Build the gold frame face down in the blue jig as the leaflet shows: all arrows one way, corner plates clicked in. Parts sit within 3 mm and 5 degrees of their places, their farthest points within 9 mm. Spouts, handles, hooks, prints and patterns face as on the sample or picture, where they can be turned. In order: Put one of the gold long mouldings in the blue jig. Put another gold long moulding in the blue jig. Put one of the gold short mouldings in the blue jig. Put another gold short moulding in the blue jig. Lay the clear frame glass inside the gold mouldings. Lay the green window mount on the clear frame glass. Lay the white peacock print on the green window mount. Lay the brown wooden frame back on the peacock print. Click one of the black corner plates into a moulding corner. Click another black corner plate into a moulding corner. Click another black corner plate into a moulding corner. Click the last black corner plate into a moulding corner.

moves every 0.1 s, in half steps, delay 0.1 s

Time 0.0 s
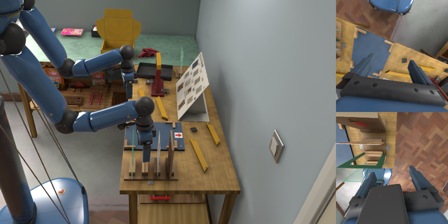C537 R485726483500600500527500404094e409692486 L456726594500600500473500596094e381692593

hold
R500494500500500497500 L501500506500502500500
R497484500501500493500 L503502513500506500500
R496468502499500486500 L507506526500510500500
R494450501498500477500 L510508542500518500500
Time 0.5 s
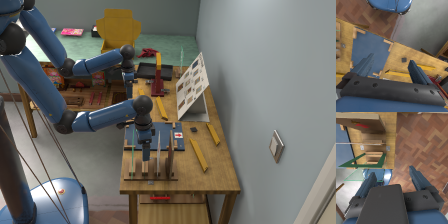C537 R485723483504600500527499404094e408693486 L457726596500600500476500597094e381692593

R494438501500500472500 L511512556500524500500
R493428499500500469500 L515514567500528500500
R492428501498500467500 L517516574500530500500
R494434501499500470500 L517516574501532498500
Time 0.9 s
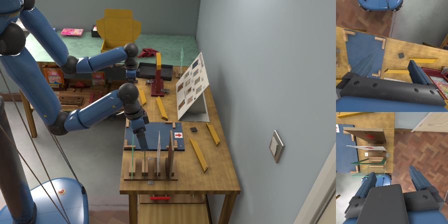C537 R484709483526596499526492404094e402695487 L460729609500600500495500600094e383691597

R497448500499500476500 L515516567501530498500
R497466500500500484500 L514512558500524500500
R497482500499500492500 L510508545500518500500
L508504528501512498500
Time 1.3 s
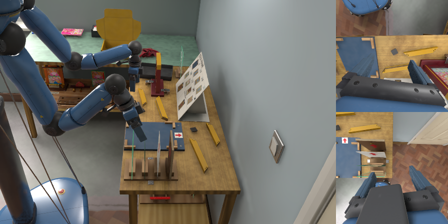C537 R483699483541591498524487404094e398697487 L463732623500600499516501599094e387688603

L504502514501506498500
hold
hold
L498500499
hold
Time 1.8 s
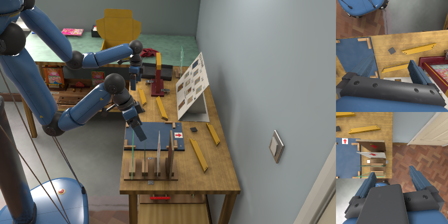C537 R483699483542591498524487404094e397697487 L464733626500600500520500598094e388687605

B500500499
B503502494
B507505484
B512509473
B517512463
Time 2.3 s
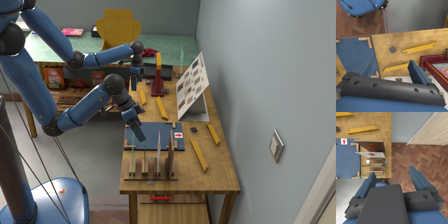C537 R482698481542591497522487403094e397697487 L467733624501600500522500598094e390687605

B522515455
B526517446
B529518439
B531519433
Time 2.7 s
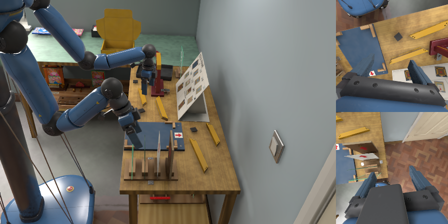C537 R481698470541591491508487401094e397697488 L485733614501600500535500594094e407687605

B532521429
B534522426
B535522425
B535522425
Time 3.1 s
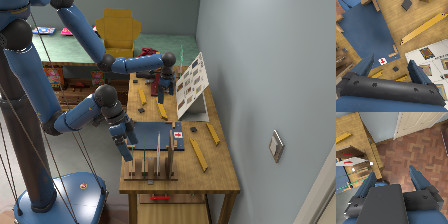C537 R476699453538591483487487402094e398697488 L511733592500600500554500584094e432687601

B534522427
B532521431
B530519436
B527517441
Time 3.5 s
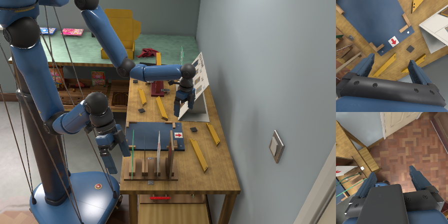C537 R467699437533591475465487407094e398697488 L533733565500600500572500570094e457687591

B524515448
B519513457
B515510467
B510507477
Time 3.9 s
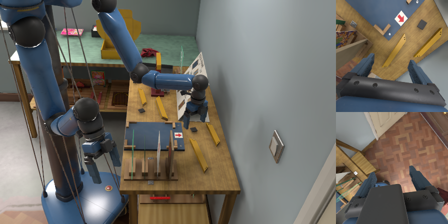C537 R458699426529591470451487414094e399697488 L544733542500600500582500557094e474687580

B505504488
hold
hold
hold
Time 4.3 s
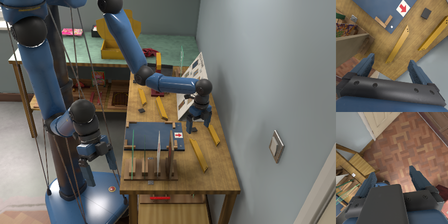C537 R455699424527591468447487416094e399697488 L546733536500600500585500553094e478687576

hold
hold
hold
R500504500 L500504500
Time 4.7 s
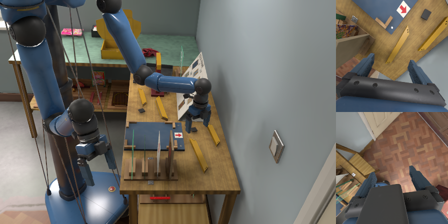C537 R455699424528591468447487416094e399697488 L545733536500600500585500553094e477687576

R499514502e500516500 L499514502e500516500
R499530502e501534498 L499530502e500534500
R500544500e500544500 L500544500e500544500
R501550498e497544503 L501550498e500544500
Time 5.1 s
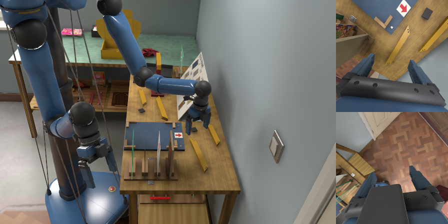C537 R455703424527591468447487416094e399701489 L545737536500600500585500553094e478691576

R500550500e496544505 L500550500e499542502
R500544500e497542503 L500544500e499542502
R500536500e503540497 L500534500e500540500
R499522502e506534492 L499522502e501536498
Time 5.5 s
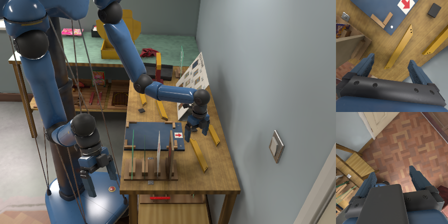C537 R455714424527591468447487416094e398710489 L546748536500600500585500553094e477701577

hold
L500500500
hold
hold
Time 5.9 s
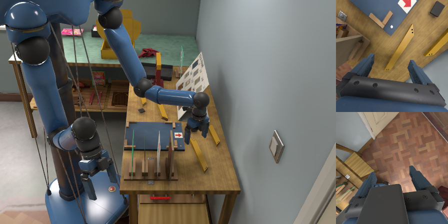C537 R455716424528591468447487416094e399715488 L546751536500600500585500553094e478705576

hold
L503508500500504500460
L507520501500510500460
L516534503500520500460
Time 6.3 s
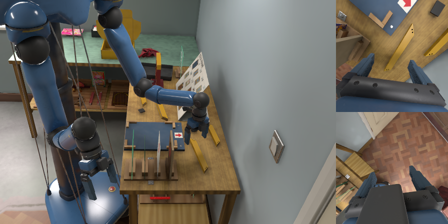C537 R455716424527591468447487416094e399715489 L546751536500600500585500552094e478705576

L524546502500528500500
R500500500 L527552502500530500500
L526550503500528500464
L519536502500522500500
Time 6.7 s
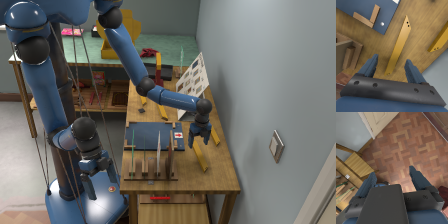C537 R455716424527591468447487416094e399715489 L550761536500600500594500535067e481703576

L509520502498512499500
L504508501500506497500
L502504501
hold
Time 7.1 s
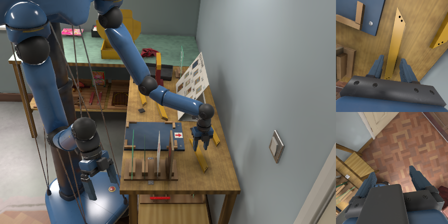C537 R455716424527591468447487416094e399715489 L553767537500600500597500524045e483701575

L501500498500500500500
hold
hold
hold
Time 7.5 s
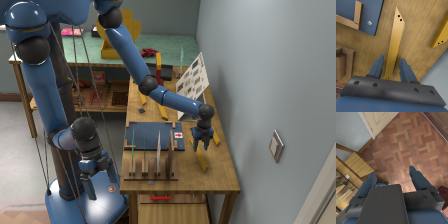C537 R455716424527591468447487416094e399715489 L554767537500600500597500524045e484701575

hold
hold
L499500502
hold
L499498502
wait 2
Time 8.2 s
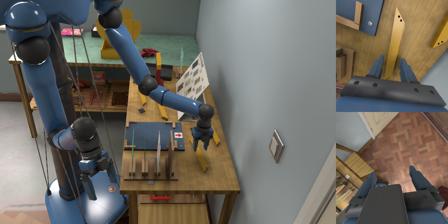C537 R455716424527591468447487416094e399715489 L553767537500600500597500524045e483701575

hold
L500510500
L502524501
L500536503
L500542503
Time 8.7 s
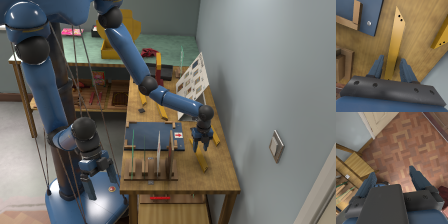C537 R455716424527591468447487416094e399715489 L553769537500600500597500524045e484701575

L502538501
L502526501
L500512500
hold
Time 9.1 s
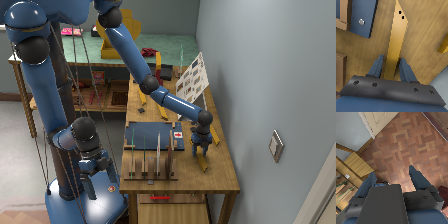C537 R455716424527591468447487416094e399715489 L554777537500600500597500524045e485700574

L500500500
L499500502500500500460
L500500500500500500460
L500500500500500500460
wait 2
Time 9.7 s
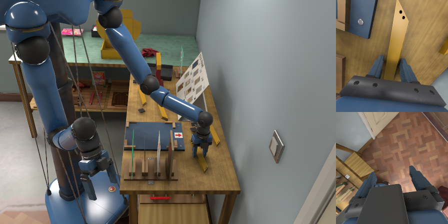C537 R455716424527591468447487416094e399715489 L554778537500600500597500524045e486700574

hold
hold
L500500500500500500464
hold
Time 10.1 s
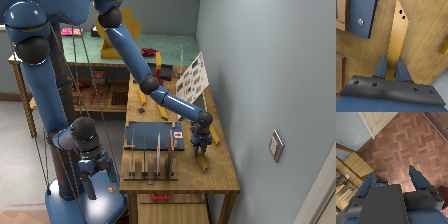C537 R455716424527591468447487416094e399715489 L554778537500600500597500524027e485700574

hold
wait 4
L500488500
L500476500
L497460500500498500500
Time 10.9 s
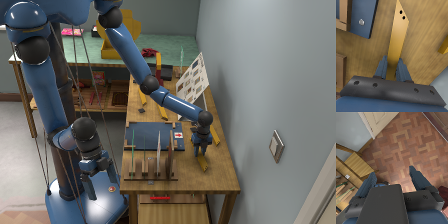C537 R455716424527591468447487416094e399715489 L554776537500600500597500524027e485700574

L493450502500496500500
L476456506502486501500
L458472510503474503500
L449486512505468504500
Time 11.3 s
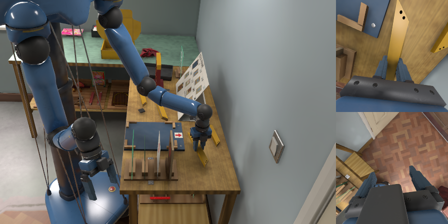C537 R455716424527591468447487416094e399715489 L550767538500600501595500532027e482703576

L446490512503466503500
L443494513502464501500
L440496513502464501500
L441498511502464501500
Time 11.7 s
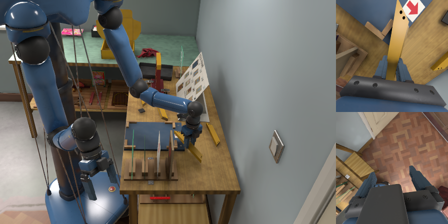C537 R455716424527591468447487416094e399715489 L538765541498600502583500556027e472709580

L443500513500464500500
L443500513500464500500
L443500513500464500500
L441498511500464500500
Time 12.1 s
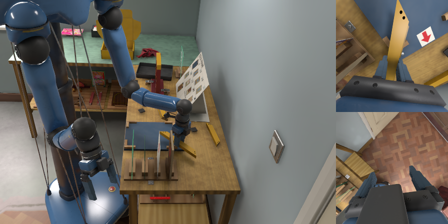C537 R455716424527591468447487416094e399715489 L525765543498600502564500577027e461714585

L443498510500464500500
L443498510500464500500
L443496513500464500500
L441494511498464499500
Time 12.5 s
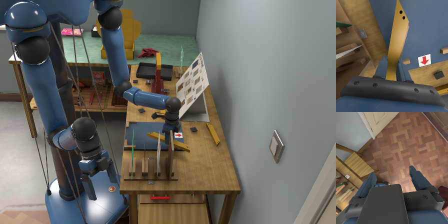C537 R455716424527591468447487416094e399715489 L512765546498600501540500592027e451717591

L443492510498464499500
L443492510498464499500
L443492510500466500500
L447492511500468500500
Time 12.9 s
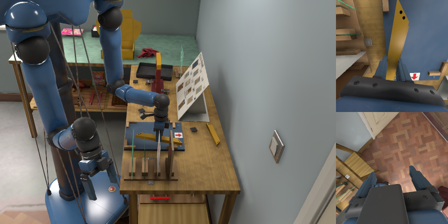C537 R455716424527591468447487416094e399715489 L500763548499600500514500599027e440718598

L455492510498472499500
L472500505500482500500
L487506503500492500500
L497508500
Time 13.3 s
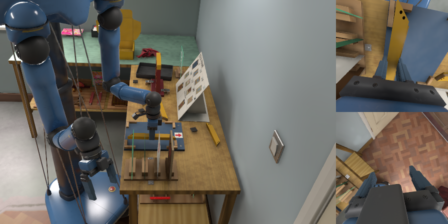C537 R455716424527591468447487416094e399715489 L491763550500600500496500600027e434718603

L497506500500498500500
hold
hold
L500500500
hold
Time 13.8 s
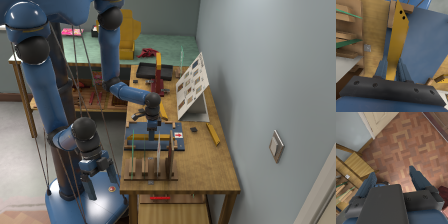C537 R455716424527591468447487416094e399715489 L491764550500600500495500600027e433718604

hold
L500510500
L500522500
L499528502
L502530501
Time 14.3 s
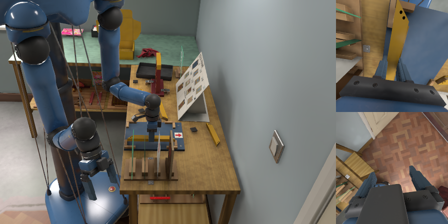C537 R455716424527591468447487416094e399715489 L491767550500600500495500600027e433718604

L502528501
L500524500
L498518499
L500516500
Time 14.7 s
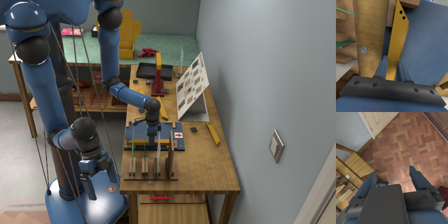C537 R455716424527591468447487416094e399715489 L491773550500600500495500600027e433718604

L500508500500500500500
hold
hold
L500500500500500500515
hold
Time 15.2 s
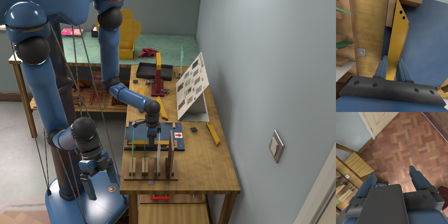C537 R455716424527591468447487416094e399715489 L491775550500600500494500600027e433718605

hold
hold
hold
L500490500
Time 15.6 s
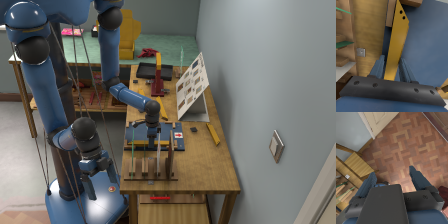C537 R455716424527591468447487416094e399715489 L491775550500600500494500600042e433718605

L500478500500500500503
L502466504500502500500
L507462511500506500500
L518472525500516500500
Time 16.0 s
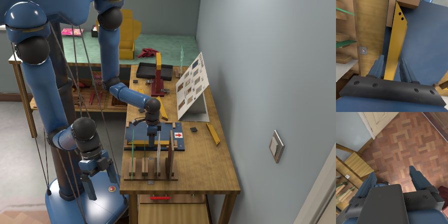C537 R455716424527591468447487416094e399715489 L491771550500600500495500600045e433718604

L529488540500526500500
L535498552502530501500
L537500559502534501500
L534500562500536500500
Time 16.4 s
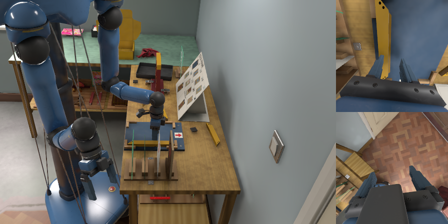C537 R455716424527591468447487416094e399715489 L497767558499600500512500599045e432718604

L530500561501536498500
L526500563501534498500
L525500564500534500500
L520500566500536500500
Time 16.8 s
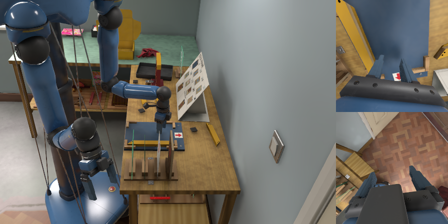C537 R455716424527591468447487416094e399715489 L504767572499600500538500592045e431718603

L518500567501536498500
L515500567501536498500
L511498569501536498500
L505498569501534498500
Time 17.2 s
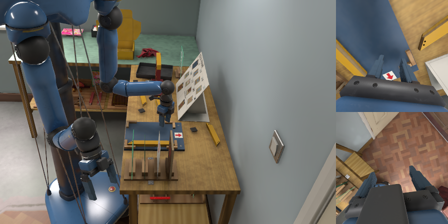C537 R455716424527591468447487416094e399715489 L508767587499600499562501579045e430718602

L504500568500534500500
L501500568500536500500
L495498569503536500500
L491498568503536500500
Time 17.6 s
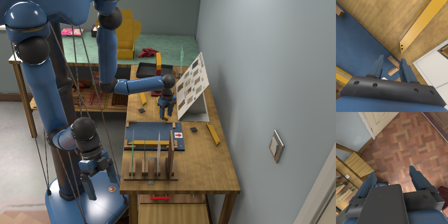C537 R455716424527591468447487416094e399715489 L509767602500600499581501559045e430718600

L489500566500536500500
L488500565500534500500
L486498558501530498500
L490498541503522500500
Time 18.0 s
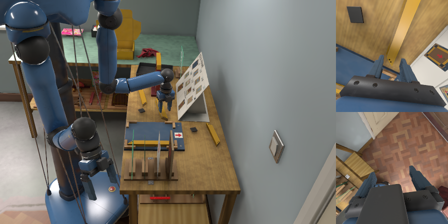C537 R455716424527591468447487416094e399715489 L507767617500600499593501536045e430718599

L495500522503512500500
L497500510500506500500
L498500506500504500500
hold
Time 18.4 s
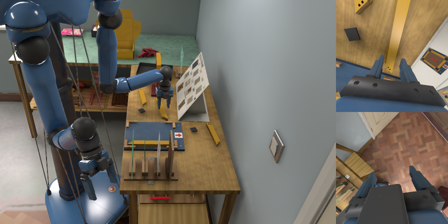C537 R455716424527591468447487416094e399715489 L505767623500600500597500525045e430718598

hold
hold
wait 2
L500510500
L500522500
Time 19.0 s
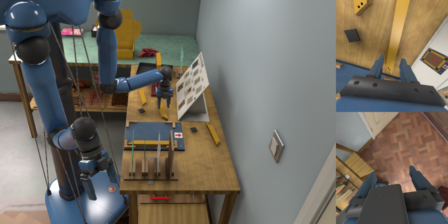C537 R455716424527591468447487416094e399715489 L505767624500600500597500524045e430718598

L500536500
L500544500
L500538500
L500526500
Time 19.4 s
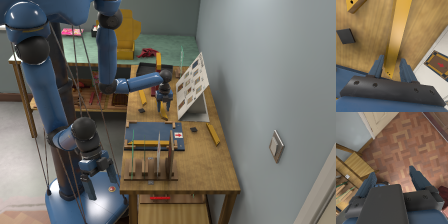C537 R455716424527591468447487416094e399715489 L505774624500600500597500524045e430718598

L500512500
hold
hold
L500500500500500500460
L500500500500500500460
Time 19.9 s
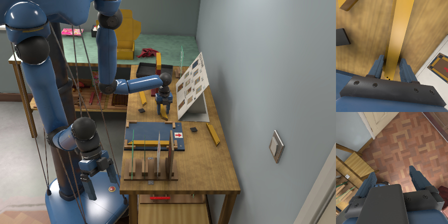C537 R455716424527591468447487416094e399715489 L505778624500600500597500524045e429718598

L500500500500500500460
hold
L500500500500500500465
hold
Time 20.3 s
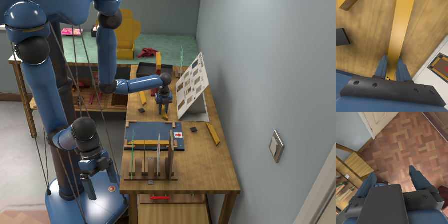C537 R455716424527591468447487416094e399715489 L505778624500600500597500524027e430718598

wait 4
L500490500
L498478499
L498460499500498500500
L498450496502494501500
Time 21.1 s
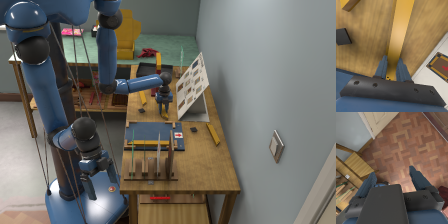C537 R455716424527591468447487416094e399715489 L505776624500600500597500524027e429718598

L499458486502482501500
L499474479500472500500
L498484475500466500500
L497490472500466500500
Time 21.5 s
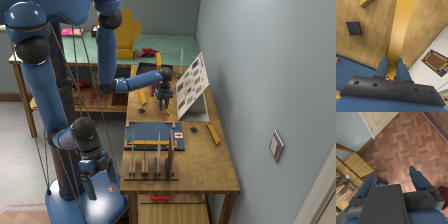C537 R455716424527591468447487416094e399715489 L505767621500600500593500536027e429718598

L499492473502466501500
L499492473502466501500
L497492472500466500500
L496492471500464500500
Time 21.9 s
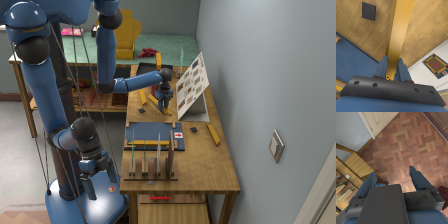C537 R455716424527591468447487416094e399715489 L505765615499600501580500560027e427718599

L497494472502464501500
L497494472502466501500
L497494472500466500500
L497496472500466500500
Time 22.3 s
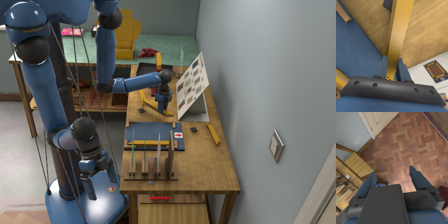C537 R455716424527591468447487416094e399715489 L504764608499600502561499579027e426718600

L495496472500466500500
L495494472500466500500
L495494472500464500500
L496496473500464500500
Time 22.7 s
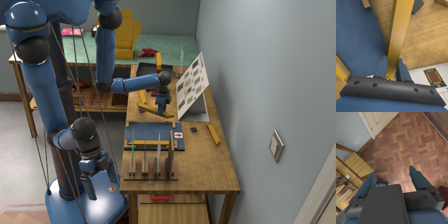C537 R455716424527591468447487416094e399715489 L503763602498600502538499592027e425718601

L496496473498466499500
L495496472497466497500
L493496474497466497500
L494496476498468499500
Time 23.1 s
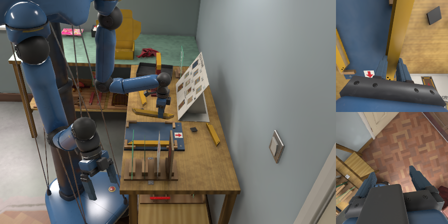C537 R455716424527591468447487416094e399715489 L502762596499600501512499599027e424718602

L494502485498480499500
L497506495500492500500
L500506497500496500500
L501504498
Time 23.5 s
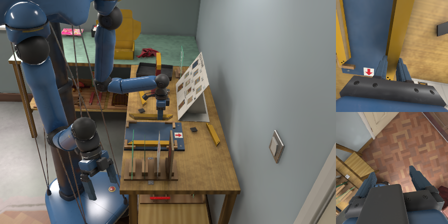C537 R455716424527591468447487416094e399715489 L501763592500600500496500600027e423717602

L500504500
hold
hold
hold
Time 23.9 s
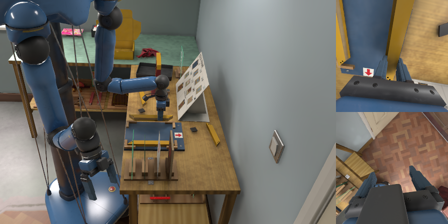C537 R455716424527591468447487416094e399715489 L501764592500600500495500600027e423717602

hold
L498510499
L498522499
L500530500
L500532500500498500500
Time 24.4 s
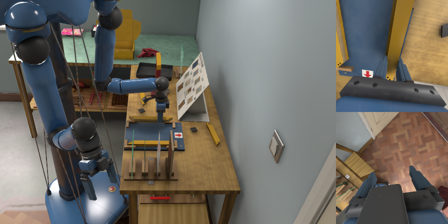C537 R455716424527591468447487416094e399715489 L501767592500600500495500600027e422717603

L500528500
L500522500
L500518500
L500516500
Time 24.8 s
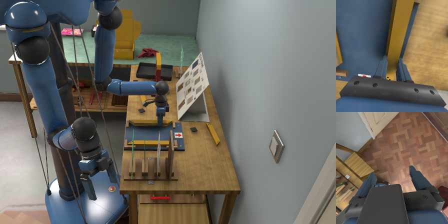C537 R455716424527591468447487416094e399715489 L501773592500600500494500600027e422717603

L500508500
hold
hold
L500500500500500500515
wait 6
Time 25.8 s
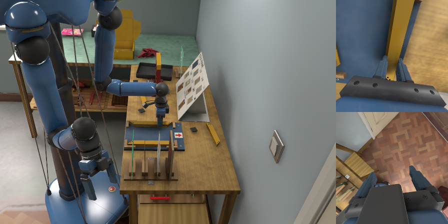C537 R455716424527591468447487416094e399715489 L501775592500600500494500600027e422717603

hold
hold
hold
L499494502
L499484502
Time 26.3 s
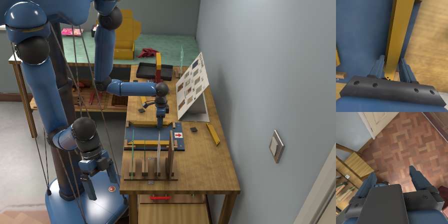C537 R455716424527591468447487416094e399715489 L501775592500600500494500600042e422717603

L499472502500502500503
L499460504500504503500
L498464519502512507500
L496480536502522510500
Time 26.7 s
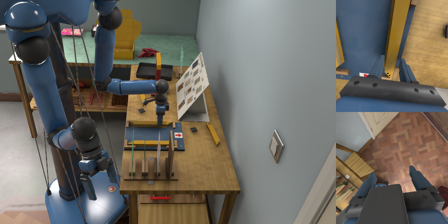C537 R455716424527591468447487416094e399715489 L501769592499600500496500600043e422717602

L493492549503528513500
L488496558503532513500
L487498562501534511500
L485498565500536510500
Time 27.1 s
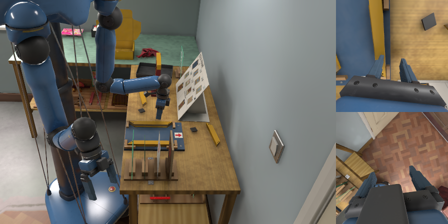C537 R455716424527591468447487416094e399715489 L499766603491600503516499599045e425718601

L482496566499536507500
L481498567498534506500
L478498567495534506500
L477498569493536505500
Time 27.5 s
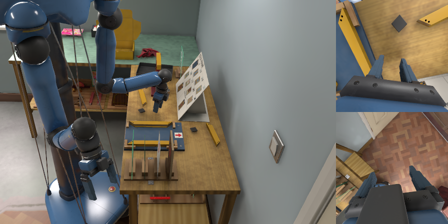C537 R455716424527591468447487416094e399715489 L496766617486599504541502591045e426718598

L474500569493536502500
L471502570493536499500
L468502567493536496500
L466502566494534495500
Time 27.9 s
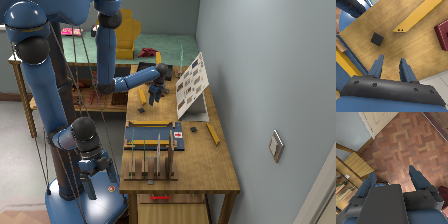C537 R455716424527591468447487416094e399715489 L490766632486599501564508576045e428718596

L465502564495534493500
L463502563498536493500
L463502560499536492500
L462502559499536492500
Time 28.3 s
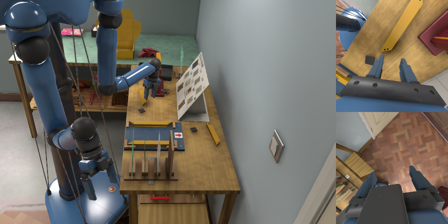C537 R455716424527591468447487416094e399715489 L482766647490600500582508556045e429718594

L461504556499534492500
L463504555499532492500
L471502544501526493500
L484500528501518496500
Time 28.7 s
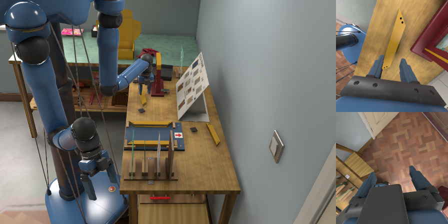C537 R455716424527591468447487416094e399715489 L474767659497600500594503533045e432718593

L490500515501510498500
L494500508
L497500503500502500500
hold
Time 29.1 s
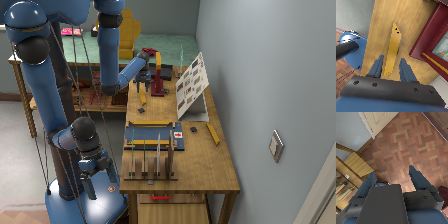C537 R455716424527591468447487416094e399715489 L471767664500600500597500524045e433718594

hold
hold
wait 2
L500510500
L500522500
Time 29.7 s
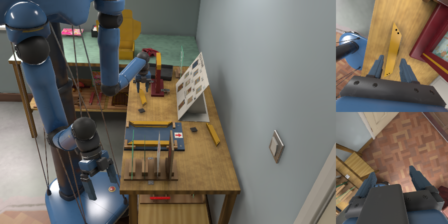C537 R455716424527591468447487416094e399715489 L471767664500600500597500524045e433718594

L501536498
L501544498
L500538500
L500526500
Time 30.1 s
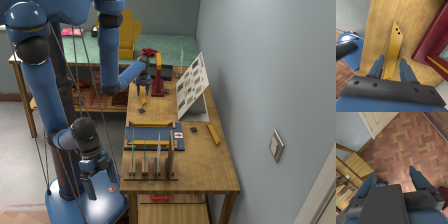C537 R455716424527591468447487416094e399715489 L471774664500600500597500524045e433718594

L500512500
L500504500
hold
L500498500501500498460
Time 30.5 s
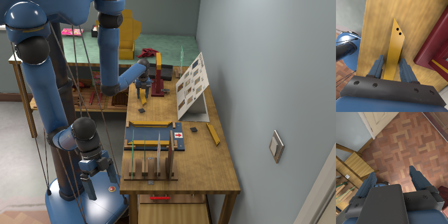C537 R455716424527591468447487416094e399715489 L471778664500600500597500524045e433718594

L500500500500500500460
L500500500500500500460
hold
L500500500500500500470
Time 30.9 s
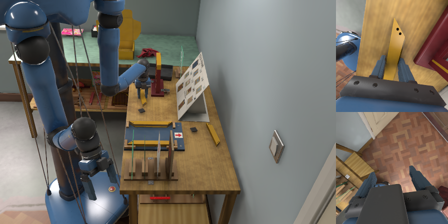C537 R455716424527591468447487416094e399715489 L471778664500600500597500524029e433718594

hold
hold
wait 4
L500490500
L500476500
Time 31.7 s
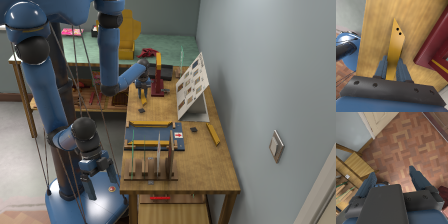C537 R455716424527591468447487416094e399715489 L471778664500600500597500524027e433718593

L501460498
L504452495500494500500
L513466485497482503500
L522484474496472505500
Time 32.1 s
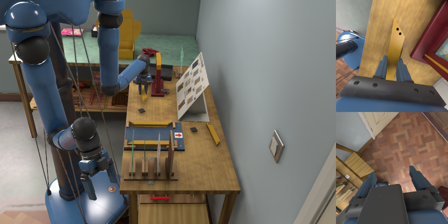C537 R455716424527591468447487416094e399715489 L472769663500600500596500527027e433718593

L527496470496468505500
L527500468496466505500
L528500466497464503500
L528500463497464503500
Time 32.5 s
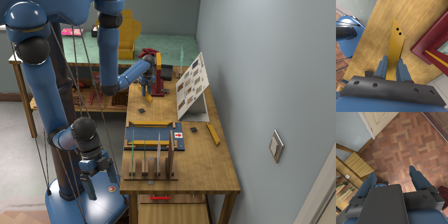C537 R455716424527591468447487416094e399715489 L478768656496600497586505550027e432718594

L526500462497464503500
L525500464499464504500
L525500464499464504500
L525500464497464503500
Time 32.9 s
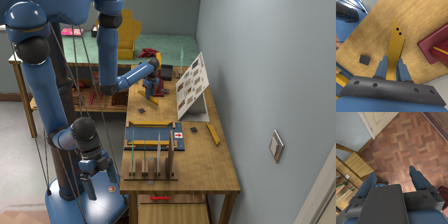C537 R455716424527591468447487416094e399715489 L484769648494600495569508572027e431718595

L525498464499464502500
L526498462500462503500
L525498461500462503500
L522498461500464503500
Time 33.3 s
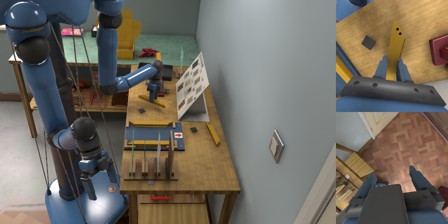C537 R455716424527591468447487416094e399715489 L490769639493600493546509588027e430718595

L522496461502464501500
L522496461500464500500
L520496460500464500500
L520496460500464503500
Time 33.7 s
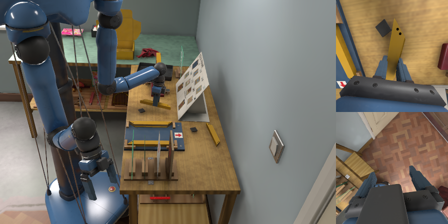C537 R455716424527591468447487416094e399715489 L494768630494600492520509598027e429718596

L520496460500464503500
L520496460502462501500
L519496458500462500500
L518496460500464500500
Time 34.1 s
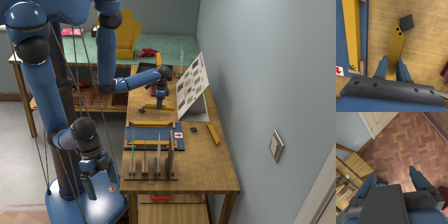C537 R455716424527591468447487416094e399715489 L499767621495600492491507599027e428718597

L518496460502464501500
L518494460502464501500
L518494460502464501500
L518496460500464500500
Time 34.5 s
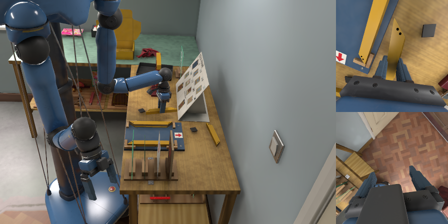C537 R455716424527591468447487416094e399715489 L503766612496600492464506593027e428718598

L518496460500464500500
L518494460502462501500
L515494460502462501500
L515496460502464501500
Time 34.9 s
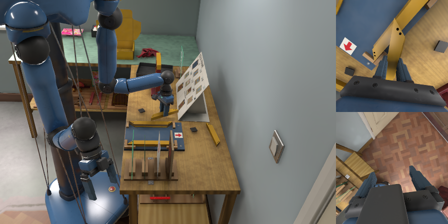C537 R455716424527591468447487416094e399715489 L507765603498600493439504579027e429718600

L515496460502464501500
L516496462502464501500
L516494462502464501500
L515494460502464501500
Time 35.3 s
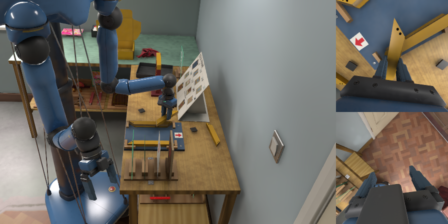C537 R455716424527591468447487416094e399715489 L510765594498600494420502560027e432718601

L515494460502464501500
L515494460502464501500
L512494461503464500500
L511494462504462501500
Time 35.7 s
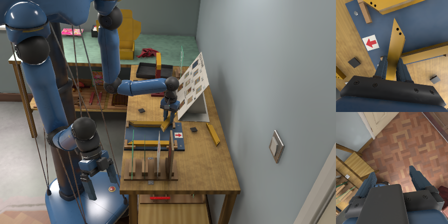C537 R455716424527591468447487416094e399715489 L513764585499600495407501536027e436718601

L513494462503462500500
L513494462503464500500
L512494463503466500500
L510494466503468500500
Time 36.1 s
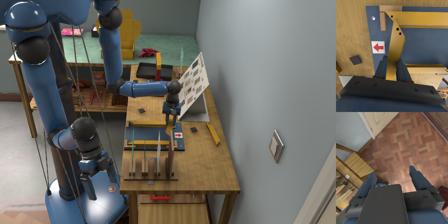C537 R455716424527591468447487416094e399715489 L516763577500600498400500508027e440718600

L505500478502480501500
L502506491500492500500
L500506497500496500500
L498504499
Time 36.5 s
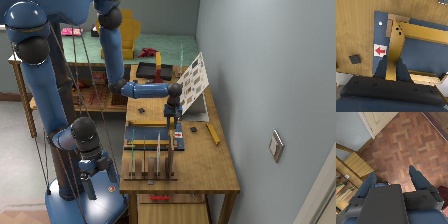C537 R455716424527591468447487416094e399715489 L517763573500600500400500495027e443718599

L500502500
hold
L500500500
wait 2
L500510500
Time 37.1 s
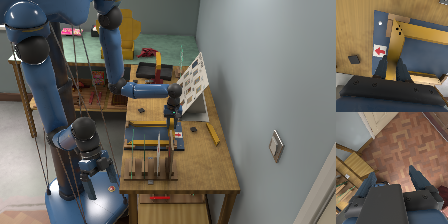C537 R455716424527591468447487416094e399715489 L517764573500600500400500495027e443718599

L501522498500498500500
L501530498
L501532498500500497500
L500528500
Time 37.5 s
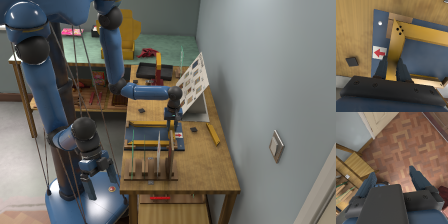C537 R455716424527591468447487416094e399715489 L518768572499600500400499494027e443718599

L497522500
L497518500
L500514500
L500508500
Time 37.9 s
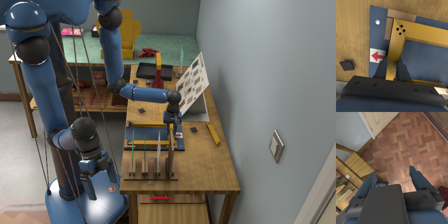C537 R455716424527591468447487416094e399715489 L517774572501600500400501494027e441718599

L500502500
hold
hold
L500500500500500500515
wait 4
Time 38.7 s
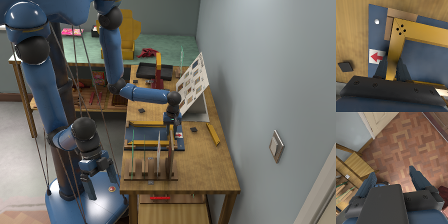C537 R455716424527591468447487416094e399715489 L517775572500600500400500494027e442718599

hold
L500496500
L500486500
L502474501500498500503
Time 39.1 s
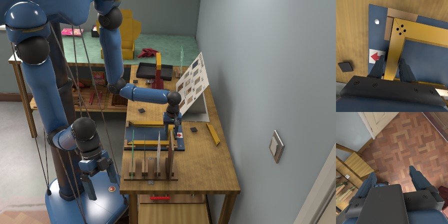C537 R455716424527591468447487416094e399715489 L517775572500600500400500494042e442718599

L506462502
L520464504
L539480509500498500500
L561494517500494500500
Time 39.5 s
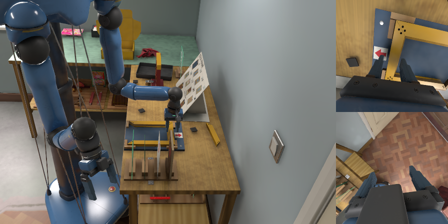C537 R455716424528591468447487416094e399715489 L519768573501600500400501493045e444718598

L579498521500492500500
L590500523500492500500
L595500524500492500500
L593498525500492500500
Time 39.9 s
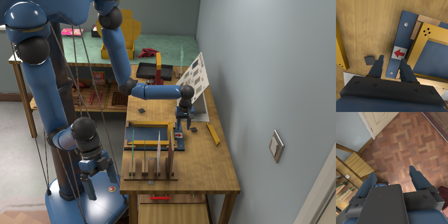C537 R455716424527591468447487416094e399715489 L536767577500600499401500488045e458716596

L592498524500492500500
L592498524501492498500
L593498522501492498500
L586498522501494498500
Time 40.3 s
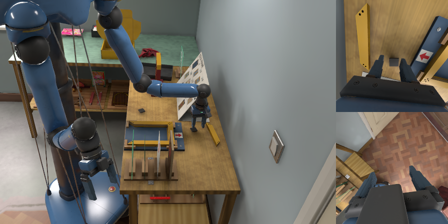C537 R455716424527591468447487416094e399715489 L556767582500600500402500482045e478709594

L574498520501494498500
L554498513
L530498507498498499500
L512500505498498499500
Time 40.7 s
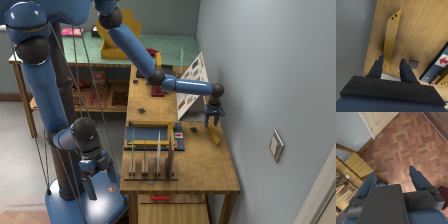C537 R455716424527591468447487416094e399715489 L573767586500600500403500478045e494698594

L506498502
L504498501
L504500501
hold
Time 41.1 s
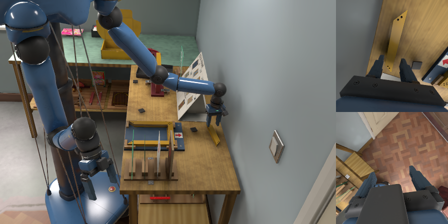C537 R455716424527591468447487416094e399715489 L575767587500600500403500477045e496696595

hold
hold
hold
L500510500
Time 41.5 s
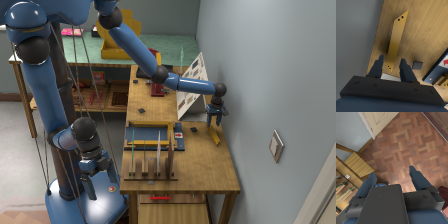C537 R455716424527591468447487416094e399715489 L575767587500600500403500477045e497696595

L500522500500502500500
L500536500
L502544501502504501500
L500538500
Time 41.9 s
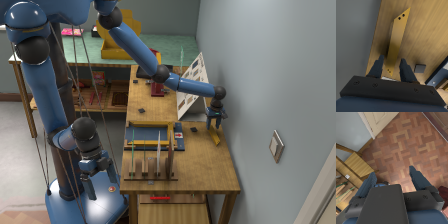C537 R455716424527591468447487416094e399715489 L575773587500600500402500478045e498695595

L500524500
L499512502
L500502500
hold
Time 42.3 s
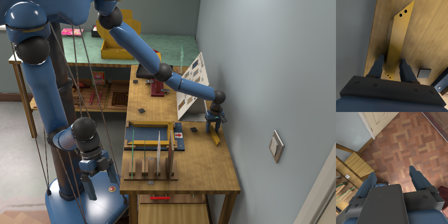C537 R455716424527591468447487416094e399715489 L576778587500600500402500479045e501692594

L500500500500500500460
L500500500500500500460
L500500500500500500460
hold
L500500500500500500463
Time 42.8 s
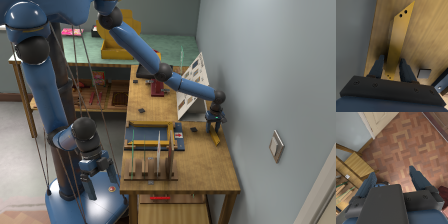C537 R455716424527591468447487416094e399715489 L576778587500600500402500479037e501692594

hold
hold
hold
L500488500
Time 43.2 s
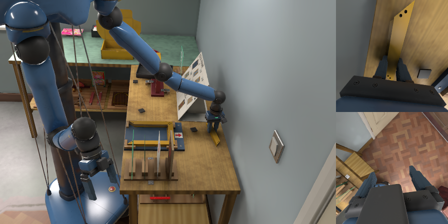C537 R455716424527591468447487416094e399715489 L576778587500600500402500479027e501691594

L500476500
L496458499
L491446495
L474450481
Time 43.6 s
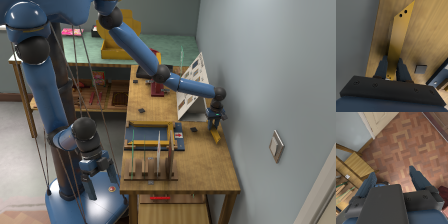C537 R455716424527591468447487416094e399715489 L575771587500600500402500479027e498694594

L457458464
L440460450
L429458441
L425458440
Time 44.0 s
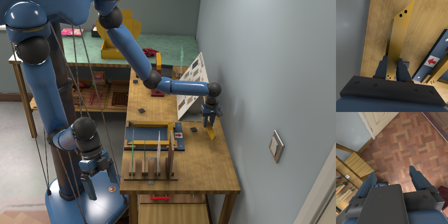C537 R455716424527591468447487416094e399715489 L565761578500600500402500479027e488702592

L426460442
L434464448
L446470455
L461478468
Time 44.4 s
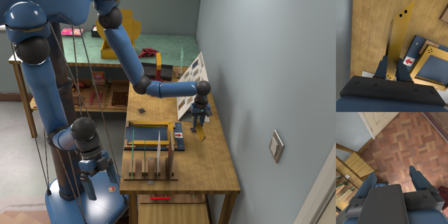C537 R455716424527591468447487416094e399715489 L550753566500600501402500479027e475709589

L477488481
L489494491
hold
hold
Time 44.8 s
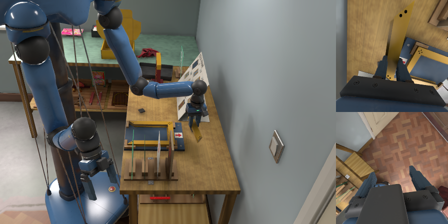C537 R455716424527591468447487416094e399715489 L545750562500600500402500479027e472710588

hold
B497501500
B490505500
B480512499
L496496505498500499500 B470518498
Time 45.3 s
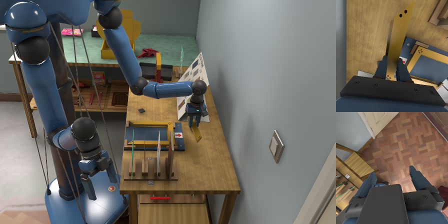C537 R455717425527591469447487416094e398715490 L544751563499600501402500479027e471710590

L495496509 B463523498
B457525499
B455527498
B455527498
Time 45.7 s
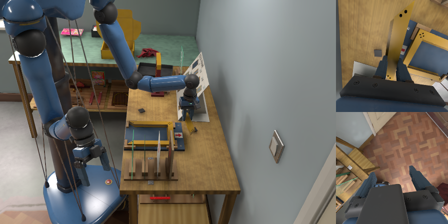C537 R445716441527591468446487417094e389715506 L536751579500600500402500480027e462710605

B458525498
B463522498
B471517498
B480512499
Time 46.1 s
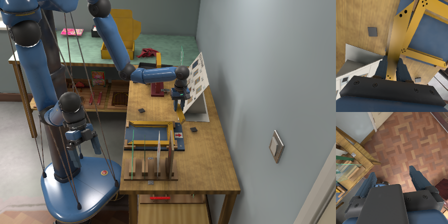C537 R433716461527591468446487417094e378715526 L525750598500600500402500480027e452711624

B489506500
hold
hold
hold
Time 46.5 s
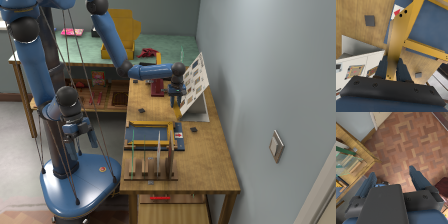C537 R430716467527591468446487417094e374715532 L521750604500600500402500480027e449711630

hold
hold
hold
hold
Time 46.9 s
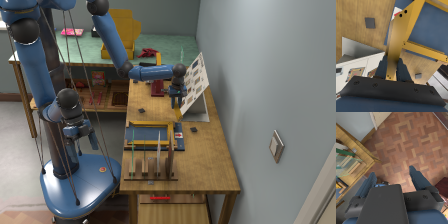C537 R430717466527591468446487417094e375715531 L522751603500600500402500480027e449711630

hold
hold
hold
L490500497
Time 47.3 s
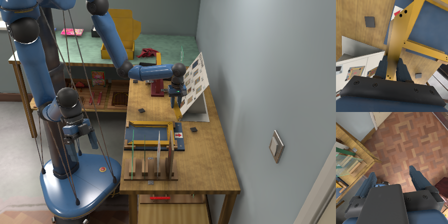C537 R430716466527591468446487417094e375715531 L522751603500600500402500480027e449711630

L476502491500502500500
L454508480500504500500
L436510471500504500500
L418514464500504500500
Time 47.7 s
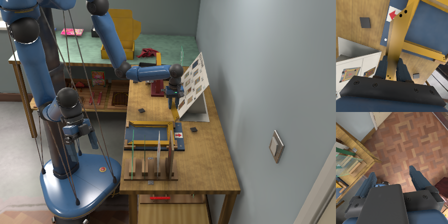C537 R430716466527591468446487417094e375715531 L517752601500600500402500482027e445712630

L408516458500506500500
L404518457499506502500
L405518458499506502500
L405518458499506502500
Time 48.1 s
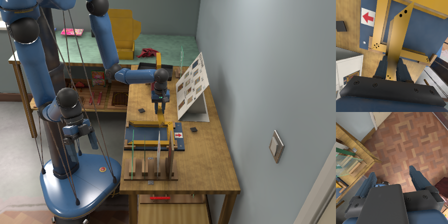C537 R430716466527591468446487417094e375715531 L497755592500600500401500486027e431716632

L405518458500506500500
L406516456500506500500
L409516459499506502500
L423514465499506502500
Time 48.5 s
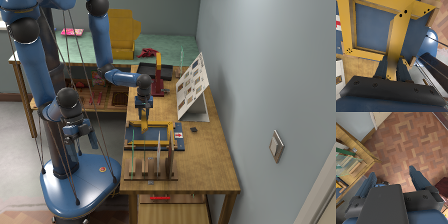C537 R430716466527591468446487417094e375715531 L476759583501600501400501491027e420718637

L440512472499504502500
L464512483
L487512494
L497508497
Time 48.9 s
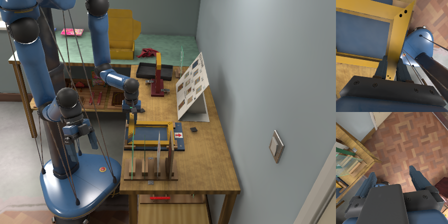C537 R430716466527591468446487417094e375715531 L463762577500600500400500494027e416718640

L498504499500502500500
L498502499
L497502500500500500500
hold
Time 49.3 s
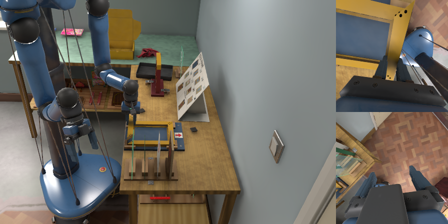C537 R430716466527591468446487417094e375715531 L462764576500600500400500495027e416718640

hold
hold
hold
L500508500
L500520500
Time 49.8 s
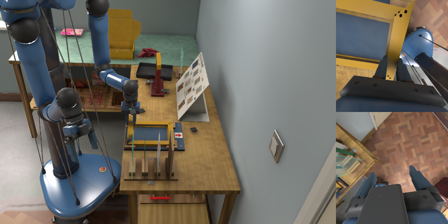C537 R430716466527591468446487417094e375715531 L462764576500600500400500494027e416718640

L500530500
L500532500
L500528500
L500522500
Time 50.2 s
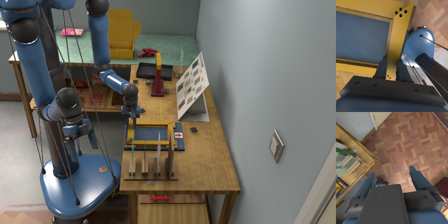C537 R430716466527591468446487417094e375715531 L462771576500600501400500494027e416718641

L500518500
L500516500
hold
hold
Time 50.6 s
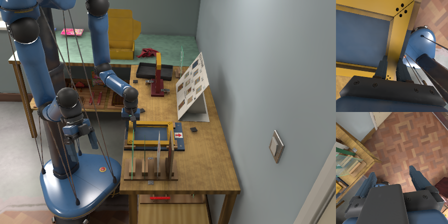C537 R430716466527591468446487417094e375715531 L462775576500600500400500494027e415718641

hold
L500500500500500500515
hold
hold
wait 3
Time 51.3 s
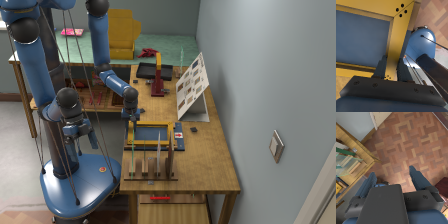C537 R430716466527591468446487417094e375715531 L462775576500600500400500494038e416718641

L500494500
L500484500
L503468497498500499488
L503452490
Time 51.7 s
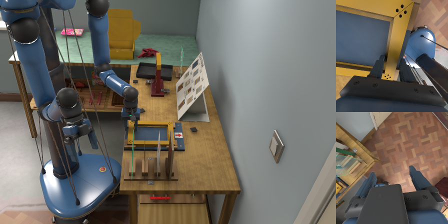C537 R430716466527591468446487417094e375715531 L462773576500600500400500494042e416718641

L505444473496500499500
L509442448490500500500
L513442431487500500500
L517438420486500499500
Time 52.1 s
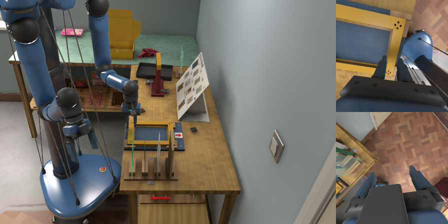C537 R430716466527591468446487417094e375715531 L463762570501600496400501494030e418718637

L515436416484500497500
L514434418483500499500
L515432419484500500500
L515432419486500499500
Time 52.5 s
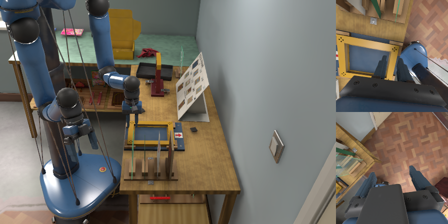C537 R430716466527591468446487417094e375715531 L467748552502599484400501494030e425716625

L514434418484500497500
L512438414483500499500
L510444410483502499500
L507454404484500500500
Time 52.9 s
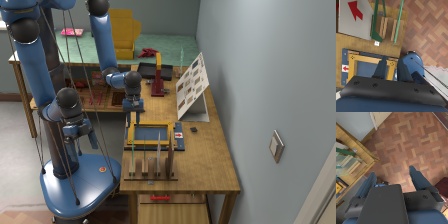C537 R430716466527591468446487417094e375715531 L470733533503596473400501494030e432711612

L504466407484500500500
L504480417486500501500
L504492439489500501500
L504498464
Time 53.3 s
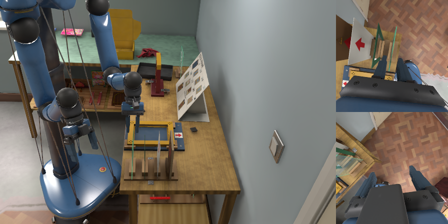C537 R430716466527591468446487417094e375715531 L471726513502593463400500494030e436704600

L501500483
L500500490497500500500
hold
L501500498
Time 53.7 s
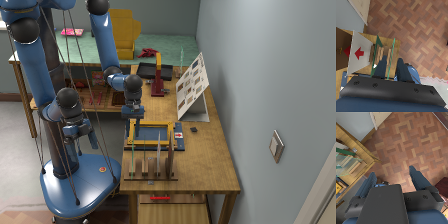C537 R430716466527591468446487417094e375715531 L471725507502592460400500494030e437702597

hold
hold
hold
hold
L498508499
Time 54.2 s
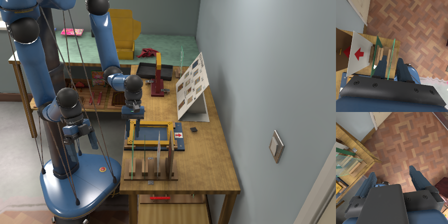C537 R430716466527591468446487417094e375715531 L472725507502591459400500494030e437702597

L497516497
L496526499
L497532500
L500528500498500499500
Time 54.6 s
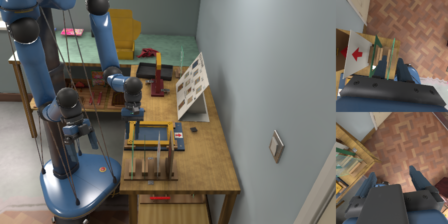C537 R430716466527591468446487417094e375715531 L471729507502591459400500494030e437703598

L500520500
hold
L500502500
hold
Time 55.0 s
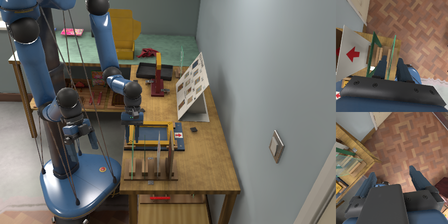C537 R430716466527591468446487417094e375715531 L471734507503591459400500494030e436704599

L500500500500500500470
hold
hold
hold
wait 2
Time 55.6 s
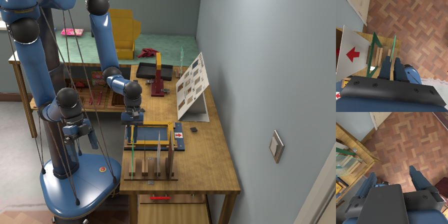C537 R430716466527591468446487417094e375715531 L471734506503591459400500494007e436704599

hold
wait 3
L500490500
L500478500
L500468500
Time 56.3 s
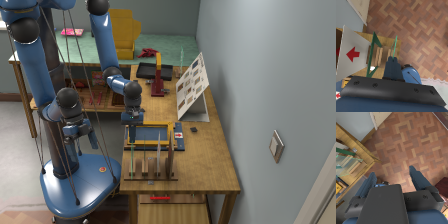C537 R430716466527591468446487417094e375715531 L471733507503591459400500494001e436704599

L499462504500498500500
L500468516
L500480531498496499500
L498486556498492499500
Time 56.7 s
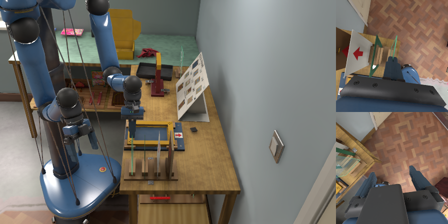C537 R430716466527591468446487417094e375715531 L471726508503591459400500493001e436703598

L500486575497488497500
L500490588498486499500
L499496598501486498500
L500500601501486498500
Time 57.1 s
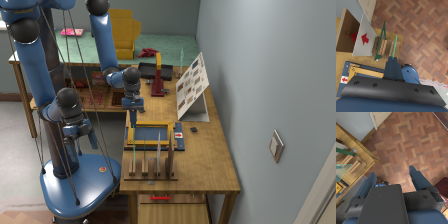C537 R430716466527591468446487417094e375715531 L471723523507590458401501485001e433710609

L500500601501486498500
L498500600503486500500
L498502600503486500500
L499504598501486498500
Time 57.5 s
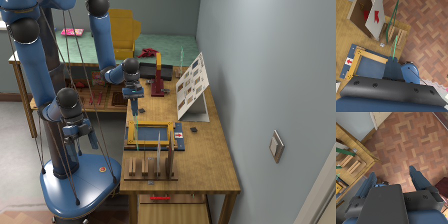C537 R430716466527591468446487417094e375715531 L471723545513591459403502475001e427715624

L499504592501486498500
L500508575503488500500
L501514555503492500500
L500516531
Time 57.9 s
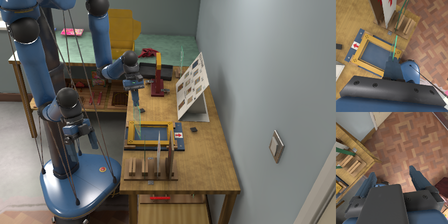C537 R430716466527591468446487417094e375715531 L471724565517591462406503465001e419718637

L501514511
L502510501501498498500
L499508502
L499504502
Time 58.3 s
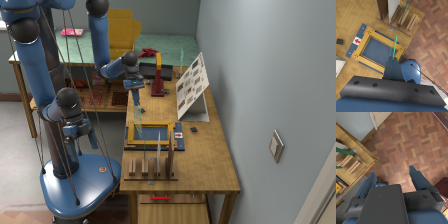C537 R430716466527591468446487417094e375715531 L471727569519591463407504463001e416718640

hold
L500500500
hold
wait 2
L504500501498500506500
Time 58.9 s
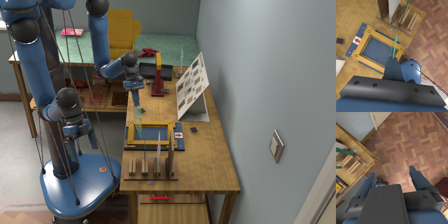C537 R430716466527591468446487417094e375715531 L471728569519591463407504463001e416718641

L509504502496500507500
L509512502496502505500
L503518500497504503500
L496514499499514504500
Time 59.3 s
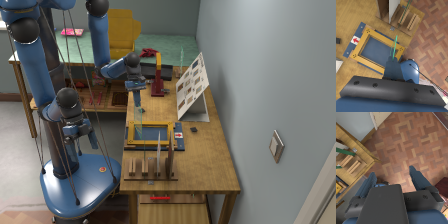C537 R430716466527591468446487417094e375715531 L472729569515591461407500464001e416718641

L493506499499524504500
L492502501498530506500
L492502501499530507500
L493502499498526506500
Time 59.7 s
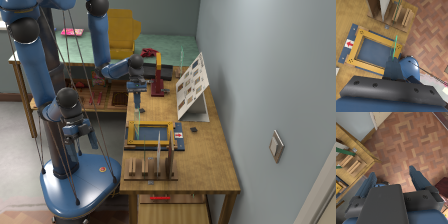C537 R430716466527591468446487417094e375715531 L471732569505591458402496479001e417718640

L493504499499520504500
L496502499499510502500
hold
hold
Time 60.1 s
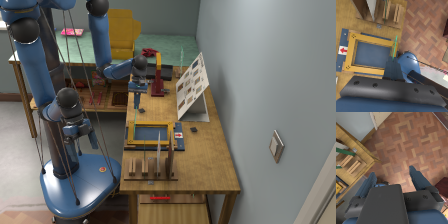C537 R430716466527591468446487417094e375715531 L470732569496591458400493494001e419718639

L500500500500500500540
L500500500500500500540
L500500500500500500540
L500500500499500502540
L500500500499500502540
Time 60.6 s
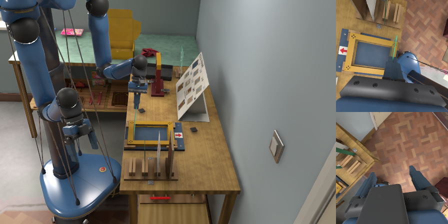C537 R430716466527591468446487417094e375715531 L470732569496591458400493494001e419718639

L500498500500500500533
hold
hold
L504500501
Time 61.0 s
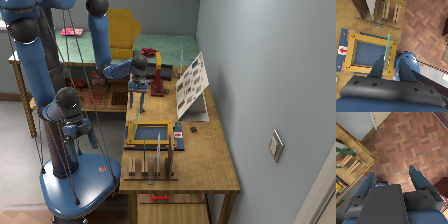C537 R430716466527591468446487417094e375715531 L470732569496591458400492494042e419718639

L514500501
L532504503500500503500
L551508504499500507500
L566518505500500510500
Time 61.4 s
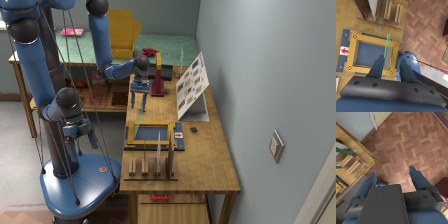C537 R430716466527591468446487417094e375715531 L473733569495591458401491494045e421718637

L571530505499500514500
L570538503499500517500
L566544505499500517500
L560552506499500514500
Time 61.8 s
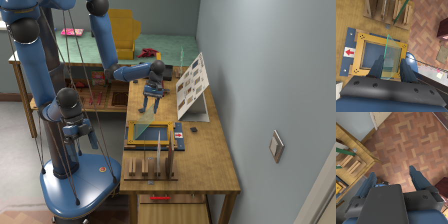C537 R430716466527591468446487417094e375715531 L488739570485589457402481494045e433716632

L553558505500500513500
L544560503501500508500
L537558502
L529554503
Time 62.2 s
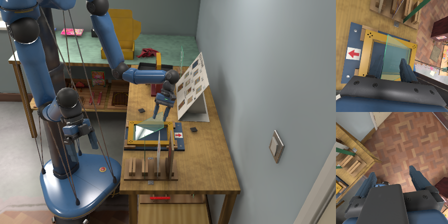C537 R430716466527591468446487417094e375715531 L500751571475587457405470495045e443713629

L522548502
L514542501
L510536500
L508528499500500497500
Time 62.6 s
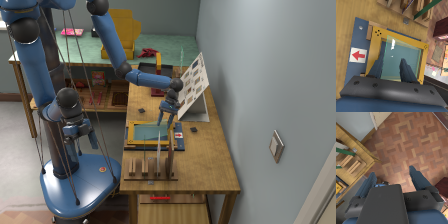C537 R430716466527591468446487417094e375715531 L506763571475587457405470495045e447711629

L507518501
L506510502
L507504501
L507502501
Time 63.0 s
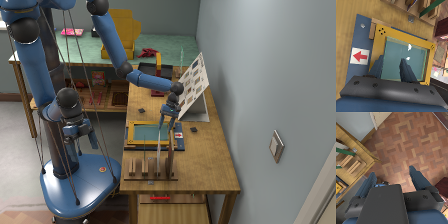C537 R430716466527591468446487417094e375715531 L507767571476587457404471495045e448711628

L504500501
L503498500
L502498501
hold
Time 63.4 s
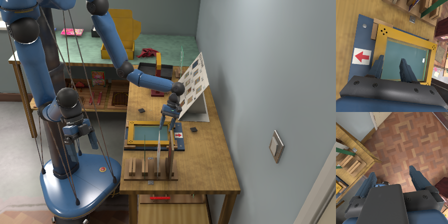C537 R430716466527591468446487417094e375715531 L509768571476587457404471495045e449710628

hold
hold
L501490498
L501478498501500498485
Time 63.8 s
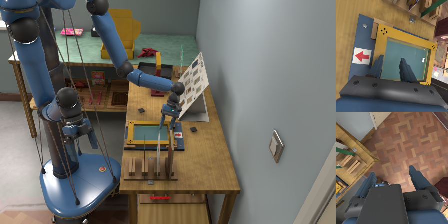C537 R430716466527591468446487417094e375715531 L509767571476587457404471495045e449710628

L500464490
L497452479500500497500
L488446459499500494500
L476446441502500491500
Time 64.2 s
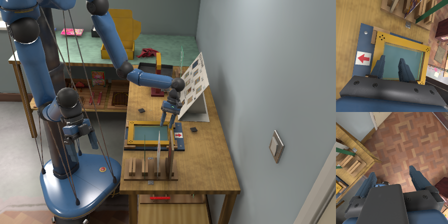C537 R430716466527591468446487417094e375715531 L508759568479588457404474494031e449710627

L471442432500500490500
L470438426500500490500
L470436426502500491500
L473436429502500491500
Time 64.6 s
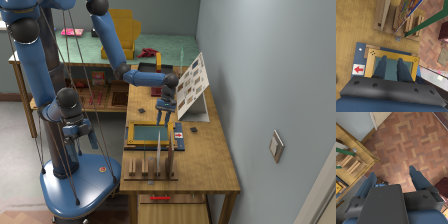C537 R430716466527591468446487417094e375715531 L502746553485590458402481494030e446710622

L473438429500502490500
L472440427500502490500
L471444422502500491500
L469452418502500491500
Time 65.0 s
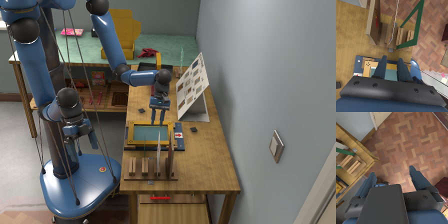C537 R430716466527591468446487417094e375715531 L496732536492591459401489495030e446707613

L468464414500500490500
L467478411499500489500
L472490417498500490500
L479496431498500493500
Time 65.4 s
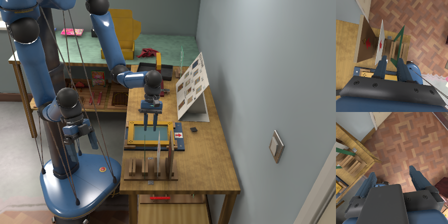C537 R430716466527591468446487417094e375715531 L489725517499592460400496494030e446702602

L487498456498500496500
L494500479
L498500490
L498500493
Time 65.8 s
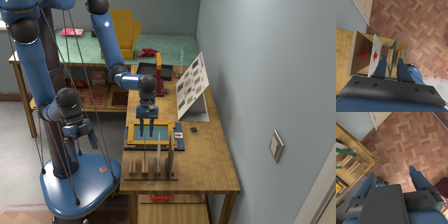C537 R430716466527591468446487417094e375715531 L486725508501591459400499494030e445699596

hold
hold
L500500500
hold
L500500500501500498500
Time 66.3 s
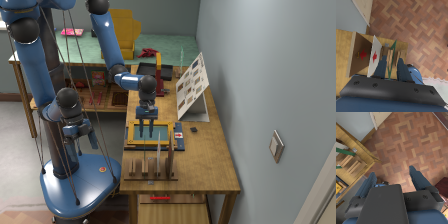C537 R430716466527591468446487417094e375715531 L486725507501591459400499494030e445698595

hold
hold
L499506504498500499500
L498514506
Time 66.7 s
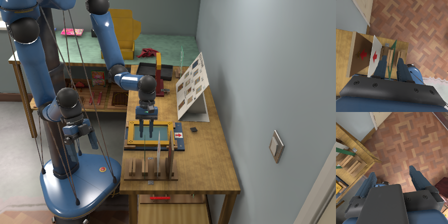C537 R430716466527591468446487417094e375715531 L486726507502591460400500494030e445698595

L499526504
L500532500
L500528500
L500520500
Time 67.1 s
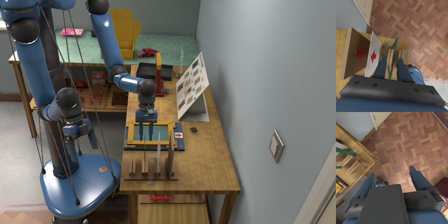C537 R430716466527591468446487417094e375715531 L486731508502591459400500494030e444700597

L500510500
hold
L499500502
L499500502500498500470
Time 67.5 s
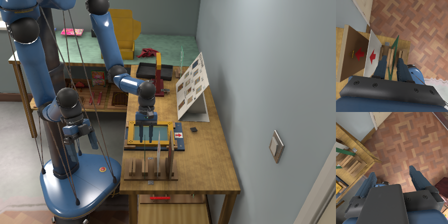C537 R430716466527591468446487417094e375715531 L486733508502591459400500494030e443701597

hold
L500500500
hold
hold
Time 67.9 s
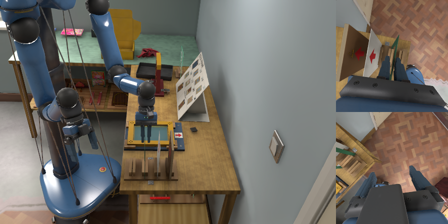C537 R430716466527591468446487417094e375715531 L486734508503591459400500494009e443701597

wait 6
L502498501
hold
hold
hold
L500490500
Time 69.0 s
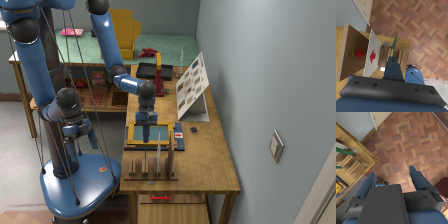C537 R430716466527591468446487417094e375715531 L486734508502591459400500494000e443701597

L500478500
L500468500
L499462504
L496468517498498499500
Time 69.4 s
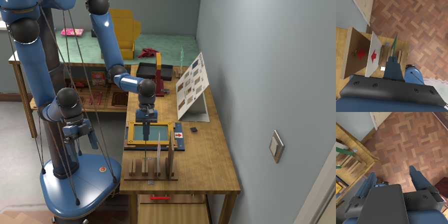C537 R430716466527591468446487417094e375715531 L486730508502591459400500494000e444700597

L493478533498496499500
L485486555500492500500
L480488574502490501500
L476492589504488501500
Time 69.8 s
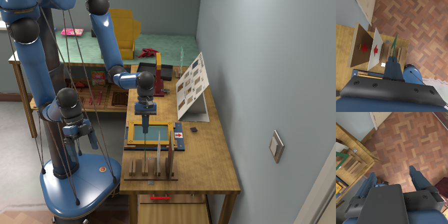C537 R430717466527591468446487417094e375715531 L484724515504591459400500490000e442703601

L475496596504486501500
L474498598504486501500
L474498598507486501500
L474500598506486499500
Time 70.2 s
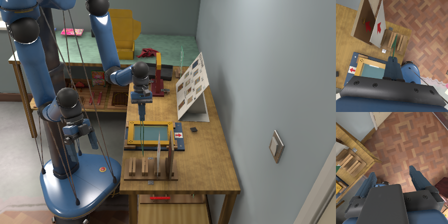C537 R430716466527591468446487417094e375715531 L479723536508592461402500480000e435711614

L477502597503486500500
L476506595500486497500
L477508587498486496500
L483510571498488496500
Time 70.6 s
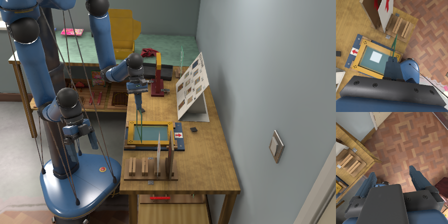C537 R430716466527591468446487417094e375715531 L474723557513592464405502470000e426716628

L488510549497492497500
L494512526498496499500
L498514509
L500512503
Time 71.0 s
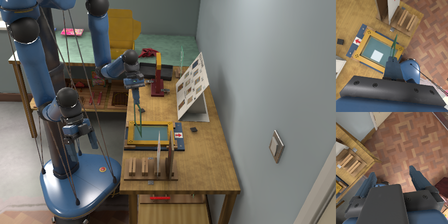C537 R430716466527591468446487417094e375715531 L471725569518591463407503464000e418718639

L502508501
L499504502
hold
L500500500498500499500
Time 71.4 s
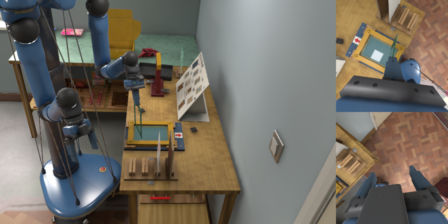C537 R430716466527591468446487417094e375715531 L471727569518591463407503464000e417718640

L500500500
hold
hold
L506502499500500503500
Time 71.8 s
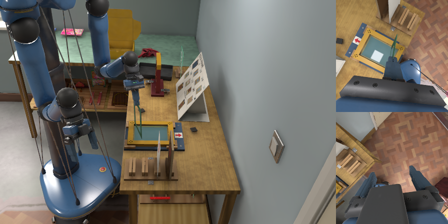C537 R430716466527591468446487417094e375715531 L471727569518591463407503464000e416718641

L510506500499500507500
L506514502
L500518500500502503500
L496514499499514504500
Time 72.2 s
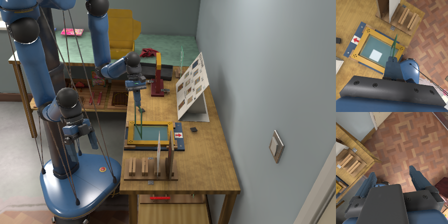C537 R430716466527591468446487417094e375715531 L472729569515591462407500464000e417718640

L493506499498526506500
L492502501498530506500
L492502501498530506500
L493504499498526506500
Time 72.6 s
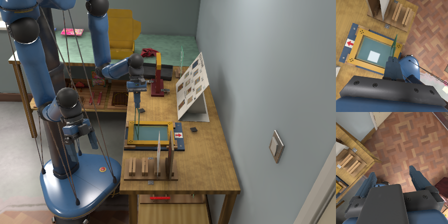C537 R430716466527591468446487417094e375715531 L471731569505591460402496479000e418718640

L496502499499518504500
L497502497499510502500
L498500499
hold
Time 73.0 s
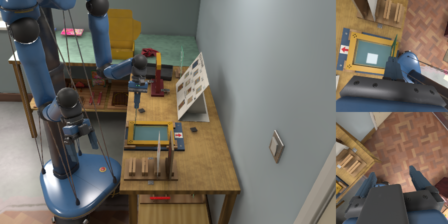C537 R430716466527591468446487417094e375715531 L470732569497591459400494493000e419718638

hold
L500500500499500502540
L500500500499500502540
L500500500500500500540
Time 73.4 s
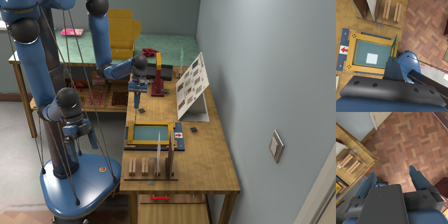C537 R430716466527591468446487417094e375715531 L470732569496591459400493494000e420718638

L498498499498500499540
L498498499498500499529
hold
hold
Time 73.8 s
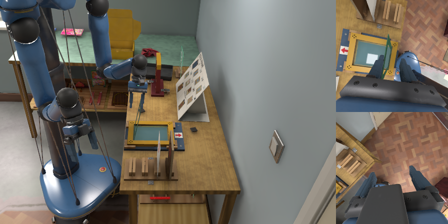C537 R430716466527591468446487417094e375715531 L470732569497591459400494494045e419718638

hold
L502500501
L512500502500500503500
L523502503
L543508502501500506500
L560514503501500508500
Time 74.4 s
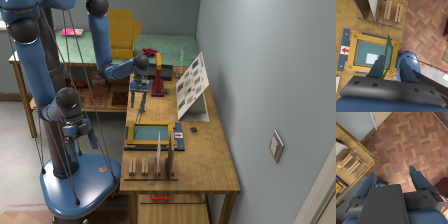C537 R430716466527591468446487417094e375715531 L472732570496591459400492494045e421718637

L571524505500500513500
L573534506497500516500
L569544505499500517500
L564550504500500516500
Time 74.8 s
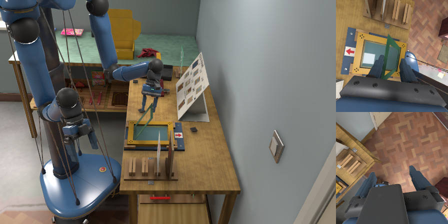C537 R430716466527591468446487417094e375715531 L487737570487590458402483494045e432716632

L556556505500500513500
L549560504500498510500
L540560505499498504500
L532556503499500502500
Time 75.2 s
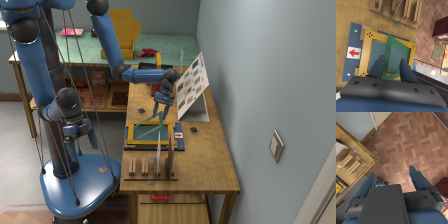C537 R430716466527591468446487417094e375715531 L500750571476588458404471494045e443713629

L524552502
L517546501
L512538502
L510530500501500496500
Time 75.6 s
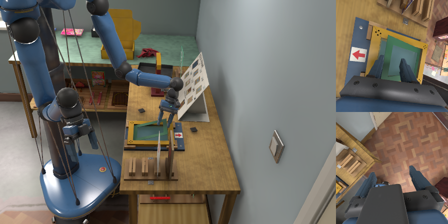C537 R430716466527591468446487417094e375715531 L506762571475587457405470494045e447711629

L507522501
L506516499
L507510501
L507504501
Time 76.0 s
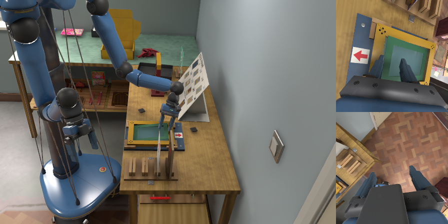C537 R430716466527591468446487417094e375715531 L508767571477588458404472494045e448711628

L504498501
L504498501
hold
hold
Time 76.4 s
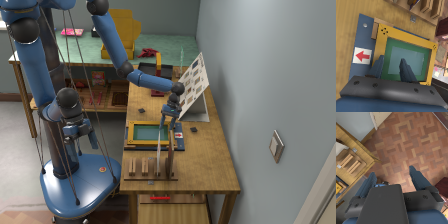C537 R430716466527591468446487417094e375715531 L509768572477588458404472494045e449710628

hold
L500490500
L501478498500500500485
L501464493501500498500
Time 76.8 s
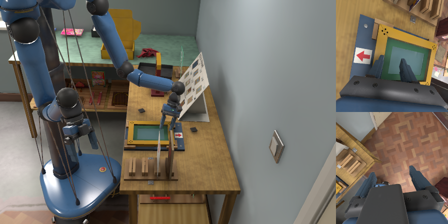C537 R430716466527591468446487417094e375715531 L509766572477588458404472494045e449710628

L500452482
L492448462504500495500
L485446443505500494500
L481442432504498493500
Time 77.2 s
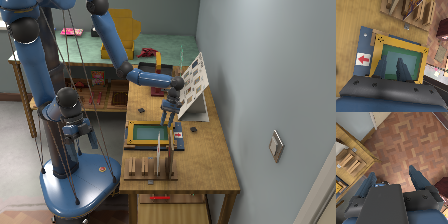C537 R430716466527591468446487417094e375715531 L508756566480589460403475493030e449710626

L482440428504500493500
L483438429506502492500
L485436430506502492500
L485438430505502491500
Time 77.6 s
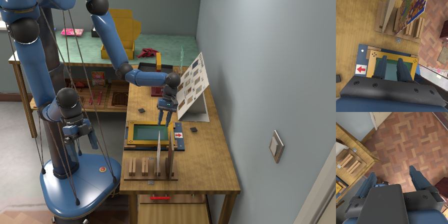C537 R430716466527591468446487417094e375715531 L504742550485592464402481493030e450707618

L485440428505504488500
L487448422501502486500
L490456414497500485500
L494468407491500485500
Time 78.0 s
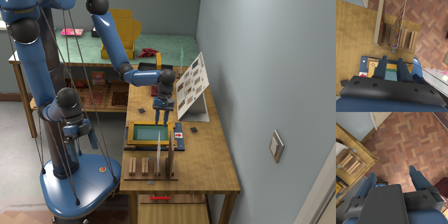C537 R430716466527591468446487417094e375715531 L501730533494594466401491494030e451702607

L497478407490500487500
L501488418492500491500
L504492433495500493500
L504494457
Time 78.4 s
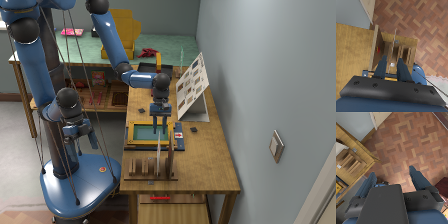C537 R430716466527591468446487417094e375715531 L501726514501592461400499494030e452697597

L502496478498498499500
L502498491497498500500
L499500494
hold
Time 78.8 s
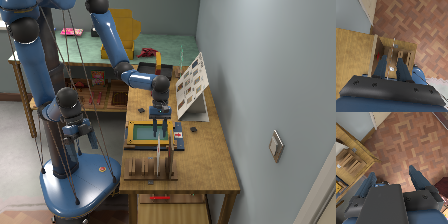C537 R430716466527591468446487417094e375715531 L501725509502592460400500493030e453693593

L501500498
hold
hold
hold
L496506502498502499500
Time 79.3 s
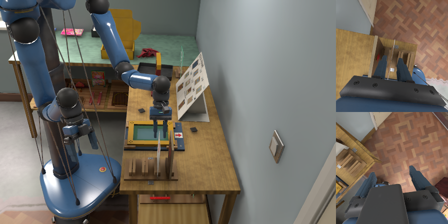C537 R430716466527591468446487417094e375715531 L501726508502591460400500493030e453693593

L494514501
L496524499
L497530500
L500530500
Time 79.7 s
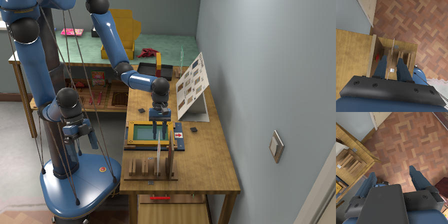C537 R430716466527591468446487417094e375715531 L501729508503591459400500494030e452694594

L500522500
hold
L499502502
L499500502500500500470
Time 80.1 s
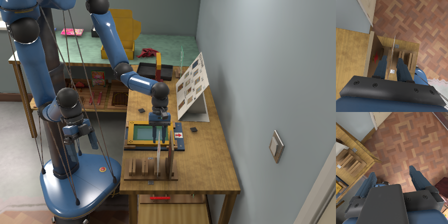C537 R430716466527591468446487417094e375715531 L501733508503591459400500494030e451695594

hold
L500500500
hold
hold
hold
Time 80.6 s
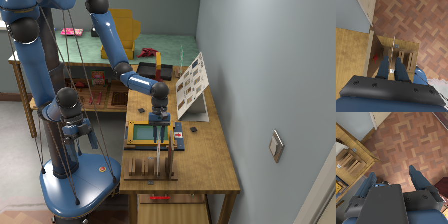C537 R430716466527591468446487417094e375715531 L501734508503591459400500494013e451695595

hold
hold
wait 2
L500488500
L499476502
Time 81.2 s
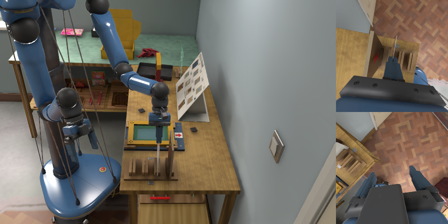C537 R430716466527591468446487417094e375715531 L501734508503591459400500494000e451695595

L499466502
L497462503
L490468518498498499500
L482480537498494499500
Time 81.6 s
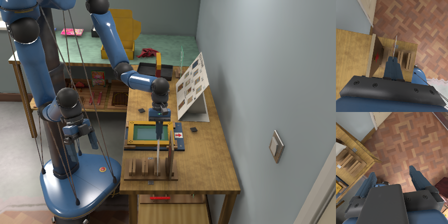C537 R430716466527591468446487417094e375715531 L500727509503591459400500494000e452694594

L472488560498490499500
L462490575498488499500
L457496586500488500500
L455500592500486500500
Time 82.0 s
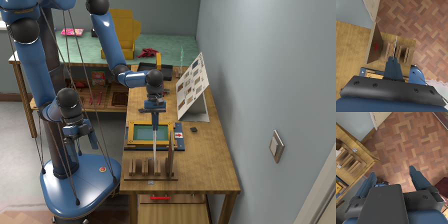C537 R430716466527591468446487417094e375715531 L494723520507590458401501488000e445703603

L453502594503486500500
L453502594503486500500
L453502594503486500500
L453502594503486500500
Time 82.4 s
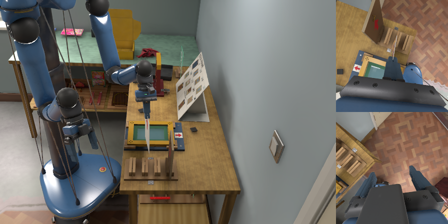C537 R430716466527591468446487417094e375715531 L484723541512591459403502477000e435712618

L454500590501486498500
L457502586501488498500
L465504570503490500500
L475506552503492500500
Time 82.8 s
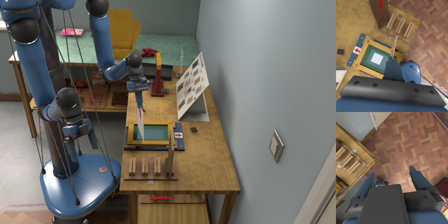C537 R430716466527591468446487417094e375715531 L474723561517591461406504467000e423717633

L487510528
L497514510
L499512502
L499508502
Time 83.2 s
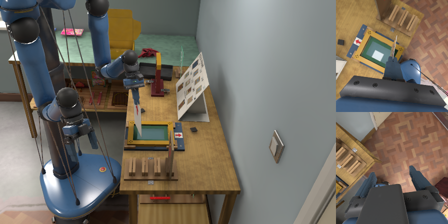C537 R430716466527591468446487417094e375715531 L471725568518591463407504464000e417718639

L499504502
hold
hold
L500500500
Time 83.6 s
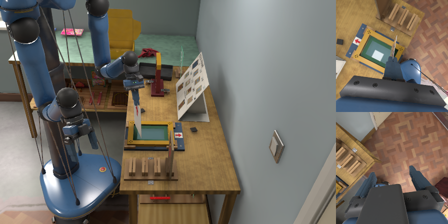C537 R430716466527591468446487417094e375715531 L471727569518591463407504464000e417718640

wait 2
L505502504497498503500
L509506505496498507500
L507514504
L502518501500504503500
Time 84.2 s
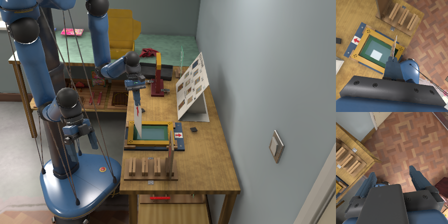C537 R430716466527591468446487417094e375715531 L472728569516591462407500463000e417718640

L494514501499514504500
L493508499498524506500
L491504498498530506500
L490502500498530506500
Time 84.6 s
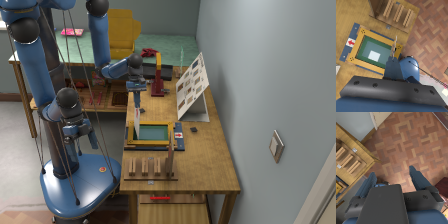C537 R430716466527591468446487417094e375715531 L471731569507591460403497476000e417718640

L492502501499526504500
L494502501499520504500
L497502500
hold
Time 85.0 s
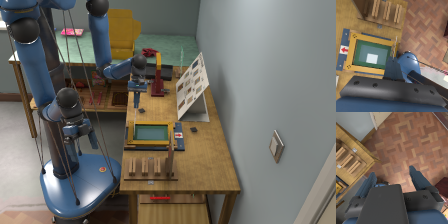C537 R430716466527591468446487417094e375715531 L470731569497591458400493493000e419718639

L500500500500500500500
hold
L500500500500500500540
L500500500500500500540
L500500500500500500540
L500500500500500500537
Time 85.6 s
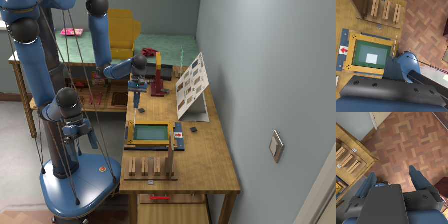C537 R430716466527591468446487417094e375715531 L470731569496591458400493494008e419718639

hold
hold
L502498501
L510500500
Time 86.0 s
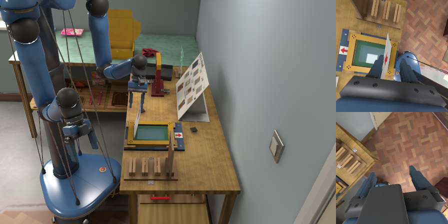C537 R430716466527591468446487417094e375715531 L470731569496591458400493494045e419718639

L523502501500500503500
L544506503501500506500
L563514505500500510500
L571526505499500514500
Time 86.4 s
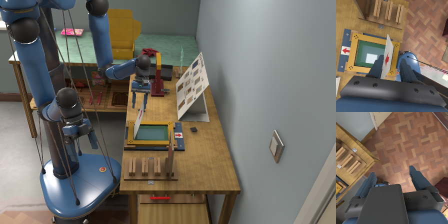C537 R430716466527591468446487417094e375715531 L475732569494591458401491494045e423718636

L571536505499500517500
L569546505499500517500
L564552504500500516500
L557556503500500513500
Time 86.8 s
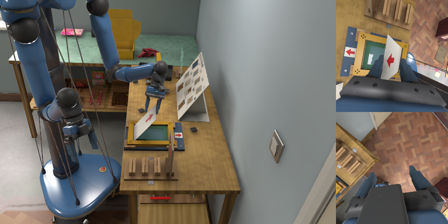C537 R430716466527591468446487417094e375715531 L491740570483589458403478494045e435715631

L549560504498500509500
L540560505499500504500
L532556503
L524550502
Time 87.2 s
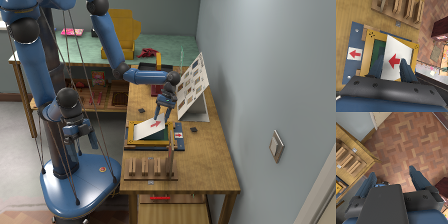C537 R430716466527591468446487417094e375715531 L502753571475587457405470495045e444712629

L517546501
L512538502
L509530502501498496500
L507524501
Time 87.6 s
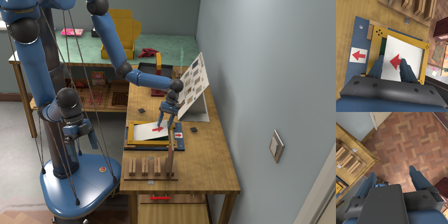C537 R430716466527591468446487417094e375715531 L506764571475587457405470494045e447711628

L506518499
L507508501
L507502501
L506500499
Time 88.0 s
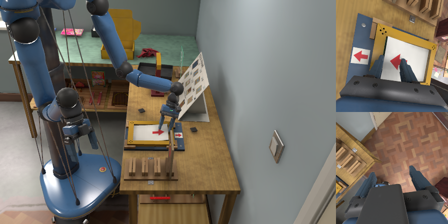C537 R430716466527591468446487417094e375715531 L508768571477588457404472494045e448711628

L504500501
hold
hold
hold
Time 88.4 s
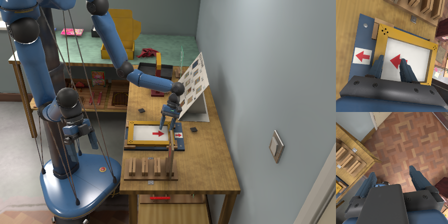C537 R430716466527591468446487417094e375715531 L509768571477588457404472494045e449710628

L500488500
L503476500500500500484
L505464491501500498500
L507454479501500496500
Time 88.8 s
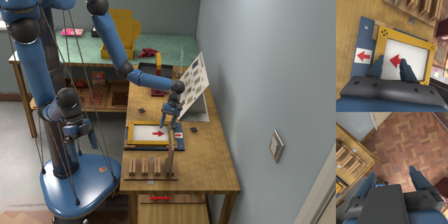C537 R430716466527591468446487417094e375715531 L509764571478588457404472493045e449710628

L507446457501500493500
L507442438499502492500
L507438428500502490500
L507436425502500488500
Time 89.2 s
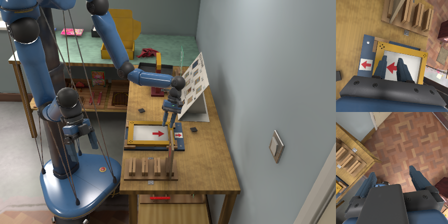C537 R430716466527591468446487417094e375715531 L511752561482589458403478494029e451709624

L507436423500500487500
L508434424500500487500
L508434424500500487500
L508438421500500487500
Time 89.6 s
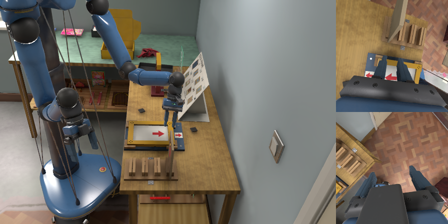C537 R430716466527591468446487417094e375715531 L513738544491591459401488494029e454704615

L511448418500500487500
L510456415499500489500
L509468420500500490500
L506482433501500493500
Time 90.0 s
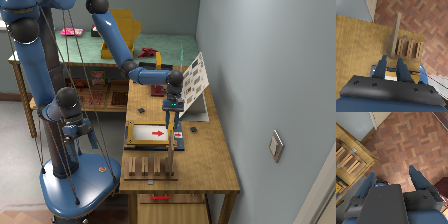C537 R430716466527591468446487417094e375715531 L515727525499591459400496494029e458696603

L503492456499500494500
L501496477
L499498489
L499500494
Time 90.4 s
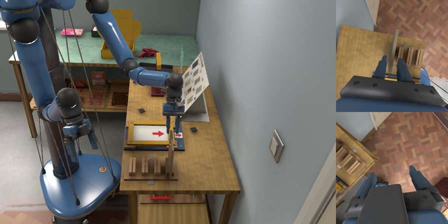C537 R430716466527591468446487417094e375715531 L515726516502591459400500494029e460691596

L500500497
hold
hold
hold
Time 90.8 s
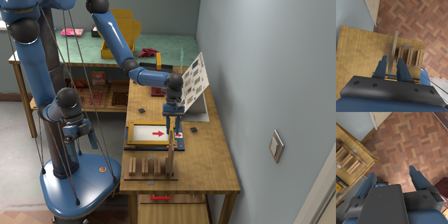C537 R430716466527591468446487417094e375715531 L515726516502591459400500494029e460690596

hold
L499504494
L498512490
L498522493
L500532497
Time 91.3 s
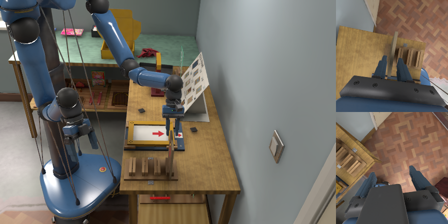C537 R430716466527591468446487417094e375715531 L515727514502591459400500494029e460690595

L500530500
L499522502
L499512502
hold
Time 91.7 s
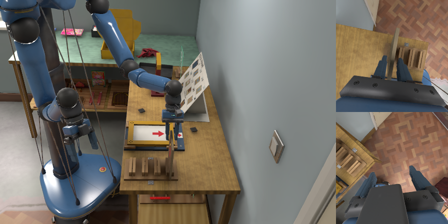C537 R430716466527591468446487417094e375715531 L515733514502591459400500494029e459691595

hold
L500498500501500498470
L500500500
hold
hold
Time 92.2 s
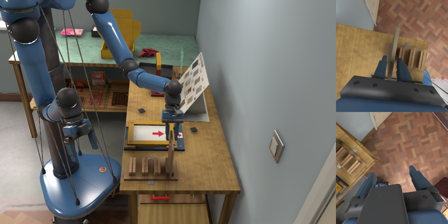C537 R430716466527591468446487417094e375715531 L515734514503591460400500494023e459691595

hold
hold
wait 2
L500488500
L499478502
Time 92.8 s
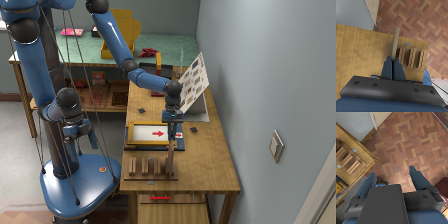C537 R430716466527591468446487417094e375715531 L515734514503591460400500494009e459691595

L500466500
L497460503497500500500
L487466513496498499500
L476480526494496501500
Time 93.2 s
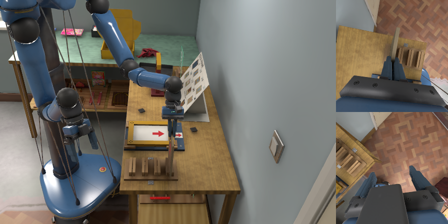C537 R430716466527591468446487417094e375715531 L515727514503591459400500494009e459690595

L460488545494492501500
L451490563496490499500
L443494575498488499500
L442498579503488500500
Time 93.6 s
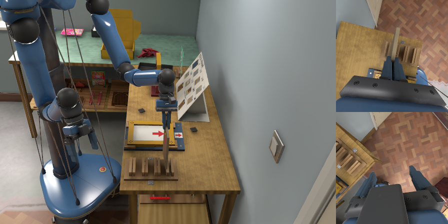C537 R430717466527591468446487417094e375715531 L507724524506590456401501488009e452700604

L438500581503488500500
L438500581503488500500
L440502582503488500500
L440500582503488500500
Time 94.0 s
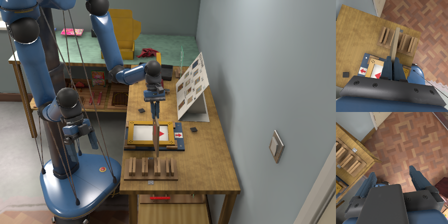C537 R430716466527591468446487417094e375715531 L494723542511590458402502479009e439711616

L440500582503488500500
L439500580503490500500
L441502578504490501500
L446502575503488500500
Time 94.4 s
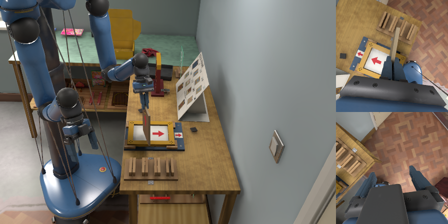C537 R430716466527591468446487417094e375715531 L480723560515591460404503471009e427717630

L455504561503490500500
L467506543503494500500
L484508523
L495512509
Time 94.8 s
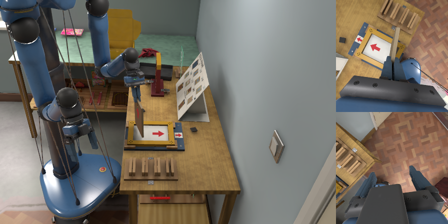C537 R430716466527591468446487417094e375715531 L470724573518591463407504464009e416718641

L499512502
L499508502
hold
hold
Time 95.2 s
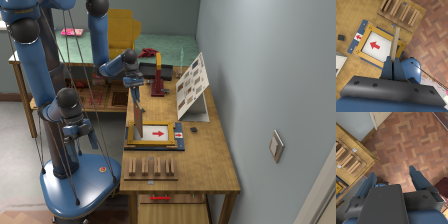C537 R430716466527591468446487417094e375715531 L470727574518591464407504464009e414718643

L500500500
hold
hold
hold
L504500501496498502500
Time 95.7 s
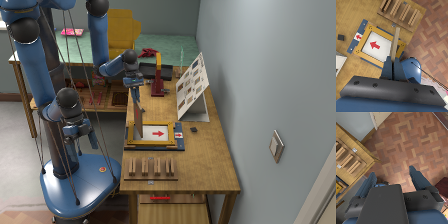C537 R430716466527591468446487417094e375715531 L470727574518591464407504464009e414718643

L509504502493498505500
L506512502495500506500
L502518501497504503500
L499514502497514503500
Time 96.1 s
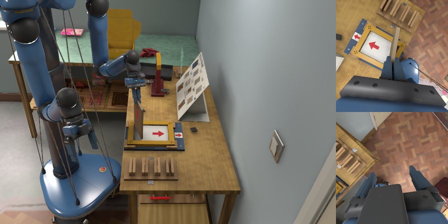C537 R430716466527591468446487417094e375715531 L471729575515591460407499464009e413718644

L499506502499524504500
L497502500499530507500
L496502502499530507500
L497502503499524504500
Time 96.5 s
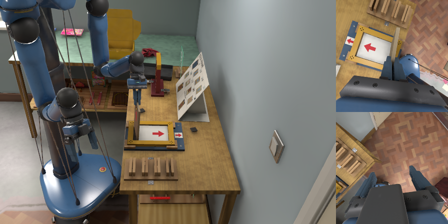C537 R430716466527591468446487417094e375715531 L470730575503591458402495482009e414718643

L499504502499518504500
L499502502499510502500
L499500502500504500500
hold
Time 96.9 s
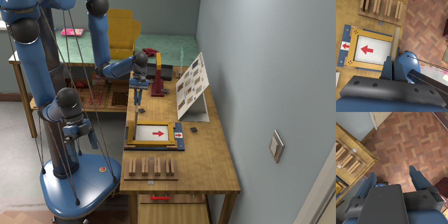C537 R430716466527591468446487417094e375715531 L470731575496590457401493493009e417718641

L500500500
L500500500500500500540
L500500500500500500540
L500500500500500500540
L500500500500500500540
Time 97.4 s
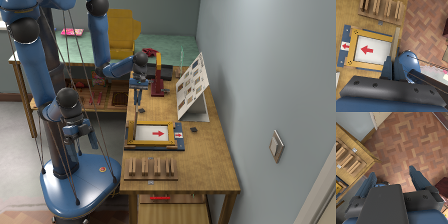C537 R430716466527591468446487417094e375715531 L470731575496590457400493493010e417718641

L500500500500500500533
hold
hold
hold
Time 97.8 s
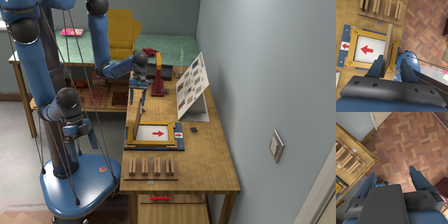C537 R430716466527591468446487417094e375715531 L470731575496590457400493493049e417718641

L502500501
L510500500
L523500501499500502500
L544504503499500504500
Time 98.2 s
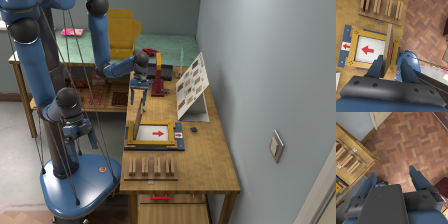C537 R430716466527591468446487417094e375715531 L472731575496590457400492493050e417718641

L563512505501500508500
L571526505500500513500
L571536505499500517500
L569544505499500517500
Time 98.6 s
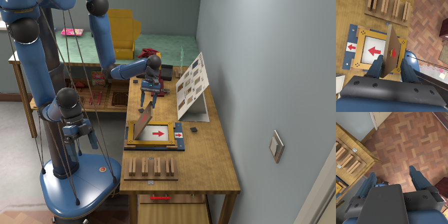C537 R430716466527591468446487417094e375715531 L486736576489589457401484494050e427717636

L563552505499500517500
L554558503500500513500
L547562503500500510500
L536560504
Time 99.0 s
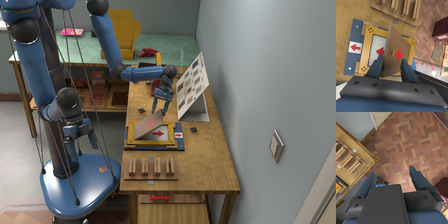C537 R430716466527591468446487417094e375715531 L499748577477587456404472494050e439714632

L527556502
L520552501
L514546501
L509538502
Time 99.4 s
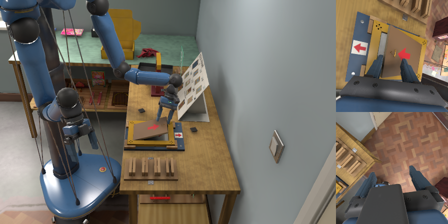C537 R430716466527591468446487417094e375715531 L505760577476587456405471494050e444713631

L507530501
L506524499500500497500
L506518499
L504510501
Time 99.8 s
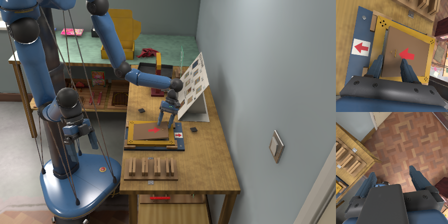C537 R430716466527591468446487417094e375715531 L507767577477587456404472494050e445712631

L506502502501498498500
L506498502
L504498501
hold
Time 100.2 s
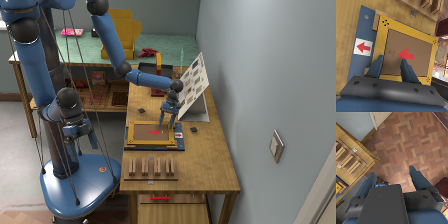C537 R430716466527591468446487417094e375715531 L508767578478587456404472493050e446712631

hold
hold
L501488498
L502478501500500500497
L500472510
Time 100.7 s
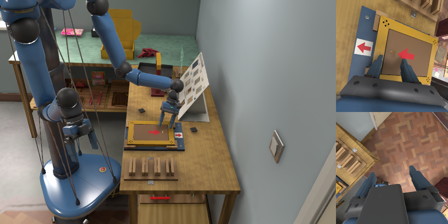C537 R430716466527591468446487417094e375715531 L508766577478587456404472493050e446712631

L492476522503500500500
L478488542506502499500
L466502563508502499500
L457510581510500498500
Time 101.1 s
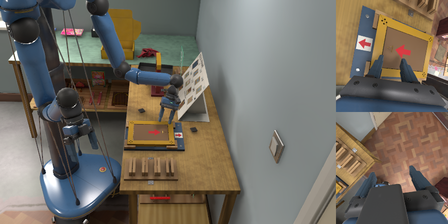C537 R430716466527591468446487417094e375715531 L506762583478588458404473493047e443713633

L450510591511500496500
L448510594513500497500
L448512594513500497500
L448512597513500497500
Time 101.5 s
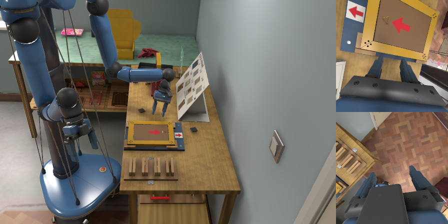C537 R430716466527591468446487417094e375715531 L496764602481592465403476491047e430717639

L449512596513500497500
L449512596514500499500
L451512597513500500500
L452510598513500500500
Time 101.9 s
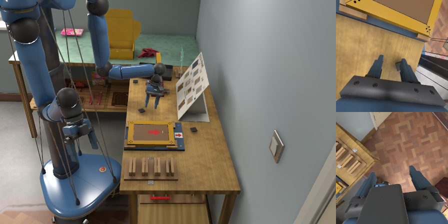C537 R430716466527591468446487417094e375715531 L485766623483595474403479488047e416718643

L456510601514502499500
L459508603513502500500
L461506603511502499500
L464502603510502498500
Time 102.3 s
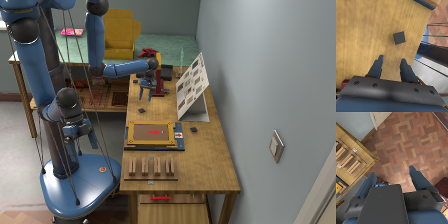C537 R430716466527591468446487417094e375715531 L475768645483597482403481487047e406718641

L469500604508504496500
L470498605508504496500
L472496606508504494500
L472494606508504494500
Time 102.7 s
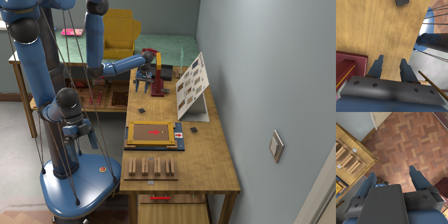C537 R430716466527591468446487417094e375715531 L467768668485598488402484488047e405718638

L472494606509504492500
L472494606509506489500
L470494602509506489500
L472494594510504490500
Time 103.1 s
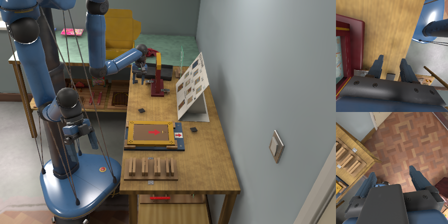C537 R430716466527591468446487417094e375715531 L461767691492599493401491490047e410718638

L475496581510504490500
L483496556506504492500
L493498530504502495500
L499500514
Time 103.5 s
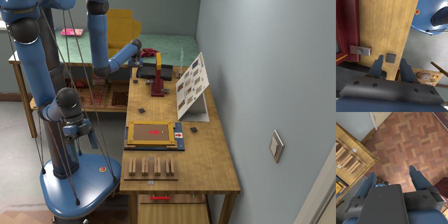C537 R430716466527591468446487417094e375715531 L455766707499600498400499493047e413718642

L498498509503500500500
hold
L500500503
hold
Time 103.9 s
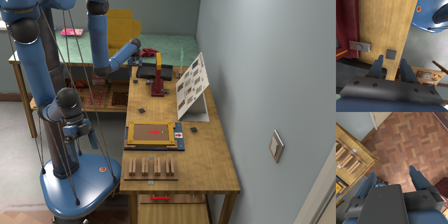C537 R430716466527591468446487417094e375715531 L455766709500600500400500493047e414718642

hold
hold
L500510500
L503522500
L503536500
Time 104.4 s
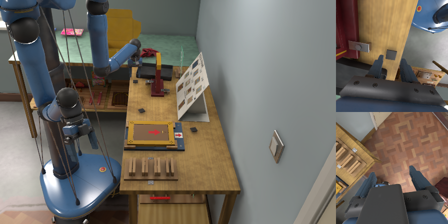C537 R430716466527591468446487417094e375715531 L455768710500600500400500493047e414718642

L503544500
L502538501
L500526500
L500514500
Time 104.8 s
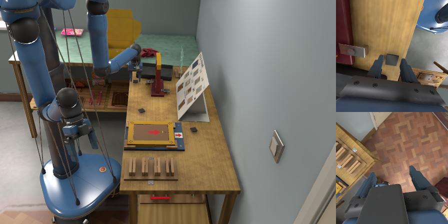C537 R430716466527591468446487417094e375715531 L456776710500600500400500493047e414718642

hold
hold
L500498500501502498460
L500500500500502500460
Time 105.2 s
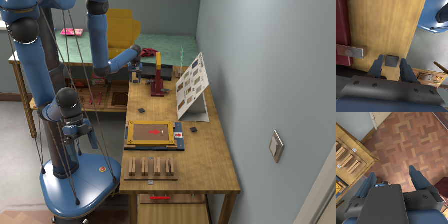C537 R430716466527591468446487417094e375715531 L456777710500600500400500494047e413718642

L500500500500500500460
hold
L500500500500500500460
L500500500500500500490
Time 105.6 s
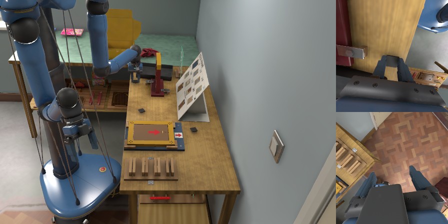C537 R430716466527591468446487417094e375715531 L456777710500600500400500494032e413718642

L500500500500500500490
L498500499500500500490
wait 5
L500488500
L500476500
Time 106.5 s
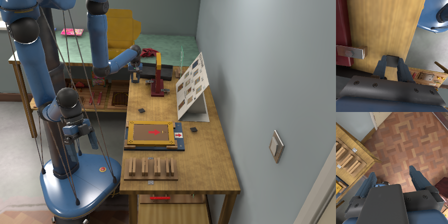C537 R430716466527591468446487417094e375715531 L456777709500600500400500494032e413718641

L501464496
L504458485500498503500
L509468464501496506500
L516484440500496510500
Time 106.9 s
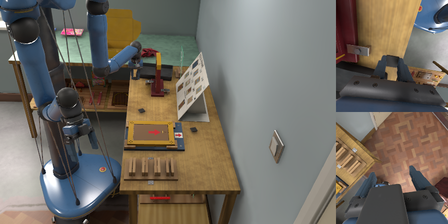C537 R430716466527591468446487417094e375715531 L456769707499600501400499493032e413718641

L525494419500494513500
L531498406500494513500
L532500402500494513500
L532500399500494513500
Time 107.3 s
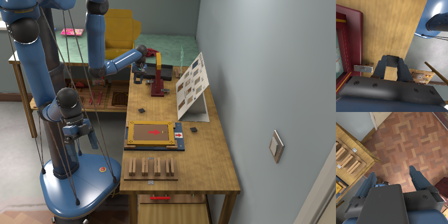C537 R430716466527591468446487417094e375715531 L462768689489599501401489489032e408718637

L532502399500494510500
L529502399501496508500
L524502398501498506500
L521502396
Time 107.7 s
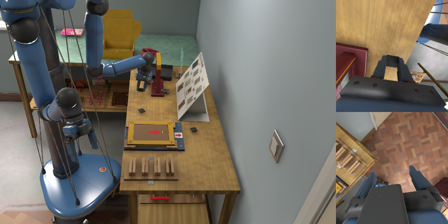C537 R430716466527591468446487417094e375715531 L468768666481598503403482485032e404718639

L517500395500500497500
L513498394501502496500
L507496394499504494500
L500492393496506492500
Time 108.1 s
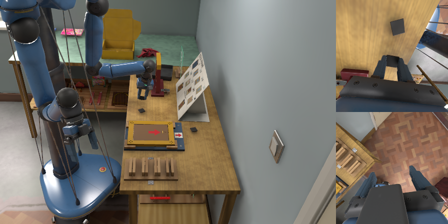C537 R430716466527591468446487417094e375715531 L471768643483598505402484486032e402718643

L494490394495506491500
L487488393495504491500
L480486395496504489500
L475486396496506489500
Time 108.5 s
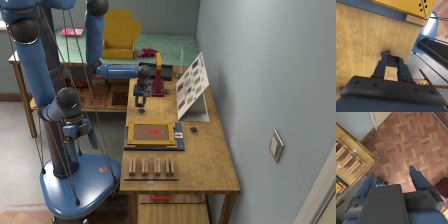C537 R430716466527591468446487417094e375715531 L469765620490599504401491490032e402717647

L474486400493504489500
L475484404493504489500
L480488421495504493500
L487494440497502495500
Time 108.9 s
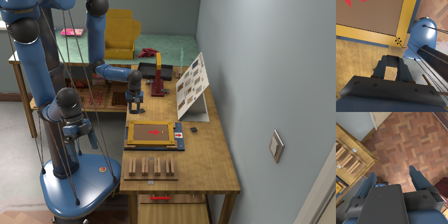C537 R430716466527591468446487417094e375715531 L463762599499600502400499494032e405718651

L494502464
L499508486
L501508496498500499500
L500506497
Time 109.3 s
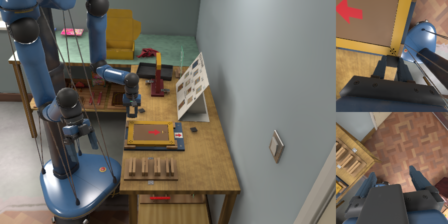C537 R430716466527591468446487417094e375715531 L462763593500600501400500494032e408718650

hold
hold
L500500500
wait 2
L501508493
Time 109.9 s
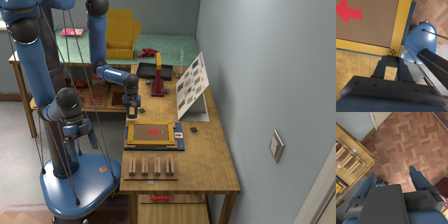C537 R430716466527591468446487417094e375715531 L462764592501600500400501494032e408718650

L499516486
L500518484499500502500
L501520486
L502522491
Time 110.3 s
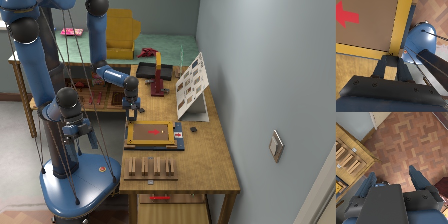C537 R430716466527591468446487417094e375715531 L462767590500600500400500494032e409718649

L500520497
L500516500
L499520502
L499524502
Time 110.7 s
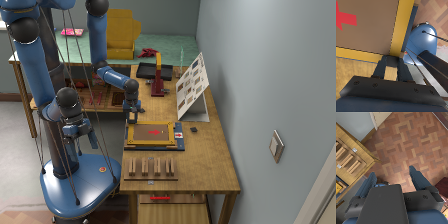C537 R430716466527591468446487417094e375715531 L462770589501600500400501494032e409718648

L499528502
L499532502
L499532502
L499530502
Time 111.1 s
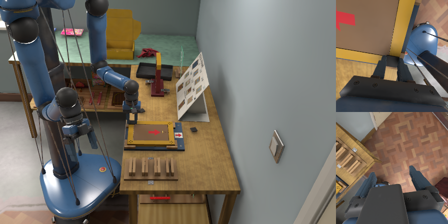C537 R430716466527591468446487417094e374715531 L462771589501600500400501494032e409718648

hold
hold
hold
L499522502
L499516502
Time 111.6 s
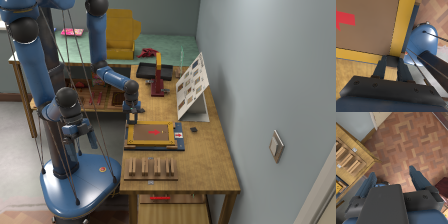C537 R430716466527591468446487417094e374715531 L462771589501600500400501494032e409718648

L499510502
L499504502500502500510
L499502502
hold
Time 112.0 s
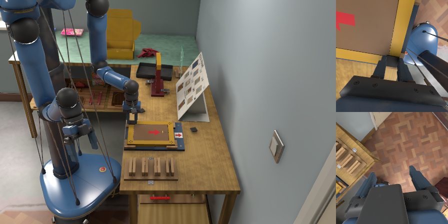C537 R430716466527591468446487417094e375715531 L462771589501600500400501495032e409718649

hold
L499498502
L500490500
L500480500499498502505
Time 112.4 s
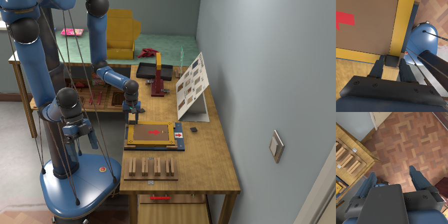C537 R430716466527591468446487417094e375715531 L462771589501600500400501495042e409718649

L502472507499496502500
L504470517500494500500
L509482536500486500500
L515496557502478501500
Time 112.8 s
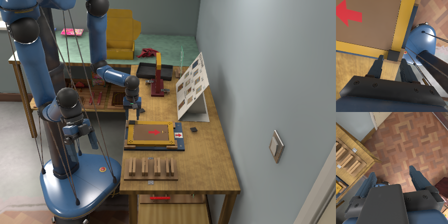C537 R430716466527591468446487417094e375715531 L463765592500600500400500491047e409718649

L520502573500470500500
L522502583500466500500
L524502584500466500500
L522502583501466498500
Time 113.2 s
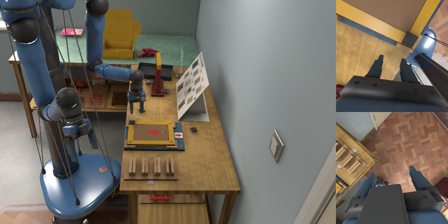C537 R430716466527591468446487417094e375715531 L467766608499600499405499468047e402717651

L520502576503470500500
L519502565503474500500
L513500544501482498500
L506500524500490500500
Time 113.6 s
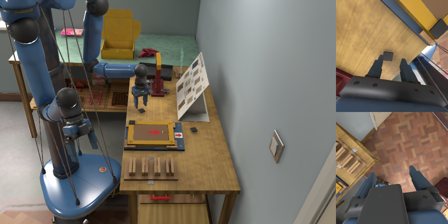C537 R430716466527591468446487417094e375715531 L472766624500600500415500448047e397717649

L504500511
L502500507
L500500503501498498500
hold
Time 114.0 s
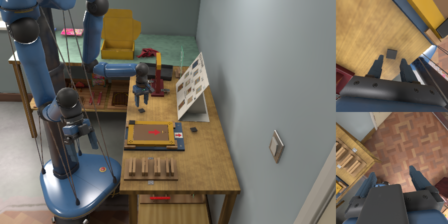C537 R430716466527591468446487417094e375715531 L472766626500600499416499446047e396717648

L500500500
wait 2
L500510500
L500522500500502500500
L501536498
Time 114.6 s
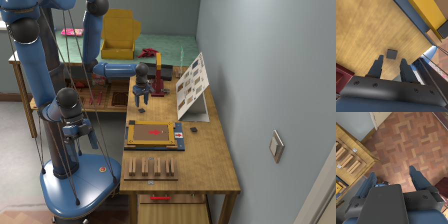C537 R430716466527591468446487417094e375715531 L473767626500600500416500445047e396716648

L501544498502502501500
L503538500
L502526501
L500514500
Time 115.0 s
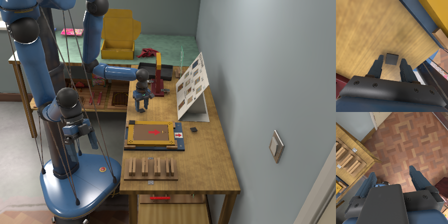C537 R430716466527591468446487417094e375715531 L473775626499600500416500446047e397717648

hold
hold
L500500500500500500460
L500500500500500500460
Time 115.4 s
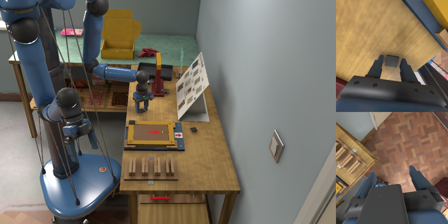C537 R430716466527591468446487417094e375715531 L473777626500600500416500446047e396717648

L500500500500500500460
L500500500500500500460
hold
hold
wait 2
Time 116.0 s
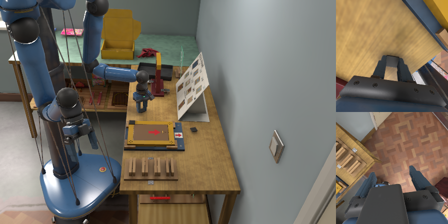C537 R430716466527591468446487417094e375715531 L473777626500600500416500446032e397717648

L500488500
L500476500
L498464496500502500500
L497456487
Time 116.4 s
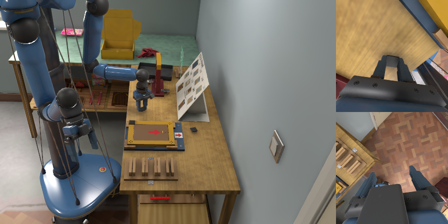C537 R430716466527591468446487417094e375715531 L473774626500600500416500446032e396717648

L496466468500508500500
L495480444500512500500
L491486420499516502500
L488484405499520502500
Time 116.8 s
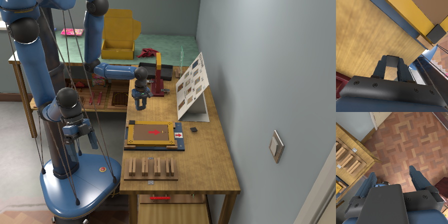C537 R430716466527591468446487417094e375715531 L472767616500600501412500452032e399717649

L486484398500522503500
L486486395500522503500
L487488396499522502500
L489490395497522500500
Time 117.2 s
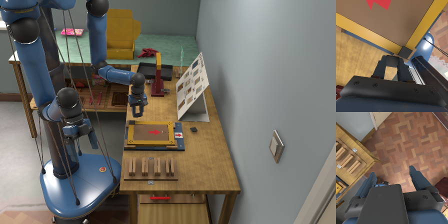C537 R430716466527591468446487417094e375715531 L469764594499600502405500468032e410718647

L489490395497520500500
L489492395500520500500
L490494396500520500500
L491494401497518500500
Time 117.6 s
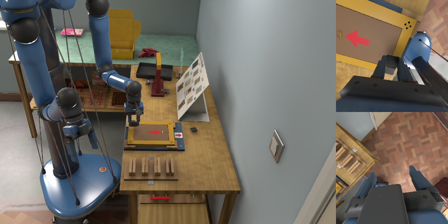C537 R430716466527591468446487417094e375715531 L466762570500600502401500483032e420718636

L492496418497516500500
L496500439500512500500
L497504466500506500500
L497508487
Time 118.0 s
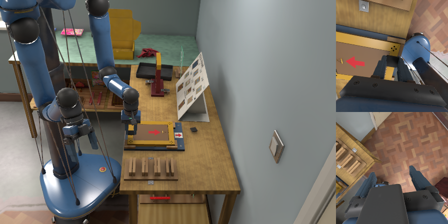C537 R430716466527591468446487417094e375715531 L464762554500600502400500494032e426715623

L500508497
L500506500
L500504500
hold
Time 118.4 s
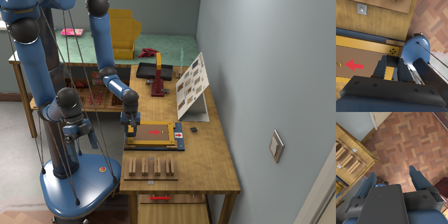C537 R430716466527591468446487417094e375715531 L464764553500600501400500494032e426715622

hold
hold
hold
L501506493
L501512486497502500500
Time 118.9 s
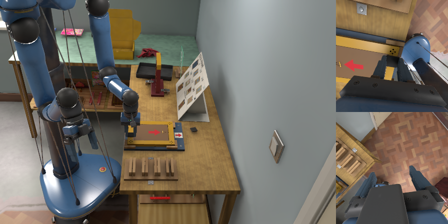C537 R430716466527591468446487417094e375715531 L464764553500600501400500494032e426715622

L501516483
L500518482
L500518487
L501518496
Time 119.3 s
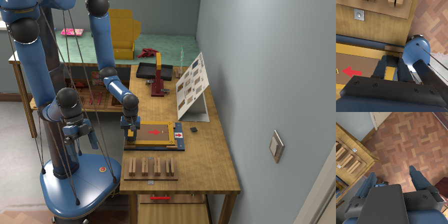C537 R430716466527591468446487417094e375715531 L464768549499600500400499495032e427714620

L500516500
L498514499
L498520499
L498524499500500500500
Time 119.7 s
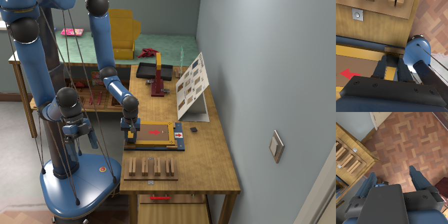C537 R430716467527591468446487417094e375715531 L465770549500600500400500495032e427714619

L498526499
L498532499
L498536499
L498538499
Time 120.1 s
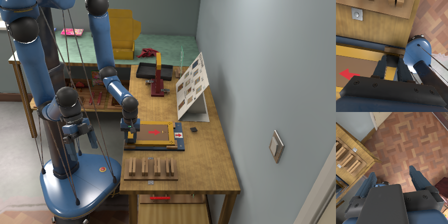C537 R430716467527591468446487417094e374715532 L465771549501600500400501494032e427714619

hold
L498532499
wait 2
L498524499
L498516499
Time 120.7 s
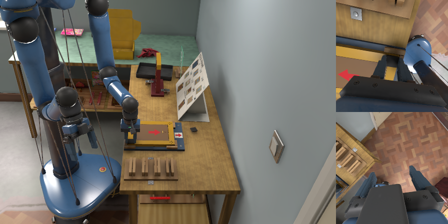C537 R430716467527591468446487417094e374715531 L465772549500600501400500494032e427714619

L498510499
L498502499499500502510
hold
hold
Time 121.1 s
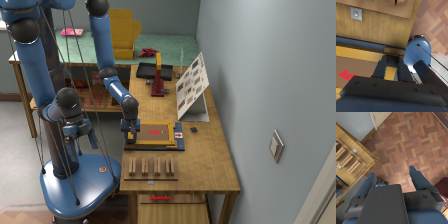C537 R430716466527591468446487417094e375715531 L465771549500600501400500494032e427715619

hold
hold
L500500500
hold
L500492500
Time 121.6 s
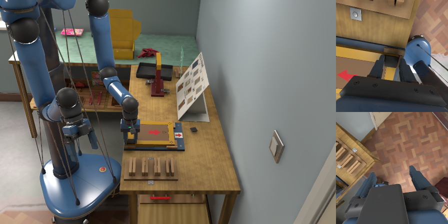C537 R430716466527591468446487417094e375715531 L464772549500600500400500494042e427714619

L500480500
L502464494
L506450487
L517440470
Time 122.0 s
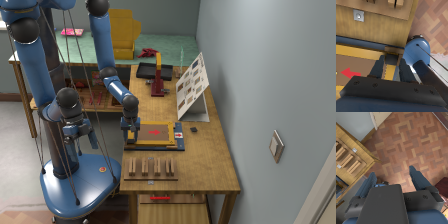C537 R430716466527591468446487417094e375715531 L465767549500600500400500494042e427714619

L524436455498500499500
L528432448
L529430446
L529428446498500499500
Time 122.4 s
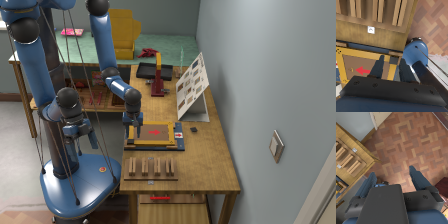C537 R430716466527591468446487417094e375715531 L469753540500600499400500494042e432710610

L528430448
L525440454498500499500
L521450463
L513466475
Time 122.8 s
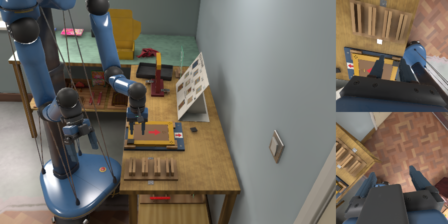C537 R430716466527591468446487417094e375715531 L475738529501600498400501494042e439702597

L507480485
L504492493
L501496498
hold
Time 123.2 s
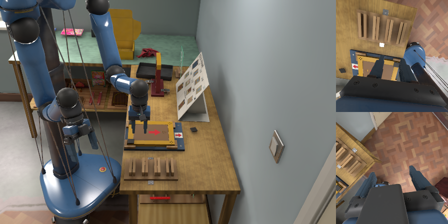C537 R430716466527591468446487417094e375715531 L478733524501600498400501494042e441698593

hold
hold
B500502504
B501505511
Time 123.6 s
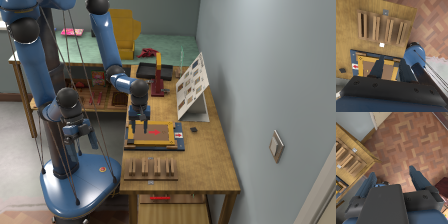C537 R430716466527591468446487417094e375715531 L478733525501600498400501494042e441698593

B502508520
B504511527
B504515535
B505518542
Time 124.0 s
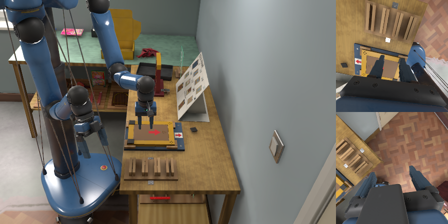C537 R442716473529591470452487413094e381715534 L486733535501600498401501487042e444698599

B505520548
B506523554
B506525560
B507527566
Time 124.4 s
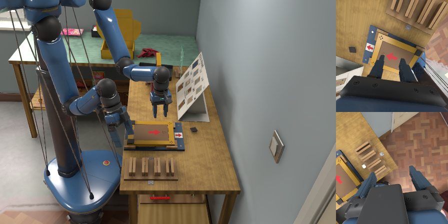C537 R469717493534591475466487407094e398715543 L503733561501600499404501472042e451698617

L500500503 B507529570
B507531573
B507533577
L497498503498500499500 B508534579
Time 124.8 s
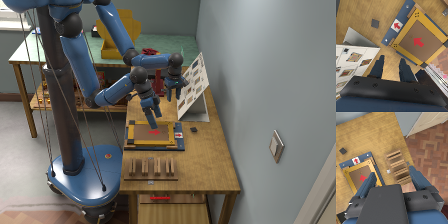C537 R501717528538591483487487402094e420715561 L519733601502600499412501452042e456699644

B508534580
B507534581
B507534582
B508534581
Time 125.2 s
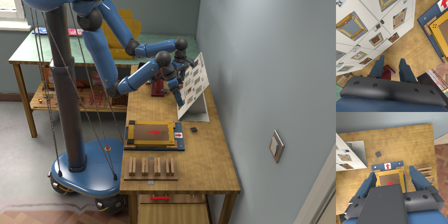C537 R527717576541591493512487402094e440715586 L526733651502600499427501432042e454699676

B508533579
B507532576
B507531573
B507529570
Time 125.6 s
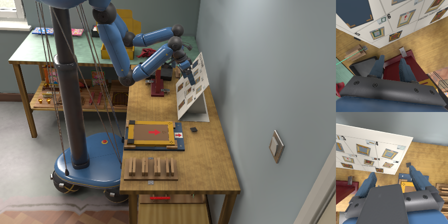C537 R540717626542591503535487407094e453715616 L521733699503600499446501416042e445699706

B507527565
B506525560
B506523554
B505520548
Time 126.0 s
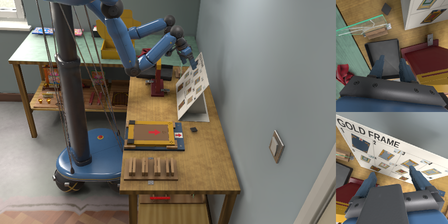C537 R541716668540591511552487416094e459715642 L508733736503600500463501407042e432699729

B505517542
B504514534
B503511527
B502508519
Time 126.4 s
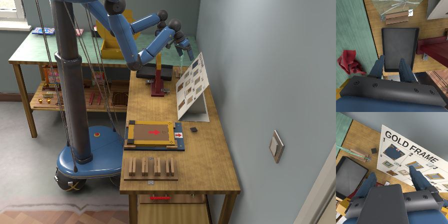C537 R538716694539591516562487423094e459715659 L497733757503600500475501403042e421699742

B501504511
hold
hold
hold
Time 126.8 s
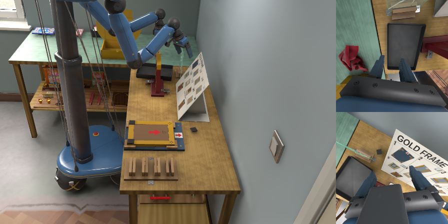C537 R537716699538591517564487425094e459715664 L494733761503600500477501403042e418699745

hold
hold
hold
hold
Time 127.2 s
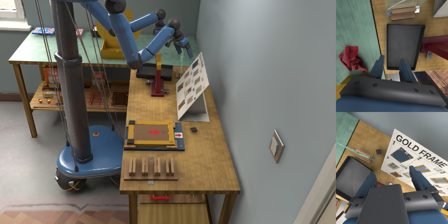C537 R537716699538591517564487425094e459715664 L494733761503600500477501403042e418699745

hold
hold
R504500508497500500460
R507502519494502501460
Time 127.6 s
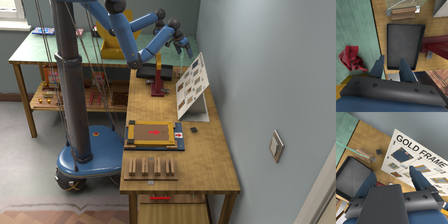C537 R537716699538591517564487425094e459715664 L494733761503600500477501403042e418699745

R512504533492502501460
R515506541490502502500
R517508542487504503467
R517508542487504503500
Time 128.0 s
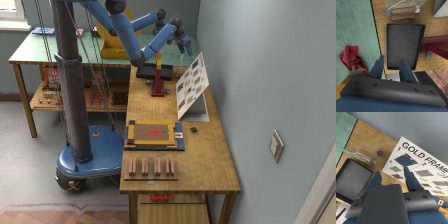C537 R540718707537592510563482425057e462713669 L494733761503600500477501403042e418699745

R518510541489502504500
R518514538491502505500
R518516538492502506500
R518520538492502509500
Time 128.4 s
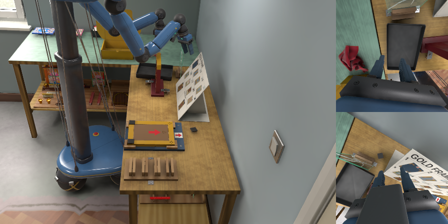C537 R544721716534594501562478425046e468709676 L494733761503600500477501403042e418699745

R518524535492502509500
R517528532494502511500
R517534527495500512500
R515540520498500512500
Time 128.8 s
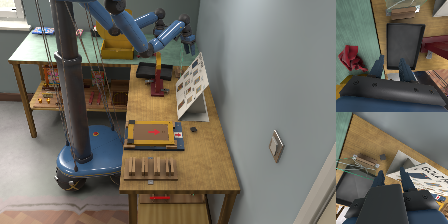C537 R548727723526596495563479425046e474704682 L494733761503600500477501403042e418699745

R511544515500500513500
R511544512501500511500
R511544509501498511500
R510546510503498513500
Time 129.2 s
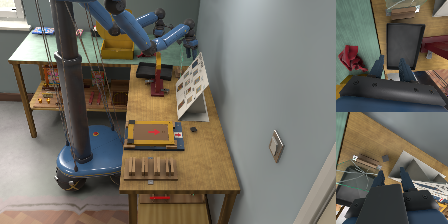C537 R551737727517598494565485425046e478701685 L494733761503600500477501403042e418699745

R508554509504500511500
R508560509504500511500
R506564508504498511500
R505566507505498509500
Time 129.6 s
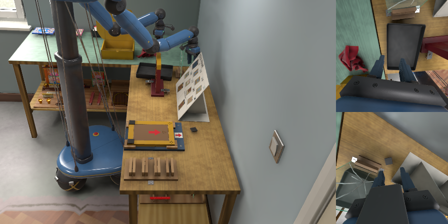C537 R553749729507600497566492426046e482698686 L494733761503600500477501403042e418699745

R501564506505500509500
R498560506504502508500
R498542506
R495524503502502501500
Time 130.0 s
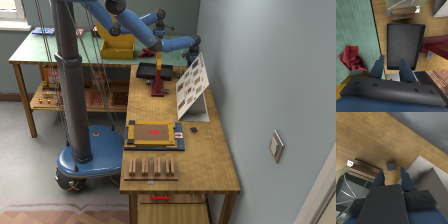C537 R553763730501600499566499425046e486695687 L494733761503600500477501403042e418699745

R496510502
R499506502
hold
hold
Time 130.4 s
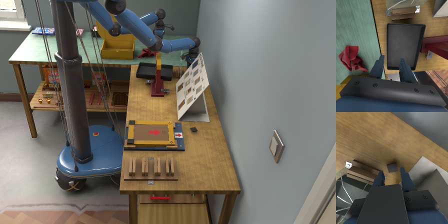C537 R553766731500600500566500425046e486695687 L494733761503600500477501403042e418699745

hold
R498500499
hold
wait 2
R500510500
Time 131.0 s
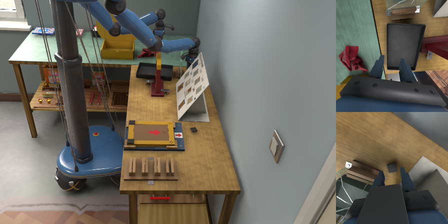C537 R553766731500600500566500425046e486695687 L494733761503600500477501403042e418699745

R498522499
R498534499502500501500
R498542499
R498538499
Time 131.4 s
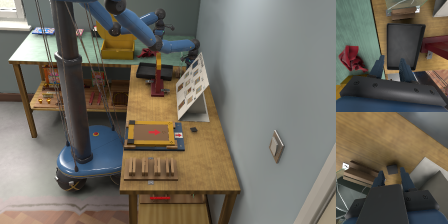C537 R552771730500600500566500425046e487694688 L494733761503600500477501403042e418699745

R498528499
R500512500
hold
hold
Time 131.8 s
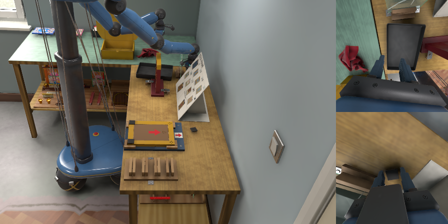C537 R552777730500600501566501425046e489691689 L494733761503600500477501403042e418699745

R499500502499500502460
R500500500499500502460
R500500500500500500460
hold
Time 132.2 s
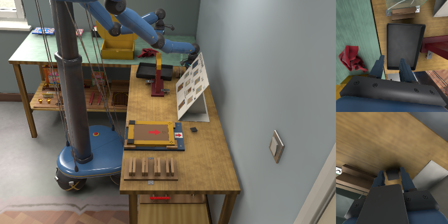C537 R552777730499600500566501425046e490690689 L494733761503600500477501403042e418699745

R500498500500500500467
hold
hold
hold
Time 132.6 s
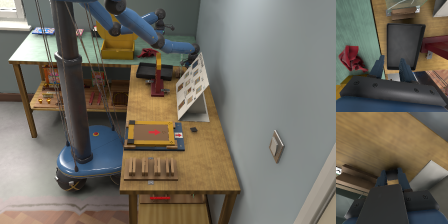C537 R552777730499600500566501425032e490691689 L494733761503600500477501403042e418699745

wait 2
R500488500
R500474500
R497456500501500498500
R499440502
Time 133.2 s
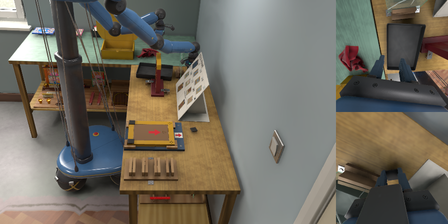C537 R552773730499600500566501425032e489692689 L494733761503600500477501403042e418699745

R501428506504500498500
R504420511507500495500
R504420508509500495500
R505418507509500495500
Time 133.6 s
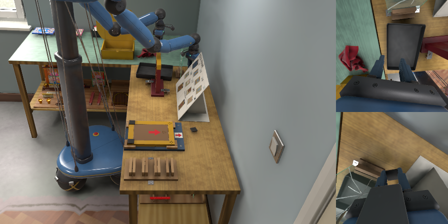C537 R553757732503600504566502425032e485696686 L494733761503600500477501403042e418699745

R503420503509500495500
R503420497511500493500
R502420491512500492500
R501420486513500490500
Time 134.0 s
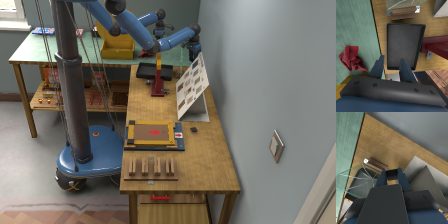C537 R554739732508599513566504425032e483699684 L494733761503600500477501403042e418699745

R501422480515502491500
R501424477515502491500
R500426472515502489500
R499430463516500487500
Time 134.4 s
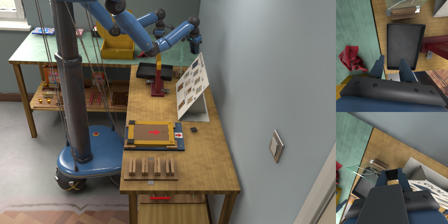C537 R554722727516596523566508425032e482701680 L494733761503600500477501403042e418699745

R499436455516500487500
R496442448516500487500
R497450441516500487500
R498458433513500487500
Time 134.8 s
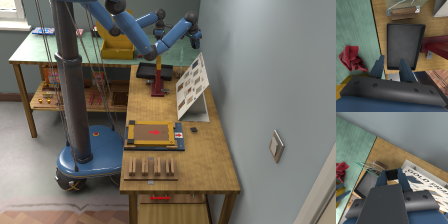C537 R553708717526590535567510426032e480704673 L494733761503600500477501403042e418699745

R496470429513500487500
R494482425512500489500
R493494424509498489500
R491502423507498488500
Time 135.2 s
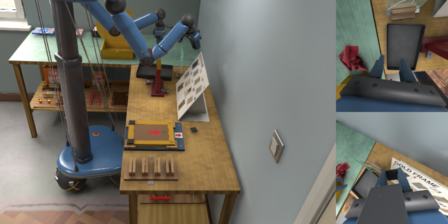C537 R552702701534584543568511427032e477708664 L494733761503600500477501403042e418699745

R491512423506500489500
R488518423506500492500
R487524422506500492500
R485532418504502493500
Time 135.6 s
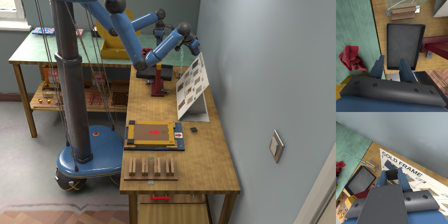C537 R550705684539578548569509428032e469712655 L494733761503600500477501403042e418699745

R480540414504504493500
R477548411505506494500
R476552410504508495500
R475556411501510496500
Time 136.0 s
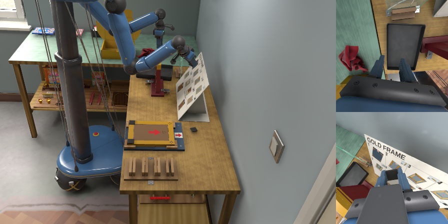C537 R545715664545574550567509426032e456716649 L494733761503600500477501403042e418699745

R472558415498514499500
R469560415497516500500
R468562416495518503500
R468564416494522508500
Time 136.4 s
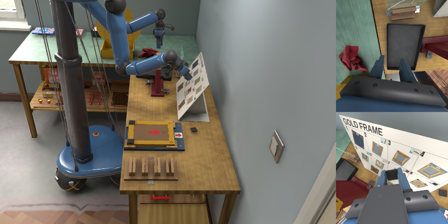C537 R539728645551574544559507420032e445718649 L494733761503600500477501403042e418699745

R468566414490524512500
R469562415486526517500
R472558417485526521500
R476552423484524526500
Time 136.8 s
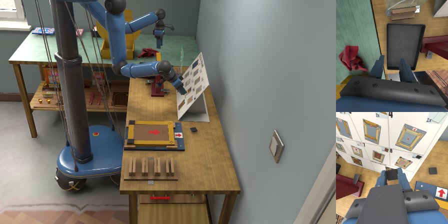C537 R532742626550582529543506410032e439718651 L494733761503600500477501403042e418699745

R479546428484522528500
R482542431486522530500
R484536435486520530500
R481534438487520531500
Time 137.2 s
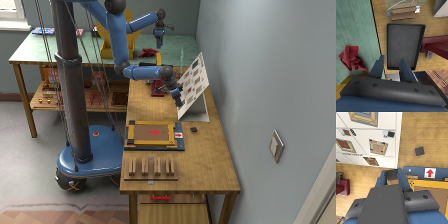C537 R527752610534593513526503403032e443718648 L494733761503600500477501403042e418699745

R483530442490518531500
R483526445492516532500
R482524449494514532500
R484524456496514530500
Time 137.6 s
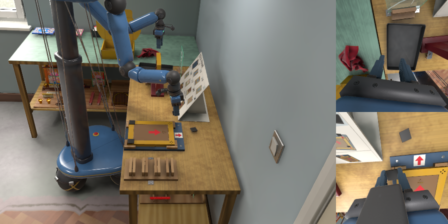C537 R523759598512599503512501401032e451716642 L494733761503600500477501403042e418699745

R492520472496508520500
R496514489498502509500
R497510497
R498506499500502500500
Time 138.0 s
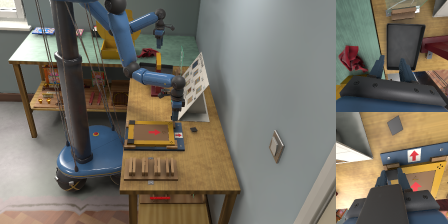C537 R521763592499600501507501400032e457714638 L494733761503600500477501403042e418699745

hold
R500500500500500500500
hold
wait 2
R490506500
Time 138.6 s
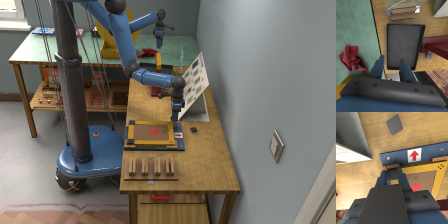C537 R521764592499600501507501400032e457714638 L494733761503600500477501403042e418699745

R481512498
R478518498
R478520498500502500500
R486520499
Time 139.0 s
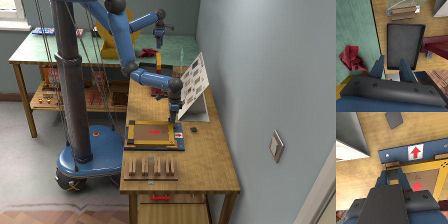C537 R518767592499600501507501400032e455715639 L494733761503600500477501403042e418699745

R494520501
R499520502
R500518500
R500522500
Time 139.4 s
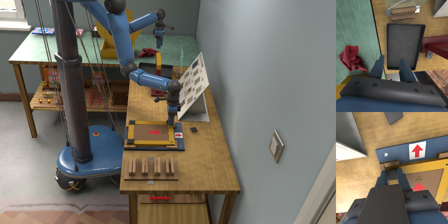C537 R516770592499600501506501400032e453715639 L494733761503600500477501403042e418699745

R500526500500500500500
R500530500
R500534500
R500534500
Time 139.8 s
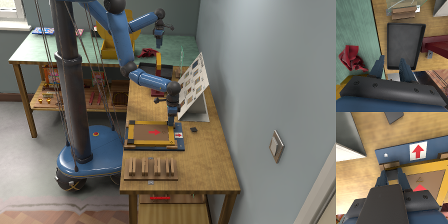C537 R516772592499600500506500400032e454715639 L494733762503600500477501403042e418699745

R500540500
hold
hold
hold
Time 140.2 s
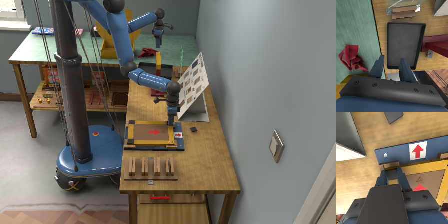C537 R516772592500600500506500400032e454715639 L493733762503600500477501403042e418699745

R500530500
R500520500
R500510500
R500502500502500501510
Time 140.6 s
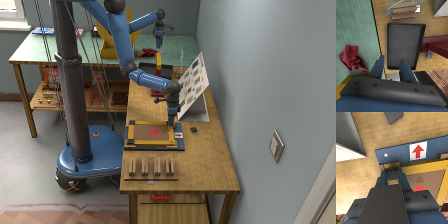C537 R516772592499600500506500400032e454715639 L494733761503600500477501403042e418699745

R500500500
R500500500500500500500
hold
hold
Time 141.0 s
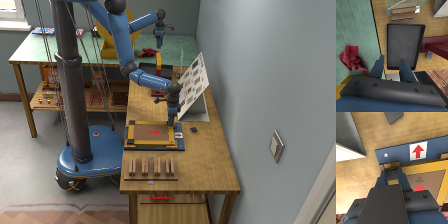C537 R516771592499600501506501400040e453716640 L494733761503600500477501403042e418699745

hold
R500498500
R500490500
R500478500500500500505
R508470499500498500500
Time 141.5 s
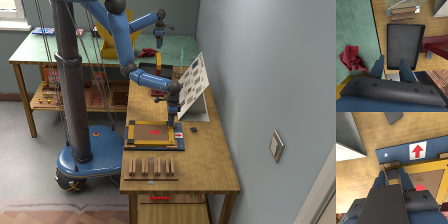C537 R516770592499600501506501400042e453716640 L494733761503600500477501403042e418699745

R523472498500494500500
R544484494500490500500
R567496491500484500500
R587502489500480500500
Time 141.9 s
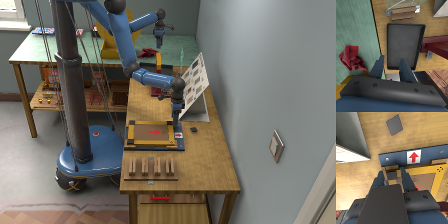C537 R523765591499600500512501401047e457714637 L494733761503600500477501403042e418699745

R595502488498478499500
R590502489500480497500
R574500492500484497500
R549498494498488499500
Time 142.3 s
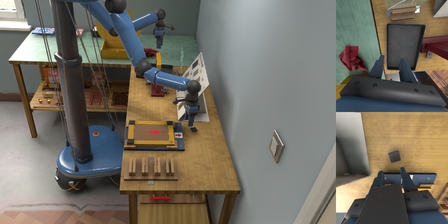C537 R543766588500600500527500404047e473707630 L494733761503600500477501403042e418699745

R525500498
R513500500501498498500
R507498498501498498500
R501500498
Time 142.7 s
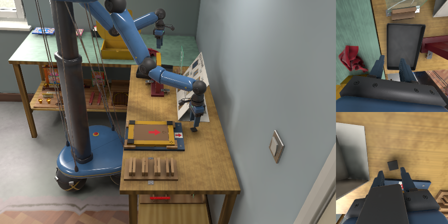C537 R549766588500600500531500405047e480702628 L494733761503600500477501403042e418699745

R500502500
hold
hold
R500498500
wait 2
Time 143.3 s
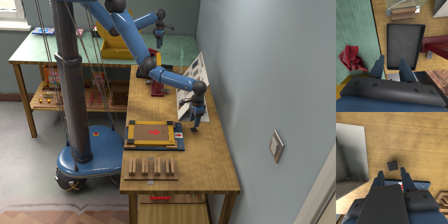C537 R549766588500600500531500405047e480702627 L494733761503600500477501403042e418699745

hold
R500510500500498500500
R501522498
R503536497500496500500
R503544497499496502500
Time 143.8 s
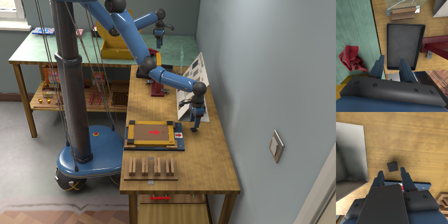C537 R550768588500600500532500405047e481702627 L494733761503600500477501403042e418699745

R501538498
R500526500498498499500
R498512499
R497504500
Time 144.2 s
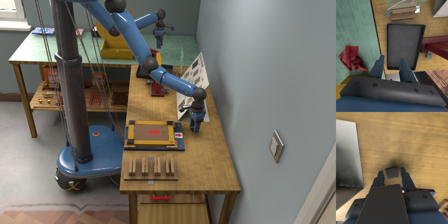C537 R550777587500600500535500406047e483700626 L494733761503600500477501403042e418699745

hold
R500500500500500500460
R500500500500500500460
R500500500500500500460
hold
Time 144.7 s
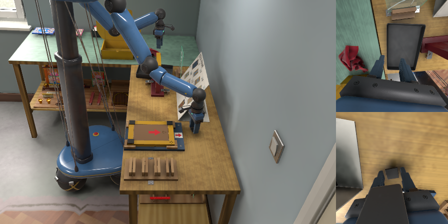C537 R550777587500600499535499406047e482700626 L494733761503600500477501403042e418699745

R500498500500500500460
R500498500500500500490
R500498500500500500490
R500500500500500500490
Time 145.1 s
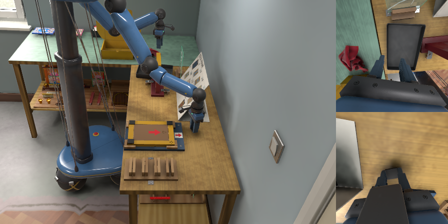C537 R550777587500600499535500406032e482700626 L494733761503600500477501403042e418699745

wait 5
R500490500
R498478499
R495464496
R492456491500502500500
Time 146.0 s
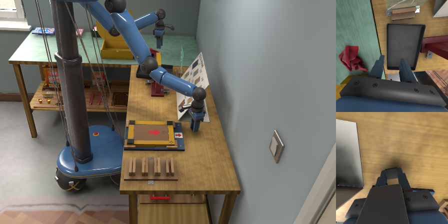C537 R550775587500600499535499406032e482701626 L494733761503600500477501403042e418699745

R481464476500508500500
R465476458502512501500
R450482441502514501500
R444484430500516500500
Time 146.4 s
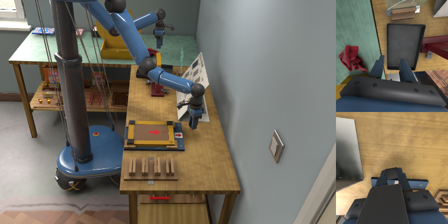C537 R545767582500600500530500405032e479702625 L494733761503600500477501403042e418699745

R439484426500518500500
R437484425499518502500
R441486427499518502500
R445486434499516502500
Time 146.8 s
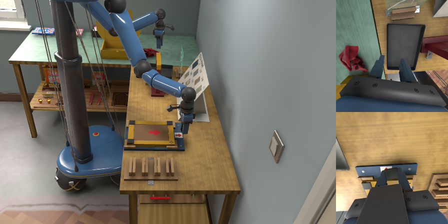C537 R532764566499600500517500401032e473703619 L494733761503600500477501403042e418699745

R455492447500514500500
R468496460498510499500
R484502479
R495508493
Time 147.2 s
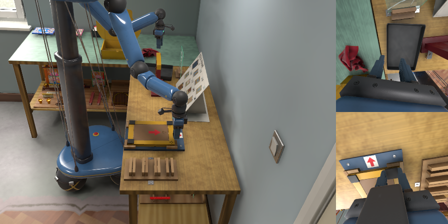C537 R522762554500600500507500400032e470702614 L494733761503600500477501403042e418699745

R498508499
R498506499
R498502499500502500500
hold
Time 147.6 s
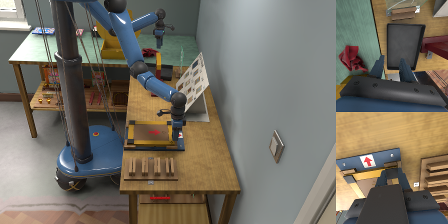C537 R522764553500600499506499400032e469702614 L494733761503600500477501403042e418699745

R500500500
hold
hold
hold
R493506499
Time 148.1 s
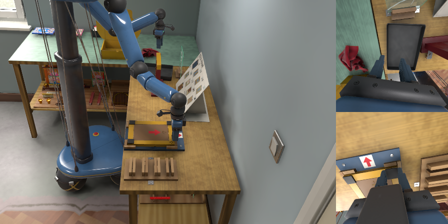C537 R522764553500600499506499400032e469702614 L494733761503600500477501403042e418699745

R486512499
R480518499
R482520500
R489520501
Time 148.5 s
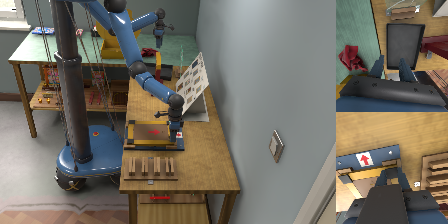C537 R518767553500600499505499400032e468703614 L494733761503600500477501403042e418699745

R496518499
R498516499
R500516500
R500520500
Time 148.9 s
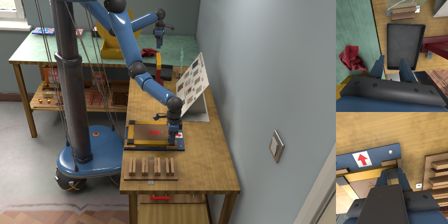C537 R517770552500600499506499400032e467703614 L494733761503600500477501403042e418699745

R500526500502498501500
R500530500
R500534500
R500540500
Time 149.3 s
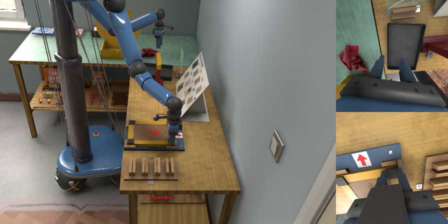C537 R517771552500600499506499400032e468702613 L493733762503600500477501403042e418699745

R500544500
R500544500
R500548500499500502500
hold
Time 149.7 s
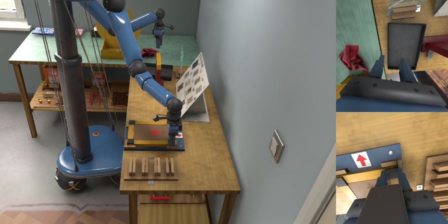C537 R517772552500600500506500400032e469701612 L493733762503600500477501403042e418699745

hold
R500542500
R500536500
R500526500
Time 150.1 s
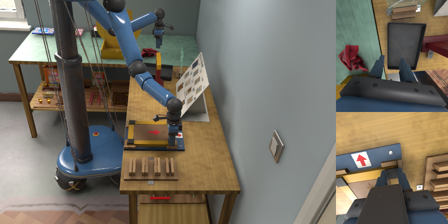C537 R517772552500600500506500400032e469701612 L493733762503600500477501403042e418699745

R500514500
R500508500
R500502500499500502510
hold
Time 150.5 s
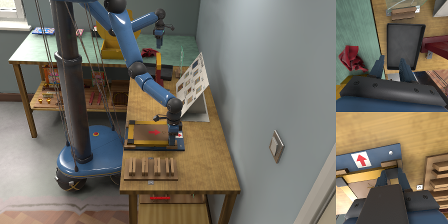C537 R518772552500600500506500400032e468703614 L494733761503600500477501403042e418699745

hold
R500502500
R500500500
R499490502
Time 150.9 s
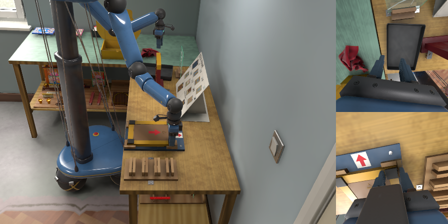C537 R518772552499600499506499400042e468703614 L494733761503600500477501403042e418699745

R499478502500500500540
R496458505500500500540
R491438511500500500538
R485428518
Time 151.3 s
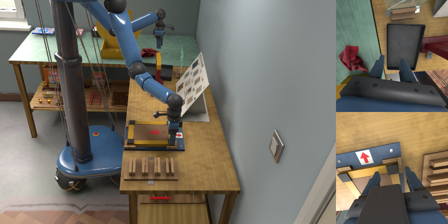C537 R517765553499600499506499400078e467704615 L494733761503600500477501403042e418699745

R480426525
R480426525
R481434523
R486452517
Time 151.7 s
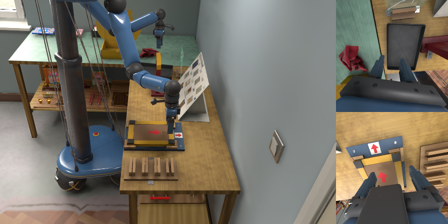C537 R513748558500600499506499400094e464707619 L494733761503600500477501403042e418699745

R491472511
R496488505
R497496500
hold
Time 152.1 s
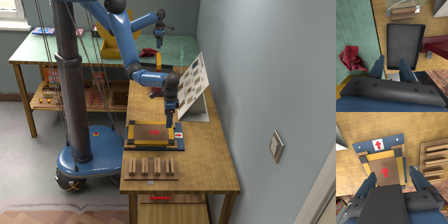C537 R511743560499600499506499400094e463707620 L494733761503600500477501403042e418699745

hold
R500500500
hold
hold
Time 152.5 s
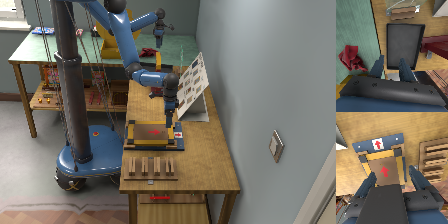C537 R511743560499600499506500400094e463707620 L494733761503600500477501403042e418699745

hold
hold
hold
hold
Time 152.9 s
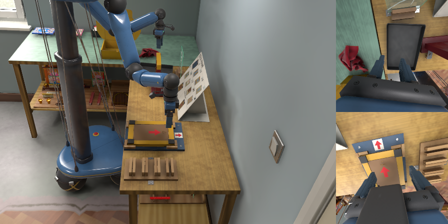C537 R511743560499600499506500400094e463707620 L494733761503600500477501403042e418699745

done
